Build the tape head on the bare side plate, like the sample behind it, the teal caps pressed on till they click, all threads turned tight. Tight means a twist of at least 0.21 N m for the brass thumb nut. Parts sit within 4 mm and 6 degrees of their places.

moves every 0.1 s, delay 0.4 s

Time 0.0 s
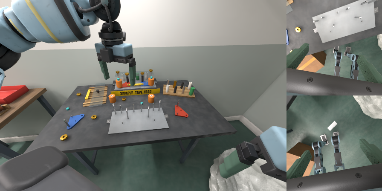C538 R553561259500600501591501459110e621518224 L476546332501600500591500459110e404512309 E524537

hold
B502499504
B508498513
B516495527
B524493540
B530491551
B536491560
B540490568
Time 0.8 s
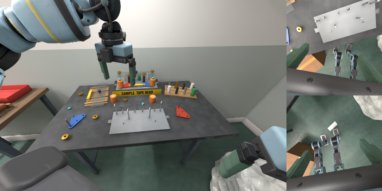C538 R553561259500600501591501459110e621519222 L476546332501600501591500459110e405512310 E524537

B543489572
B544489574
B543489574
B541489571
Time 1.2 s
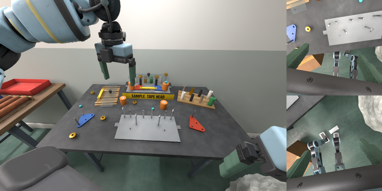C538 R553561259500600501591501459110e620519219 L475546332501600501591500459110e406512310 E524537

B538490565
B534491557
B528493547
B521494536
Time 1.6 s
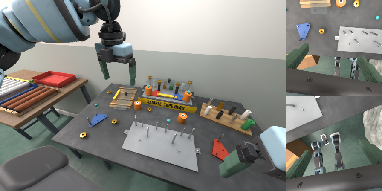C538 R553561259500600501591501459110e621518224 L475546332501600500591500459110e404512309 E524537

B513496523
B505498510
hold
hold
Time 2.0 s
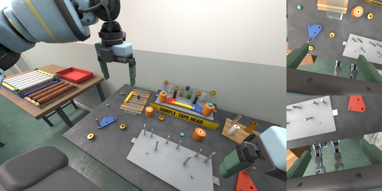C538 R553561259500600501591501459110e620518223 L475546332501600500591499459110e404512309 E524537

hold
hold
E499501
E484510
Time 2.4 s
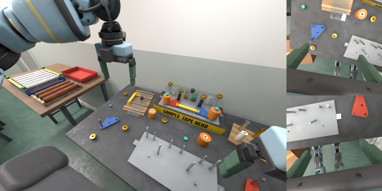C538 R553561259500600501591501459110e621519224 L476546332501600500591499459110e404512310 E524537

E456526
E425544
E406555
E409553
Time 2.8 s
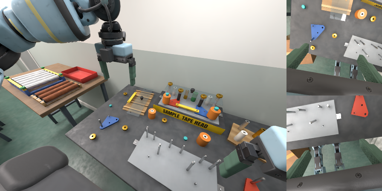C538 R553561260500600501591501459110e621518224 L475546332501600500591500459110e404512309 E524538

E433539
hold
hold
hold
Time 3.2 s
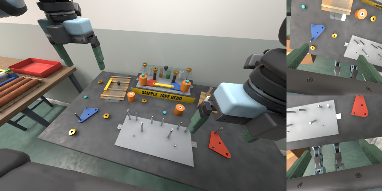C548 R541557276500600501599501489110e616515263 L445542322501600501599500489110e384508278 E507548

hold
hold
hold
R501501501500501500460 L499502499500500500460
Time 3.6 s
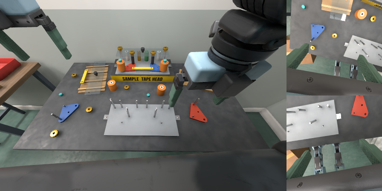C554 R532555284499600501600501506110e608512285 L429540312500600501600500507110e377506259 E496554

R508507508500506500460 L493510495500499500460
R517514516500514500460 L487521490500498500460
R526521524500526500460 L480533484500497500460
R531526530500536500460 L474540481500495500460
R532528532500541500464e524517483 L471544479500494500460e475525472
R531527531500542500500e521513484 L471545478499493500473e477525469
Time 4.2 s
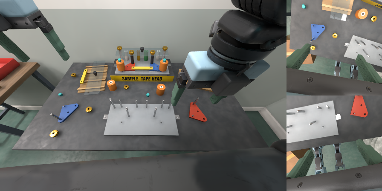C554 R533556286499600501600501503090e610514285 L428542311500600501600500508096e376507257 E496554

R532527531501543500500 L472544478499494500500e479527469
R533528532501541500500 L472544479500494500500e482527468
R530525528500532499500 L477538482500495500500
R523522522500522499500 L483531486
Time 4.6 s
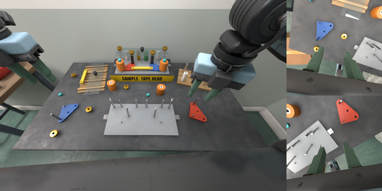C554 R546567298499600500589501455033e620522278 L417559303500600501599500515039e365517247 E496554

R513519513501511500500 L490523492500499500500
R505516505 L495518497
R501510501500500500500 L499510500
L500503500
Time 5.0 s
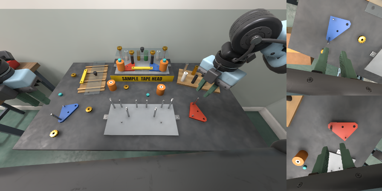C554 R558577310499600501553501415026e627528273 L407576295500600501597500523026e358528234 E496554

R500500500 L500500500
hold
hold
hold
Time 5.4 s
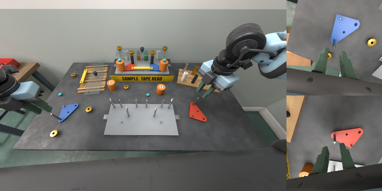C554 R563585315500600501540501409026e628531272 L403585292500600501597499524026e356532230 E496554

R500510499
R501521499501500500500
R501526499
R500525500
R500523500
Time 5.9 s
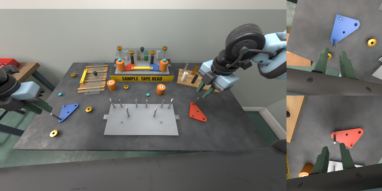C554 R563586315500600501541501409026e628531272 L403586292500600501597500524026e356532230 E496554

R500520500
R500512500
R500504500e500498500
hold
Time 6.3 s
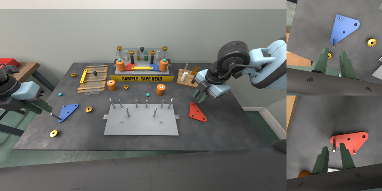C554 R564595315500600502541501409026e628535272 L403585292500600501597500524026e356532231 E496554

hold
R500500500500500500474
hold
hold
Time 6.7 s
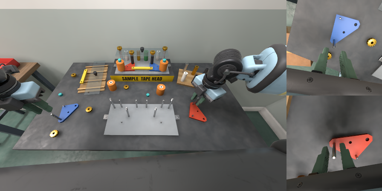C554 R564601315500600502541502409026e628537273 L403586292500600501597500524026e356532231 E496554

hold
R500498501 L500502500
R500487501 L500510500
R500474500 L499520500
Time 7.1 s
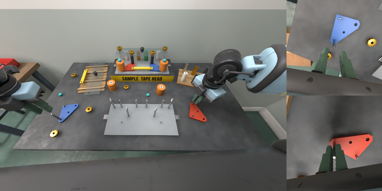C554 R564601315500600502541501409007e628537272 L403586292500600501597500524026e356532231 E496554

R499464499 L499525499
R498458499 L499525499
R494458498e496483502 L500523500
R486461496500499500500e491482507 L501520500e501503503
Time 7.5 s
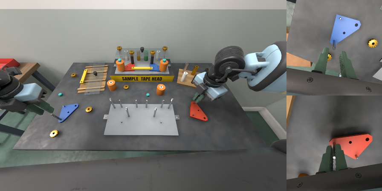C554 R564598315500600502541502409007e628536272 L403589292500600500597500524026e356533231 E496554

R471469491500491500500e484482515 L500512500e502499501
R457477487500482500500e475482523
R449488484500475500500e469488528
R446496483500471500500e463491530
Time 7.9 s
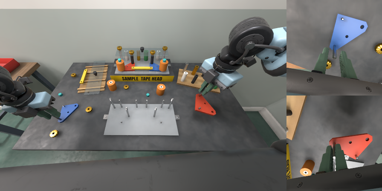C554 R562580314500600502541502409007e628530272 L403599292500600500597500524026e356535231 E496554

R445499482499467500500e459493530
R444498482499463500500e455494529
R445499483500460500500e452495526
R445499483500460501500e450498523
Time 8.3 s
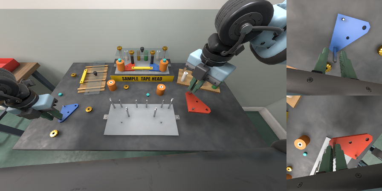C554 R543571308500600502566502424007e618523281 L403601292500600500597500524026e356535231 E496554

R445499482500460501500e447500520
R445498483500459500500e445498516
R445499483500460500500
R445499483500463500500
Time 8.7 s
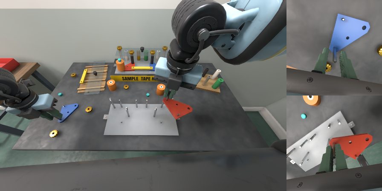C554 R521571301500600502594501465007e598520293 L403601292500600501597500524026e356535231 E496554

R445499483500466500500
R446498483500469501500
R451499484500475501500e451500495
R459500486500482500500e459499493
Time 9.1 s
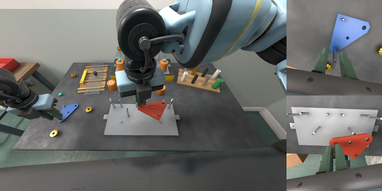C554 R494571292499600501595501532007e574520301 L403601292500600501597500524026e356535231 E496554

R474505492500490500500e473502495
R488511497500496500500
R497509500
hold
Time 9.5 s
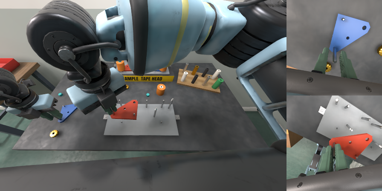C554 R471570285499600500573501569007e550521301 L403601292500600500597500524026e356535231 E496554

hold
hold
hold
R500505500501500500500
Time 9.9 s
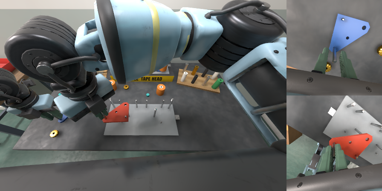C554 R466574283499600500568501573007e542523299 L403601292500600501597500524026e356535231 E496554

R500510500
R500511500
R500509500
R500508500
R500508500
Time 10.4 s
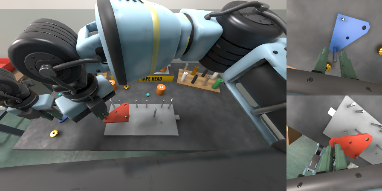C554 R466575283499600501568500573007e542523299 L403601292500600501597500524026e356535231 E496554

R500508500
R500507500
R500504500
hold
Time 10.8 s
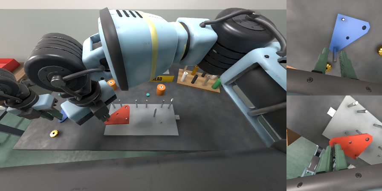C554 R466579283499600501568500573007e542525300 L403601292500600501597500524026e356535231 E496554

hold
R500511500
R500522500
R500528500
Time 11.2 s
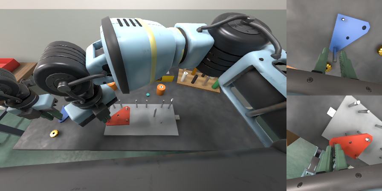C554 R466582283499600501568500573007e542527300 L403601292500600501597500524026e356535231 E496554

R500528500
R501522499
R500514500
R500510500
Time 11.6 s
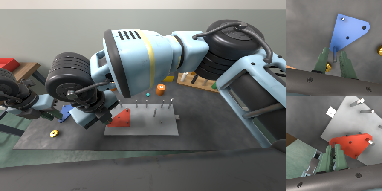C554 R466588283499600501568500573007e541530300 L403601292500600501597500524026e356535231 E496554

R500508500
R500505500
hold
hold
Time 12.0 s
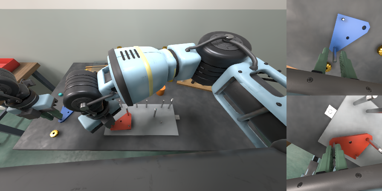C554 R466596283499600501568500573007e541535301 L403601292500600501597500524026e356535231 E496554

R500500500500499500529 L500500500500500500474
hold
hold
hold
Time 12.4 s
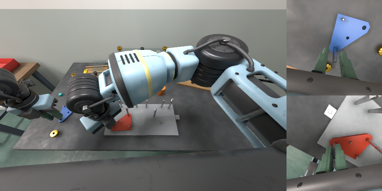C554 R466599283499600501568500573007e541536301 L403601292500600501597500524026e356535231 E496554

hold
hold
L500498500
L500487500
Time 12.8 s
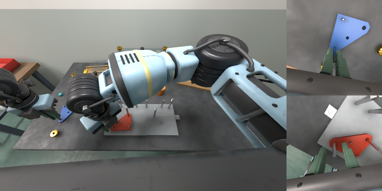C554 R466599283499600501568500574036e541536301 L403601292500600501597500524008e356535231 E496554

R500498500 L500473501
R500486500 L501461500
R500474500 L503455500
R501467500 L510455499
R504467502500501500500e506479500 L520460499500498500500
R521470514500503500500 L536471498500493500500e510478522
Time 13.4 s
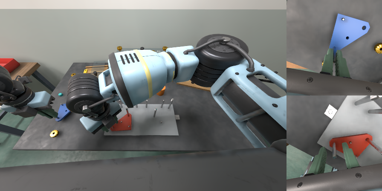C554 R466599283499600501568500574036e541536301 L403595292500600501597500524007e356534231 E496554

R540475526500505500500 L552482496499489500500
R550486532500508500500 L560491496500486500500
R551497533500510500500 L562497495500483500500e526477542
R550501532500511500500 L561499495500481499500e532476543
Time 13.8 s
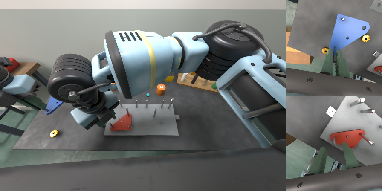C554 R466587283499600501568500574036e542529301 L406578292500600501597499525007e357529233 E496554

R550502532500512499500 L561499495500480499500e537475542
R550502532499513499500 L562499495500478499500e542475540
R550501532500514500500 L562499495500477499500e549476538
R550501532500514500500 L562499496500477500500e553477535
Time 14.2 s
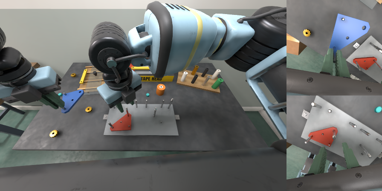C554 R483579294499600501575500567036e563525303 L428571290500600500591500541007e366518249 E496554

R550501532500514500500 L562499496501476500500e557480531
R550501532500515500500 L563499495501476499500e559481525
R550501532500515499500 L562499495500477499500e560484520
R550501533500515499500 L562498496500478499500e559496520
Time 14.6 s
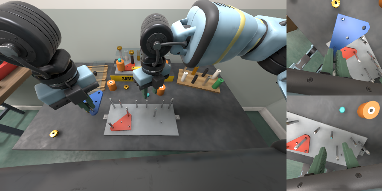C554 R505579309499600501586500552036e585527300 L455571288500600500574500568007e385507267 E496554

R549502533500514500500 L562499497501479499500e559504518
R549502533500513500500 L562499496501481499500e560500510
R550501532500512499500 L561499496500483500500e561497503
R550501531501511499500 L556498496500486500500e556497498
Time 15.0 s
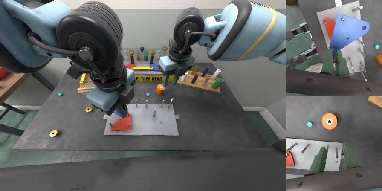C554 R530580325499600501596501529036e601529294 L485571285500600499542501591007e411499279 E496554

R548501531501510500500 L549500497501490499500
R543502528500508500500 L532506498501494499500
R535503523500506500500 L514511500
R521508515 L504508501
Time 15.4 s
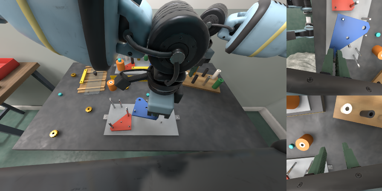C554 R552580339500600500600500509036e611530288 L512570283500600499514501599007e437499284 E496554

R508512507501501499500 L500503500
R502509501
R500503500
hold
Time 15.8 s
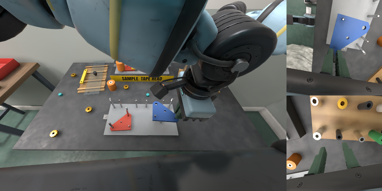C554 R571581351499600500600501496036e613532286 L527573282500600500504500600007e452500284 E496554

hold
hold
Le498505503
Le498513507
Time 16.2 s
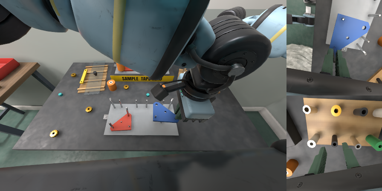C554 R574585353500600501600500495036e614534286 L528573282501600500504500600007e452501284 E496554

Le498517509
R500506499 L500503500
R500515497 L501508499500499500500
R500521496 L501510499
R500522498 L500509500
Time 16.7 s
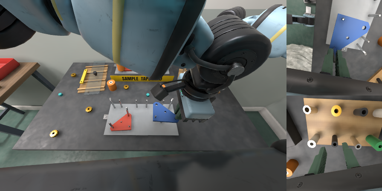C554 R574585353500600501600500495036e614534286 L527573282501600500504500600007e452503285 E496554

R500522500 L500509500
R500521500 L500508500
R500515500 L500508500
L500508500
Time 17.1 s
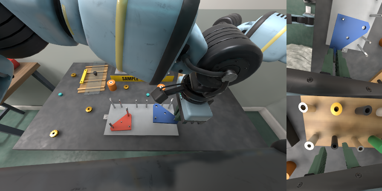C554 R574589352500600501600500495036e615536286 L528576282501600500503500600007e452507287 E496554

L500506500
hold
hold
R500500500
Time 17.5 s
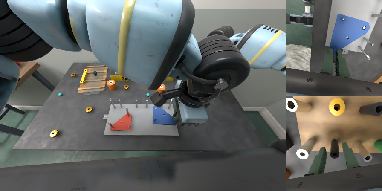C554 R574598352500600501600500495036e615540286 L528579282501600500503500600007e452509288 E496554

L499501499
hold
hold
hold
hold
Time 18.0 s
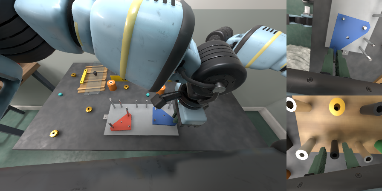C554 R574599352500600501600500495036e615540286 L528581282500600500503500600007e453509288 E496554

L500501499
hold
L500501499
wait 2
L500510501500499500500
L501521502500498499500
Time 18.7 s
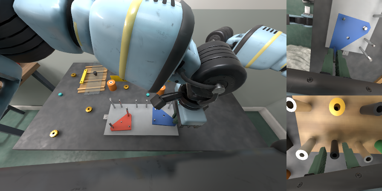C554 R574599352500600501600500495036e615540286 L528581282500600500503500600007e453509288 E496554

L501528501e500520507
L500528500e499528509
Re500496500 L500522500e501521506
L500514500e501512503
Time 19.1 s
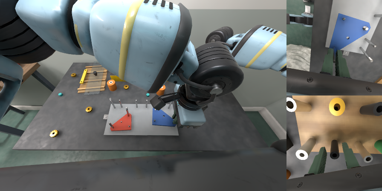C554 R574599352500600501600500495036e615540286 L528583282501600499502501600007e453510288 E496554

L500509500e501505501
L500508500
L500505500
hold
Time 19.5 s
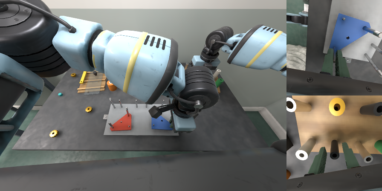C554 R574599352500600501600500495036e615539286 L528595282502600499501501600007e453520291 E496554

hold
hold
R500500500500500500464 L500500500500500500523
hold
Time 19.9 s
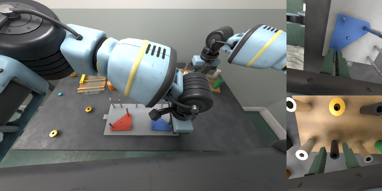C554 R574598352500600501600500495036e615539286 L528598282502600499501500600007e454522291 E496554

hold
hold
hold
hold
hold
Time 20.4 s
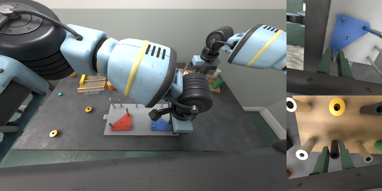C554 R574598352500600501600500495017e615539286 L528598282502600500501500600023e454522291 E496554

hold
L500492500
L500479500
R500494500 L500470501
R500483500 L500467501
R500476500 L487469508500497500500
R500478500 L465474522500493500500
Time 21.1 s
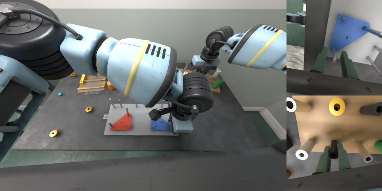C554 R574598352500600501600500495016e615539286 L528597282502600500501500600030e453521291 E496554

R482482490 L450484533500488500500
R451486472 L447496535500484500500
R437489462e488491508 L448503534500482501500e452500497
R442490465e485491510 L449504533499480501500e456499494
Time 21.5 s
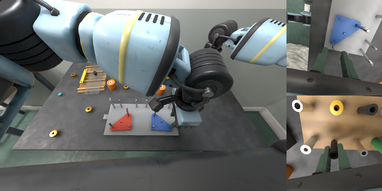C554 R573592352500600501600500495016e615536286 L526583284502600500500500600030e449514290 E496554

R448490469e483492511 L449505534500478500500
R450490471e480493512 L449505534500477500500
R450490470e476491514 L448504534500476501500
R450490470 L449504533500475501500
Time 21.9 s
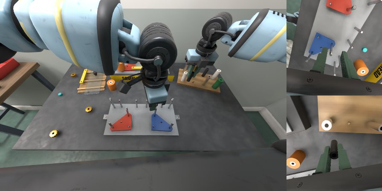C554 R557586342500600502600500495016e612533287 L504580298502600500478500597030e427513290 E496554

R450490470 L449505533500474501500
R450489471 L449504534500474501500
R451490471 L449505534500475501500
R451490471 L449505534500475501500
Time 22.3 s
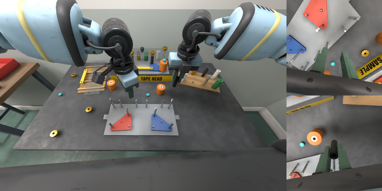C554 R537582330500600502600500495016e603530293 L484582311502600500449501586030e409514286 E496554

R451490471e458487508 L449504533500475500500
R450489471 L449504533501476500500e489505495
R453490472 L449505534501477501500e493506497
R458491475 L450504534500478501500e498507500
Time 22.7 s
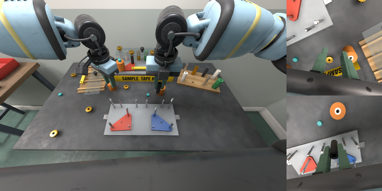C554 R512577316500600501600500495016e588526299 L459584328501600500418501557030e397518282 E496554

R468497482 L449505534500480500500e502509504
R482507490 L450504534501482500500
R493510496 L453504531500485501500
L459504528500488501500
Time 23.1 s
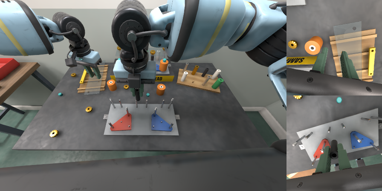C554 R491572303500600501600500495016e568521302 L436586342501600500403501523030e392521279 E496554

R501501500 L471507521501492501500
L486513511
L496512504
L499506501
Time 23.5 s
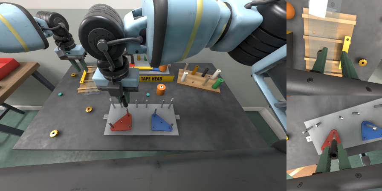C554 R481574297500600501600500495016e559520302 L414588356501600500400501495030e395526282 E496554

L500501501500500500500
hold
hold
hold
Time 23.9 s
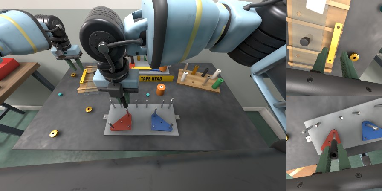C554 R482574297499600501600501495016e559521302 L405592362501600500401501487030e399531285 E496554

hold
R500505500 L500509500
R500510500 L501519500
R500511500 L501524500
R499509500 L501523501
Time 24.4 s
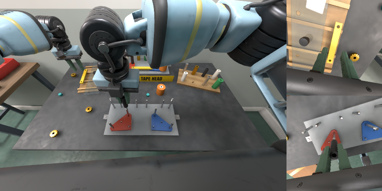C554 R482574297499600501600501495016e559521302 L405592362501600500401501487030e400531286 E496554

R500509500 L500520500
R500509500 L500516500
R500508500 L500509500
R500508500
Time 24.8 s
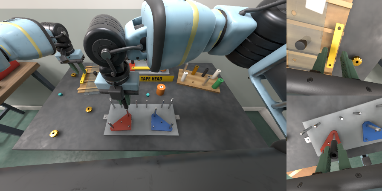C554 R482577297500600501600501495016e559522302 L406599362501600500401501487030e400534286 E496554

R500505500
L500500500
hold
hold
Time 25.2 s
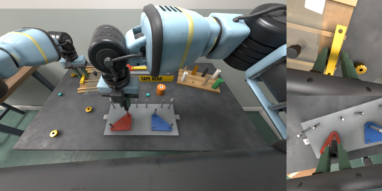C554 R481581297500600501600501495016e559524302 L406606362501600500401501487030e400538286 E496554

R500511500
R500522500
R500528500
R500528500
R500523499
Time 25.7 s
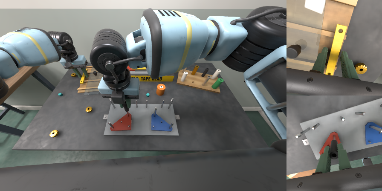C554 R481582297499600501600501495016e559525303 L406606362501600500401501487030e400538287 E496554

R500514499
R500506500
hold
hold
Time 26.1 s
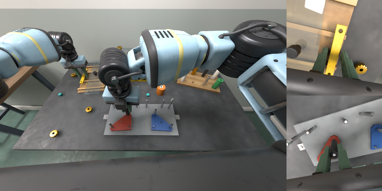C554 R481593297500600501600500495016e558531303 L406606362501600500401501487030e400538287 E496554

R500500500500500500520 L500501500500500500470
hold
hold
hold
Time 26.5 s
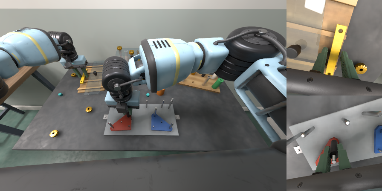C554 R481597297500600501600501495016e558534304 L406606362501600500401501487030e400538287 E496554

L500497500
L500486500
R500498500 L502474499
R500487500 L513468489500504500500
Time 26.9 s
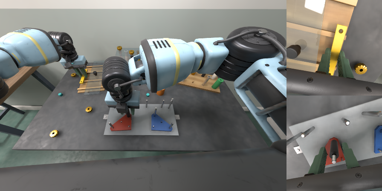C554 R481597297500600501600501495036e558534304 L405606362501600500401501487017e400538287 E496554

R500475500 L525469478500508500500
R500471500 L535476468500513500500
R503472502 L542484463499518500500e484477485
R523474515500501500500 L545489461499522499500
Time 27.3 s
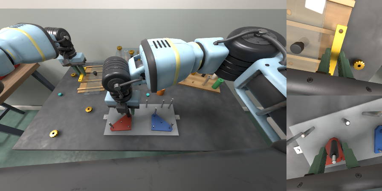C554 R482597297500600501600500495036e558533303 L406600362501600500401501487017e399535286 E496554

R547476529500503500500e548486496 L546490460499525499500
R557485535499504500500 L547490460499528500500
R554496533500504500500 L547489460499530500500
R551501532500504500500 L546490460499530499500
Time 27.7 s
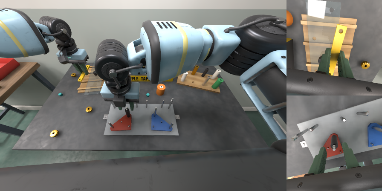C554 R482585298499600501600501495036e559528303 L420590350500600501400500506017e391524279 E496554

R551501531500504499500 L545490461499531499500
R551501531500505499500e538504487 L546490461499532500500
R551502532500506500500e534502486 L546490461500532500500e516489507
R552502532500506500500 L546490460500530500500e519488508
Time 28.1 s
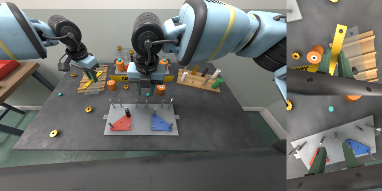C554 R503579311499600501599501490036e580525301 L440585333500600501411500546017e388519276 E496554

R551501532500506500500 L546489461499529499500e523490510
R551501532500506499500 L546490461499528499500e527490511
R551501532500506499500 L545490461499525500500
R551502532500506500500 L545492460500522500500
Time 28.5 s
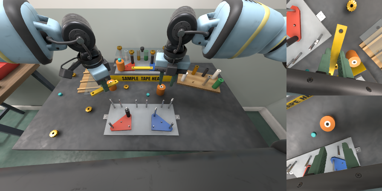C554 R526579325499600501598501483036e598527295 L460581315500600501442500581017e393515278 E496554

R552502532501505500500 L544497461500519500500
R551500532501505499500 L535511469499513500500
R551500532500505499500 L525526478499506499500
R550501532500504500500 L514536488500502499500e520513509
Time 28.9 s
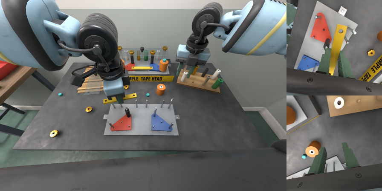C554 R549580339500600500597500474036e608529290 L480577298500600500480500598017e405510283 E496554

R549502531501504500500 L505541495
R545502528501503499500 L501538499
R537502524500502499500 L500531500
R523507516 L500518500
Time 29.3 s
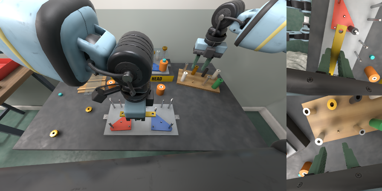C554 R572580353500600500594500466036e612531288 L495581285500600500500500600017e420511288 E496554

R509513508
R502510502
R500503500501500500500
hold
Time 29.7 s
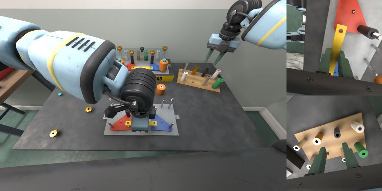C554 R590581364500600500593500462036e609532290 L497596283500600500501500600017e424518291 E496554

hold
hold
R499509499e502500498 L500505501
R499518497 L500510501
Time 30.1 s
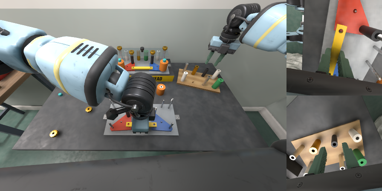C554 R595585367500600500592500462036e608534291 L497599283500600500501500600017e424519292 E496554

R500522497 L500512501500500501500
R500523499 L500510501
R500521500 L500509500
R499518500 L500509499
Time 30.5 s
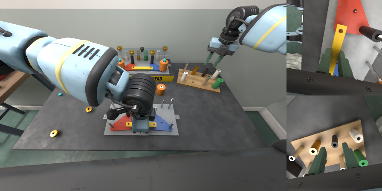C554 R594587366500600501592500462036e608534290 L497600283500600500500500600017e425520292 E496554

R500511500
L500501500
R500500500
hold
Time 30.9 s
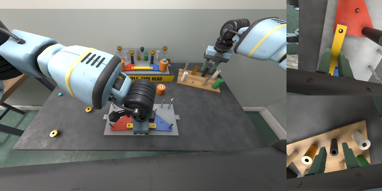C554 R594597366500600501592500462036e609538290 L497605284499600500500500600017e426523293 E496554

R500500500500500500464 L500500500500500500540
R500500500 L500500500500500500540
L500500500500500500540
L500500500500500500530
hold
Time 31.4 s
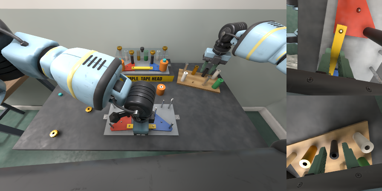C554 R594599366500600501592500462036e609539290 L497605283499600500500500600017e426523293 E496554

hold
R500498500
R500488500
R500478500 L500498500
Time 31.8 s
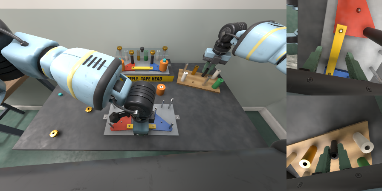C554 R594599366500600501592500462017e609539290 L497605284499600500500500600061e426523293 E496554

R500476500 L500486500
R497479497 L500474500e496482495
R482485485 L499470500
R467489472 L499471501
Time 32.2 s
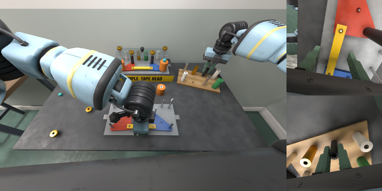C554 R594597366500600501592500462017e609539290 L497605283499600500500500600062e426523293 E496554

R459490466e514491489 L498472503
R457490464 L492470510500498500500
R456489463 L486468520500497500500
R455489462 L476476533499492500500
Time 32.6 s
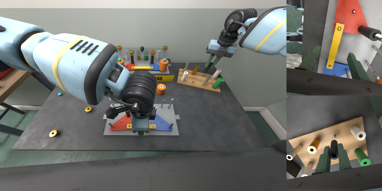C554 R591587363500600501592500462017e611534288 L497596283499600500501500600062e424517291 E496554

R455487463 L469487543500487500500
R455487463e494491503 L465497548500483500500
R455487463e490488506 L465500549500480500500
R455487463 L464501549500479500500
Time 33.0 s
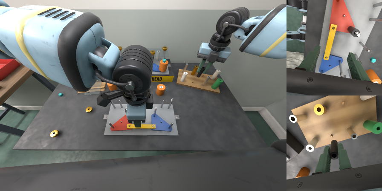C554 R573584348500600501592500462017e617532284 L493583288500600500498500600062e419512288 E496554

R455488463 L464501548501478500500
R455487463 L465501549501479500500e491504497
R456488463 L465501548501481500500
R456487463e473485513 L467505546501484500500
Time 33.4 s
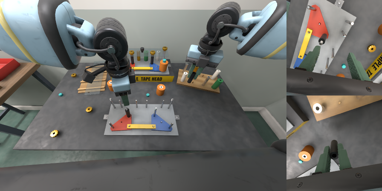C554 R553578332500600502592501462017e615528285 L479580308500600499474501597062e407514285 E496554

R456487464e469483513 L470511541501488500500
R457492465e467486513 L480519528500494501500
R460498467e466490512 L492524512500498501500
R473508477 L499518503
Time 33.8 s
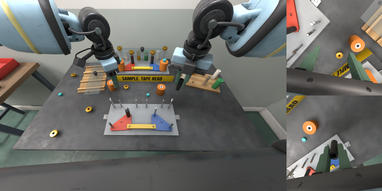C554 R536573318500600501592501462017e607524290 L465580327501600500448501586062e402516283 E496554

R487519489
R496517497
hold
hold
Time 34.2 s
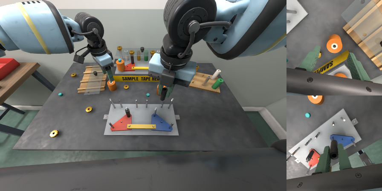C554 R515569300500600501592501462017e592518295 L454587342501600499436501577062e403522285 E496554

L500500500
R500500500
R501504500 L500508501
R501509500 L500518500
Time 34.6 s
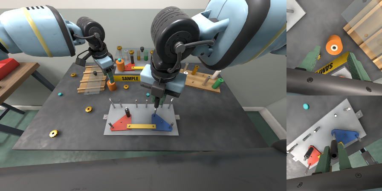C554 R511574297499600501592501462017e589520297 L454589341500600500436500577062e403522285 E496554

R500511500 L500524500
R499509501 L501524500
R500508500 L501523500
R500508500 L500521500
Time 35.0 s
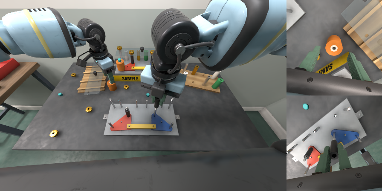C554 R512575297499600501592501462017e589520297 L454591342500600500436500577062e403523286 E496554

R500509500 L500513500
R500508500
R500505500 L500500500
hold
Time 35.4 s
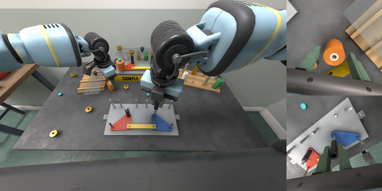C554 R511579297499600501592501462017e589523298 L454600342500600500436500577062e403528287 E496554

hold
R500511500
R500522500e497508502
R500528500
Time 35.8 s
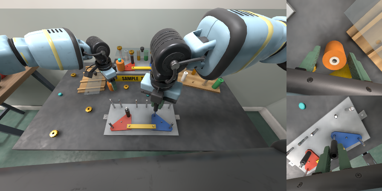C554 R511582297499600501592501462017e589524298 L454604342500600500436500577062e403530287 E496554

R500528500500500500500
R500523499
R500514500
R500506500
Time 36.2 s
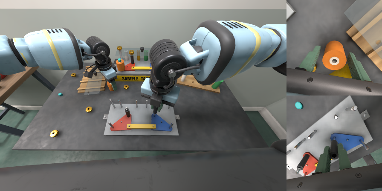C554 R511589298500600501592501462017e589527299 L454604342500600500436500577062e403530287 E496554

hold
hold
R500500500500500500517 L500500500500500500460
L500500500500500500460
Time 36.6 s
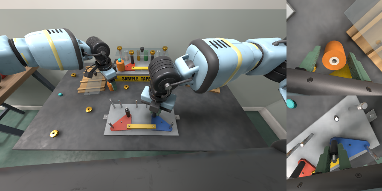C554 R511597297500600501592501462017e588532300 L454604342500600500436500577062e403530287 E496554

L500500500500500500460
L500500500500500500460
L500498500500500500490
L500487500500500500490
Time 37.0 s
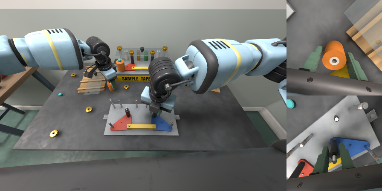C554 R511597297500600501592501462031e588532300 L454604342500600500436500577047e403530287 E496554

R500497500 L500472500500500500490
R500486500 L500460500
R500475500 L501454497e500475495
R500471500 L502454489
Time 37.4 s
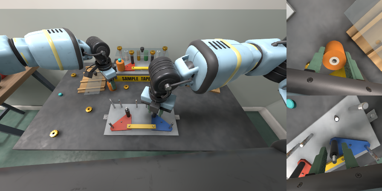C554 R511597297500600501592501462034e588532300 L454603342500600500436500577043e403530287 E496554

R504472502 L504458478
R525473516 L507470461
R546475531e543492480 L511482447
R554485536e546498477 L513491440
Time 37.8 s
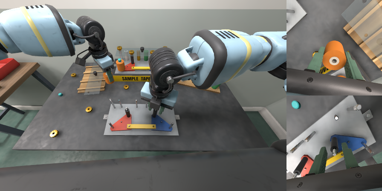C554 R511592297500600501592501462034e588529299 L454588341500600500436500577043e403522285 E496554

R553495534e539504478 L513495438e485487485
R550500533e533506480 L512498438e489488487
R550501534e528506481 L512499438e493488489
R550501533e523507483 L512502440e497490492
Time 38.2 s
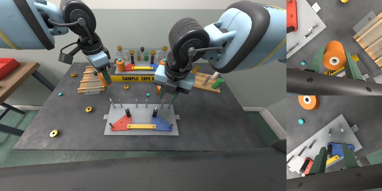C554 R522580304500600501592501462034e599524294 L458575326500600501436500577043e396513279 E496554

R550500533e519506485 L511507446e500493496
R549501533e515505487 L508517465e503501503
R549501534e512504490 L504523484e504507507
R550501534e508504493 L502517495
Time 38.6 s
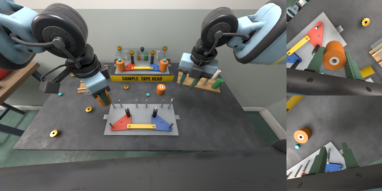C554 R544579319499600501592501462034e614527285 L463573299500600501436499577043e391508273 E496554

R549500533e505502495
R543500529
R536501524
R521508515
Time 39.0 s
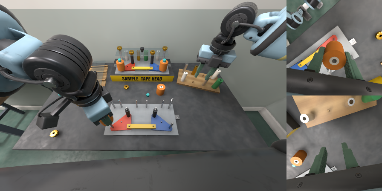C554 R569579336500600500592501462034e621529279 L466581282500600500436500577043e392507274 E496554

R509513507
R502510502
hold
hold
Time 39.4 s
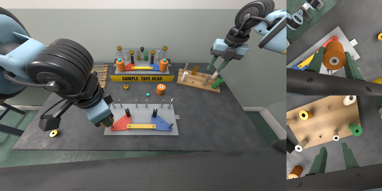C554 R587579347500600500592500461034e622530278 L466581282500600500436500577043e392508274 E496554

hold
hold
R499509498 L500505500
R499518496 L500511500
R500523497 L500512500
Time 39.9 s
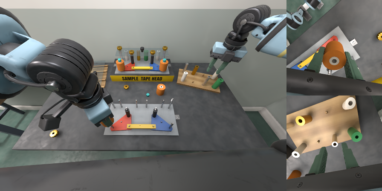C554 R588582348500600501592500462034e622532279 L467581282500600500436500577043e392508274 E496554

R500523499 L500511500
R500521500 L500515500
R500518500 L500520500
R500511500 L500525500e503511507
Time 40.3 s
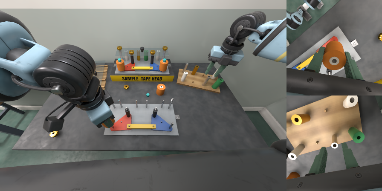C554 R588588347500600501592500462034e623533278 L467584282500600500436500577043e392509275 E496554

L500526500e504510507
R500500500 L500520500
L500512500
L500506499
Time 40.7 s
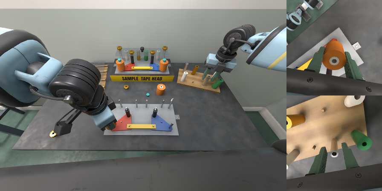C554 R588595347500600501592500462034e623537278 L467590283500600500436500577043e393513277 E496554

hold
hold
hold
R500500500500500500466 L500500500500500500510
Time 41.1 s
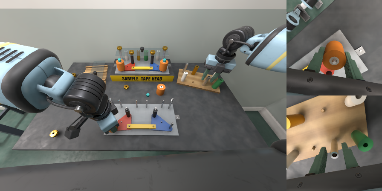C554 R588597347500600501592500462034e623537278 L467599283500600500436500577043e395517280 E496554

L500500500500500500509
hold
hold
hold
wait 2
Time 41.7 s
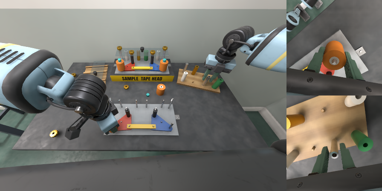C554 R588596347500600501592500462019e623537278 L467599283500600500436500577043e395517280 E496554

hold
R500493500
R500482500
R500475500 L500492500
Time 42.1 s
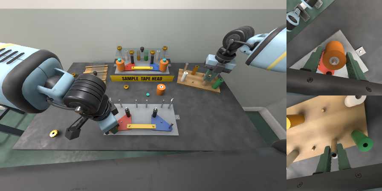C554 R588596347500600501592500462015e623537278 L467599282500600500436500577052e395517280 E496554

R500476500e500489499 L500479500
R483479489e500489499 L500470500
R453482469e500490500 L500469500
R438484459 L483476509
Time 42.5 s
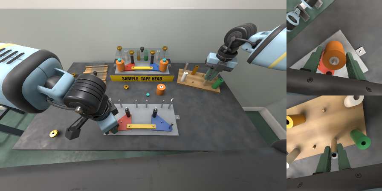C554 R588593347500600501592500462015e623536278 L467599282500600500436500577052e395517280 E496554

R443485460 L454487526
R449484465 L438497535
R451484468e486487511 L440503533e462516467
R452484468e482485513 L445505531e471515472
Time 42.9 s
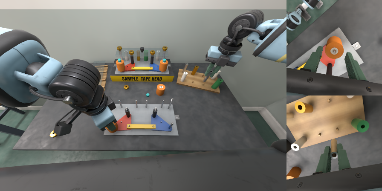C554 R578584341500600501592500462015e623532278 L467589283500600500436500577052e393512276 E496554

R453484468e478486515 L447505531e477513476
R454485469e476487516 L446506531e482513480
R458487472e475487515 L447506530e486510483
R468494479 L447506530e490508487
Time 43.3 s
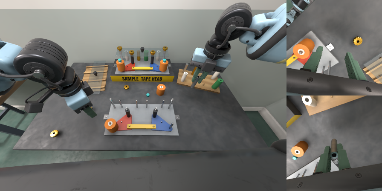C554 R558578327500600501592500462015e619528281 L447586293501600500436501577052e376517263 E496554

R483504488 L447505530
R493508495 L447505530
L448505531
L450505529
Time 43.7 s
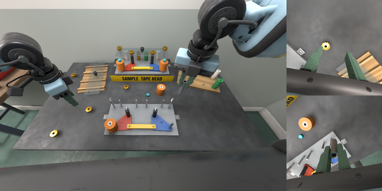C554 R535570312500600501592500462015e609521288 L421588308501600500436501577052e367522254 E496554

L457505525
L470507518e504501507
L485512510
L495512505
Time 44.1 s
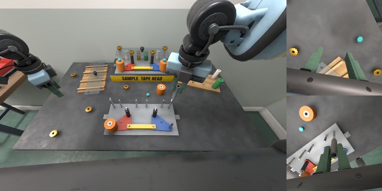C554 R530572308500600501592501462015e605521290 L397590321501600500436501577052e365526252 E496554

R500501500 L499507501
L501501501501500500500
L501500500
hold
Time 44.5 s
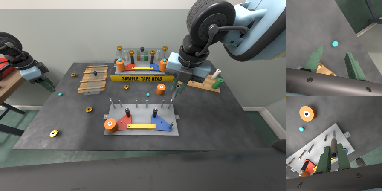C554 R530572308500600501592501462015e606521290 L384593329501600500436500577052e367527254 E496554

R500503500 L500505500500500500485
R500507500 L500514500
R500510500 L500521500
R500510500 L500523500
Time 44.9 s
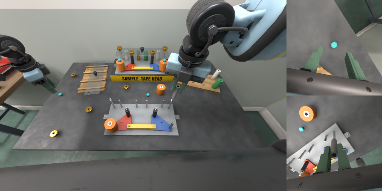C554 R530572308500600501592501462015e605522290 L383595329500600501436500577052e367528255 E496554

R500509500 L500522500
R500508500 L501519500
R500508500 L501514500
R500508500
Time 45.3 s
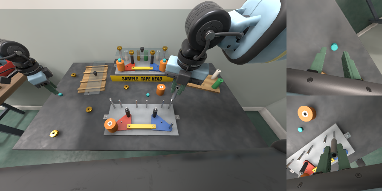C554 R530575308500600501592500462015e606523290 L383600329501600501436500577037e367530255 E496554

R500506500
hold
hold
R500500500
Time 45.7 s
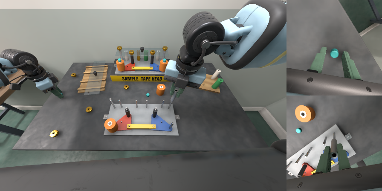C554 R530578308500600501592501462015e606525291 L384608329500600500436500577037e367533256 E496554

hold
R500505500
R500512500
R500519500
R500524500
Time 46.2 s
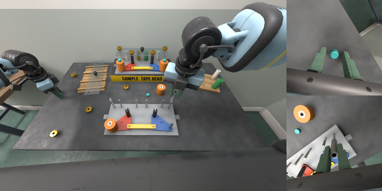C554 R530580308500600501592501462015e606526291 L384609329500600501436500577037e367534257 E496554

R500525500e499511502
R500524500e501509501
R500519500e500507501
R500513500
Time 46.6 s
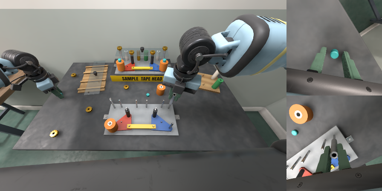C554 R530587308500600501592500462015e606528291 L384609329500600501436500577037e367533256 E496554

R500507500
R500503500
hold
hold
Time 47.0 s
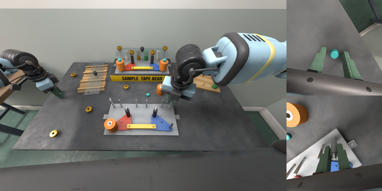C554 R530596308500600501592500462015e606532292 L384608329500600501436500577037e367533256 E496554

R500500500500500500515 L500500500500500500464
hold
hold
hold
hold
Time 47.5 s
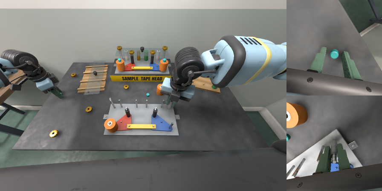C554 R530597308500600501592501462015e606533292 L384609329500600501436500577037e367533256 E496554

hold
L500495500
L500486500
R500493500 L515481492e498489494
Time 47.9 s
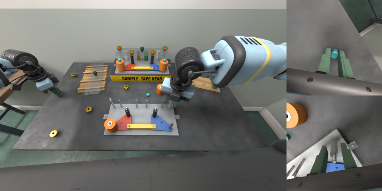C554 R530597308500600501592501462030e606533292 L384609329500600501436500577017e367533256 E496554

R500480500 L541483477e496487490
R500472500 L557485468e496488490
R501471499 L557487466e499493496
R508474516 L554486469e502492501
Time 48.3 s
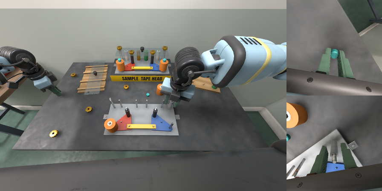C554 R530597308500600501592500462030e606533292 L384605329500600501436500577017e367533256 E496554

R521481544 L552486471e505489505
R530490559 L553486471e508487509
R531495556 L553486471
R528497552 L553485471
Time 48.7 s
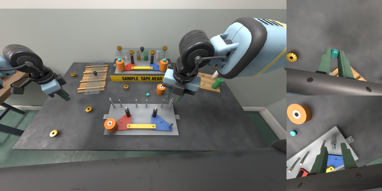C554 R531585309500600501592501462030e606528291 L407598316500600501436499577017e366528253 E496554

R527498552 L553486469
R526498552 L553486470e524481523
R527499552 L553486471e529479525
R526499551 L550486473e532481525
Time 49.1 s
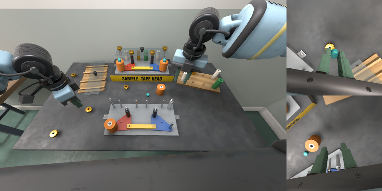C554 R543581332500600500592501461030e608528290 L430592303500600501436499577017e369523256 E496554

R525498549 L545488475e533484523
R522499545 L535493480e528488518
R519500539 L521502488e518495512
R515502531 L510509495
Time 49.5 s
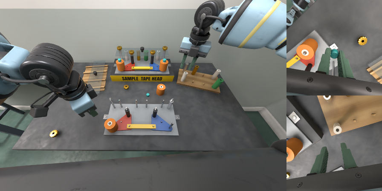C554 R553580352500600500592500462030e603529293 L450587292500600501436499577017e379515266 E496554

R509509519 L503508498
R504513509
R501509503
hold
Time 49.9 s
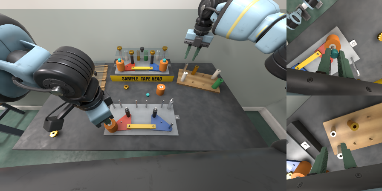C554 R564579373499600500592501461030e590530299 L466585283500600501436500577017e391510275 E496554

hold
hold
R500510499500500500504 L500505500
R500519497 L501510500
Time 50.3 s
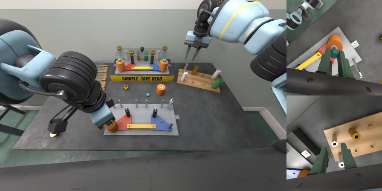C554 R566583376500600500592500462030e584532301 L466586283500600500436500577017e392511276 E496554

R500524497 L501511500
R500523499 L500509501
R499521500 L499505500
R499518500
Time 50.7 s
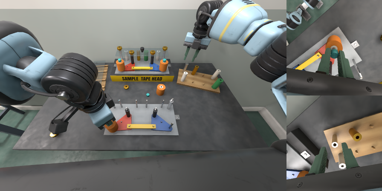C554 R566584376500600501592500462034e585533301 L466587283500600501436500577017e392511276 E496554

R500511500
L500500500
hold
hold
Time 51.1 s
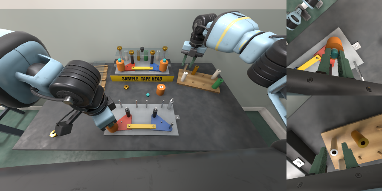C554 R566595375500600501592500462034e586538301 L467591283500600500436500577017e393513277 E496554

L500503500
L500505500
L500506500
L500509500
L500511500
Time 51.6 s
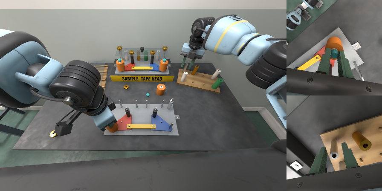C554 R566597375500600501592500462034e586539301 L467591283500600501436500577017e393513277 E496554

L500513500
hold
hold
L499507500500500500500
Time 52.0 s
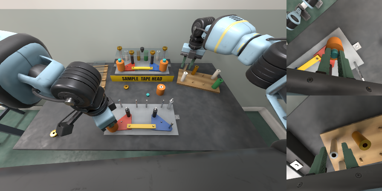C554 R566597375500600501592500462034e586539301 L467591283500600501436500577017e393514278 E496554

L499503500
L500500500
L500498500
hold
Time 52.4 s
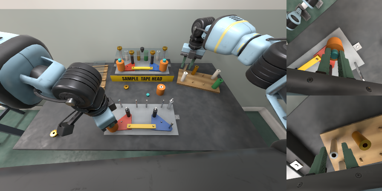C554 R566597375500600501592500462034e586539301 L467592283501600500436500577017e393515278 E496554

L500498501
hold
hold
R500500500500500500466 L500499500500500500510
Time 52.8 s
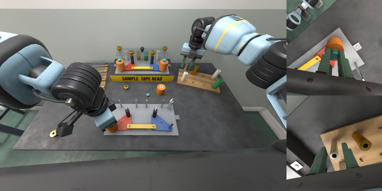C554 R566597375500600501592500462034e586539301 L467592283500600500436500577017e393514278 E496554

L500499500500500500508
hold
hold
R500498500
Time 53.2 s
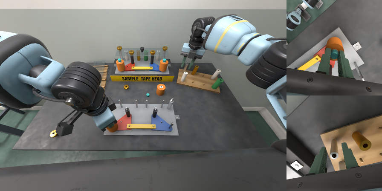C554 R566597375500600501592500462034e586539301 L467592283500600500436500577017e393514278 E496554

R500486500
R500474500 L500498500
R500471500 L500487499e498490495
R496474498 L497475499e494486490
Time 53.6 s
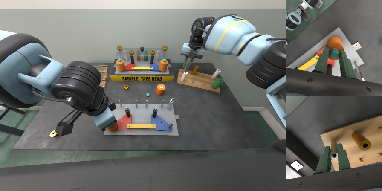C554 R566597375500600501592500462015e586539301 L467591283500600500436500577025e393514278 E496554

R479469486 L481475499e477489479
R460463474 L464480499
R450471467 L448488497
R448486466e500488498 L438495497
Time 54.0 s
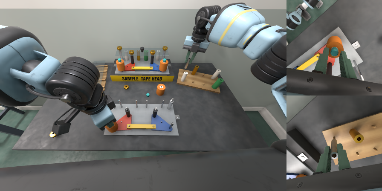C554 R566586375500600501592500462015e586535300 L466587283500600500436500577025e393512277 E496554

R448496466e496491500 L434500498e448532443
R448498466 L434500498
R447497466 L434500497
R447496466 L437500497
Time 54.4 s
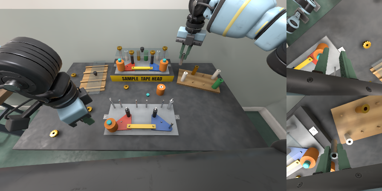C554 R548574364500600501592500462015e589528299 L449580282501600501436500577025e378512264 E496554

R447497466 L449500498
R448497466 L463500499
R449497467e470493504 L480500500
R449497467e466492503 L493500500
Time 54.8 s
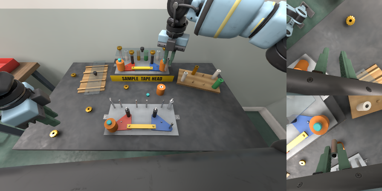C554 R526572349500600501592500462015e586524299 L420580280501600501436500577025e359526237 E496554

R448497466e463494502
R448497466e461494500
R448496467
R449497467
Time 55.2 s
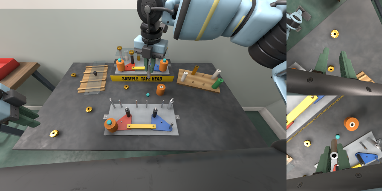C554 R503571335500600501592500462015e574522301 L407580280501600501436500577025e355534223 E496554

R452497468
R457498472
R470503481
R485510490
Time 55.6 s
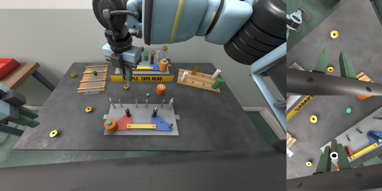C554 R482570321500600501592500462015e557519301 L407580280500600500436500577025e355533223 E496554

R495510497
hold
hold
hold
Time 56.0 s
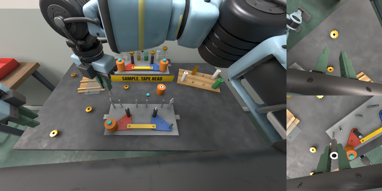C554 R464570309500600501592500462015e541519298 L407580280500600501436500577025e355533223 E496554

R500505500
R500510500
R500511500
R500509500
R500508500
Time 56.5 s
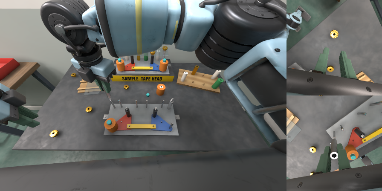C554 R463572308500600501592501462015e540520298 L407580280500600501436500577025e355533223 E496554

R500508500
R500509500
R500508500
R500505500
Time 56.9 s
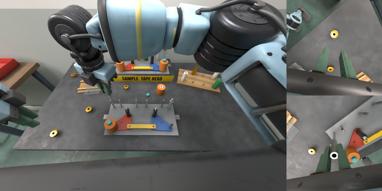C554 R463576308500600501592501462015e540522299 L407580280500600501436500577025e355533223 E496554

hold
hold
hold
R500508500
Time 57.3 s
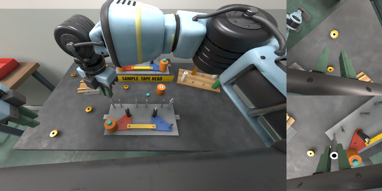C554 R463580308500600501592501462015e540524299 L407580280500600501436500577025e355533223 E496554

R500516500
R500523500
R500526500
R500525500
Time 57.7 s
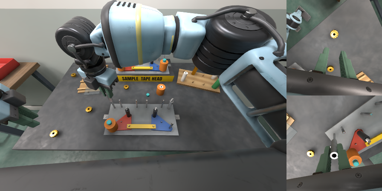C554 R463581309499600501592501462015e540524299 L407580280500600501436500577025e355533223 E496554

R500522499
R500515499
R500510500
hold
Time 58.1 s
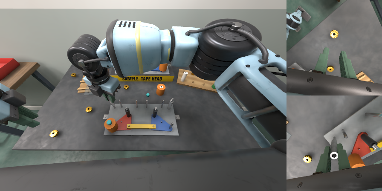C554 R463591309500600501592501462015e540529300 L407580280500600501436500577025e355533223 E496554

hold
hold
R500500500500500500517
hold
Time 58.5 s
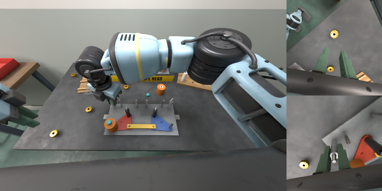C554 R463597309500600501592501462015e539533300 L407580280500600501436500577025e355533223 E496554

hold
hold
R500492500
R500479500e500486499
R500471500e501481498 Le500498499
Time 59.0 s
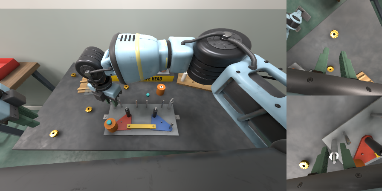C554 R463597309500600501592501462032e539533300 L407580280500600501436500577025e355533223 E496554

R500471500
R515472508500501500500
R542477521499503500500
R559481530500504500500
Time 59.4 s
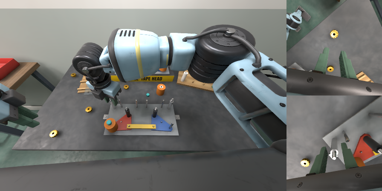C554 R463592308499600501592501462032e540530300 L407579280500600501436500577025e355533223 E496554

R560492530500505500500
R556499528500506500500
R555501527500507499500e547500498
R555501527500507499500e544498495
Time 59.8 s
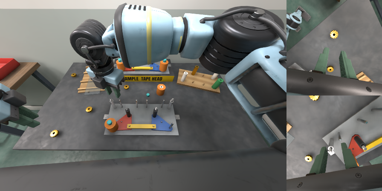C554 R471581313500600501592501460032e548524301 L407580280500600501436500577025e355533223 E496554

R554501528500507500500
R554502528500507500500
R555502527499507499500
R555501527500507499500
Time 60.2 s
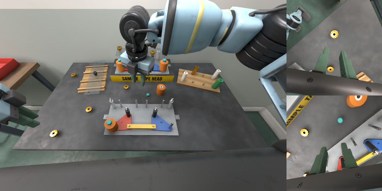C554 R497579325499600501588501452032e571524302 L407580280500600501436500577025e355533223 E496554

R554501528500507500500
R555501528500506500500
R555501528500506500500e522502490
R551501526500505500500e517500491
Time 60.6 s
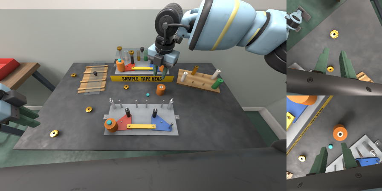C554 R521580338500600500582501443032e588526299 L407580280500600501436500577025e355533223 E496554

R545501523501504499500
R533506516
R517511509
R506512503500500500500
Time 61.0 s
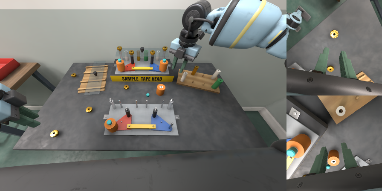C554 R542580348499600500577501436032e599528295 L407580280500600501436500577025e355533223 E496554

R501506501
hold
R499500500
hold
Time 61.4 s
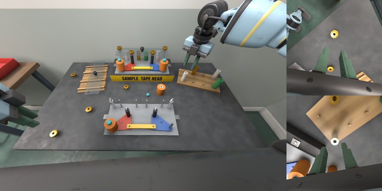C554 R559582357500600501574501432032e603529293 L407579280500600501436500577025e355533223 E496554

hold
R499509498500500500508
R499519497
R500523498
R500523499
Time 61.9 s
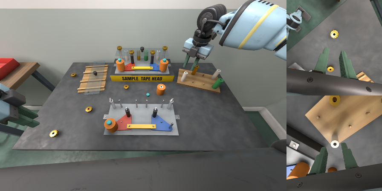C554 R560584357500600501574501432032e603530293 L407579280500600501436500577025e355533223 E496554

R500521500
R500519499
R500511500
hold
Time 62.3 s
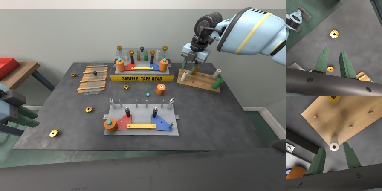C554 R560589357500600501574500432040e604532293 L407579280500600501436500577025e355533223 E496554

hold
hold
hold
R500500500500500500460
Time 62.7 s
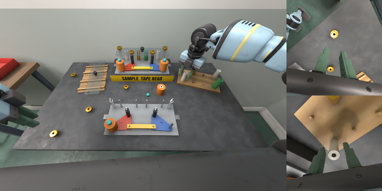C554 R560598356500600501574500432040e604536293 L407579280500600501436500577025e355533223 E496554

hold
hold
hold
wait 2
R500498500
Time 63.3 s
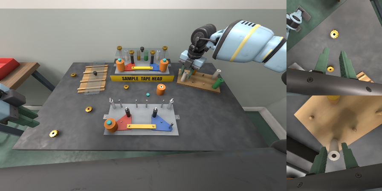C554 R560598356500600501574500432026e604536293 L407579280500600501436500577025e355533223 E496554

R500486500
R500474500
R500472500
R494476497
R465480482e492486503
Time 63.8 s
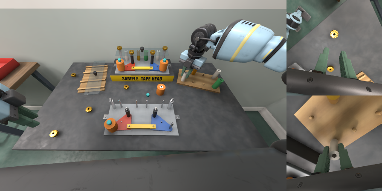C554 R560597356500600501574500432020e604536293 L407579280500600501436500577025e355533223 E496554

R437482467e482484507
R432488464e476487510
R441493468
R446495471
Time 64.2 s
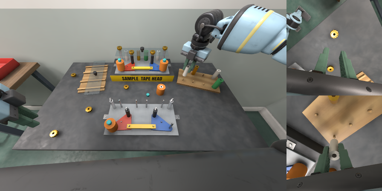C554 R559587356500600501574501432020e604531293 L407579280500600501436500577025e355533223 E496554

R446495472
R446494472
R446494472
R446494472e462492506
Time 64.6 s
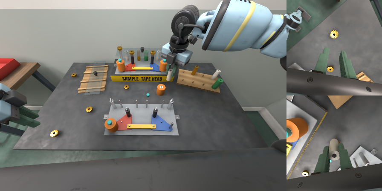C554 R529582340500600501574501432020e595526297 L407580280500600501436500577025e355533223 E496554

R446495471e457493505
R447495472e455495503
R447494472e454494500
R451495474e456493497
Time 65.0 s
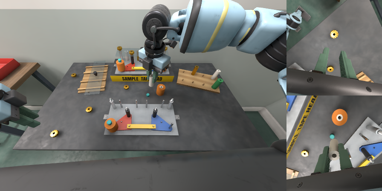C554 R505579328500600501574501432020e580524301 L407580280500600501436500577025e355533223 E496554

R458497478
R473505486
R487510493
R496509498
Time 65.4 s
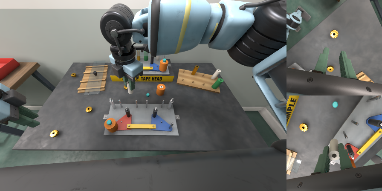C554 R482576315500600501574501432020e560521302 L407580280500600501436500577025e355533223 E496554

hold
R500500500
hold
R500500500
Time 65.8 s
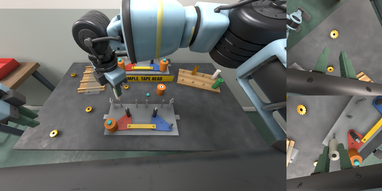C554 R472578310500600501574501432020e549521301 L407580280500600501436500577025e355533223 E496554

R501505500
R501511500
R500512500
R500511500
R500516500
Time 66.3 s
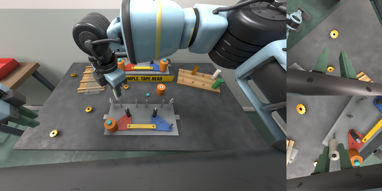C554 R471579310500600501574501432020e548521301 L407580280500600501436500577025e355533223 E496554

R500523500
R500528500
R500528500
R500521500
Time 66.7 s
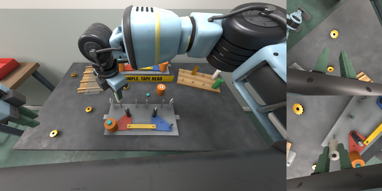C554 R472585310500600501574501433020e548524301 L407580280500600501436500577025e355533223 E496554

R500514499
R500507500
hold
hold
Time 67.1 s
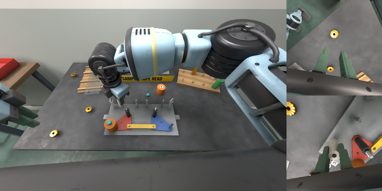C554 R472596310500600501574501432020e548530302 L407580280500600501436500577025e355533223 E496554

hold
R500500500500500500520
hold
hold
hold
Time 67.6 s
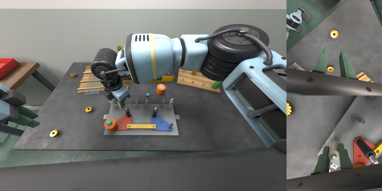C554 R472599310500600501574501432020e548532302 L407580280500600501436500577025e355533223 E496554

R500492500
R500479500
R500472500
R500471500
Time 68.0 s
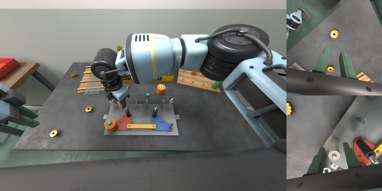C554 R472599310500600501574501432040e548532302 L407580280500600501436500577025e355533223 E496554

R518476507500501500500
R549483519500503500500e547489503
R567490525499503500500e563492501
R565495525499503500500
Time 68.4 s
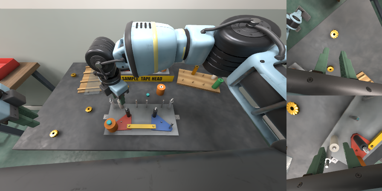C554 R472590310500600501574501433040e548528302 L407580280500600501436500577025e355533223 E496554

R557499522500504500500
R554499521500504500500
R556499521500504500500
R556499521500505499500e542501487
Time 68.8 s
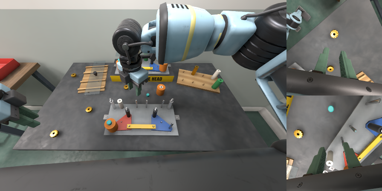C554 R489583317499600501572501430040e565524302 L407580280500600501436500577025e355533223 E496554

R555499521500505499500e538498485
R555498521500505499500
R556499521500505500500
R556498522500505500500
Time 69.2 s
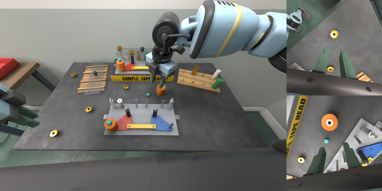C554 R517582327499600501567501425040e587525299 L407580280500600501436500577025e355533223 E496554

R556499522500506499500
R555499521500505499500
R555499521500505500500e520501485
R555498521500505500500
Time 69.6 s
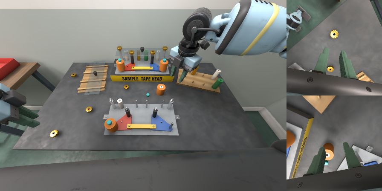C554 R539582336499600501561501421040e603526292 L407580280500600501436500577025e355533223 E496554

R556498521500505499500
R556498522500504499500
R555499522501504500500
R555499521501504500500
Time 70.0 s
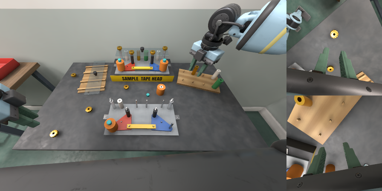C554 R566581346499600501554501416040e614527286 L407580280500600501436500577025e355533223 E496554

R552499519500503499500
R545500518500502499500
R532504513
R516511507e497503503
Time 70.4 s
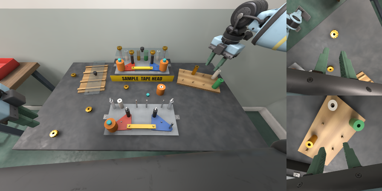C554 R588580354500600501549501413040e618529283 L407579280500600501436500577025e355533223 E496554

R505512503e499501501
hold
hold
hold
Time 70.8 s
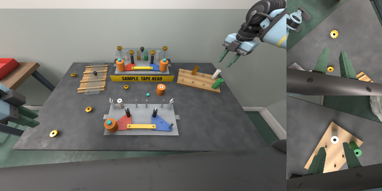C554 R608582362500600500546500411040e616531284 L407579280500600501436500577025e355533223 E496554

hold
R500509499
R499519497
R499524497
R500522499
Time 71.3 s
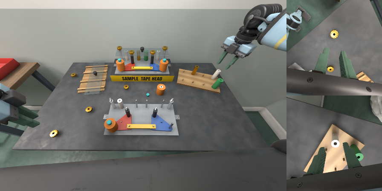C554 R609584362500600501546500411040e615531285 L407580280500600501436500577025e355533223 E496554

R500521500
R499519500
R499511500
hold
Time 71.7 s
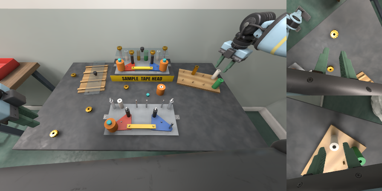C554 R609591361501600501546500411040e617534284 L407580280500600501436500577025e355533223 E496554

hold
hold
hold
R500500500500500500460
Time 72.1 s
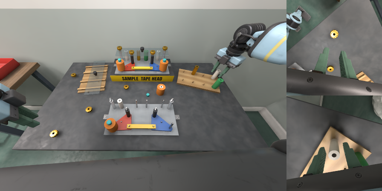C554 R609598361500600501546500411040e617537284 L407580280500600501436500577025e355533223 E496554

hold
hold
hold
R500493500
R500482500
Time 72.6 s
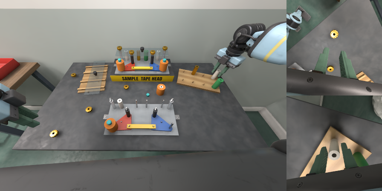C554 R609598361500600501546500411024e617537284 L407580280500600501436500577025e355533223 E496554

R500475500
R500477500
R489483493
R469489481
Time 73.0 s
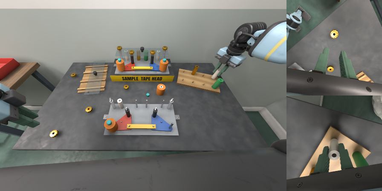C554 R609597361501600501546500411021e617537284 L407580280500600501436500577025e355533223 E496554

R455492473
R450493470e508492491 Le500500500
R448491470
R448490469
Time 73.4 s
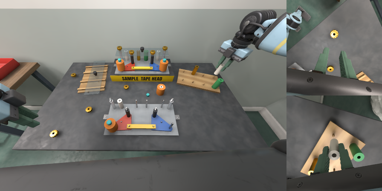C554 R605587359501600501546501411021e618533283 L407580280500600501436500577025e355533223 E496554

R447489468
R447488468
R447488469e488489509
R448489470e486487510
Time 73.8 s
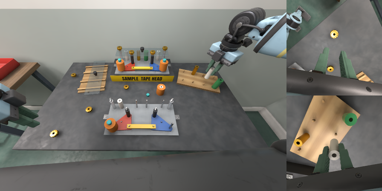C554 R586584348501600501546501411021e622530279 L407580280500600501436500577025e355533223 E496554

R448489469e482489513
R447488469e478488515
R448489469e474487516
R449490470e470488517
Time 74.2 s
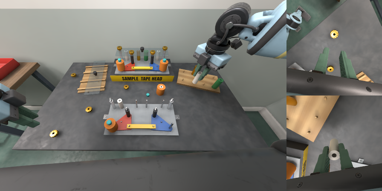C554 R563579334501600501546501411021e619526281 L407580280500600501436500577025e355533223 E496554

R450494470e468490517
R457501474e470494515
R474514485e482502510
R490520494
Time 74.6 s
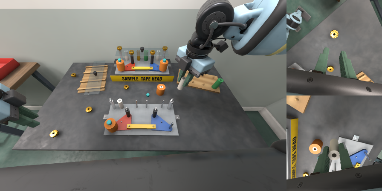C554 R540574321500600501546501411021e610521287 L407580280500600501436500577025e355533223 E496554

R498514499
hold
hold
R500505500
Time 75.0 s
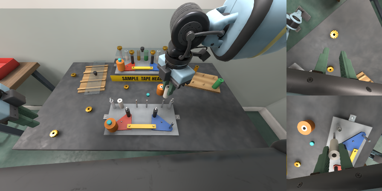C554 R522576310500600501546501411021e598518293 L407579280500600501436500577025e355533223 E496554

R500509501
R501510501
R500509500
R500510499
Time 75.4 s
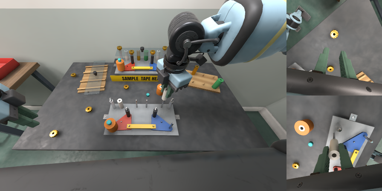C554 R522579310500600501546501411021e597520294 L407579280500600501436500577025e355533223 E496554

R500513500
R500519500
R500524500
R500524500
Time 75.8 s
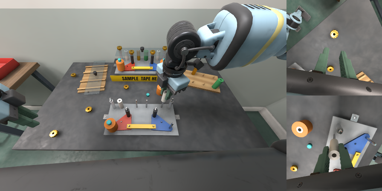C554 R522583310500600501546501411021e597522294 L407579280500600501436500577025e355533223 E496554

R500522500e499508502
R500516500
R500510500
R500505500
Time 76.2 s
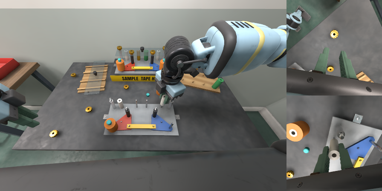C554 R522591310500600501546501411021e597526295 L407579280500600501436500577025e355533223 E496554

hold
hold
R500500500500500500519
hold
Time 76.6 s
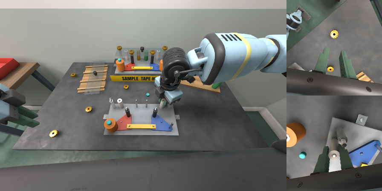C554 R522598310500600501546501411021e597529296 L407579280500600501436500577025e355533223 E496554

hold
hold
R500497500
R500487500
R500476500
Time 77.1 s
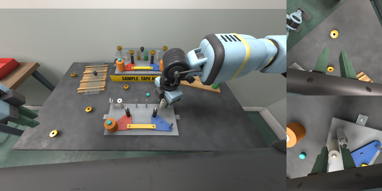C554 R522599310500600501546501411035e597530296 L407579280500600501436500577025e355533223 E496554

R500471500
R503470503
R518472519
R533476535e522492487
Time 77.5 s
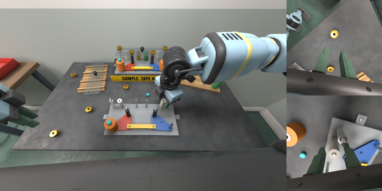C554 R522596310500600501546501411040e597528296 L407579280500600501436500577025e355533223 E496554

R540486542e521498488
R540495543e517504491
R539501542e513505493
R539501542
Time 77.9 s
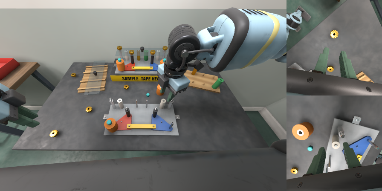C554 R523585311500600501547501412040e600523294 L407579280500600501436500577025e355533223 E496554

R539501541
R539500541
R539500542
R539501542
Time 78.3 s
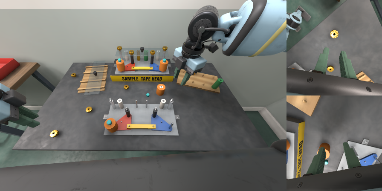C554 R542580332500600501546501411040e607524289 L407580280500600501436500577025e355533223 E496554

R539501542
R537501541
R532501535
R526503529
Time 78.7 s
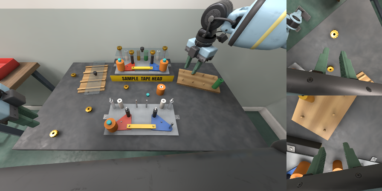C554 R560580350500600500546500411040e608526289 L407579280500600501436500577025e355533223 E496554

R516508518
R506512508
R501510502 L500500500
hold
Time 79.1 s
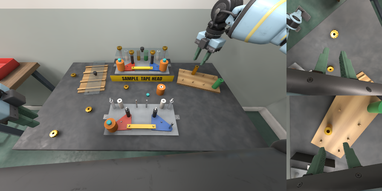C554 R576580367500600500546500411040e601529294 L407579280500600501436500577025e355533223 E496554

hold
hold
hold
R499509499
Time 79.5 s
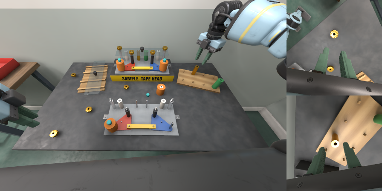C554 R581584371500600500546500411040e598531296 L407579280500600501436500577025e355533223 E496554

R498518497
R499523497
R500523499
R500521500e500506500
R500518500
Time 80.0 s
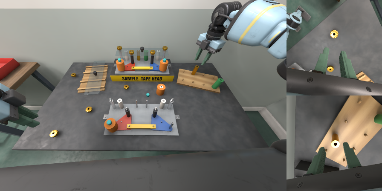C554 R580585371500600501546501411040e598532296 L407579280500600501436500577025e355533223 E496554

R500510500
R500504500
hold
hold
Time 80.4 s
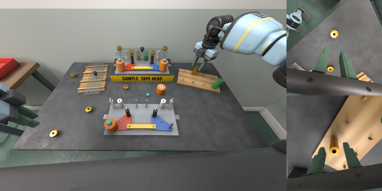C554 R580595371500600501546500411040e599536296 L407579280500600501436500577025e355533223 E496554

R500500500500500500460
hold
hold
hold
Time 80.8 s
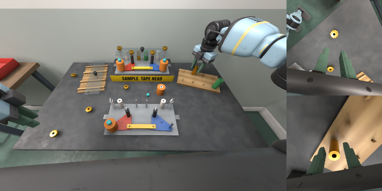C554 R580598371500600501546501411040e599537296 L407579280500600501436500577025e355533223 E496554

R500493500
R500482500
R500476500
R500477500
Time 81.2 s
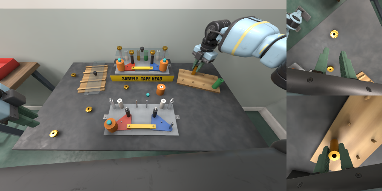C554 R580598371500600501546501411022e599537296 L407579280500600501436500577025e355533223 E496554

R489484492
R468490479
R455494469
R451493467
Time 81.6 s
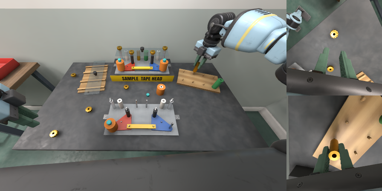C554 R580591371500600501546500411022e599534296 L407579280500600501436500577025e355533223 E496554

R451493466
R451492467e495490501
R451492467e491488503
R450492466
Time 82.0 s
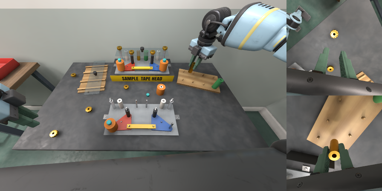C554 R566587361501600501546501411022e603531293 L407579280500600501436500577025e355533223 E496554

R452492467
R452492468
R451492467
R452492467
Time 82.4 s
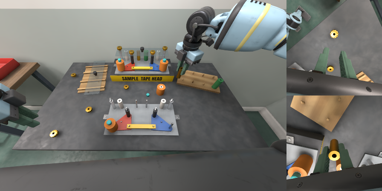C554 R545584347500600501546501411022e602527293 L407580280500600501436500577025e355533223 E496554

R452492467e471490508
R452492467e468488507
R452492467
R454493469
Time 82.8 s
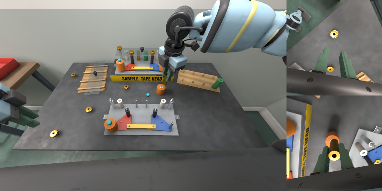C554 R523580332500600501546501411022e594524296 L407580280500600501436500577025e355533223 E496554

R459493472
R469498479
R483507489
R494510496
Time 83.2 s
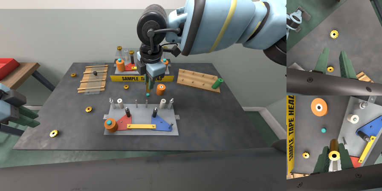C554 R502577318500600501546501411022e579520300 L407580280500600501436500577025e355533223 E496554

R499506499
hold
hold
R500499500
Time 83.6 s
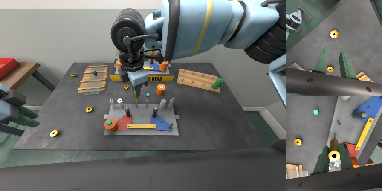C554 R491578310500600501546501411022e568519301 L407580280500600501436500577025e355533223 E496554

R500502500
R500507500
R500511499
R500511500
R500513500
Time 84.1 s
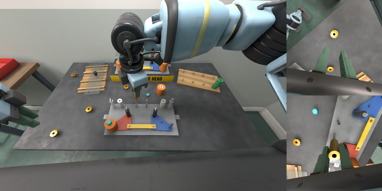C554 R491579310500600501546501411022e567520301 L407580280500600501436500577025e355533223 E496554

R500519500e501506501
R500525500
R500528500
R500524500
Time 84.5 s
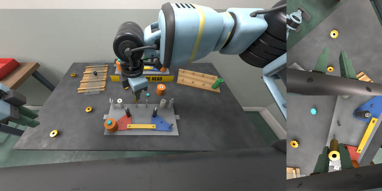C554 R491583310500600501546501411022e567522302 L407580280500600501436500577025e355533223 E496554

R500518500
R500510500
hold
hold
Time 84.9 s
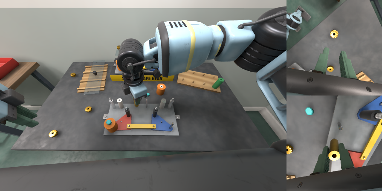C554 R491594310500600501546501411022e567525302 L407579280500600501436500577025e355533223 E496554

hold
R500499500500500500524
hold
hold
hold
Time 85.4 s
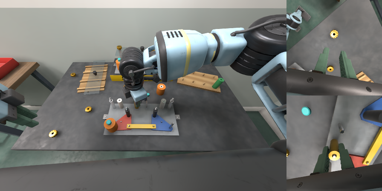C554 R491598310500600501546501411022e566528303 L407579280500600501436500577025e355533223 E496554

R500493500
R500481500
R500472500
R501471500
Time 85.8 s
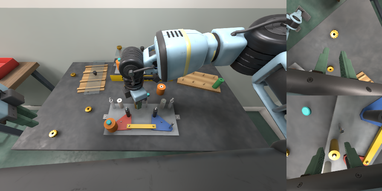C554 R491597310500600501546501411046e566528303 L407579280500600501436500577025e355533223 E496554

R518475505
R547483514e546489492
R565490520
R563496519
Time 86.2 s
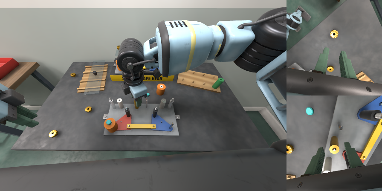C554 R491592310500600501546501411046e567525302 L407579280500600501436500577025e355533223 E496554

R557499516
R555498516
R556498517e543503479
R557499517e538501478
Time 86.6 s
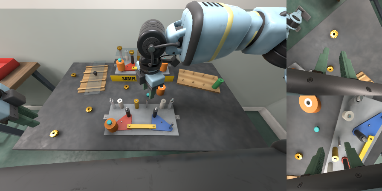C554 R504583314500600501546501411046e584521299 L407579280500600501436500577025e355533223 E496554

R556498516
R555498517
R556499517
R556498517
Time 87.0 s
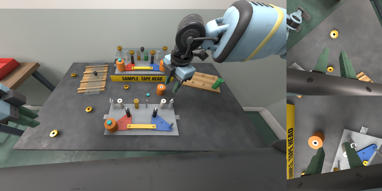C554 R530582322500600501546501411046e604524291 L407580280500600501436500577025e355533223 E496554

R556498517e521504480
R555498517e518502481
R555498517e515502483
R555499516
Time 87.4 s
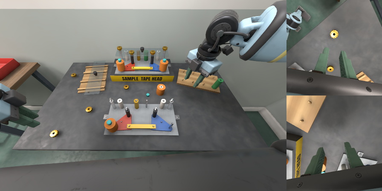C554 R557582330500600501546501411046e618526282 L407580280500600501436500577025e355533223 E496554

R552499515
R545500513
R531504510
R515510505
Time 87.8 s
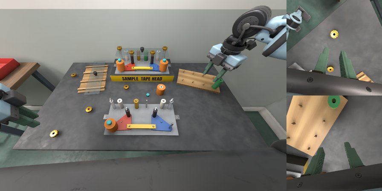C554 R579581336500600501546501411046e626528274 L407580280500600501436500577025e355533223 E496554

R505511502
hold
hold
R499500500
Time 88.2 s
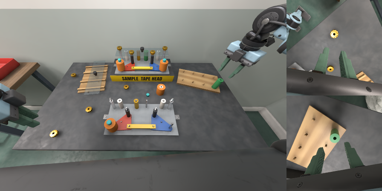C554 R601581343500600501546501411046e629530271 L407580280500600501436500577025e355533223 E496554

hold
hold
R499509498
R499518497
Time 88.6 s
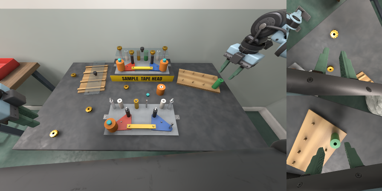C554 R603584343500600501546500411046e629531270 L407580280500600501436500577025e355533223 E496554

R500523498
R500523499
R500522499e501504499
R500519500e500502500
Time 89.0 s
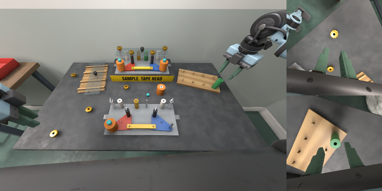C554 R602585343500600501546501411046e630532270 L407580280500600501436500577025e355533223 E496554

R500510501
R500503500
hold
hold
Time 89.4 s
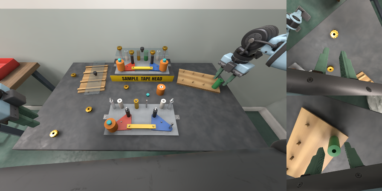C554 R602596342501600501546500411046e630535270 L407580280500600501436500577025e355533223 E496554

R500500500500500500460
R500500500500500500460
R500500500500500500460
R500500500500500500470
R500498500
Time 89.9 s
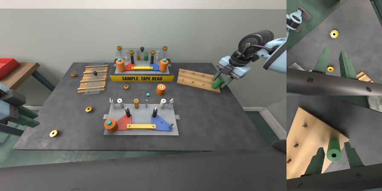C554 R602598342500600501546501411046e630535270 L407579280500600501436500577025e355533223 E496554

R500488500
R500478500
R500477500
R494481498
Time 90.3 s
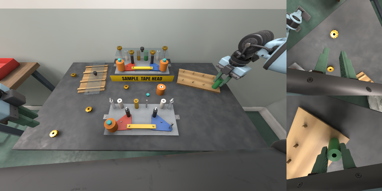C554 R602598342500600501546501411027e630535270 L407579280500600501436500577025e355533223 E496554

R466486489
R437491480
R432492478e488490513
R439492480
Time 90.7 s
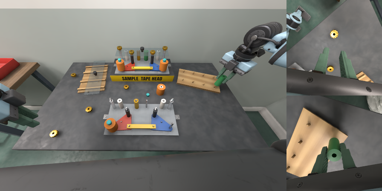C554 R602591342500600501546501411027e630533270 L407579280500600501436500577025e355533223 E496554

R445493482
R446493482
R446493482
R446492483e474488521
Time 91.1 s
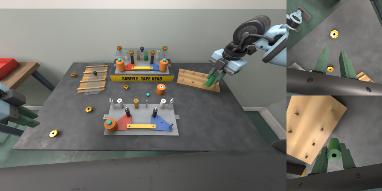C554 R584586337501600501547501411027e627530273 L407579280500600501436500577025e355533223 E496554

R446492482
R446492482
R446494482
R446493483e460488520
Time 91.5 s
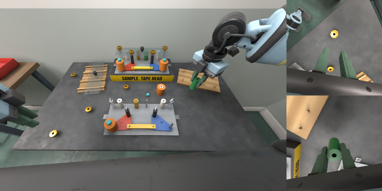C554 R557582327500600501546501411027e619526281 L407579280500600501436500577025e355533223 E496554

R445492483
R447492483
R452493484
R459495486
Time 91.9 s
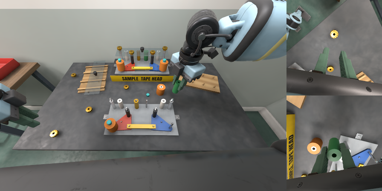C554 R533580320500600501546501411027e605522291 L407580280500600501436500577025e355533223 E496554

R474503492
R488510497
R497508499
hold
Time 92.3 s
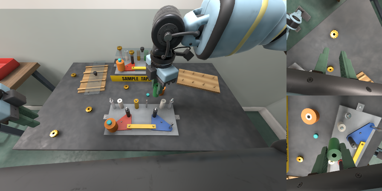C554 R510576312500600501546501411027e586518298 L407580280500600501436500577025e355533223 E496554

hold
R500505500
R500510500
R501511500e501501500
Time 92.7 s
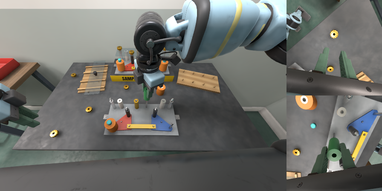C554 R502579310500600501546501411027e579519300 L407580280500600501436500577025e355533223 E496554

R501509500e500500500
R500509500
R500512500
R500519500
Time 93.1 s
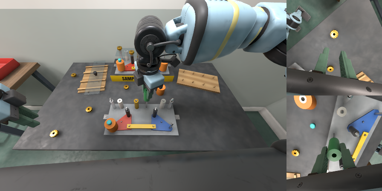C554 R502581310500600501546501411027e579520300 L407580280500600501436500577025e355533223 E496554

R500524500
R500525500
R500522500
R500517500
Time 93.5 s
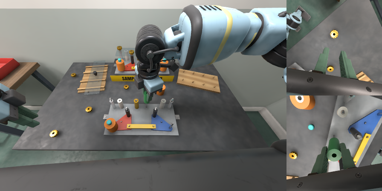C554 R503585310500600501546501411027e579521300 L407579280500600501436500577025e355533223 E496554

R500510500
R500505500
hold
hold
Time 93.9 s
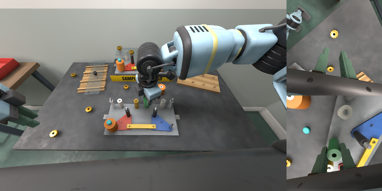C554 R503596310500600501547501411027e578527302 L407579280500600501436500577025e355533223 E496554

R500500500500500500535
hold
hold
hold
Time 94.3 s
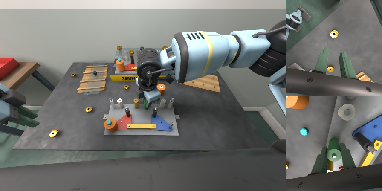C554 R503599310500600501547501411027e578529302 L407579280500600501436500577025e355533223 E496554

R500498500
R500487500
R500476500
R500475500
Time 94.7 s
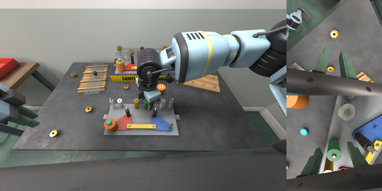C554 R503599310500600501547501411062e578529302 L407579280500600501436500577025e355533223 E496554

R504480505
R524486531e521494494
R544491556e530499492
R546495556e526503493
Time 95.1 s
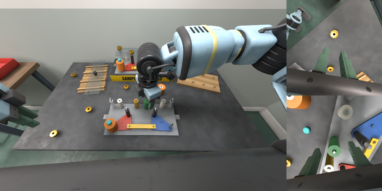C554 R503593310500600501546501411062e579526301 L407579280500600501436500577025e355533223 E496554

R535497542e517503495
R519504524
R508512510
R503511503
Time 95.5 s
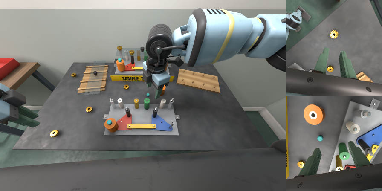C554 R513586323500600501546501411062e586524299 L407580280500600501436500577025e355533223 E496554

hold
R499500500
hold
hold
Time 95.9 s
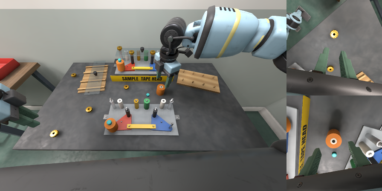C554 R523588335500600501546501411062e591526298 L407580280500600501436500577025e355533223 E496554

hold
R500510500
R500520500
R500525500
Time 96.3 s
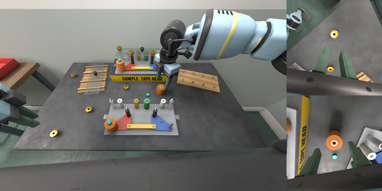C554 R523589335500600501546501411062e591527298 L407580280500600501436500577025e355533223 E496554

R500524500
R500523499
R500520500
R500512500
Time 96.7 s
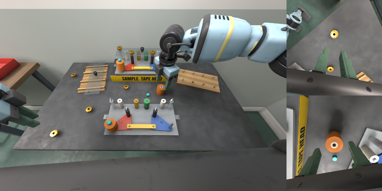C554 R523593335500600501546501411062e590529299 L407580280500600501436500577025e355533223 E496554

hold
hold
R500500500500500501460
R500500500500500501460
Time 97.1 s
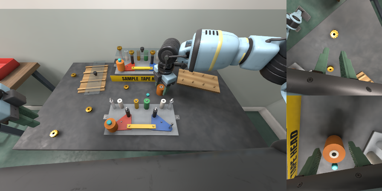C554 R523603335500600501547501412062e590534299 L407580280500600501436500577025e355533223 E496554

R500500500500500500460
R500500500500500500460
R500500500500500500490
R500500500500500500490
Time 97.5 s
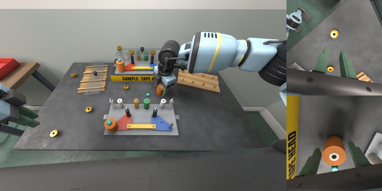C554 R523604335500600501547501412061e590535299 L407580280500600501436500577025e355533223 E496554

R500497500500500500490
R500487500
R500474500
R500463500500500499500
R500459498e500476496
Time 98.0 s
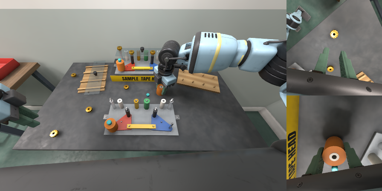C554 R523604335499600501547501411043e590535299 L407580280500600501436500577025e355533223 E496554

R500458493
R501461485
R503468470
R504476456
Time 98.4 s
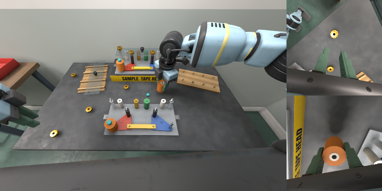C554 R523594335500600501546501411043e591530299 L407580280500600501436500577025e355533223 E496554

R505486447e520486487
R505493443
R505497441
R505499442
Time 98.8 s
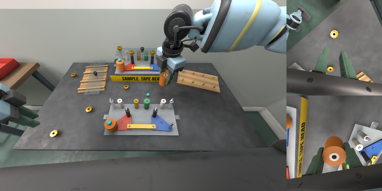C554 R523578327500600501546501411043e594521296 L407580280500600501436500577025e355533223 E496554

R504503445e508493493
R504509452e504496496
R502517469e501503501
R501522487
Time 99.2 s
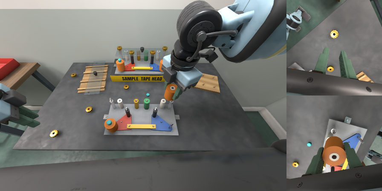C554 R525574304500600502547502411043e602516291 L407580280500600501436500577025e355533223 E496554

R500515497
R500506499
R499500499
hold
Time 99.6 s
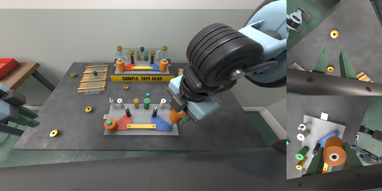C554 R527577284500600501547501411043e604515289 L407580280500600501436500577025e355533223 E496554

hold
hold
R500505500500500501500
R500511500
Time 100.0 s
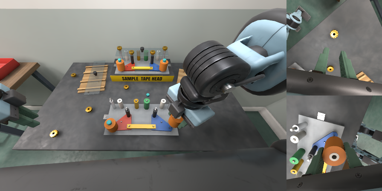C554 R527581283500600501546501411043e603517290 L407580280500600501436500577025e355533223 E496554

R500512500500500501500
R500511501
R500514501
R500520500
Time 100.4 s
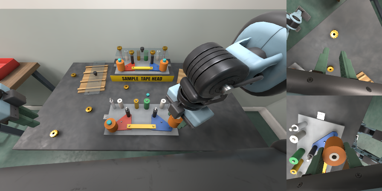C554 R527583283499600501546501411043e604518290 L407580280500600501436500577025e355533223 E496554

R500525499e497510504
R500526499e496513505
R500520500e498512504 Le500499500
R500513500e500506502
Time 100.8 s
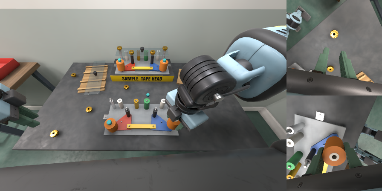C554 R527589283499600501546501411043e604522291 L407580280500600501436500577025e355533223 E496554

R500507500
hold
R500500500
hold
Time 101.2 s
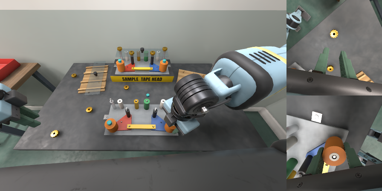C554 R527599283499600501547502412043e602527293 L407580280500600501436499577025e355533223 E496554

R500500500500500500517 L502500501500500500511
L513500507
R500498500 L527501514
R501487500 L541501521e515475546
R501475500 L551500525
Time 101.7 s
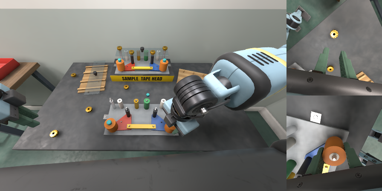C554 R527600283499600501547501412043e602528293 L407580280500600501436500577025e355533223 E496554

R500468500 L555500527
R505469500 L556501527
R532475503 L556501527
R561483506e563503452 L556501527e544486548
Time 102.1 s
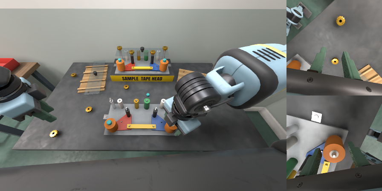C554 R527596283499600501546502411060e603526293 L420580287500600500436500577036e359527236 E496554

R571491508e566511440 L558500528e548489545
R568495508 L556500527e550493540
R566496505500500499500 L554501527e551496535
R566496500 L554501528e552498530
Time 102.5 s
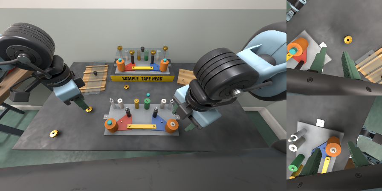C554 R537584284499600501547502411060e611521286 L445580299500600500436500577036e374518261 E496554

R564497496 L556501527
R559497495 L556500526
R546497497 L554501527
R532499499500500498500 L552505527
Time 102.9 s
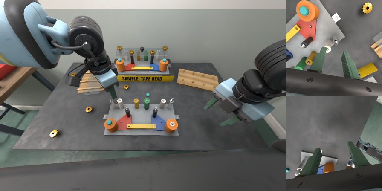C554 R567581287498600501546502411060e636528259 L469580311500600500436500577036e396515280 E496554

R517500501 L543516523
R506500501 L532527517
L517531510
L505528504e507512502
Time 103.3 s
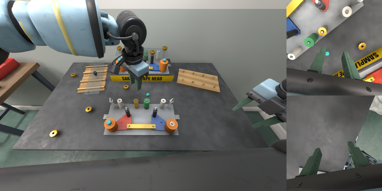C554 R588580285498600501546502411060e645538234 L490581321500600500436500577036e420517290 E496554

L500517502
hold
L499500500
hold
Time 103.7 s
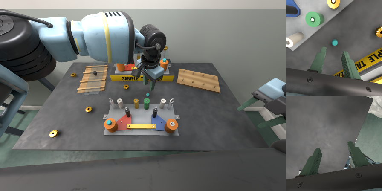C554 R592580285500600501546501411060e646540231 L505590328500600499436501577036e437524294 E496554

L499502500
L500510500
L500518500
L499523500
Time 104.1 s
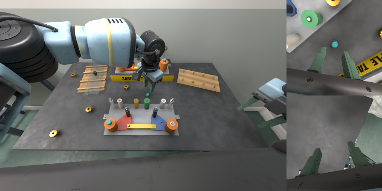C554 R592580285500600501546501411060e646539231 L506594329501600500436500577036e438526294 E496554

L499524500
L500521500
L500517500
L500509500
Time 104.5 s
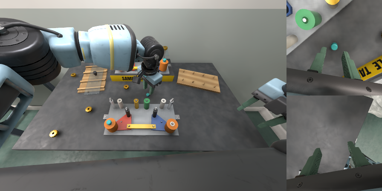C554 R592580285500600501546501411060e646539231 L505600329501600500436500577036e438528294 E496554

L500503500
hold
hold
L500500500500500500464
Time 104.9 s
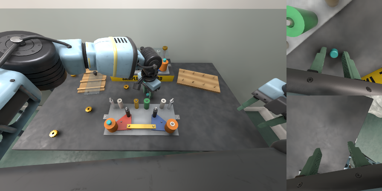C554 R592580285500600501546501411060e646539231 L505608329501600500436500577036e439533295 E496554

hold
hold
hold
L500493500
L500481500
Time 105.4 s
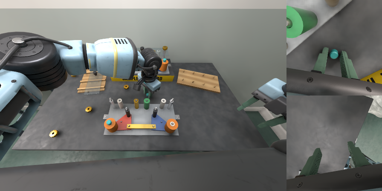C554 R592580285500600501546501411060e646539231 L505609329501600500436500577028e439534295 E496554

L502469496
L506464488
L511464476
L517469464
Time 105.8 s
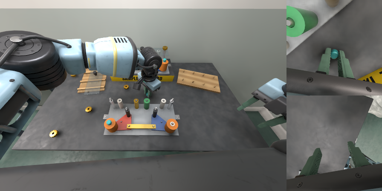C554 R592580285500600501546501411060e646539231 L505608329501600500436500577017e439533295 E496554

L521475455e508478495
L523481451e512478494
L524483450
L523484450
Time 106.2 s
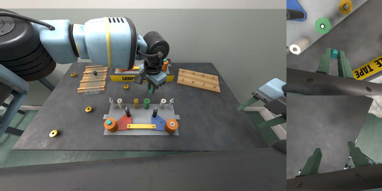C554 R592580285500600501546501411060e646539231 L509591321501600500436500577017e438524294 E496554

L523488451
L522493454
L517503465
L509515481
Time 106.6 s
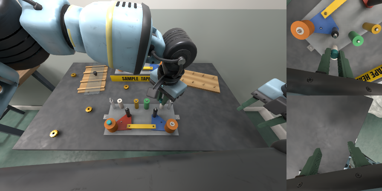C554 R592580285500600501546501411060e646539231 L519583300500600500436500577017e443515291 E496554

L503518494
L500510499
hold
hold
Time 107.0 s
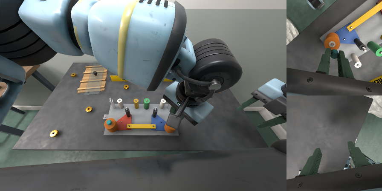C554 R592580285500600501546501411060e646540231 L527581284500600500436500577017e451511289 E496554

hold
L500505501
L500510501
L500512500
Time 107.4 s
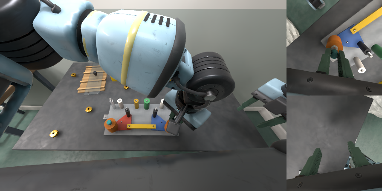C554 R592580285500600501546501411060e646540231 L528586282500600500436500577017e453514289 E496554

L500510500e501510503
L500505500
hold
hold
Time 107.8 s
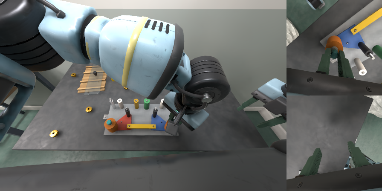C554 R592580285500600501546501411060e646539231 L528588282500600500436500577017e453515290 E496554

L500502500
L500505500
L500506500
L500509500
L500511500
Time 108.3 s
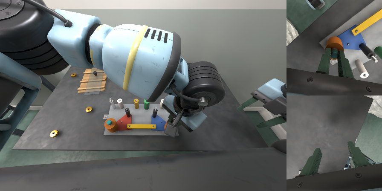C554 R592580285500600501546501411060e646540231 L528591282500600500436500577017e453517291 E496554

L500513500
L500514500
hold
hold
hold
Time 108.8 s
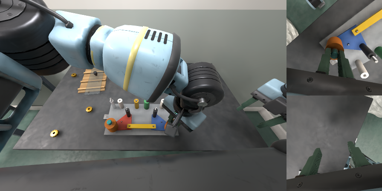C554 R592580285500600501546501411060e646540231 L528591282501600500436500577017e453518291 E496554

L500508500499500500510
L500505500499500500507
L500502500
L499499500
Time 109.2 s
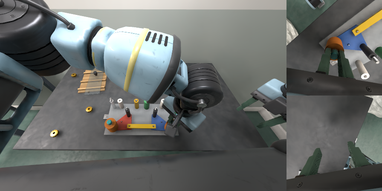C554 R592580285500600501546501411060e646540231 L528592282501600501436500577017e454518291 E496554

L500493500
L500488500
L500488500
L500491500
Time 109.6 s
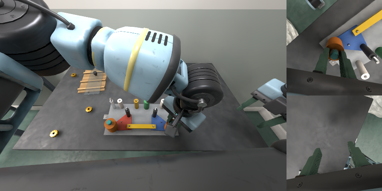C554 R592580285500600501546501411060e646540231 L528592282500600500436500577024e453518291 E496554

L500495500
hold
hold
hold
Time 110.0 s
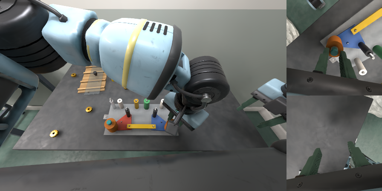C554 R592580285500600501546501411060e646540231 L528588282501600500436501577024e453516290 E496554

L500500500500500500476
hold
hold
hold
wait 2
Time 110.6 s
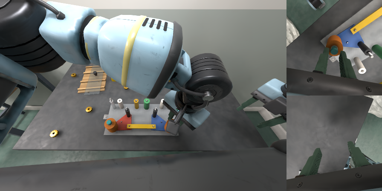C554 R592580285500600501546501411060e646540231 L528587282501600500436501577024e452516290 E496554

L500501500
L500504500
L500507500
L500508500
L500509500
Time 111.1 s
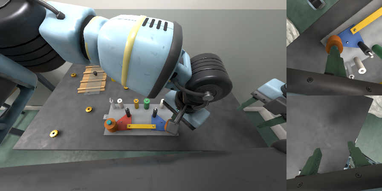C554 R592580285500600501546501411060e646540231 L528587282501600500436501577000e452516290 E496554

L500512500
L500513500
L500514500
L500510500
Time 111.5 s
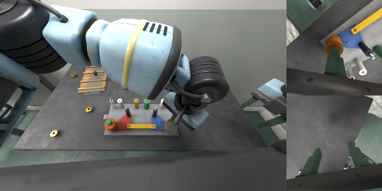C554 R592580285500600501546501411060e646540231 L528588282501600500436501577000e453517291 E496554

L500505500
L500500500
L500496500
L500494500
hold
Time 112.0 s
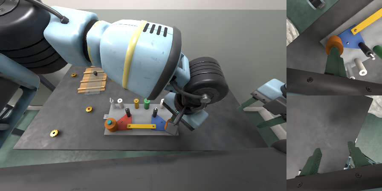C554 R592580285500600501546501411060e646540231 L528588282501600500436500577000e453517291 E496554

L500498500
hold
hold
L500500500500500500527
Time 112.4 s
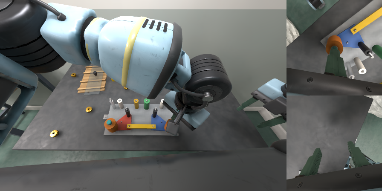C554 R592580285500600501546501411060e646540231 L528587282501600500436501577000e452516290 E496554

hold
hold
hold
hold
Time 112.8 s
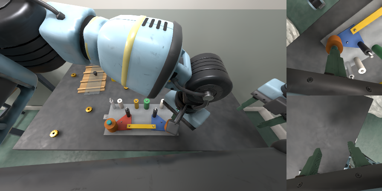C554 R592580285500600501546501411060e646540231 L528587282501600500436501577000e452516290 E496554

hold
L500503500
L500507500
L500510500
L500510500
L500507500
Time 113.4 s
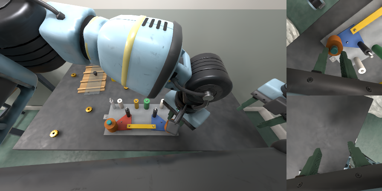C554 R592580285500600501546501411060e646540231 L528587282501600500436501577027e452516290 E496554

hold
hold
hold
L500500500500500500473
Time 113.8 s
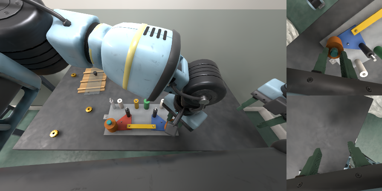C554 R592580285500600501546501411060e646540231 L528590282500600500436501577027e453518291 E496554

hold
hold
hold
L500499500
L500498500
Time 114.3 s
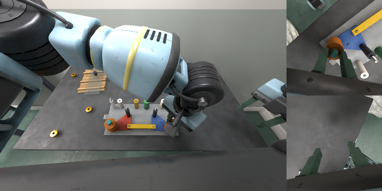C554 R592580285500600501546501411060e646540231 L528591282501600500436501577022e453518291 E496554

hold
hold
hold
L500499500500500500523
hold
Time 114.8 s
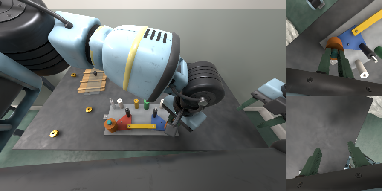C554 R592580285500600501546501411060e646540231 L528591282501600500436501577017e453518291 E496554

L500499500
hold
L500492500
L500479500
L491474508
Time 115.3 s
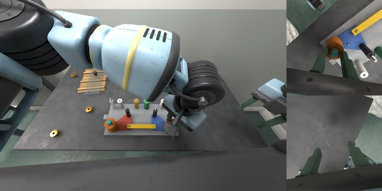C554 R592580285500600501546501411060e646540231 L528590282501600500436501577031e453518291 E496554

L474478520500501500500
L460487532e460494502
L454496538500502500500e455498501
L452501539e454506501
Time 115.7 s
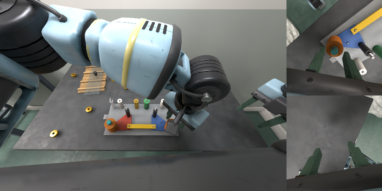C554 R592580285500600501546501411060e646540231 L528586282501600500436501577040e452516290 E496554

L452502538500502501500e457507499
L451502539500503501500
L451502540500503500500
L451502539500503500500
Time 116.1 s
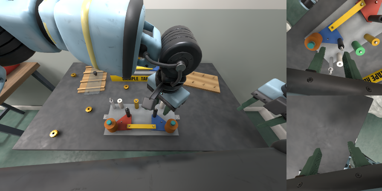C554 R592580285500600501546501411060e646539231 L513579294501600500438501578040e436513291 E496554

L452503539500503500500
L452502539501503500500
L452502539501503501500
L452502539500503501500e483505494
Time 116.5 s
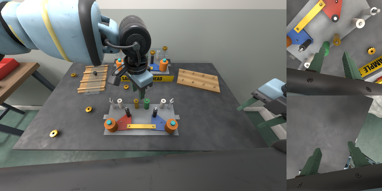C554 R592580285500600501546501411060e646540231 L494580309501600500440500580040e417517289 E496554

L452502540500503500500
L452501540
L452502539500502500500
L452502539501503501500
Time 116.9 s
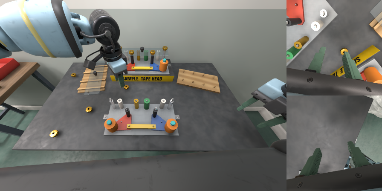C554 R592580285500600501546501411060e646540231 L470581328501600500444500583040e405521286 E496554

L452502539501503501500
L456502536
L461502533500501500500
L472506524
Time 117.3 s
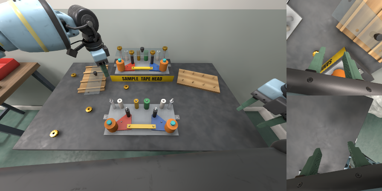C554 R592580285500600501546501411060e646540231 L451582344501600500447501585040e401525285 E496554

L486512513501501501500
L496512505
L499506502
hold
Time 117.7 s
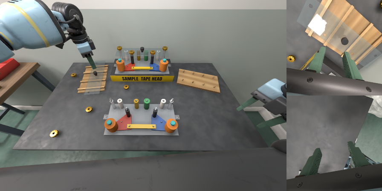C554 R592580285500600501546501411060e646540231 L428583361501600499450501586040e405529288 E496554

L501500500
hold
hold
L500511500
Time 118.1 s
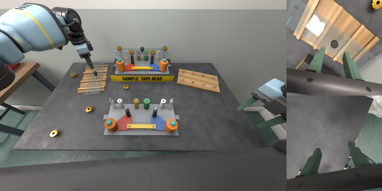C554 R592580285500600501546501411060e646540231 L424587365500600500450500587040e408532289 E496554

L500522500
L499527500
L499525500
L500523500
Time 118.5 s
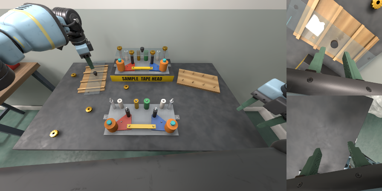C554 R592580285500600501546501411060e646540231 L424587365500600500450500587040e408532289 E496554

L500519500
L500511500
L500504500
hold
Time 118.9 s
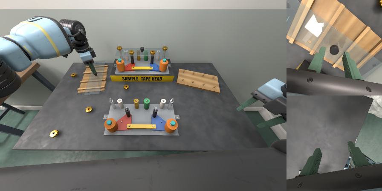C554 R592580285500600501546501411060e646540231 L424597365500600500450500587040e408537290 E496554

hold
L500500500500500499460
hold
L500500500500500500500
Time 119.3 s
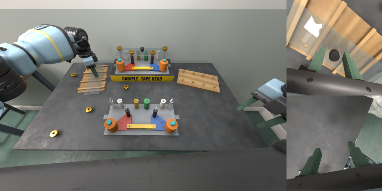C554 R592580285500600501546501411060e646540231 L424603365500600500450500587040e408540290 E496554

hold
L500497500
L500486500
L500472500
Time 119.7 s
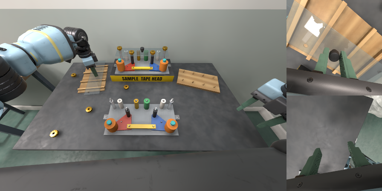C554 R592580285500600501546501411060e646540231 L424603365501600500450500587022e408540290 E496554

L500461500
L500455500
L500453500
L501454499
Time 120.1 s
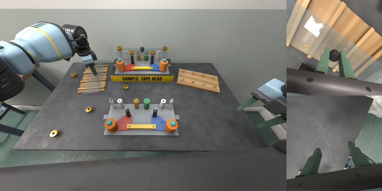C554 R592580285500600501546501411060e646540231 L424601365501600500450500587021e408539290 E496554

L506456495e503476496
L513460489500501501500e499475495
L524471479500509501500e489480491
L534483470500517500500e482486489
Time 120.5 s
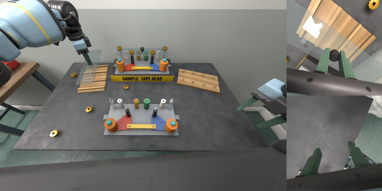C554 R592580285500600501546501411060e646540231 L424580365501600500451500587021e408530289 E496554

L541494464500524499500e482492490
L545501462500530499500e488494493
L547506460499534500500
L547506460499537500500
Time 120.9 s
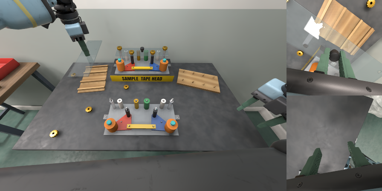C554 R592580285500600501546501411060e646539231 L430566360500600501456499590021e406520287 E496554

L547505460499540500500
L547505460499541499500
L547506460500540499500
L547506460500538500500e517499507
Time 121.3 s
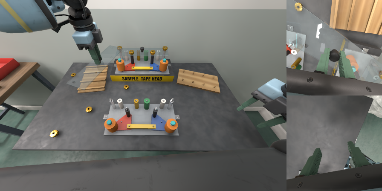C554 R592580285500600501546501411060e646539231 L452565341500600501504499600021e401517283 E496554

L547505460499536500500e522497508
L547505460499533500500
L544509462500527500500
L540513466500521500500
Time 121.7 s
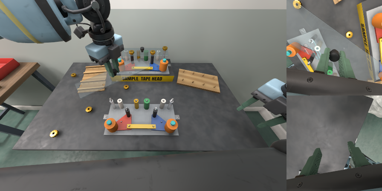C554 R592580285500600501546501411060e646539231 L472568324500600501560499580021e404518285 E496554

L527518477500512499500
L513524489
L503518497
L500507499499500500500
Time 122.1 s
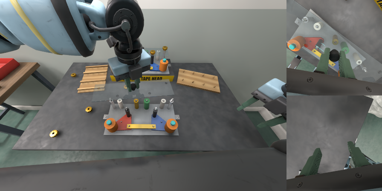C554 R592580285500600501546501411060e646539231 L492571307500600501590499545021e415517289 E496554

hold
hold
L500505500
L500510500499501500500
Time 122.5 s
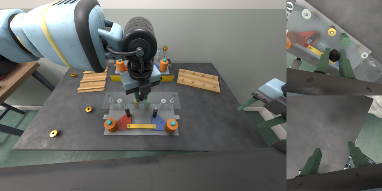C554 R592580285500600501546501411060e646539231 L497579302501600501592499538021e420521291 E496554

L500511500
L500509500
L500508500
L500508500
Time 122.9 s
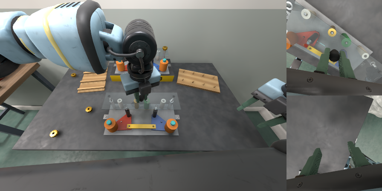C554 R592580285500600501546501411060e646539231 L497581302501600500593499538021e420522292 E496554

L500509500e500500500
L500508500e499500500
L500504500
hold
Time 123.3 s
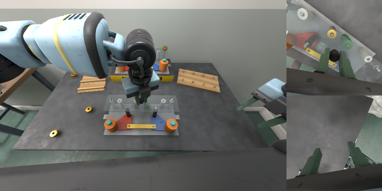C554 R592580285500600501546501411060e646539231 L497584302501600500593500537021e421525292 E496554

hold
hold
L499502500
L499502501500499501500
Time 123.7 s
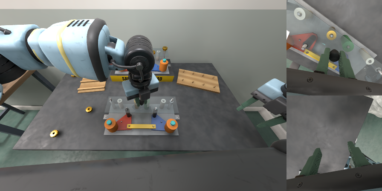C554 R592580285500600501546501411060e646540231 L497587303501600500593499537021e420526292 E496554

hold
L500500500
hold
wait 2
L500500500500500499527
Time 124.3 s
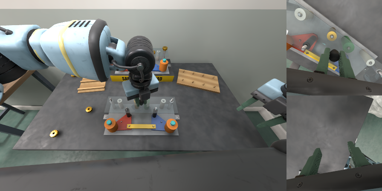C554 R592580285500600501546501411060e646540231 L497588303500600500593500538021e421526292 E496554

hold
hold
hold
hold
hold
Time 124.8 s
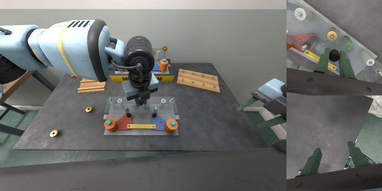C554 R592580285500600501546501411060e646540231 L497588303501600500592499538029e420526292 E496554

L500494500
L500483500
L500480500
L500487500
hold
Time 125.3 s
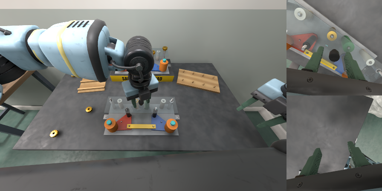C554 R592580285500600501546501411060e646540231 L497588303501600500593499538048e420526292 E496554

L500503501
L500507501500500501500
L500508500
L500510500
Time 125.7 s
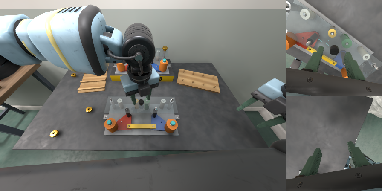C554 R592580285500600501546501411060e646540231 L497582303501600500593499538048e420523292 E496554

L500515500
L488517520
L468516556
L454514580e481513497
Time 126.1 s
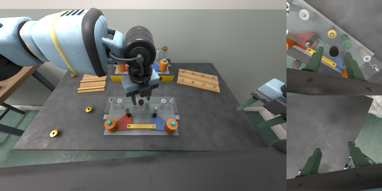C554 R592580285500600501546501411060e646540231 L497583303500600500592500538048e420524292 E496554

L451516583e491511499
L457516573
L476506541
L493500512
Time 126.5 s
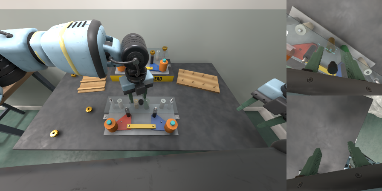C554 R592580285500600501546501411060e646540231 L491589314501600499593499538048e417529292 E496554

hold
L501500500
hold
hold
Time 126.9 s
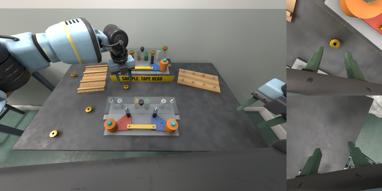C555 R592580285500600501546501411060e646539230 L474594341501600499592500538048e415533292 E496554

hold
L501500500
L501500500
hold
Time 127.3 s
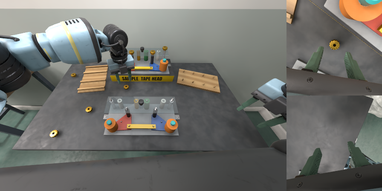C554 R592580285500600501546501411060e646539231 L474594342501600500592499538048e415533292 E496554

hold
L500510500
L500520500
L500525500
L500524501
L500521500
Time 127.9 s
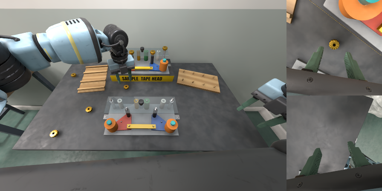C554 R592580285500600501546501411060e646539231 L474594342501600500592499538048e416533292 E496554

L500517500
L500510500
L500504500
hold
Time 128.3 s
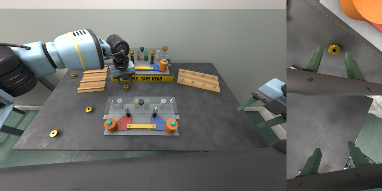C554 R592580285500600501546501411060e646539231 L474604342501600500592499538048e416538292 E496554

hold
hold
hold
L499499500
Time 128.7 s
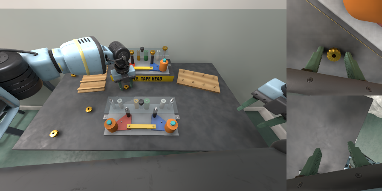C554 R592580285500600501546501411060e646539231 L474609342501600500592499538048e416541293 E496554

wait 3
L500500500500500500460
L500500500500500500460
L500500500500500500460
hold
hold
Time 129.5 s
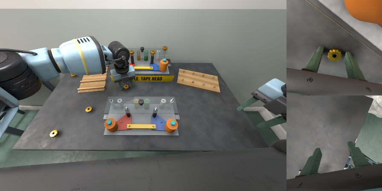C554 R592580285500600501546501411060e646540231 L474608342501600500592499538048e416541293 E496554

hold
L500494500
L500483500
L507475496
L519473488
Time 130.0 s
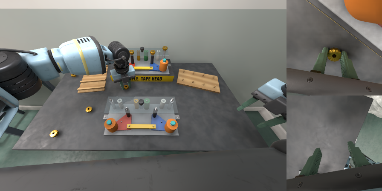C554 R592580285500600501546501411060e646540231 L474608342501600500592499538029e416541293 E496554

L532475481
L541479475
L546481472
L547482471e529487503
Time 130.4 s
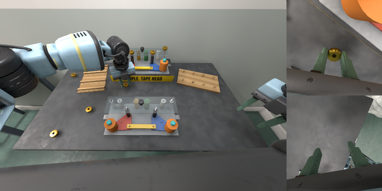C554 R592580285500600501546501411060e646539231 L475602341501600500592499538029e416537292 E496554

L547482471e532487502
L546482471e533487501
L546482472
L547482472
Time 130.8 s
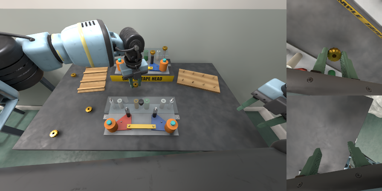C554 R592580285500600501546501411060e646539231 L492592331500600500592500538029e424532294 E496554

L544483473
L540484476
L530492482
L517504490
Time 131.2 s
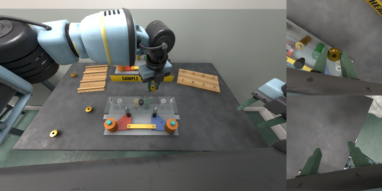C554 R592580285500600501546501411060e646539231 L512584319500600500593500538029e439526294 E496554

L506508496
L501505499
hold
hold
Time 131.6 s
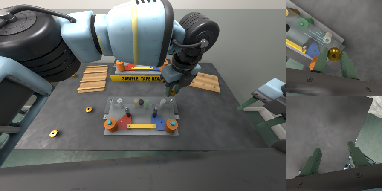C554 R592580285500600501546501411060e646539231 L529579308500600500592500538029e454523292 E496554

hold
L500505500
L500509500
L500510500
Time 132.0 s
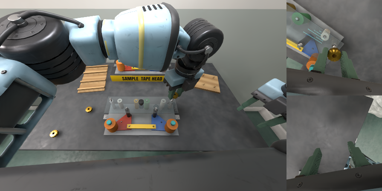C554 R592580285500600501546501411060e646539231 L531581307501600500593500538029e455525292 E496554

L500509500
L500509500
L500507500
L500504500
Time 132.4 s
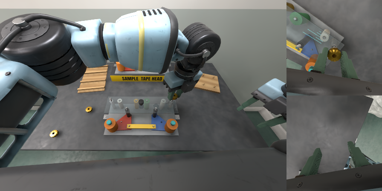C554 R592580285500600501546501411060e646540231 L531583307501600500592500538029e455526292 E496554

hold
hold
L500500500500500500519
hold
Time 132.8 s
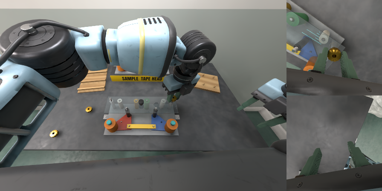C554 R592580285500600501546501411060e646540231 L531587307500600500592500538029e455528292 E496554

hold
hold
L500497500
L500486500
L497474500
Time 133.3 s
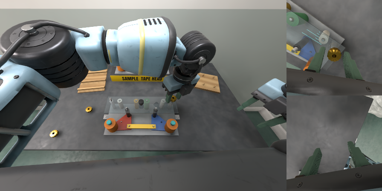C554 R592580285500600501546501411060e646539231 L531587307500600500592500538041e455528292 E496554

L479474499
L460481499
L446491500e445492503
L440499499e441495500
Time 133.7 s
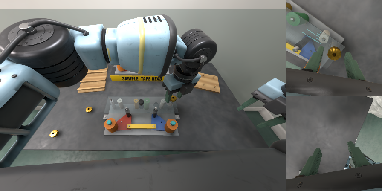C554 R592580285500600501546501411060e646539231 L531586307500600500593500538048e455527292 E496554

L439503499e439499496
R500500500 L439504499e440503492
L438504499e441502487
L437503498
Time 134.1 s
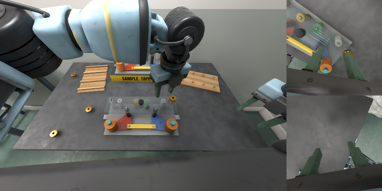C554 R592580285500600501546501411060e646540231 L516576307501600500593499538048e440521293 E496554

L438503498
L439504499
L439503500
L438503499e451507466
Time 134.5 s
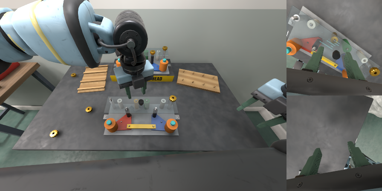C554 R592580285500600501546501411060e646540231 L489577306501600500592499538048e413522289 E496554

L439504498e455506463
L441507499e461508463
L452518499e469514469
L465528500e480515478
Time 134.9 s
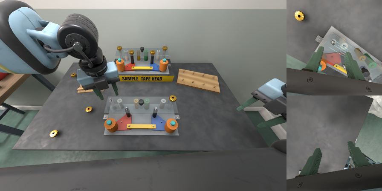C554 R592580285500600501546501411060e646540231 L462579306501600501593499538048e389525278 E496554

L481532500
L493528500
L499516500
hold
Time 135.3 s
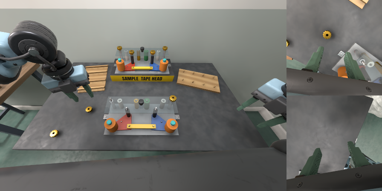C554 R592580285500600501546501411060e646539231 L439581305501600501592499538048e372529263 E496554

L500500500
hold
L500502500
L500510500
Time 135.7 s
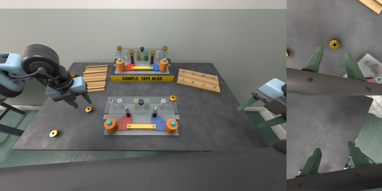C554 R592580285500600501546501411060e646539231 L432594305500600500592500538048e369534260 E496554

L500519500
L501524501
L500524501
L500521500
L500517499
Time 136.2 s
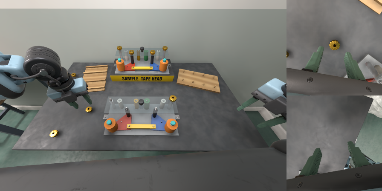C554 R592580285500600501546501411060e646539231 L431596305500600500592500538048e369535260 E496554

L500510500
hold
hold
hold
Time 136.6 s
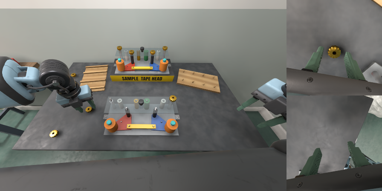C554 R592580285500600501546501411060e646539231 L432606305500600500592500538048e370540261 E496554

L500500500500500500460
L500500500500500500460
L500500500500500500460
L500500500500500500469
hold
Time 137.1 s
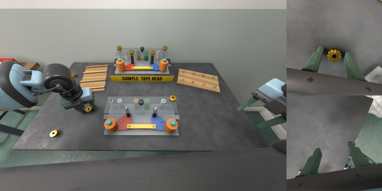C554 R592580285500600501546501411060e646539231 L432609305500600500592500538048e370541261 E496554

hold
L500493500e500492500
L500480500e498488498
L501467500e499485498
L501459499
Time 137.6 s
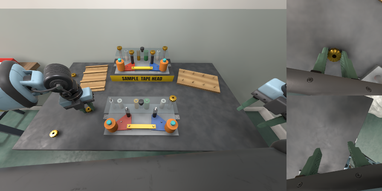C554 R592580285500600501546501411060e646539231 L432609305500600500592500538028e370541261 E496554

L505456500
L511459499
L525465497
L541474495
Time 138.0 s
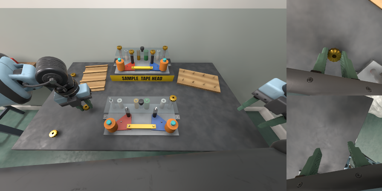C554 R592579285500600501546501411060e646539231 L432602305500600500592500538028e369536260 E496554

L553485494e533483532
L558493494
L560497493
L560499493
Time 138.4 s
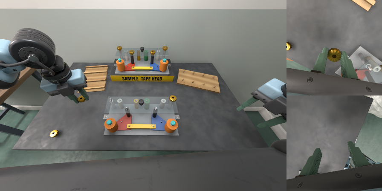C554 R592580285500600501546501411060e646539231 L437583305500600501592499538028e372530263 E496554

L559499494e549493528
L559499494e552492524
L560498493e554492520
L560498493
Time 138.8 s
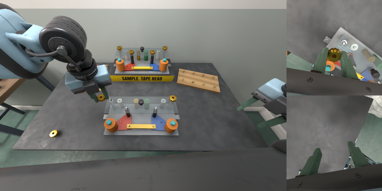C554 R592580285500600501546501411060e646539231 L462578302500600500593500538028e389524278 E496554

L556498493
L551499494
L539503496
L521509498
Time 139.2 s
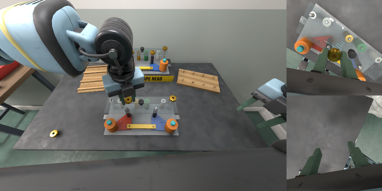C554 R592580285500600501546501411060e646539231 L488578299500600500593500538028e412521289 E496554

L507511499
L501506500
hold
hold
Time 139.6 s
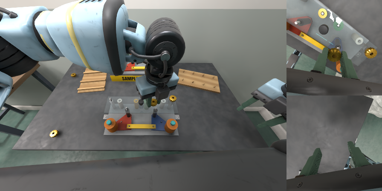C554 R592580285500600501546501411060e646539231 L508578297500600500593500538028e433521293 E496554

L500505500
L500509500
L500510500
L500509500
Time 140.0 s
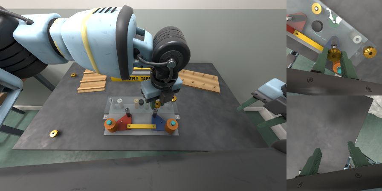C554 R592580285500600501546501411060e646539231 L512581296500600500592500538028e435522293 E496554

L500508500
L500507500
hold
L500501500
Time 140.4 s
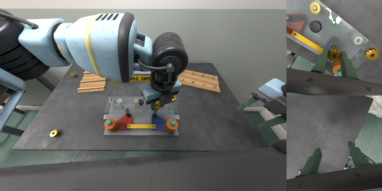C554 R592580285500600501546501411060e646539231 L512584296500600500592500538028e435524294 E496554

hold
hold
L500500500500500500520
hold
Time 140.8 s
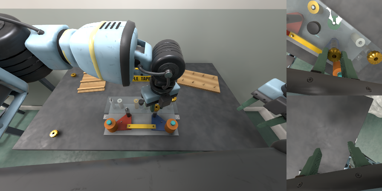C554 R592580285500600501546501411060e646539231 L512587296500600500593500538028e435526294 E496554

hold
hold
L500493500
L500480500e498486497
L490474498
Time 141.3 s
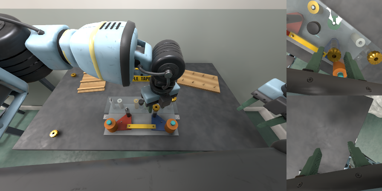C554 R592580285500600501546501411060e646539231 L512587296500600500593500538048e435526294 E496554

L472478495
L456488492
L447500491
L443507490
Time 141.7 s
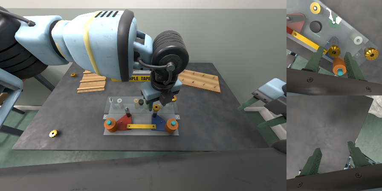C554 R592579285500600501546501411060e646539231 L512583296500600500593500538048e435523293 E496554

L442508489e442505482
L442508489e444504477
L442509490e444508472
L442509490e446511467
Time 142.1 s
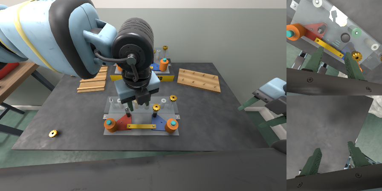C554 R592579285500600501546501411060e646539231 L495577293501600500593499538048e418520290 E496554

L442508489e447512461
L443507489500500500500e449510454
L443508490e453512449
L442507490e459514445
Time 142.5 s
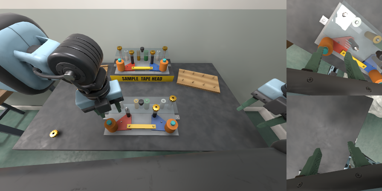C554 R592580285500600501546501411060e646539231 L467582288501600500593499538048e393523280 E496554

L442508490e463516441
L442508490e470515438
L442508489e476514437
L446507490
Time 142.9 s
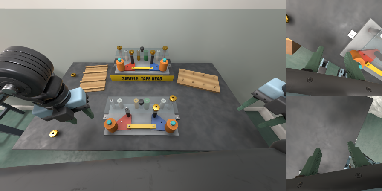C554 R592580285500600501546501411060e646540231 L441585283501600501593499538048e370528260 E496554

L454508491
L467510495
L483513498
L495512500
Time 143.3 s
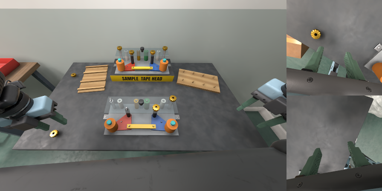C554 R592580285500600501546501411060e646540231 L416589279501600501593499538048e357536233 E496554

L499506500
hold
hold
hold
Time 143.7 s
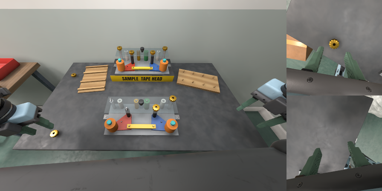C554 R592580285500600501546501411060e646540231 L404594277501600500593499538048e354539218 E496554

L501510500
L501520500
L501524500
L501524500
L500521500
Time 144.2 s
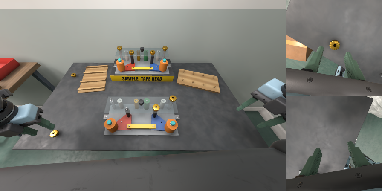C554 R592580285500600501546501411060e646540231 L404595277500600501592499538048e354540217 E496554

L500517500
L500510500
hold
hold
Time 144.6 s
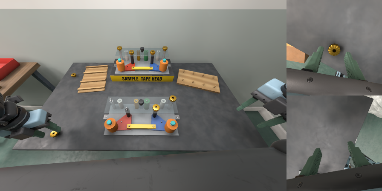C554 R592580285500600501546501411060e646540231 L404604277500600501592500538048e354541218 E496554

hold
L500500500500500500460
L500500500500500500460
L500500500500500500460
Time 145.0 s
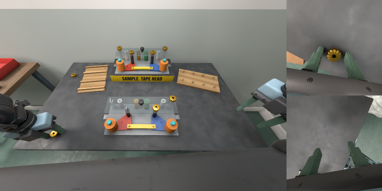C554 R592580285500600501546501411060e646540231 L404609277500600501592500538048e354542219 E496554

L500500500500500500469
hold
hold
L500493500
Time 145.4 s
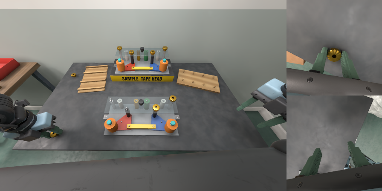C554 R592580285500600501546501411060e646540231 L404609277500600501592499538028e354542219 E496554

L500481500
L508471502
L522466506
L536470510e506488540
L547479512e511485553
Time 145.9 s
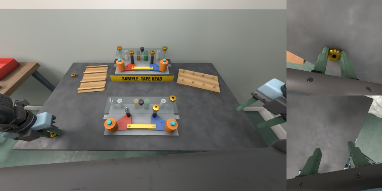C554 R592580285500600501546501411060e646539231 L404608277500600501592500538027e354542219 E496554

L553485513e518485561
L554487514e526485561
L554487514e530485558
L555487514e535484555
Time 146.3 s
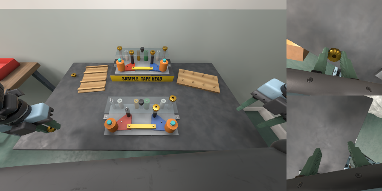C554 R592580285500600501546501411060e646540231 L413595279500600501592499538027e355539228 E496554

L555487514
L554487514
L554488513
L554488513e549487536
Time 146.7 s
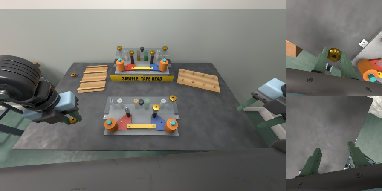C554 R592580285500600501546501411060e646539231 L436588285500600500592500538027e366531254 E496554

L552488513e548488530
L546489512e543491523
L534495509e532494515
L519505505
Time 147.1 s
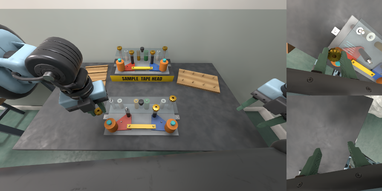C554 R592580285500600501546501411060e646539231 L460583291500600500592500538027e385526275 E496554

L507509502
hold
L500501500
hold
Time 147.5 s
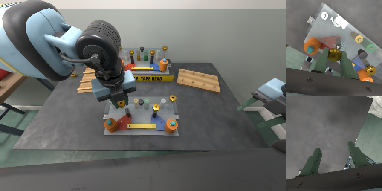C554 R592580285500600501546501411060e646539231 L480579296500600500593500538027e403521286 E496554

hold
L500505500
L500510500
L500510500
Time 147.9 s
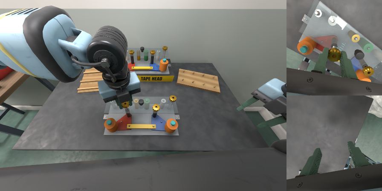C554 R592580285500600501546501411060e646539231 L482581296501600500593499538027e405523287 E496554

L500508500
L500508500
L500508500
hold
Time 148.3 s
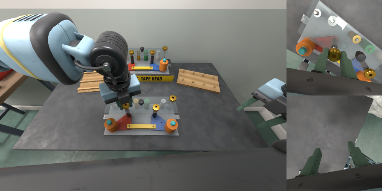C554 R592580285500600501546501411060e646539231 L482584296501600500593499538027e405524287 E496554

L500501500
hold
hold
L500500500500500500518
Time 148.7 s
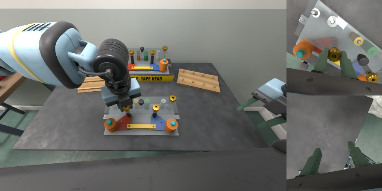C554 R592580285500600501546501411060e646539231 L482587296501600500593499538027e405526288 E496554

hold
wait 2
L500495500
L500486500
L500479500
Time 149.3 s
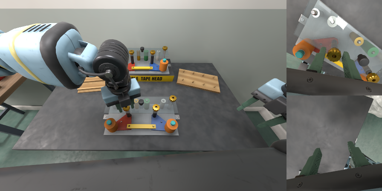C554 R592580285500600501546501411060e646539231 L482587296501600500593499538045e405526288 E496554

L500478500
L500476500
L500472500
L500476500e500485496
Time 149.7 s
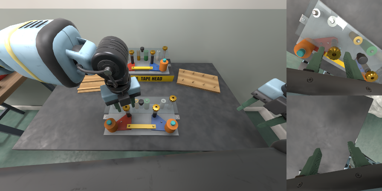C554 R592580285500600501546501411060e646539231 L482584296501600500593499538045e405525287 E496554

L500489500
hold
hold
hold
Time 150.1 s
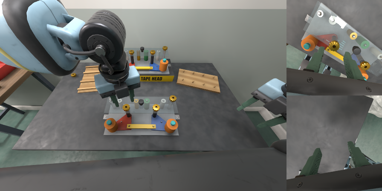C554 R592580285500600501546501411060e646539231 L482575296501600500593499538045e405520286 E496554

hold
B500501499
B504504490
B510509477
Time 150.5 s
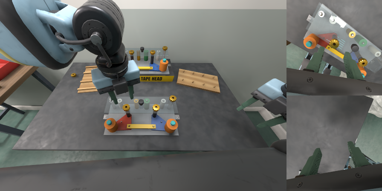C554 R592580285500600501546501411060e646539231 L482571296501600500593499538045e405518285 E496554

B514512470
B511510477
hold
hold
hold
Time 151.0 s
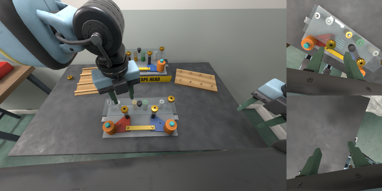C554 R592580285500600501546501411060e646540232 L482571296500600500593499538045e405518284 E496554

hold
hold
hold
hold
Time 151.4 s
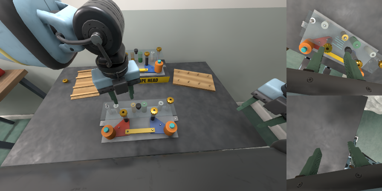C554 R592580285500600501546501411060e646540231 L482571296501600500593499538045e405518286 E496554

R487499504500493500488 L500501498500481500503
R473499509500484500500 L499503498500462500500
R461498513500472500500 L498503498500456500500e499492497
R454498515500462500500 L498502498500456500500
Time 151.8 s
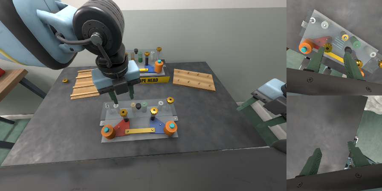C554 R592580285500600501546501411060e646539231 L482571296501600500593499538045e405518286 E496554

R454498515500457500500 L499502498500455500500
R457498514500456500500e477483547 L499502498500455500500e499490496
R459498514500457500500e476483542 L499502498500455500500
R461498513500457501500 L499502498500455500500
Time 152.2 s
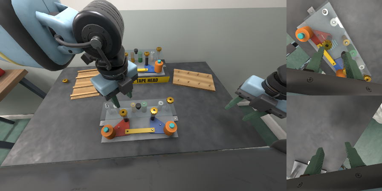C554 R579579289500600501572501430048e643535242 L482572295500600500561500579045e405516285 E496554

R460498513500456501500 L500502498500456500500
R459498514500456500500 L500502498500456500500e501489496
R456498515500456500500 L499501498500455500500
R454498515500458500500e460494535 L499501498500455500500
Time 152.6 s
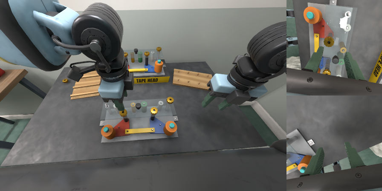C554 R560578296500600501599500489048e633527264 L481573295500600500497500600048e405511283 E496554

R456499514500465500500e461494530 L499502498500455500500
R462500512501473501500e465496523 L499502498500455500500
R476506508501485501500 L500501498500455500500
R490512503500495500500 L500501498500455500500e503487494
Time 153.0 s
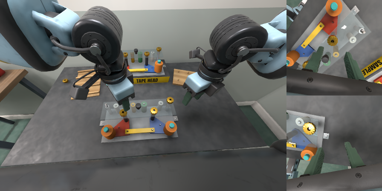C554 R541578302500600501585500553048e618524281 L481573294500600500435500576048e406507282 E496554

R498509501 L500502498500455500500e502492496
L499502498500456500500e500501500
L499502498500456500500
L499502498500455500500e500499499
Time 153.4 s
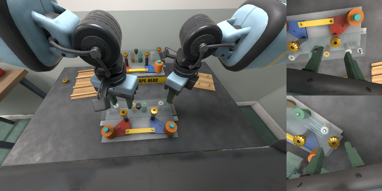C554 R528579306500600501563499578048e604523291 L481574293500600500402500519048e407503280 E496554

L500502498500455500500e498501500
L499502498500455500500
R500500500 L499503498500455500500
L499505498500458500500
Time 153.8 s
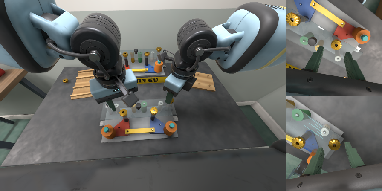C554 R527581306500600501563499578048e603524292 L480575292501600500412501453048e407501279 E496554

L500510498500474500500
L500513498
L499510499
L499503500500500500500
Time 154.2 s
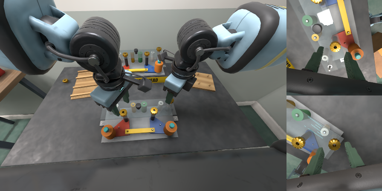C554 R527581306500600501563499578048e603524292 L480576291501600500453501412048e407499278 E496554

L500500500
hold
hold
hold
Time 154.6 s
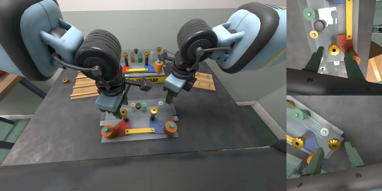C554 R527581306500600501563499578048e603524292 L480581290501600500475500403048e408499278 E496554

hold
L500500501
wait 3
R500507501500500501490 L500507500500497500490
R500514501 L500514499500494500500
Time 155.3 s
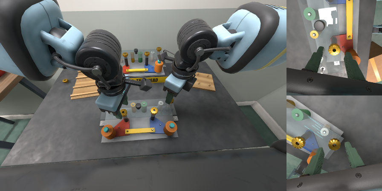C554 R527581306500600501563499578048e603524292 L480580291501600500475501403048e408499278 E496554

R500517501 L500516499500493500500
R500514501 L500514500500493500500
R500508500 L500508500
L499503500
hold
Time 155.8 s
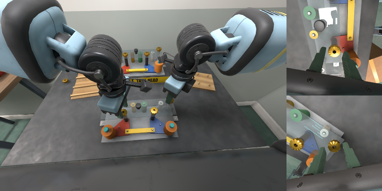C554 R527584306499600501563500578038e604526292 L480583291501600500479501402038e409500279 E496554

hold
R500500500500505500483 L500500500500505500483
R500500500500514500500 L500500500500514500500
R500500500500532500500e499496500 L500500500500532500500e498505502
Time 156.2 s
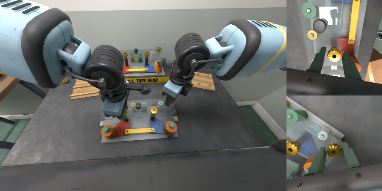C554 R527588306499600501563500578038e604528292 L480587291501600500485500401038e410502280 E496554

R500500500500548500500 L500500500500548500500
R500500500500555500500 L501500500500555500500
R500500500500557500500e500494499 L501500499500557500500
R500500500500557500500 L501500499500557500500
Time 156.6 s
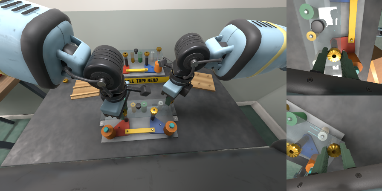C554 R527588306499600501567500574027e604528292 L480587291501600500479501402030e409502281 E496554

R500500500500557500500 L500500499500557500500e497510503
R500500500500556500500 L500500499500557500500
R500500500500556501500e499495499 L500500499500556500500
R500500500500557501500 L500500499500556500500
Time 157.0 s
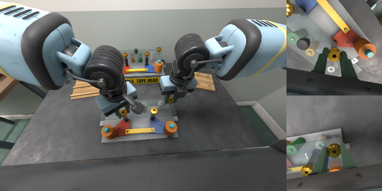C554 R527588306499600501599501512027e603526292 L480588291501600500421501439027e407507282 E496554

R500500500499557501500 L500500499500557500500e499508502
R500500500500557501500e499495499 L500500499500557500500
R500500500500557500500 L500500499500557500500
R500500500499557500500e499493499 L500500499500557500500
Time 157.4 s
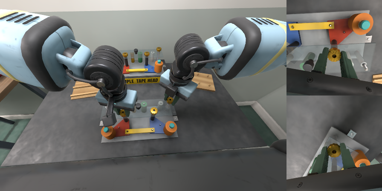C554 R527588306500600501575501434027e603524292 L480588291501600500402501520027e405512284 E496554

R500500500500557500500 L500500499500557500500
R500500500500557500500 L500500499500557500500e500509502
R500500500500557501500 L500500499500557500500
R500500500500557500500e499493499 L500500500500557500500e499506501
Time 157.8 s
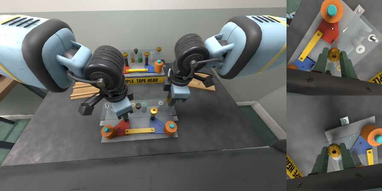C554 R527588306499600501488501401027e603522292 L480588291500600500460500592027e405516285 E496554

R500500500499558500500 L500500500500558500500
R500500500500559501500 L500500500500559500500
R500500500500558500500e499492498 L500500500500558500500e499507502
R500500500499557500500 L501500500500557500500
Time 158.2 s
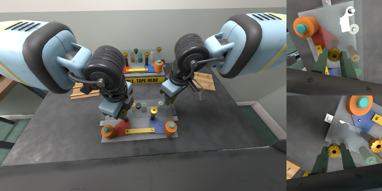C554 R527588306499600501423501436027e602520291 L480588291500600500534500594027e404520286 E496554

R500500500500557501500 L501500500500557500500e500504501
R500500500500557501500 L501500500500557500500
R500500500499557500500e497490498 L501500500500557500500
R500500500500554500500 L501500500499554500500
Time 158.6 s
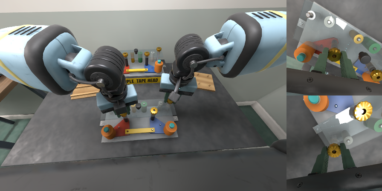C554 R527588306499600502402499518027e601517291 L480588291500600500594500534027e403524286 E496554

R500500500500535500500 L501500500499536500500
R500500500500513501500
hold
R500500500500500500500 L501500500500500499500
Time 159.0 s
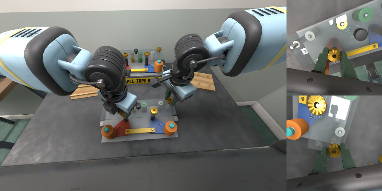C554 R527588306500600501459499591027e601513290 L480588291500600501582500442027e403526287 E496554

hold
R500500500500499500510 L501500500500499500510
R500500500500495500509 L501500500500494500509e502497500
R501500500500488500500 L501500500500487500500
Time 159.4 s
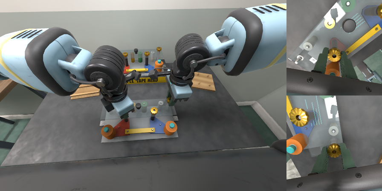C554 R527588306499600502489498599027e600512290 L480588291500600500560500420027e403527287 E496554

R500500500500470500500 L500500500500470500500
R500500500500452500500e501507502 L500500499500452500500e500494498
R500500500500443500500 L500500500500443500500
R500500500500441500500e502506501 L500500500500442500500e500491499
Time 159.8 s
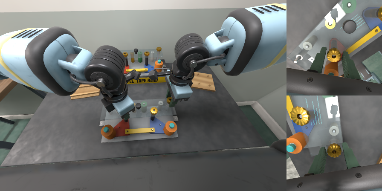C554 R527588306499600501483498599036e600512290 L480587291500600500564500423036e403527287 E496554

R500501500500442500500 L500500500500442500500
R500500500501442500500 L499500500500442500500
R500500500501441500500e502506501 L500500500500441500500e499492498
R500500500501441500500 L500500500500441500500
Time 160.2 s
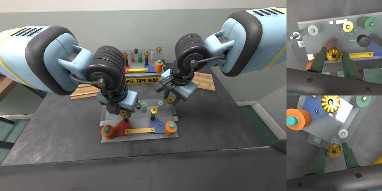C554 R527588306499600501422499563036e601515290 L480588291500600500599500484036e403525287 E496554

R500500500500442500500 L500500500500442500500
R500500500500441500500e501505501 L500500500500441500500e501492498
R500500501500442500500 L500500500500441500500
R500500500501442500500 L500500500500442500500
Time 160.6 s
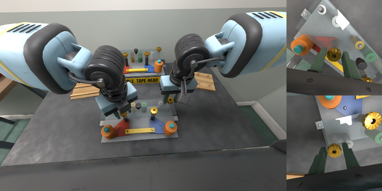C554 R527588306499600501402499480036e602518291 L480587291500600500575500566036e404522286 E496554

R500500500501441500500e501504501 L500500500500441500500e502489497
R500500500500441500500 L500500500500441501500
R500500500500441499500 L500500500500442501500
R500500500500442500500e500505501 L500500500500442500500
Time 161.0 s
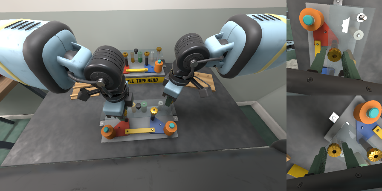C554 R527588306499600501453500412036e603521291 L480588291501600500496500600036e404519285 E496554

R500500500500442500500 L500500500500441500500
R500500500501442500500e501503500 L500500500500442500500e503488497
R500500500501441500500 L500500500500442500500
R500500500500441500500e499504501 L500499500500441500500
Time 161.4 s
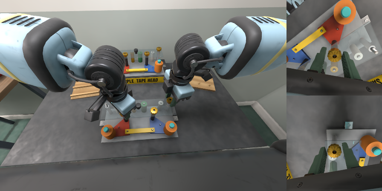C554 R527588306499600501539501408036e603523292 L480588291500600500420500560036e405514284 E496554

R500501500500442499500 L500500500500441501500
R500500500500441500500e500503501 L499500500500441501500e506486496
R500500500500441500500 L500500500500442500500
R500499500501444500500 L500500500500445500500
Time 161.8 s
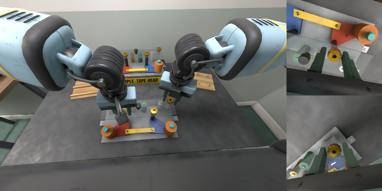C554 R527588307499600502596501471036e603525292 L480588291501600500403501477036e406510283 E496554

R500500500500464500500 L500500500500464500500
R500501500500486500500 L500500500500486500500
R500500500
hold
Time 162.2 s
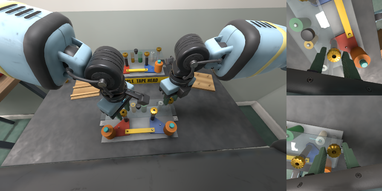C554 R527588307499600501589500546036e604527292 L480588291500600500447500415036e408505282 E496554

R500500500500501500485 L500500500500501500485
R500500500500506500500e498497500 L500500500500505500500
R500500500500513500500 L500500500500513500500
R500500500500531500500 L500500500500530500500
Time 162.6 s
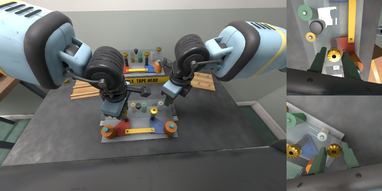C554 R527588306499600501569500573036e604529293 L480588291500600500477500403036e409503281 E496554

R500500500500548500500e499495500 L500500500500548500500e496508502
R500500500499557500500 L500500500500557500500
R500500500499559500500e498495500 L500500500500559500500
R500500500500558500500 L500500500500559500500
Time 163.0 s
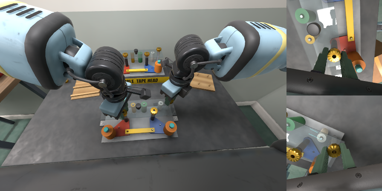C554 R527588306499600501579500561027e604528293 L480588291500600500462500407028e409504282 E496554

R500500500500558500500e500494499 L500500500500559500500
R500500500500559501500 L500500500500558500500
R500500500500559501500 L500500500500559500500e497510502
R500500500500559500500e500493499 L500500500500559500500
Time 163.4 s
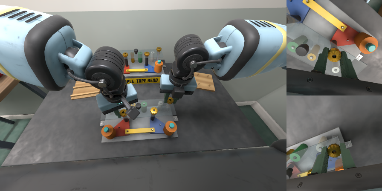C554 R527589307500600501598501481027e603527292 L480589291500600500406500467027e407509283 E496554

R500500500500559500500 L501500500500559500500
R500500500500559501500 L501500500500559500500
R500500500500559501500e500495499 L501500500499559500500e498509502
R500500500500558500500 L501500500499558500500
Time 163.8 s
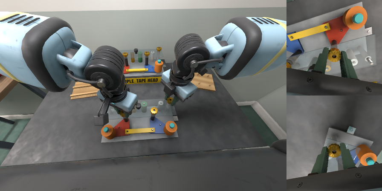C554 R527588306499600501548501412027e603524292 L480588291500600500415500552027e405513284 E496554

R500500500500559500500e499493499 L501500499500558500500e497506501
R500500500500559501500 L501500499500559499500
R500500500500559501500e498495499 L501500499499559500500
R500500500499559501500 L501500499499559500500
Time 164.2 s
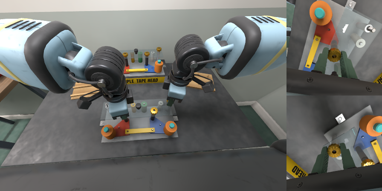C554 R527588306499600501472501404027e603522292 L480588291500600500476500597027e405518285 E496554

R500500500499559501500e499493499 L501500499499559499500e499507500
R500500500500559500500 L501500499499559500500
R500500500500559500500 L501500499500559500500
R500500500500558501500e499493498 L501500499499559500500e499506501
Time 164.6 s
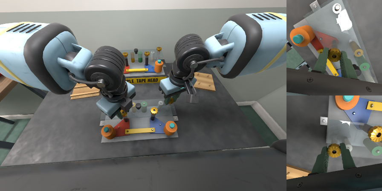C554 R527588306500600502404500471027e602519291 L480588291500600501568500573027e404521286 E496554

R500500500500558500500 L501500499499559500500
R500500500500559500500 L501500499500558500500
R500500500500556501500e498492498 L501500499500556500500e500505501
R500500500500536501500 L501500499499537500500
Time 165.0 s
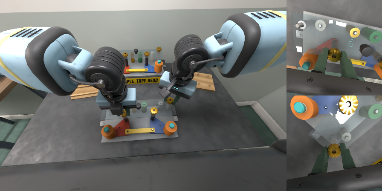C554 R527588306499600501412499547027e602517291 L480588291500600501600500505027e403525286 E496554

R500500500500514500500 L501500499499514500500
hold
hold
R500500500500494500510 L501500499500494500510
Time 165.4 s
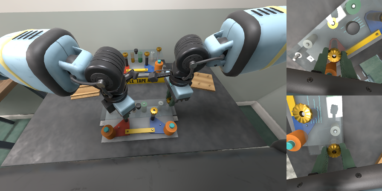C554 R527588306499600501485498599027e600513290 L480588291500600501563500422027e403527287 E496554

R500500500500485500509 L501500499500485500509
R501500500500467500500 L501500499500467500500e499494499
R501500500500451500500e504505500 L500500500500450500500
R500500500500443500500 L500500500500443500500
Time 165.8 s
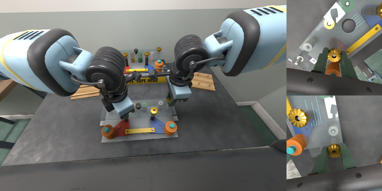C554 R527588306500600501489499599027e600513290 L480588291500600500559500419027e403528287 E496554

R499500500500441500500 L500499501500441500500
R500501500500441500500e502507501 L499501500500441500500
R500500501501441500500 L500500500500441500500e500494499
R500500500501441500500 L500500499500441500500
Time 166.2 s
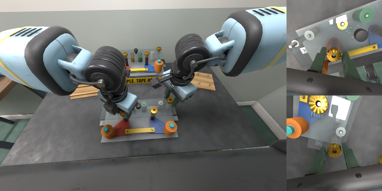C554 R527588306499600501438498578036e601515290 L480588291500600500593500464036e403525287 E496554

R500500500500441500500 L500500500500441500500e501490498
R500501500500441500500 L500501500500441500500
R500499500500442500500e500505501 L500499500500442500500
R500499500501442500500 L500499500500442500500
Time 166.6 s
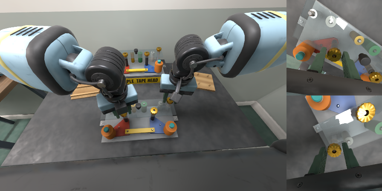C554 R527589307499600502400499501036e602518291 L480588291500600500587500549036e404524286 E496554

R500500500501442500500 L500500500500441500500e501491498
R501501500500441500500e500506501 L500500500500441500500
R500500500500441500500 L500500500500441500500
R500500500500441500500e499504501 L500500500500442500500
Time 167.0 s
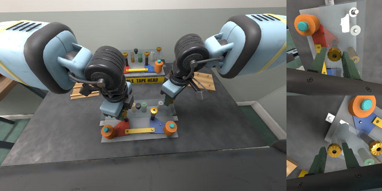C554 R527588307499600501436500423036e602521291 L480588291500600500517500599036e404520286 E496554

R500500500500441499500 L499500500500442501500
R500500500501442500500 L500500500500441501500e504490498
R500500500500442500500e502503500 L501500500500441500500
R500500500500441500500 L500500500500441500500
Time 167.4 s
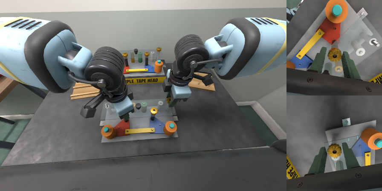C554 R527589307499600501519501402036e603523292 L480588291501600500434501575036e405516285 E496554

R499500500501441500500 L500500500500442500500e504486496
R500500500501441500500 L500500500500442501500
R500500500500442500500e501501500 L500499500500441501500
R500500500500442499500 L500500500500441500500
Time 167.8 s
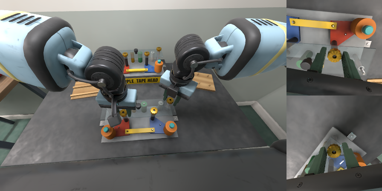C554 R527588307499600501588501452036e603525292 L480588291501600500400501496036e406512284 E496554

R500500500500445499500 L499500500500445500500
R500501500500465500500 L499500500500466500500
R500500500 L500500500500488500500
hold
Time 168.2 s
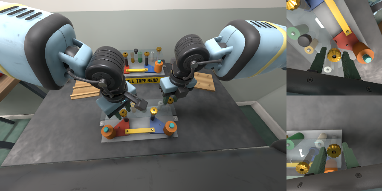C554 R527588307499600501596501527036e604527292 L480588291500600500431500428036e408506282 E496554

hold
R500500500500506500485 L500500501500506500485
R500500500500515500500 L500500500500515500500
R500500500500532500500e500495499 L500500500500533500500
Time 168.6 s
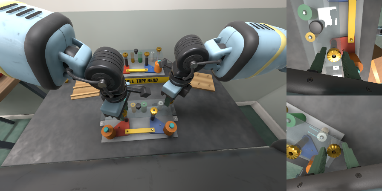C554 R527589307499600501569500572036e604529293 L480588291500600500477500403036e409504281 E496554

R500500500500549500500 L500500500500550500500e497510503
R500500500500557500500 L500500500500557500500
R500500500499559500500 L501500500500558500500
R500500500499559500504e500496499 L500500499500558500500e496511503
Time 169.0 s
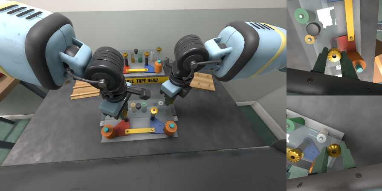C554 R527588306499600501580500560028e604529293 L480588291500600500461500408028e409505282 E496554

R500500500500559500500 L500500499500559499500
R500500500500558500500e500494499 L500500499500559500500e497511503
R500500500500559500500 L500500499500559500500
R500500500500559500500 L501500499499559500500e498507502
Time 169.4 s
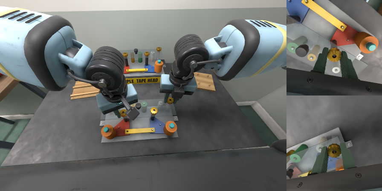C554 R527588306499600501598501479028e603526292 L480588291500600500405500469028e407509283 E496554

R500500500500558500500e499494499 L500500499499559500500
R500500500500559500500 L501500499500559500504
R500500500500559500500 L501500499500558499500
R500500500500559500500e499494499 L501500499499559499500e497510502
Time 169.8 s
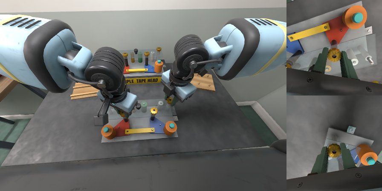C554 R527588306499600501546501411028e603524292 L480588291500600501415500553028e405514284 E496554

R500500500500559501500 L500500499499559500500
R500500500500558501500e499494499 L500500499500558500500e500507501
R500500500500558500500 L500500500500559500500
R500500500499559500500e498493499 L500500500500559500500e499506501
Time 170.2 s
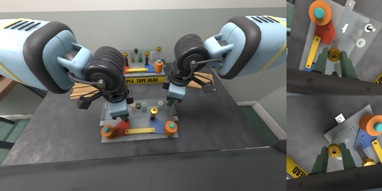C554 R527588306500600501471501404028e603522292 L480588291500600501477499597028e404518285 E496554

R500500500499559500500 L500500500499558500500
R500500500500559500500 L500500500500559500500
R500500500500558500500e498493499 L500500500500559500500e499506500
R500500500500558500500 L501500500500559500500
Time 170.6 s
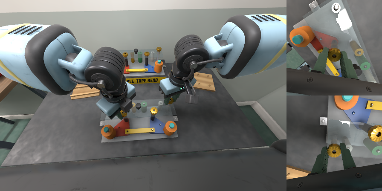C554 R527588306499600501404500472028e602520291 L480588291500600500569499572028e404522286 E496554

R500500500500559500500 L501500500500558500504e500504501
R500500500500559500500 L501500500500558500500
R500501500499555500500e496492499 L501500500500555500500
R500500500500534500500 L501500500500535500500
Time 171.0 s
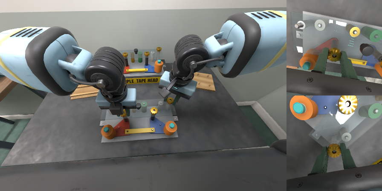C554 R527588306499600501418499557028e602517291 L480588291500600500600500492027e403525286 E496554

R501500500500512500500
L501500500500502500500
R501500500500500500504
hold
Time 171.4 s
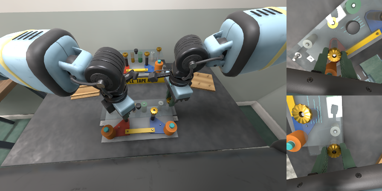C554 R527588306500600501485499599027e601514290 L480588291500600500563500422027e403527287 E496554

hold
R501500500500494500510 L501500500500494500510
R501500500500485500509 L501500500500485500509
R500500500500468500500 L501500500500467500500e501496500
R500500500500451500500 L500500500500450500500
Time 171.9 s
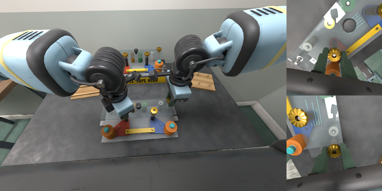C554 R527588306500600501489499599027e600513290 L480588291500600500559500419027e403528287 E496554

R500500500500443500500 L500501500500443500500e501493499
R500501500500441500500e503509501 L500501500500442500500
R500500500501441500500 L500499500500442500500
R499499500501441500500e503504500 L500499500500441500500e500491499
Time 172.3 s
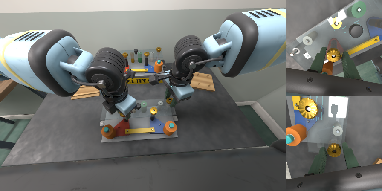C554 R527589307500600501456499590036e600515291 L480589291500600501584500445036e403528287 E496554

R500500500500441500500 L500501500500441500500
R500500500500442500500 L500500500500441500500
R500500500500442500500e501505501 L500500500500441500500e500493498
R500500500500441500500 L500500500500441500500
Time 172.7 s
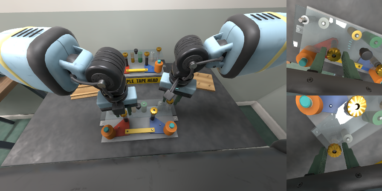C554 R527589306499600502403499522036e602518291 L480588291500600500596500529036e403524286 E496554

R500500500500441500500 L500500499500442500500e500491498
R500500501501441500500 L499500500500442500500
R500500501501442500500e502503500 L500500500500441500500
R500500500500442500500 L500500500500441500500
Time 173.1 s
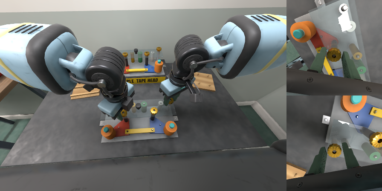C554 R527588306499600501421500439036e602520291 L480588291500600500538500593036e404521286 E496554

R500500499500441500500e500504501 L500500500500441500500e504490498
R500501500500441500500 L500500500500442500500
R500500500500441500500 L500499500500442501500e504489498
R500500500500442500500 L500500500500441501500
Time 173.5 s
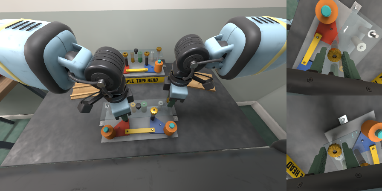C554 R527588307499600502497502400036e603522292 L480588290501600500452500588036e404518285 E496554

R500500500501442500500e500502500 L500500501500441500500e504489497
R500500500501441500500 L500500500500441500500
R500500500501441499500 L499499500500442500500
R500500500500441499500e500503501 L500500500500442500500e505487496
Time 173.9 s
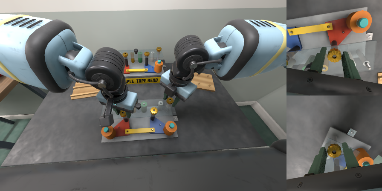C554 R527589306499600501568501427036e603525292 L480589291500600500404501530036e406514284 E496554

R500500500500441500500 L500500500500441501500
R500500500500446500500e501502500 L500500500500445501500
R500500500500467500500 L500500500500466500500
R500500500500488500500
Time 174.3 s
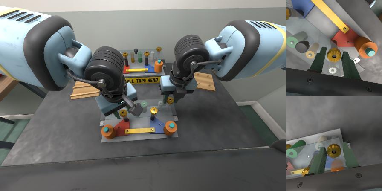C554 R527589306499600502599500517036e604527292 L480588291501600500423501436036e407509283 E496554

R500500500
L500500500500500500500
hold
hold
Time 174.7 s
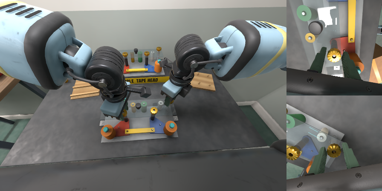C554 R527588306499600501571500571036e604528292 L480588291500600500475500403036e409504281 E496554

R500500500500506500485 L500500500500506500485
R500500500500515500500 L500500500500515500500
R500500500500532500500 L500500500500533500500
R500500500500549500500e499495500 L500500500500549500500e496509503
R500500500500557500500 L500500500500557500500
R500500500500559500504 L500500500500559500500
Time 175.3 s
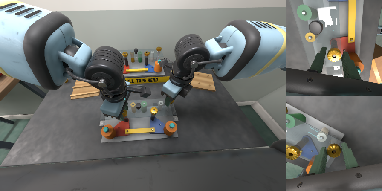C554 R527588306499600501572500570028e604528292 L480588291500600500473500404035e409504282 E496554

R500500500499559500500e499495499 L500500499500558500500e496511503
R500500500499559500500 L500500499500559500500
R500500500500559500500 L500500499499559500500e498510503
R500500500500559500500 L500500499499559500500
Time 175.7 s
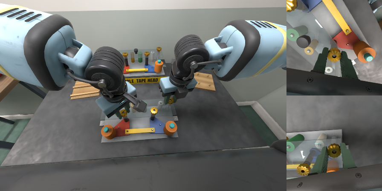C554 R527588306499600502599501512028e603527292 L480588291500600500420500440028e407508283 E496554

R500500500500558500500e500494499 L501500499500559499504e497510502
R500500500500558500500 L501500499500558499500
R500500500500559500500 L500500499500559500500e499509502
R500500500500559500500 L500500499499559500500
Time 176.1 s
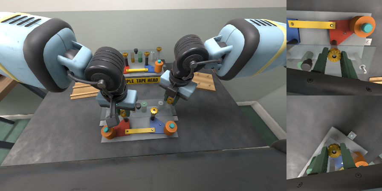C554 R527589306499600501572501431028e603525292 L480588291500600500403500523028e406513284 E496554

R500500500500559500500e499494499 L500500499499559500500e498506501
R500500500500559500500 L500501499500559500500
R500500500500559500500e499494499 L501501499500558500500
R500500500500559500500 L501501499499559500500
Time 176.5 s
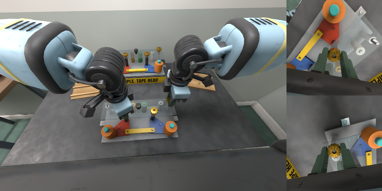C554 R527589306500600501492501400028e603523292 L480588291500600501456499590028e405518285 E496554

R500500500500559500500e499493499 L500500500499559500500e499507501
R500500500500559500500 L500500500499559500500
R500500500500558500500 L500500500500558500504e499506501
R500500500500559501500 L500500500500559500500
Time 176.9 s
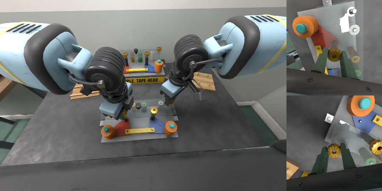C554 R527588306500600501418500443028e602520291 L480588291500600501542499591028e404521286 E496554

R500500500500558501500e499492498 L500501500500559500500e499506500
R500500500500559500500 L501501500500559500500
R500500500499559500500 L501501500500558500500
R500500500499555500500e498494499 L501501500500555500500e500504502
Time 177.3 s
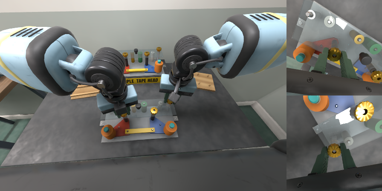C554 R527589306500600501404499528027e602518291 L480588290500600500597500525027e403524286 E496554

R500500500500534500500 L501500500500535500500
R500500500500512500500
hold
hold
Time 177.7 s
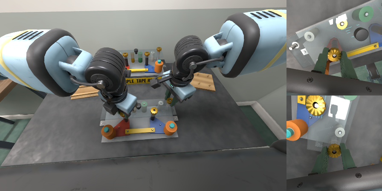C554 R527589306499600501460498592027e601515291 L480588291500600500581500441027e403527287 E496554

R500500500500494500510 L502500500500494500510
R500500500500485500509 L502500500500485500509
R501500500500468500500e501502500 L501500500500467500500
R501500500500451500500 L500501500500451500500
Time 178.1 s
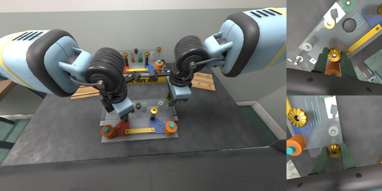C554 R527589306499600501490499599027e601514290 L480588291500600501559500419027e403527287 E496554

R500500500500443500500 L500500500500443500500e500493499
R499500500500442500500 L500500500500442500500
R500500500501441500500e501505501 L500500500500441500500e500493499
R500500500501441500500 L500500500500441500500
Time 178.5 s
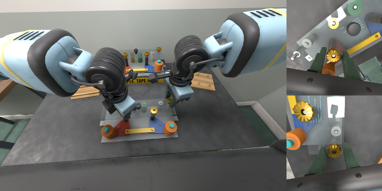C554 R527589306499600501473498596036e601515290 L480588291500600501571500430036e403527287 E496554

R500500500500441500500 L500500500500441500500e499491498
R500501500500442500500e501506501 L500500500500442500500
R500500500501442500500 L500500500500441500500
R500499501501441500500 L500499500500441500500
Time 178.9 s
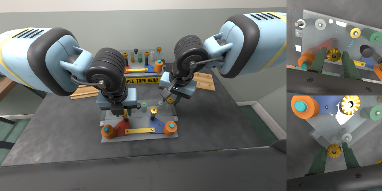C554 R527589306499600501410499544036e602518291 L480589291500600500600500507036e403524286 E496554

R500501500500441500500e500505501 L499501500500441500500
R500500500500442500500 L500500501500442500500
R500500500500442500500 L500500500500442500500e502491498
R500500500500441500500 L500500500500441500500
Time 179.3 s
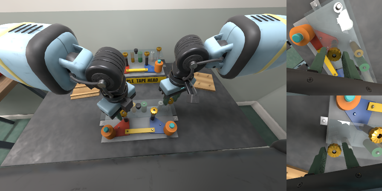C554 R527588306499600501409500458036e602520291 L480588291500600500557500582036e404520286 E496554

R500500500501441500500e501502500 L500499499500442500500
R500500500501441500500 L500500500500442500500
R500500500501441500500 L500500500500441501500e504489498
R500500500500442500500 L500500500500441501500
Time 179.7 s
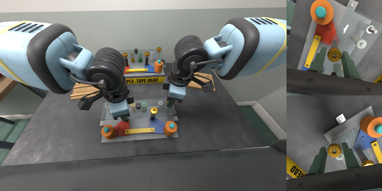C554 R527589306499600501475501403036e603523292 L480589291501600500473500596036e405518285 E496554

R500500500500442499500e501504501 L500500500500441500500
R500500500500441499500 L500500500500442500500
R500500500500441500500e500502500 L499500500500442500500e505489497
R500501500500441500500 L500500500500441500500
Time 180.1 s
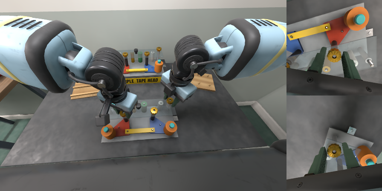C554 R527589306499600502568502426036e603525292 L480588291501600500405501530036e406514284 E496554

R500500500501442500500 L500499500500441501500
R500500500500445500500e500503500 L500500500500445500500e506487496
R500500500500466500500 L500500500500466500500
R500500500500488500500 L500500500500488500500
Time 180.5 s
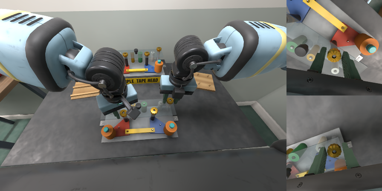C554 R527589306499600501600501506036e604527292 L480589291501600500416501445036e407510283 E496554

hold
hold
R500500500500506500485 L500500500500506500485
R500500500500515500500 L500500500500515500500
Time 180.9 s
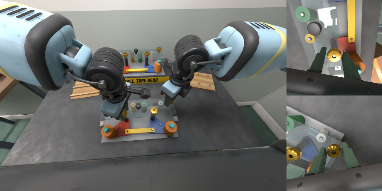C554 R527589306499600501571500571036e604528292 L480588290500600500475500403036e409505282 E496554

R500500500500532500500 L500500500500532500500
R500500500500548500500e498496500 L500500500500548500500
R500500500500555500500 L500500500500555500500
R500500500500557500500e500494499 L500500500500557500500
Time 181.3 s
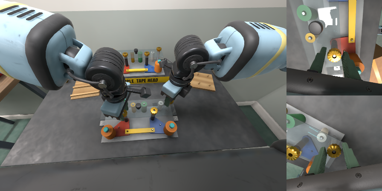C554 R527589306499600501570500571036e604528292 L480589291500600500475500403036e409505282 E496554

R500500500499557500500 L500500500500557500500e496511502
R500500500499557500500 L500500500500557500500
R500500500500557500500 L500500500500557500500
R500500500500557500500e499495499 L500500500500557500500e498508502
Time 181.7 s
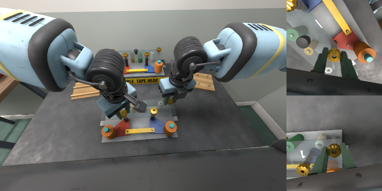C554 R527590307499600501597501524028e603528293 L480589291500600500428500431028e407510283 E496554

R500500500500557500500 L501500500500557500500
R500500500500557500500 L501500500500557500500
R500500500500557500500e499495499 L501500500500557500500e497507502
R500500500500557501500 L501500500500557500500
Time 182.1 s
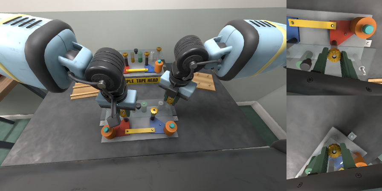C554 R527589306499600501581501442028e603525292 L480589291500600500400500509028e405514284 E496554

R500500500500557501500e498494499 L501500500500557500500
R500500500500557500500 L501500499499557499500
R500500500499557500500 L501500499499557499500e499507501
R500500500499558500500 L501500499499557500500
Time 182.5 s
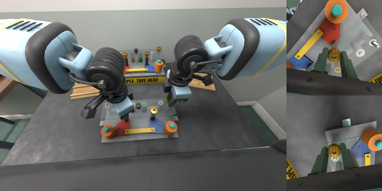C554 R527589306500600501499501400028e603523292 L480589291500600500451500587028e405517285 E496554

R501500500500558500500e498493499 L501500499500557500500
R500500500500558500500 L501500499500558500500
R500500500500557501500 L500500500500558500500e499506501
R500500500500554501500 L500501501500554500500
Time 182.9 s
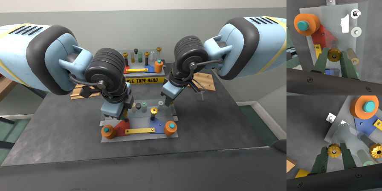C554 R527589306499600501424500435029e603521292 L480589291501600500534500594028e404521286 E496554

R500500500500534500500 L500501501500534500500
R500500501499512500500
hold
R500500501500500500500 L501500500500501500500
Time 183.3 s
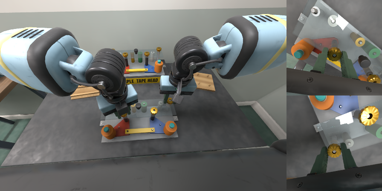C554 R527589307500600501400499505029e602519291 L480589290500600501589499546029e403524286 E496554

hold
hold
R500501500500521500500e498494499 L501500500500523500500
R500501501500543500500 L501501500500545500500e501503501
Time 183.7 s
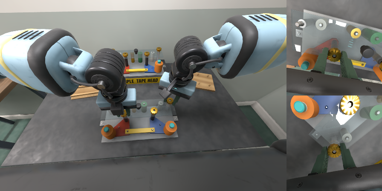C554 R527589306499600501410499545027e602519291 L480589291500600501600499508028e403525287 E496554

R500500500500551500500 L501501500500552500500
R500500500500550500500 L501500500500550500500
R500500500500532500500 L501500500499532500500
hold
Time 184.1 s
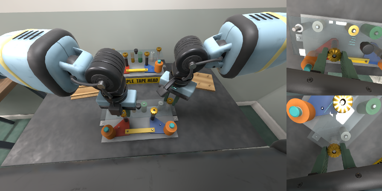C554 R527589307499600501422499563028e601517291 L480589291500600500599500486030e403526287 E496554

R500500500500502500500 L501500499500503500500
R500500500500500500504
R500500500500499500510 L501500499500501500504
R500500500500494500508
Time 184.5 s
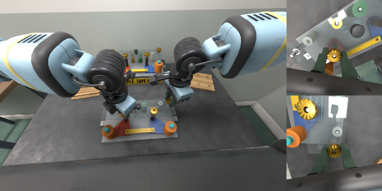C554 R527590307499600501468499595028e601516291 L480590291500600500577500436028e403528287 E496554

R500500500500486500500
R501500500500472500500
R501500500500459500500
R500500500500453500500e501503500
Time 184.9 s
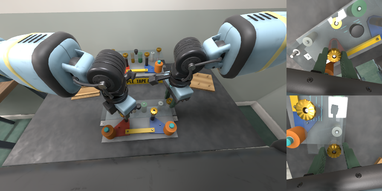C554 R527590307499600501467499594038e601516291 L480590291500600500576500435028e403529287 E496554

R500500500500451500500 Le500499500
R500500499501451500500
R500500500501452500500
R500501500500452500500
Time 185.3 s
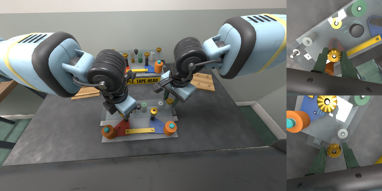C554 R527590307499600501427499568036e602518291 L480590291500600500576500435028e403528287 E496554

R500500500500455500500
R501500500500471500500
hold
hold
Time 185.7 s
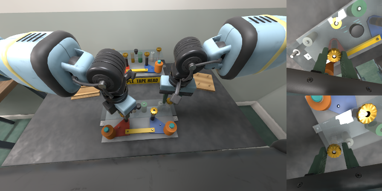C554 R527590307499600501400499502036e602519291 L480589291500600500576500435028e403528287 E496554

hold
R500499500500505500485e500496499
R500499500500510500500e499495499
R500500499500512500500
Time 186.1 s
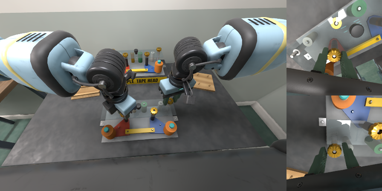C554 R527590307499600501405500468036e602521292 L480589291500600500576500435028e403528287 E496554

R500500500500511500500
hold
R500500500500503500500
hold
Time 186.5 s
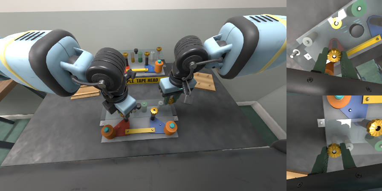C554 R527589306499600501403500477027e602520291 L480589291500600500576500435028e403528287 E496554

hold
R500500500500525500500
R500500500500545500500
R500500500500534500500e499494499
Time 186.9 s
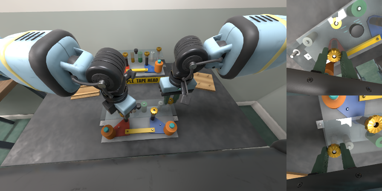C554 R527589306499600501401500484027e602519291 L480589291500600500576500435028e403528287 E496554

R500500500500514500500
hold
hold
R500500500500500500510 L501500499500501499510
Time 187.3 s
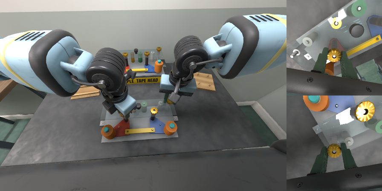C554 R527589306500600501401499516030e602519291 L480589291500600500576500435028e403528287 E496554

R500500500500500500508 L501500499500501499509
hold
L500500500500500500500
R500498500 L500498500
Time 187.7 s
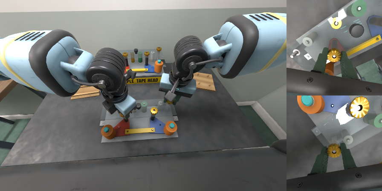C554 R527589306500600501404499528029e602518291 L480589291500600500576500435028e403528287 E496554

R500487500 L500487500
R500476499500499500500 L497476502500499500500e497483495
R496475497500492500500 L485475510500493500500
R492481494500484500500 L470481519500485500500
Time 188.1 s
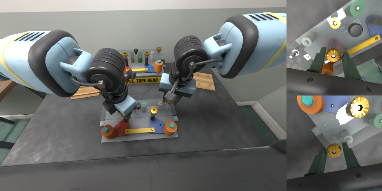C554 R527589306500600501404499528037e601518291 L480589290501600500575500434037e403528287 E496554

R491488495500472500500e494495502 L459493527500476500500
R493494495500461500500e495500503 L453503530500467500500
R494498496500456500500e496504504 L452507530500461500500
R495500496500455500500e496506504 L453507529500458501500
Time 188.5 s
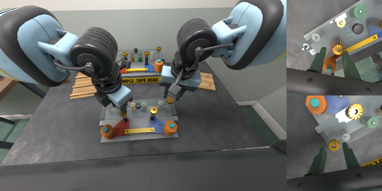C554 R526580306499600501403499523037e601514290 L477580292500600500578500437037e400522284 E496554

R494499496500455500500e496505504 L456506529500457501500
R495500496500456500500e495506504 L458505527500457500500
R495499497500456500500e497504503 L460505526500457500500
R495500497500455500500 L461505525500457501500
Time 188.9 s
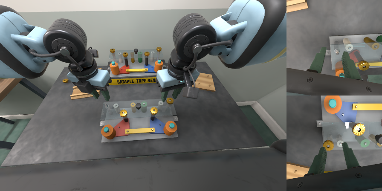C554 R523578304499600501404500471037e600515291 L458580304501600500598499479037e386524276 E496554

R495500497500456500500 L462505524501457501500
R496500497500456500500 L462506524501456501500
R495500497500455500500e498505503 L462505525500456500500
R496500497500455500500e495504503 L461505525500457500500
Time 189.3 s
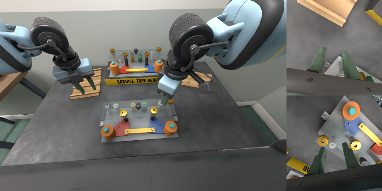C554 R521577302499600501450501413037e598517293 L437583318501600500586499551037e378526269 E496554

R496500497500455500500e496505503 L460505525500457500500
R495500497500456500500e496504503 L459505526501457501500
R495500497500456500500 L458506528501457501500
R495499497501455500500 L456506529500457500500
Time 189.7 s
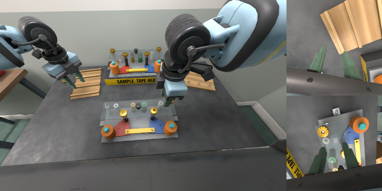C554 R519577301499600501507501400037e596520294 L422585327501600500544500590037e375528266 E496554

R496500496500456500500 L454506530500460500500
R496500496500456500500e497503502 L454506530501464501500
R495500497500456500500 L459506527501471501500
R495500497500456500500 L467507522500479501500
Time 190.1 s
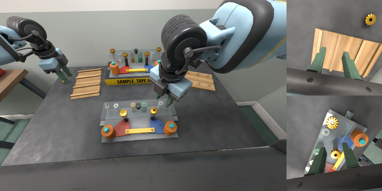C554 R517577299499600501574501432037e594522296 L402588340501600500471500596037e375530267 E496554

R495500497500455500500 L481510514500489501500
R495500496500455500500e495505503 L493513506
R494500496500456500500e493503503 L498509502
R494500496501456500500e492504503 L500504501501501500500
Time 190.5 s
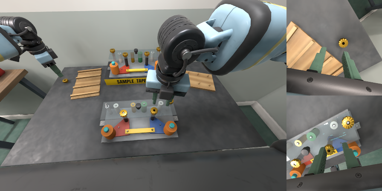C554 R515577298499600501599501484037e593524297 L384590351501600500432501573037e382533274 E496554

R493501495501456500500e493504503
R493503494500458500500e492504503
R494508496500472500500e494508503 L500499500
R496512498500488500500e496508502
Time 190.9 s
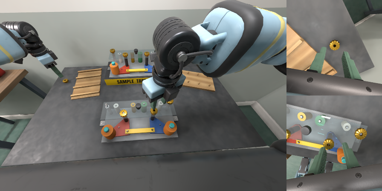C554 R512577296499600501582500557037e590527299 L379595355501600500425500566037e387536278 E496554

R499509499e498505501
hold
hold
hold
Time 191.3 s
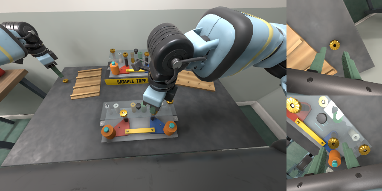C554 R509580294499600501545500589037e587530300 L379595355501600501425500566037e386536278 E496554

R500500500
hold
R500504500500499500500 L500505500500500500511
R500511500500498500500 L500515500
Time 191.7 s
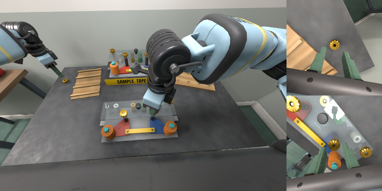C554 R509581294499600501544500590037e587531300 L379595355501600501425500566037e386536278 E496554

R500515500500497500500 L499522500
R500515500500497499500 L499524501
R500511500500498499500 L499522501
L500520500
L501514500
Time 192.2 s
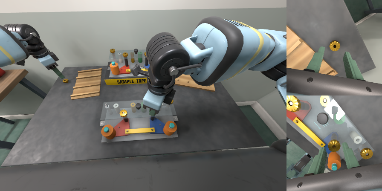C554 R509583294499600501543500590037e587532300 L379598355501600501425500566048e386538278 E496554

hold
hold
hold
L499500500500500500460
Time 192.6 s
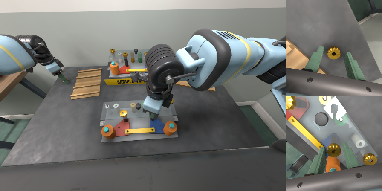C554 R509588294500600501540499592037e586535301 L379607355501600501425500566048e387542279 E496554

L499500500500500500460
L500500500500500500460
L501500500500500500470
hold
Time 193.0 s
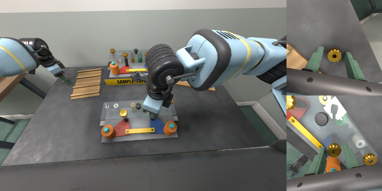C554 R509588294500600501540499592037e586535301 L379609355501600501425500566048e387543279 E496554

L500500500
L500493500
L500482500
L507475495500497500500e491482494
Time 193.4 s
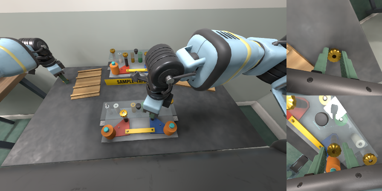C554 R509588294500600501540499592037e586535301 L379609355501600501425500566027e387543279 E496554

L521477486500490500500
L531480479500484500500
L538484474500476500500
L542487472499470500500
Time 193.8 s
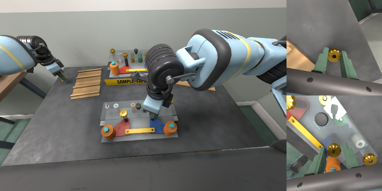C554 R509588294500600501540499592037e586535300 L379605355501600501425500566027e387541278 E496554

L542489471499466499500
L541489472500463499500
L540489473500462500500e496488493
L540489474499461500500e499488496
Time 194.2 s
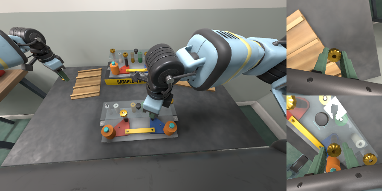C554 R509588294500600501540499592037e586535301 L391596347500600501411499546027e378533271 E496554

L540489474499460499500e501488498
L540490474499460499500
L539489474500460500500
L540489473500460500500
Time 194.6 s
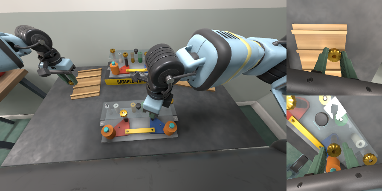C554 R509588294500600501540499592037e586535301 L409592335500600501400500495027e375529266 E496554

L541489473500459500500
L543488472500460500500
L546487470499461499500e518481511
L545487470499465499500
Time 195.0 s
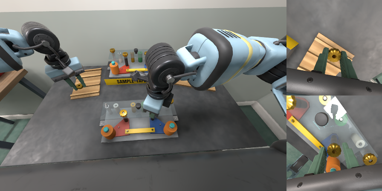C554 R509587294500600501540499592037e586534300 L426587323500600501421500439027e376523265 E496554

L543489471500471500500
L533495478500480500500
L520505488500489499500
R499500500 L508509495
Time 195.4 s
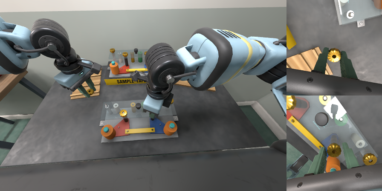C554 R509587294500600501540499592037e586534300 L445582310500600501468501405027e381517269 E496554

hold
L500501500500500500500
hold
hold
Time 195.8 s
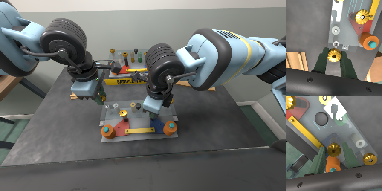C554 R509588294500600501540499592037e586535301 L459579301500600501498501400027e388513274 E496554

L500505501500497500500
L500509500500495500500
L501510500
L501509500
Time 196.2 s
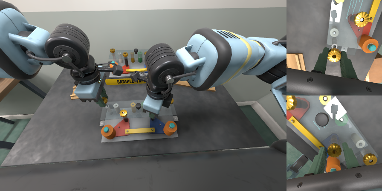C554 R509588294500600501540499592037e586535301 L460581301500600500500500400027e389513274 E496554

L500508500
L500507500
L500504500
hold
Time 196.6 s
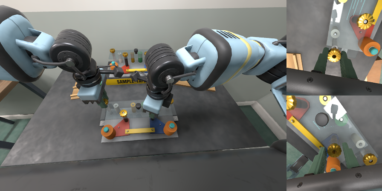C554 R509588294500600501540499592037e586535301 L460584301500600500504500400027e389514275 E496554

hold
R500500501500506500484 L500501500500506500504
R500500501500514500500 L500501500500514500500
R500500500500531500500 L500501500500531500500e499501500
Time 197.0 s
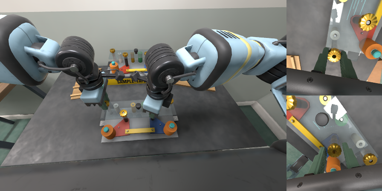C554 R509588294500600501540499592037e586535301 L460587301500600500504500400027e389516276 E496554

R500500500500548500500 L500501501500548500500
R500500500500556500500e500493499 L500501501500556500500
R500500500500557501500 L500501501500556500500
R500500500500557501500 L500501501500557500500
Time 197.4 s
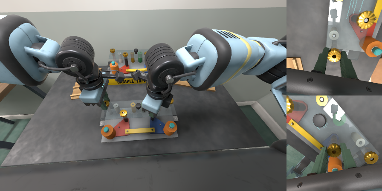C554 R509588294500600501549499587029e586535301 L460587301500600500494500400027e389516276 E496554

R500500500500556500500e500496500 L500501501500557500500
R500500500500556500500 L500501501500557500500
R500500500500557501500 L500501501500557500500
R500500500500557501500e501495499 L500501501499557500500e500505501
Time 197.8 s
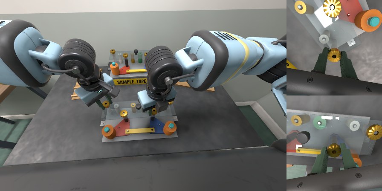C554 R509589294500600501593500538029e586534301 L460589301500600500433500426027e389519277 E496554

R500500500500557500500 L501501501499557500500
R500500500500557500500 L501501501500556500500e500504501
R500500500500557501500 L501501501500556499500
R500500500500557500500e500493500 L501501501500557499500
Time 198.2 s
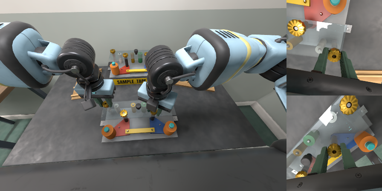C554 R509589294500600501590501456029e586532301 L460588301500600500400500502027e388523277 E496554

R500500500500556500500 L501501501500557499500
R500500500500557500500 L501501501500557499500e501504501
R500500500500557500500 L501501500500557500500
R500500500500557500500 L501501500499557500500
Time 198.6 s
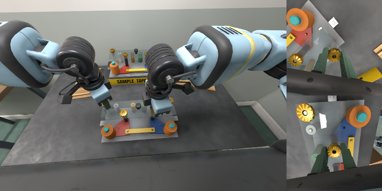C554 R509588294500600501524501403029e586530300 L460587301500600500436500576027e388524277 E496554

R500500500500557500500e500494499 L501501500499557500500e500504501
R500500500500556500500 L501501500499556500500
R500501500500557500500 L501501500499557500500
R500501500500557500500e500493499 L501501500499557500500e501504501
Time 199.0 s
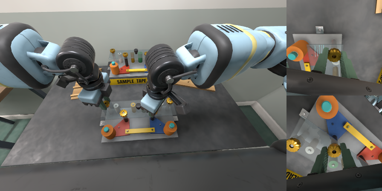C554 R509588294500600501435500424029e586527300 L460588301500600501526499597027e387526277 E496554

R500501500500557500500 L501501500499557500500
R500501500500557500500 L501501500499557500500
R500501500500556500500 L501501500499556500500e500503501
R500501500500555500500 L501501500499555500500
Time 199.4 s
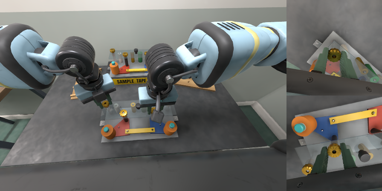C554 R509588294500600501400500500029e586525299 L460587301500600501590500544027e387528277 E496554

R500501500500538500500 L501501500499538500500
R500501500500515500500 L501501500500515500500
hold
hold
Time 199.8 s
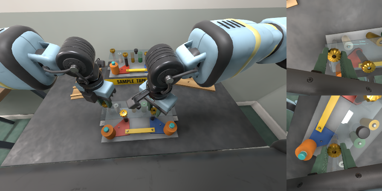C554 R509588294500600501434499575029e586522299 L460588301500600501592500461027e387530277 E496554

R500500500500494500510e500496499 L501501500500494500510
R500500500500485500507 L501501500500485500509e500497500
R500500500500467500500 L500500500500467500500
R500500500500450500500 L500499500500450500500
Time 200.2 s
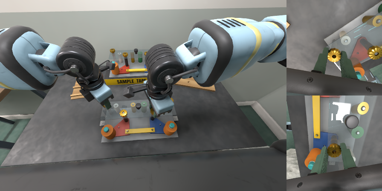C554 R509588294500600501463499593029e585521299 L460588301500600500574501432027e387530278 E496554

R500501501500442500500 L500501500500442500500e500496499
R500500501500441500500 L500500500500441500500
R500500500500440501500 L500500500501440500500
R501500500500440500500e502505500 L500500500501440500500e500496500
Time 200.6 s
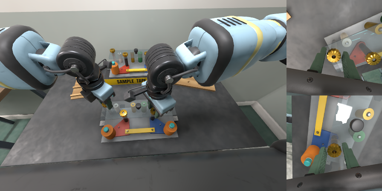C554 R509588294500600501441499581036e585521299 L460588301500600500588500453036e387529278 E496554

R500500500500441500500 L500500500500441500500
R499500500500441500500 L500500500500441500500e500493499
R500500500500441500500 L500500500500441500500
R500500500500441500500e501504501 L500500500500441500500
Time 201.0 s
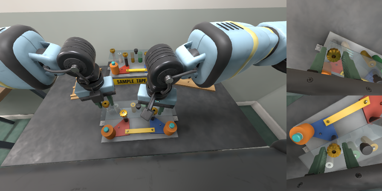C554 R509588294499600501400499505036e586525299 L460588301500600500592500539036e387529277 E496554

R500500500500440501500 L500500500500440500500
R500500500500440501500 L500500500501440500500e501493499
R500500500500441500500 L500500500501441500500
R500500500501441500500e499501500 L500500500500441500500
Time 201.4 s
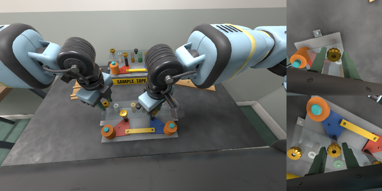C554 R509588294500600501433500426036e586528300 L460588301500600500528500596036e387526277 E496554

R500500500500441500500 L500500500500441500500
R500500500500441500500 L500500500500441500500
R500501500500440500500 L499501500500440500500e502495499
R500500500500441500500e500504501 L499500500500441501500
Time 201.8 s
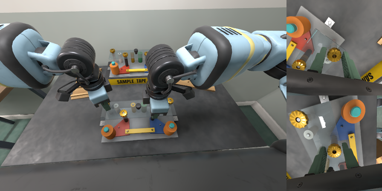C554 R509588294499600500516501401036e586530300 L460588301500600501442500582036e388524277 E496554

R500500500500442500500 L500499499500442500500e502494499
R500499500500443500500 L500499500500443500500
R500500500500443500500 L500499501500443500500e502491499
R500501500500444500500 L500501500500444500500
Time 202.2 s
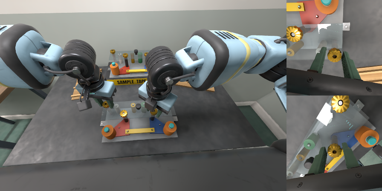C554 R509589294499600501581501441036e586533301 L460589301500600500402500517036e388523277 E496554

R500500500500444500500 L500499500501444501500
R500500500500444500500e500502500 L500500499500444501500e502492499
R500500500501460500500 L500500500500460500500
R500500500501483500500 L500500501500483500500
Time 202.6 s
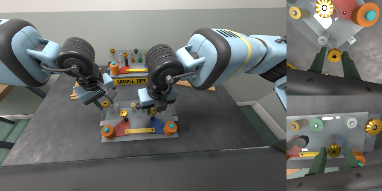C554 R509588294499600500594500535036e586533300 L460588301500600500431500428036e389519276 E496554

hold
hold
R500500500500507500485 L500500500500507500485
R500500500500515500500 L500500500500515500500
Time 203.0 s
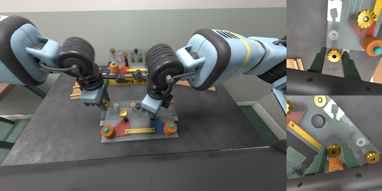C554 R509588294499600501545500589036e586534300 L460588301500600500499500400036e389516276 E496554

R500500500500532500500 L500500500500532500500
R500500500499548500500 L501500500500548499500e498504500
R500500500499555500500 L501500500500555499500
R500500500500556500500e500493499 L501500500500556500500
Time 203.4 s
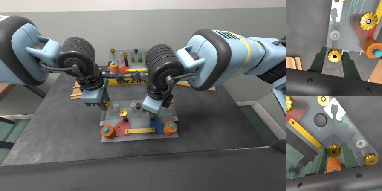C554 R509588294499600501543499590034e586534300 L460588301500600500501500400036e390516276 E496554

R500500500500556500500 L500500500499556500500
R500500500500557500500 L501500500499557500500
R500500500500557500500 L501500500500557500500
R500500500500556500500e500495500 L501500500500557500500
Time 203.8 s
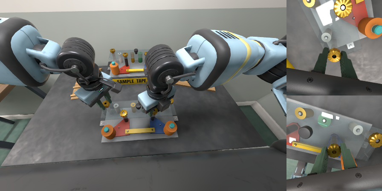C554 R509588294500600501584500555029e586534300 L460588301500600500448500414027e389518276 E496554

R500500500500557500500 L500500500499557500500e499504500
R500500500500557500500 L500500500499556500500
R500500500500557500500 L501500500499556500500
R500500500500556500500 L501500500500557500500e499506501
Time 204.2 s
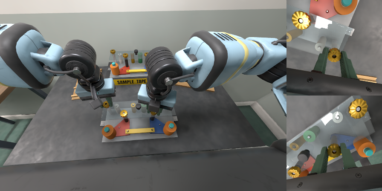C554 R509590294500600501593500463029e586534301 L460589301500600501400500493027e388522277 E496554

R500500500500556500500 L501500500500557499500
R500500500500557500500e499492500 L501500500499557499500e499503500
R500500500500557500500 L500500500499556500500
R500500500500556500500 L500500500499556500500
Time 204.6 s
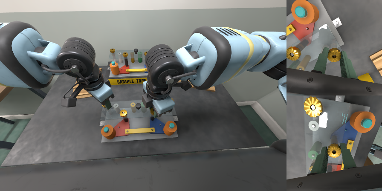C554 R509588294500600501533501406029e586530300 L460588301500600500429500570027e388524277 E496554

R500500500500557500500 L501500500499557500500e499506501
R500500500500557500500 L501501500499557500500
R500500500500556500500e499493499 L501501500499557500500e501502501
R500500500500556500500 L501500500499557500500
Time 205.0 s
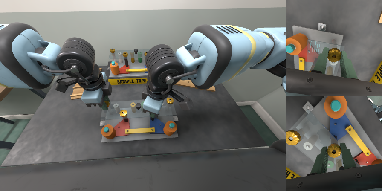C554 R509588294499600501451500413029e586528300 L460588301500600501506499600027e387525277 E496554

R500500500500557500500 L501500500499557500500
R500500500500557500500e499493499 L501500500499556500500e500503500
R500500500500557500500 L501500500499556500500
R500500500500557500500 L501501500499557500500
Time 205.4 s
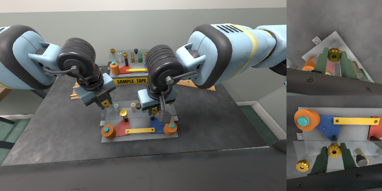C554 R509588294499600501405500470029e586526300 L460588301500600501573500569027e387528277 E496554

R500500500500555500500 L501501500499555500500e500503501
R500500500500537500500 L501500500500538500500
R500500500500515500500 L501500500500515500500
hold
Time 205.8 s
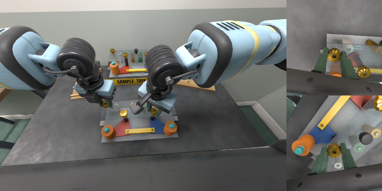C554 R509588294500600501421499561029e586523299 L460588301500600500598500480027e387529277 E496554

hold
R500500500500494500510e500499500 L501500500500494500510
R500500500500485500507 L501500500500485500509
R500500500500468500500 L501500500500468500500
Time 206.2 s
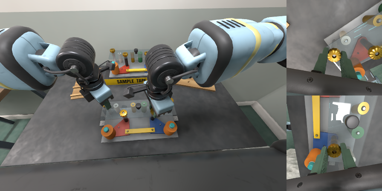C554 R509588294500600501464499593029e585522299 L460588301500600500573500432027e387530277 E496554

R501500500500452500500e501503500 L500501500500452500500
R501500500500445500500 L500501500500445500500e499496499
R500500500500444500500 L500500500500444500500
R499500500500444500500 L500499501500444500500
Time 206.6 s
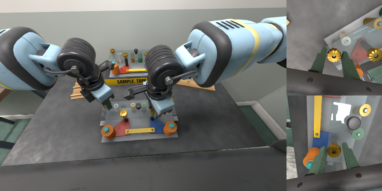C554 R509589294500600501455499589036e585522299 L460588301500600501580500439037e387530278 E496554

R500500500500444500500 L500501500500443500500e499497499
R500500500500443500500 L500500500501443500500
R500500500500443500500 L500499500501443500500e501493499
R500500500500443500500e501505501 L500500500500443500500
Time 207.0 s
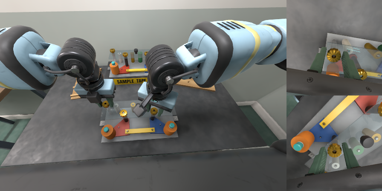C554 R509588294500600501405499532036e586524299 L460588301500600500599500512036e387529278 E496554

R500500500500442500500 L500500500500442500500
R500500500500441500500e501502501 L500500500500441500500
R500501500500442500500 L500500500500443500500
R500500500500443500500 L500499500500443500500e500495499
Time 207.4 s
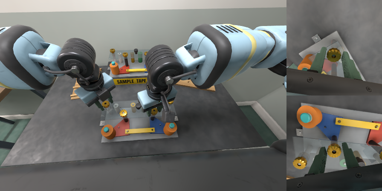C554 R509588294500600501414500449036e586527300 L460588301500600501556499583036e387527277 E496554

R500499500500444500500 L500500500500443500500
R500500500500444500500 L500501500500444501500e502493500
R500500500500443500500 L500500500500444501500
R500500500500443500500e501501500 L500499500501443500500
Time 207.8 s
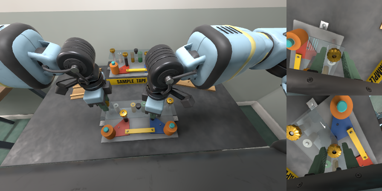C554 R509588294500600501483501401036e586529300 L460588301500600500472500596036e387525277 E496554

R500500500500443500500 L499500500501443500500
R500500500500443500500 L499500500500443500500e501495499
R500501500500444500500 L500501500500444500500
R500500501500444500500e500503500 L501500500500444500500e502492499
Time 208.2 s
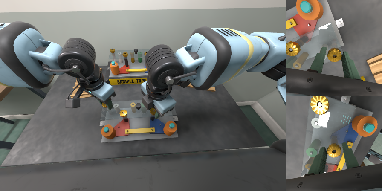C554 R509588294500600501554501416036e586531300 L460588301500600500415500552036e388523277 E496554

R500500500500443500500 L500499500500443500500
R500500500500443500500 L500500500500443500500
R500500500500443500500e499502500 L500500500500443500500e502494499
R500500500500446500500 L500500500500446501500
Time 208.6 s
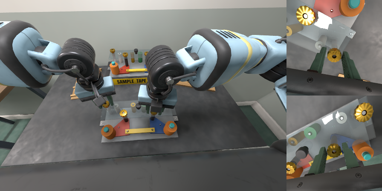C554 R509588294499600501600501497036e586533300 L460588301500600500409500460036e388521276 E496554

R500500500500465500500 L500500500500465501500
L500500500500487500500
L500500500
R500500500500500500500
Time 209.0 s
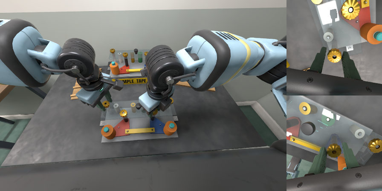C554 R509589294499600501575500566036e587534300 L460588301500600500461500408036e389518276 E496554

hold
R500500500500501500485 L500500500500501500485
R500500500500505500500 L500500500500505500500
R500500500500512500500 L500500500500513500500
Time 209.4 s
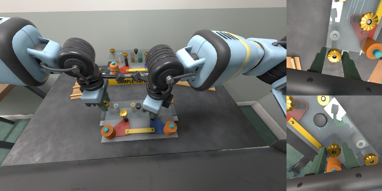C554 R509588294499600500542500591036e587535300 L460588301500600500502500400036e389517276 E496554

R500500500500530500500 L500500500500530500500e499501500
R500500500500547500500 L500500500500546500500
R500500500500555500500e500495500 L500500500500554500500
R500500500500556500500 L500500501500556500500e499506501
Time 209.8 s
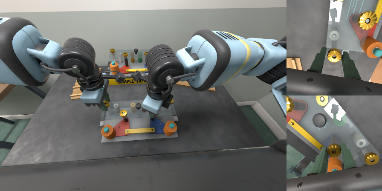C554 R509588294499600500547500588029e587535301 L460588301500600500496500400036e389517276 E496554

R500500500500556500500 L500500501500557500500
R500500500500556500500 L500500501500557500500
R500500500500557500500 L500500501499556500500e499505501
R500500500499557500500 L500500501499556500500
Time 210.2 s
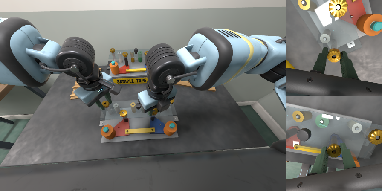C554 R509587294499600501593501537029e587533300 L460587300500600500433500426029e389518276 E496554

R500500500499557500500 L500500501500557499500
R500500500500557500500 L501500501500557499500e498505500
R500500500500556500500e499493499 L501500501500557500500
R500500500500556500500 L501500501500556499500
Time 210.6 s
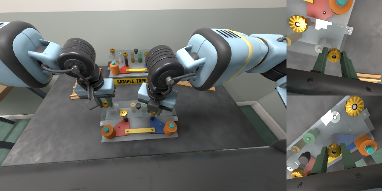C554 R509589294499600501589501455029e586532300 L460588301500600500400500501029e388522277 E496554

R500500500500557500500 L501500501500556499500
R500500500500557500500e500494500 L501500501500557500500
R500500500500557500500 L501500500499557500500e500506501
R500500500500558500500 L501500500499558499500
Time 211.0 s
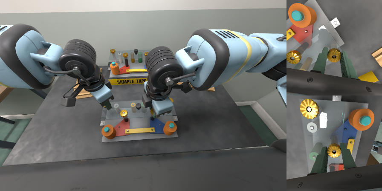C554 R509589294499600501535501406029e586531300 L460589301499600500428499569029e388524277 E496554

R500500500500559500500 L501500500499559499500e499504500
R500500500500560500500 L501500500499560500500
R500500500500559500500 L501500500500560500500e501503501
R500500500500558500500 L501500500499558500500
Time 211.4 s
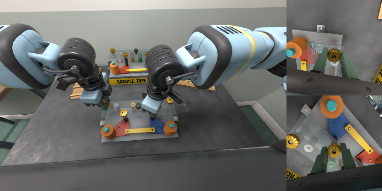C554 R509588294500600501443501418029e586528300 L460588301500600500515500599029e387526277 E496554

R500500500500557500500e500493499 L501500500499557500500
R500500500500557501500 L501500500500557500500
R500500500500556500500 L501500500500556500500e500502501
R500500500500556500500 L501500500499556500500
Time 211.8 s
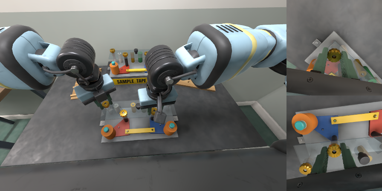C554 R509588294500600501402500482029e586526300 L460588301500600501581500559029e387528277 E496554

R500500500500554500500e500493499 L501500500499554500500
R500500500500535500500 L501500500500535500500
R500500500500514500500 L501500500500514499500
hold
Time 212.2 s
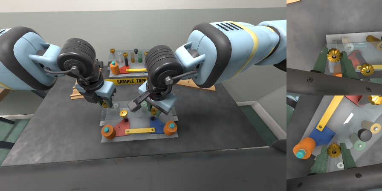C554 R509589294500600501429499570029e586524299 L460588301500600500595500468029e387529277 E496554

hold
R500500500500494500510 L501500500500494500510
R500500500500485500507 L501500500500485500507
R500500500500468500500 L500500500500468500500
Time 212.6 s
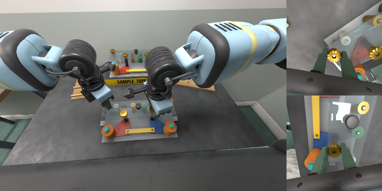C554 R509589294500600501464499593029e585523299 L460589301500600500573500432029e387531278 E496554

R500500500500452500500e501505501 L500501500500452500500e498496500
R500500500500445500500 L500501500500444500500
R500500500500444500500e501505501 L500500500500443500500
R500500500500443500500 L500499500501444500500
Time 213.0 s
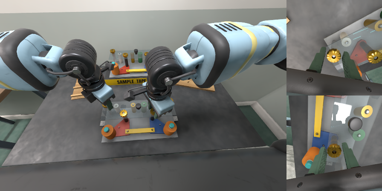C554 R509589294500600501449499586036e585523299 L460589301500600500583501444036e387531278 E496554

R500500500500443500500 L500500500501444500500
R500501500500444500500e501505502 L500501499500443500500e500497499
R500500501500443500500 L500500500500443500500
R500500500500443500500 L500500500500444500500e500495499
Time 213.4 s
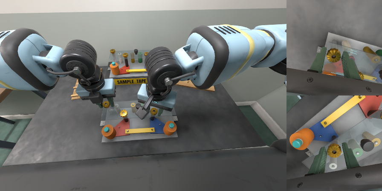C554 R509590294500600501402499521036e586526300 L460590301500600500597500524036e387530278 E496554

R500500500500444500500e501502501 L500499500500444500500
R500500500500444500500 L500500500500443500500
R500499500500443501500 L500499500501443500500
R500500500500443500500 L499501500500444500500e501494499
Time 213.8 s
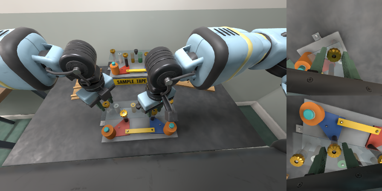C554 R509589294500600501420500440036e586528300 L460589301500600500547500589036e387528278 E496554

R500500500500443500500 L500500500500443500500
R500500500500444500500e500502500 L500500500500443501500
R500501500500444500500 L500500500500444501500
R500500500500443500500 L500500501501444500500
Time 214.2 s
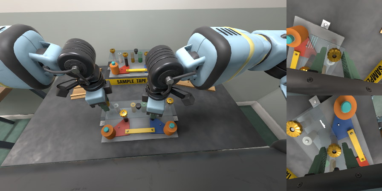C554 R509589294499600501492501400036e586529300 L460589301500600500464500593036e387526277 E496554

R500500500500443500500 L500501500501443500500
R500500500500444500500e500502500 L499500500500443500500e501493498
R500500500500444500500 L500499500500444500500
R500500500500443500500 L500499500500443500500
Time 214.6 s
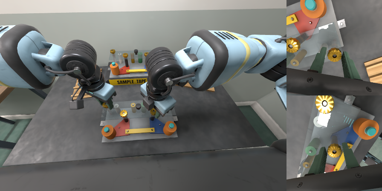C554 R509590294499600501562501421036e586532300 L460590301500600500410500544036e388524277 E496554

R500499500500443500500e500501500 L500499500500444500500
R500501500500444500500 L500501500500444500500
R500500500500444500500 L500500500500443501500e502491499
R500500500500445500500 L500500500500445501500
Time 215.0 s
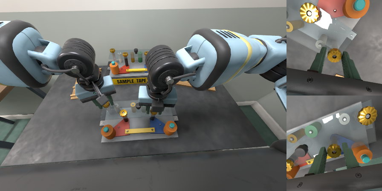C554 R509588294499600501600501506036e586533300 L460588301500600500413500451036e388521276 E496554

R500499500501462500500 L500499500500463500500
R500500500501485500500 L500500500500485500500
R500501500500497500500
hold
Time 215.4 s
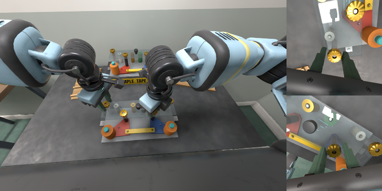C554 R509589294499600500562500579036e586534300 L460588301500600500479500402036e389518276 E496554

R500500500500501500485 L500500500500501500485
R500500500500505500500 L500500500500505500500
R500500500500511500500 L500500500500511500500
R500500500500528500500e500496500 L500500501500528500500
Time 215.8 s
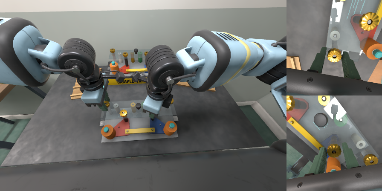C554 R509589294499600501541499591036e586535300 L460588301500600500502500400036e389517276 E496554

R500500500500546500500 L500500500500546499500e497503499
R500500500500554500500 L500500500500554499500
R500500500500556500500 L500500500500556500500
R500500500500556500500e500497500 L500500501500556500500
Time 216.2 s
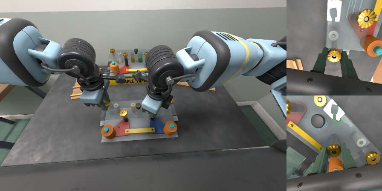C554 R509589294499600501553500585029e586535301 L460588301500600500489500401029e389517276 E496554

R500500500500557500500 L500500501500557500500e500504501
R500500500500557500500 L500500500500557500500
R500500500500557500500 L500500500500557500500
R500500500500557500500e501496499 L500500500499557500500e500506501
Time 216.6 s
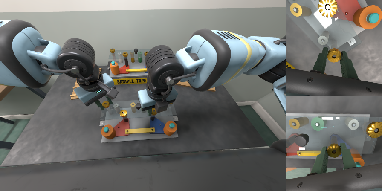C554 R509589294499600501595500531029e586534300 L460588301500600500428500431029e388520276 E496554

R500500500500557500500 L501500500499557500500
R500500500500557501500 L501500500500557500500e501502501
R500500500500556501500 L501500500500556499500
R500500500500556500500e500493500 L501500500500556499500
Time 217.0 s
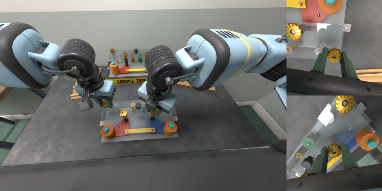C554 R509589294500600501580501439029e586532300 L460589301500600500402500520029e388523277 E496554

R500500500500557500500 L501500500499557499500e498505500
R500500500500557500500 L501500500499557500500
R500500500500557500500 L501500500500557500500
R500500500500556500500 L501500500499556499500e499503500
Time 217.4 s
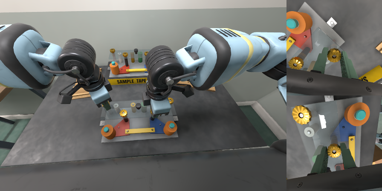C554 R509589294499600501507501400029e586531300 L460588301500600500451499587029e388524277 E496554

R500500500500556500500 L501500500499556499500
R500500500500557500500 L501500500500557500500
R500500500500557500500 L501500500500557500500
R500500500500556500500e500494499 L501500500499556500500e501502502
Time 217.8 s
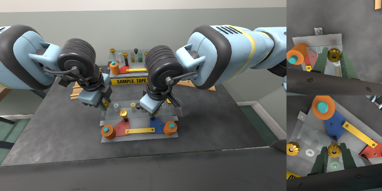C554 R509589294500600501437500423029e586528300 L460588301500600501523500597029e387527277 E496554

R500500500500557500500 L501500500499557500500
R500500500500557500500 L501500500500557500500
R500500500500557500500e500493499 L501500500500557500500e500503501
R500500500500556500500 L501500500499556500500
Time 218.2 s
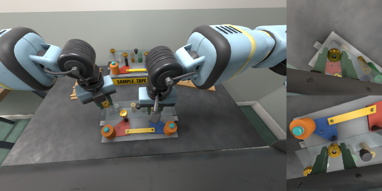C554 R509589294500600501400500507029e586526300 L460589301500600501593500537029e387529277 E496554

R500500500500542500500 L501500500499542500500
R500500500500519500500 L501500500500519500500
hold
hold
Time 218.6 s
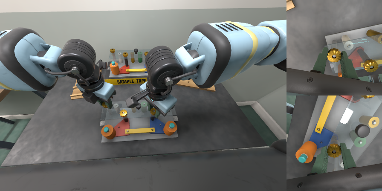C554 R509589294500600501432499573029e586524299 L460589301500600501593500464029e387530278 E496554

R500500500500494500510 L501500500500494499510
R500500500500485500507 L501500500500485499507e499496499
R500500500500468500500 L500500500500468500500
R500500500500453500500e501504501 L500500500500452501500
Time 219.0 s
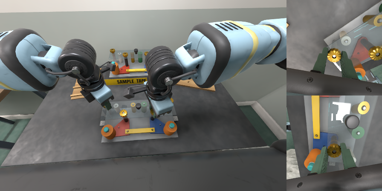C554 R509589294500600501464499593029e585523299 L460589301499600500573500432029e387531278 E496554

R500500500500445500500 L500500500500445500500
R500500500500444500500 L500500500501444500500
R500501500500443500500e501505500 L499502500500443500500
R500500501500443500500 L500500500500443500500e501497500
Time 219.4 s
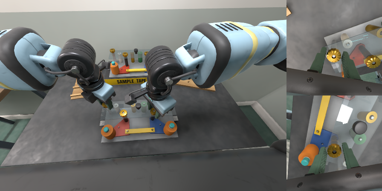C554 R509589294500600501434499575036e586524299 L460589301500600500592500461036e387530278 E496554

R500499500500444500500 L500499500500443500500
R499500501500444501500 L500500502501444500500e501491499
R500502500500443500500 L500502500500444500500
R501500500500443500500 L500499500500443500500
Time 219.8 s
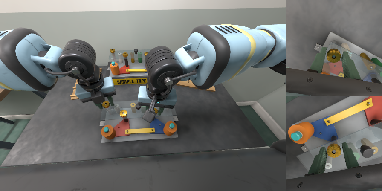C554 R509588294500600501400500500036e586525299 L460588300500600500590500543036e387529277 E496554

R500500499500443500500e501505500 L500499499500443500500e501494499
R500500500500443500500 L500500500500443500500
R500500500500444500500e500501500 L500500500500444500500
R500500500500444500500 L500500500500444501500
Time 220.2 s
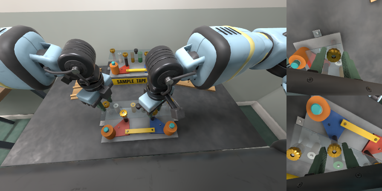C554 R509589294499600501426500433036e586528300 L460589301500600500537500593036e387527277 E496554

R500500500500444500500 L500500500500444501500
R500501500500443500500 L500501500500443500500
R500500501500443500500 L500499500501443500500e500493498
R500500500500443500500e500501500 L500499500501443500500
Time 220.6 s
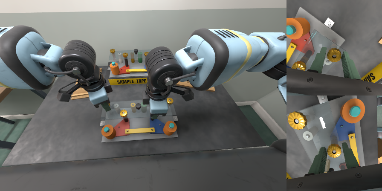C554 R509590294499600501513501401036e586531300 L460590301500600500445500584036e387526277 E496554

R500499500500443500500 L500500500500443500500
R499500500500444500500 L500500501500444500500
R500502500500444500500 L499502500500444500500
R500499500500443500500 L500499500500443500500
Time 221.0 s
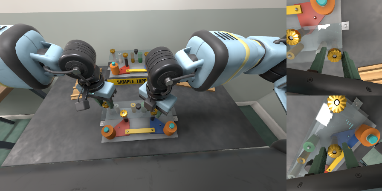C554 R509589294500600501583500445035e586533300 L460589301500600500401500514036e388523277 E496554

R500500499500443500500e500501501 L500500499500443500500e502494499
R500500500500443500500 L500500500500443501500
R501500500500445500500 L500499500500445501500
R500499501500463500500 L500499501500463500500e501494499
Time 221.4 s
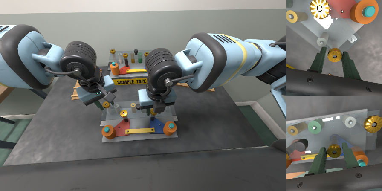C554 R509590294499600501599500516036e586535301 L460590301500600500418500443036e388522277 E496554

R500500500500485500500 L500501500500485500500
hold
hold
R500500500500506500485 L500500500500506500485
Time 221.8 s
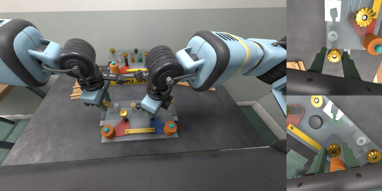C554 R509589294499600501554500584036e586535301 L460589301500600500488500401036e389518276 E496554

R500500500500515500500 L500500500500515500500
R500500500500531500500e500496500 L500500500500531500500
R500500500500546500500 L500500500500546500500
R500500500500553500500 L500500500499553500500e498506501
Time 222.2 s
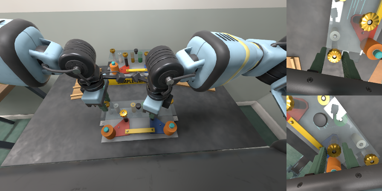C554 R509589294499600501543500590036e586535301 L460589301500600500501500400036e389517276 E496554

R500500500500554500500 L500500500499554499500
R500500500500555500500 L500500501500554499500e499503500
R500500500500555500500 L500500501500554500500
R500500500500555500500e499496500 L500500501500555500500
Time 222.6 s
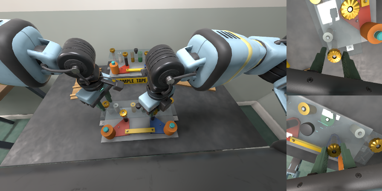C554 R509588294499600501583500556028e587534300 L460588301500600500450500413032e389519276 E496554

R500500500500554500500 L500500501500555500500e499506501
R500501500500554500500 L500500501500554499500
R500501500500554500500 L501500501500554499500e498504500
R500501500499555500500 L500500500500555500504
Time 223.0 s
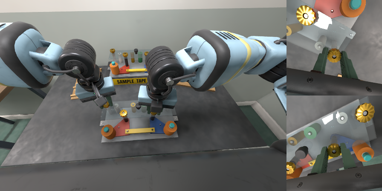C554 R509589294499600501597501477028e586533300 L460589301500600500403500478028e388521277 E496554

R500501500499554500500 L500500500500555500500e499502500
R500501500500554500500 L500500500500554500500
R500501500500555500500e500493499 L500500500500554500504
R500501500500555500500 L500500500500555500500
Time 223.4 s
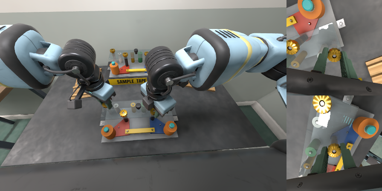C554 R509589294500600501559501419028e586531300 L460589301500600500412500547028e388524277 E496554

R501500500500555500500 L500500500500555500500
R500500500500554500500 L500500500500554500500
R500500500500554500500 L500500500499554500500e500503500
R500500500500555500500e499493499 L500500501499555500500
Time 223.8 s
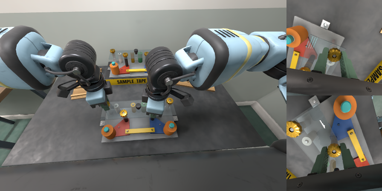C554 R509590294499600501471500404027e586530300 L460590301500600500485500599027e388526277 E496554

R500501500500551500500 L500500501500552500500
R500501500500533500500 L500500501500533500500
R500500500 L501501500500513500490
R500500500 L501501500500503500500
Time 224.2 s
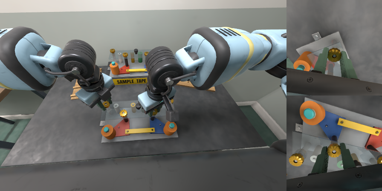C554 R509589294499600501410500456027e586528300 L460588301500600500561500579027e387527277 E496554

hold
hold
hold
R500500500499523500500 L501501500499522500500
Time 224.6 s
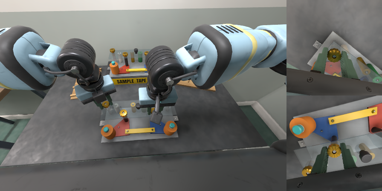C554 R509589294499600501400499492028e586526300 L460588301500600500587500550029e387528277 E496554

R500500500499545500500 L501501500499544500500e500502501
R500500500500552500500 L501501500500552500500
R500500501501549500500 L501500501500548500500
R500500500500531500500 L501500500500531500500e499501500
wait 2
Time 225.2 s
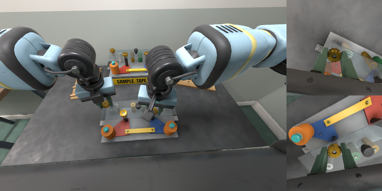C554 R509589294499600500403499524029e586526300 L460589301500600500598500520029e387529278 E496554

hold
R501500501500501500510 L501500500499501500540
R501500501500501500508 L501500500499501500540
R500500500 L500500500500500500538
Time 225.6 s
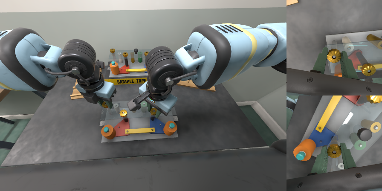C554 R509589294499600501424499565029e586525299 L460589301500600501597500475029e387530277 E496554

hold
hold
hold
R500494500 L500494500
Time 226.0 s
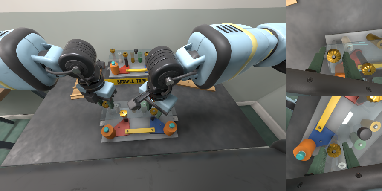C554 R509589294499600501425499566036e586525299 L460589301500600500596500473047e387530278 E496554

R500482500 L500483500
R512476501e513484492 L490474499
R534477502 L473472498
R551479503 L458471497e468490469
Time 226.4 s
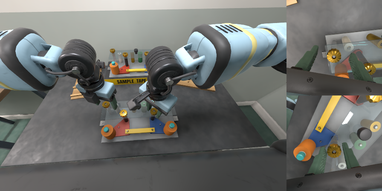C554 R509589294499600501425499566036e586525299 L460589301500600500596500474071e387530278 E496554

R560479504 L451470496e466491463
R562479504 L455474497e472496467
R563480504 L465481497e479500474
R554483504 L479488499e489499485
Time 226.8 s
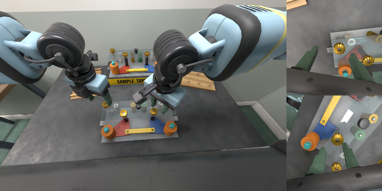C554 R516580294499600501425499566036e593520296 L455579300500600500596500474071e383526273 E496554

R540488503 L492495500e497498495
R524492502
R510497501
hold
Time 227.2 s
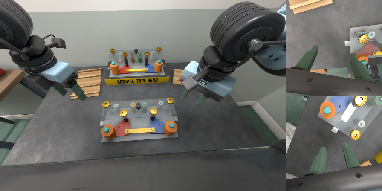C554 R542571296499600501425498566036e619520280 L436568299500600501596500474071e371524259 E496554

hold
hold
L500500500
hold
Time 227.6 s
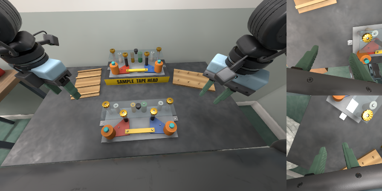C554 R554568297499600501425499566036e627522271 L434567299500600500596500474071e370524258 E496554

hold
hold
hold
hold
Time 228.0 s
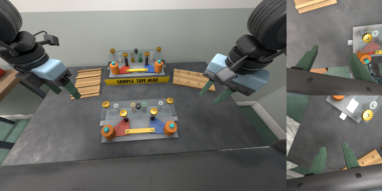C554 R554568297499600501425499566036e627522271 L434567299500600500596500474071e370524258 E496554

hold
hold
hold
hold
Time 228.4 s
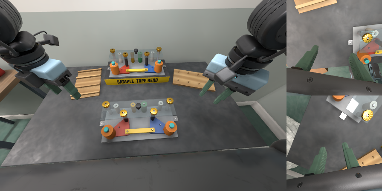C554 R554568297499600501425499566036e627522271 L434567299500600500596500474071e370524258 E496554

done
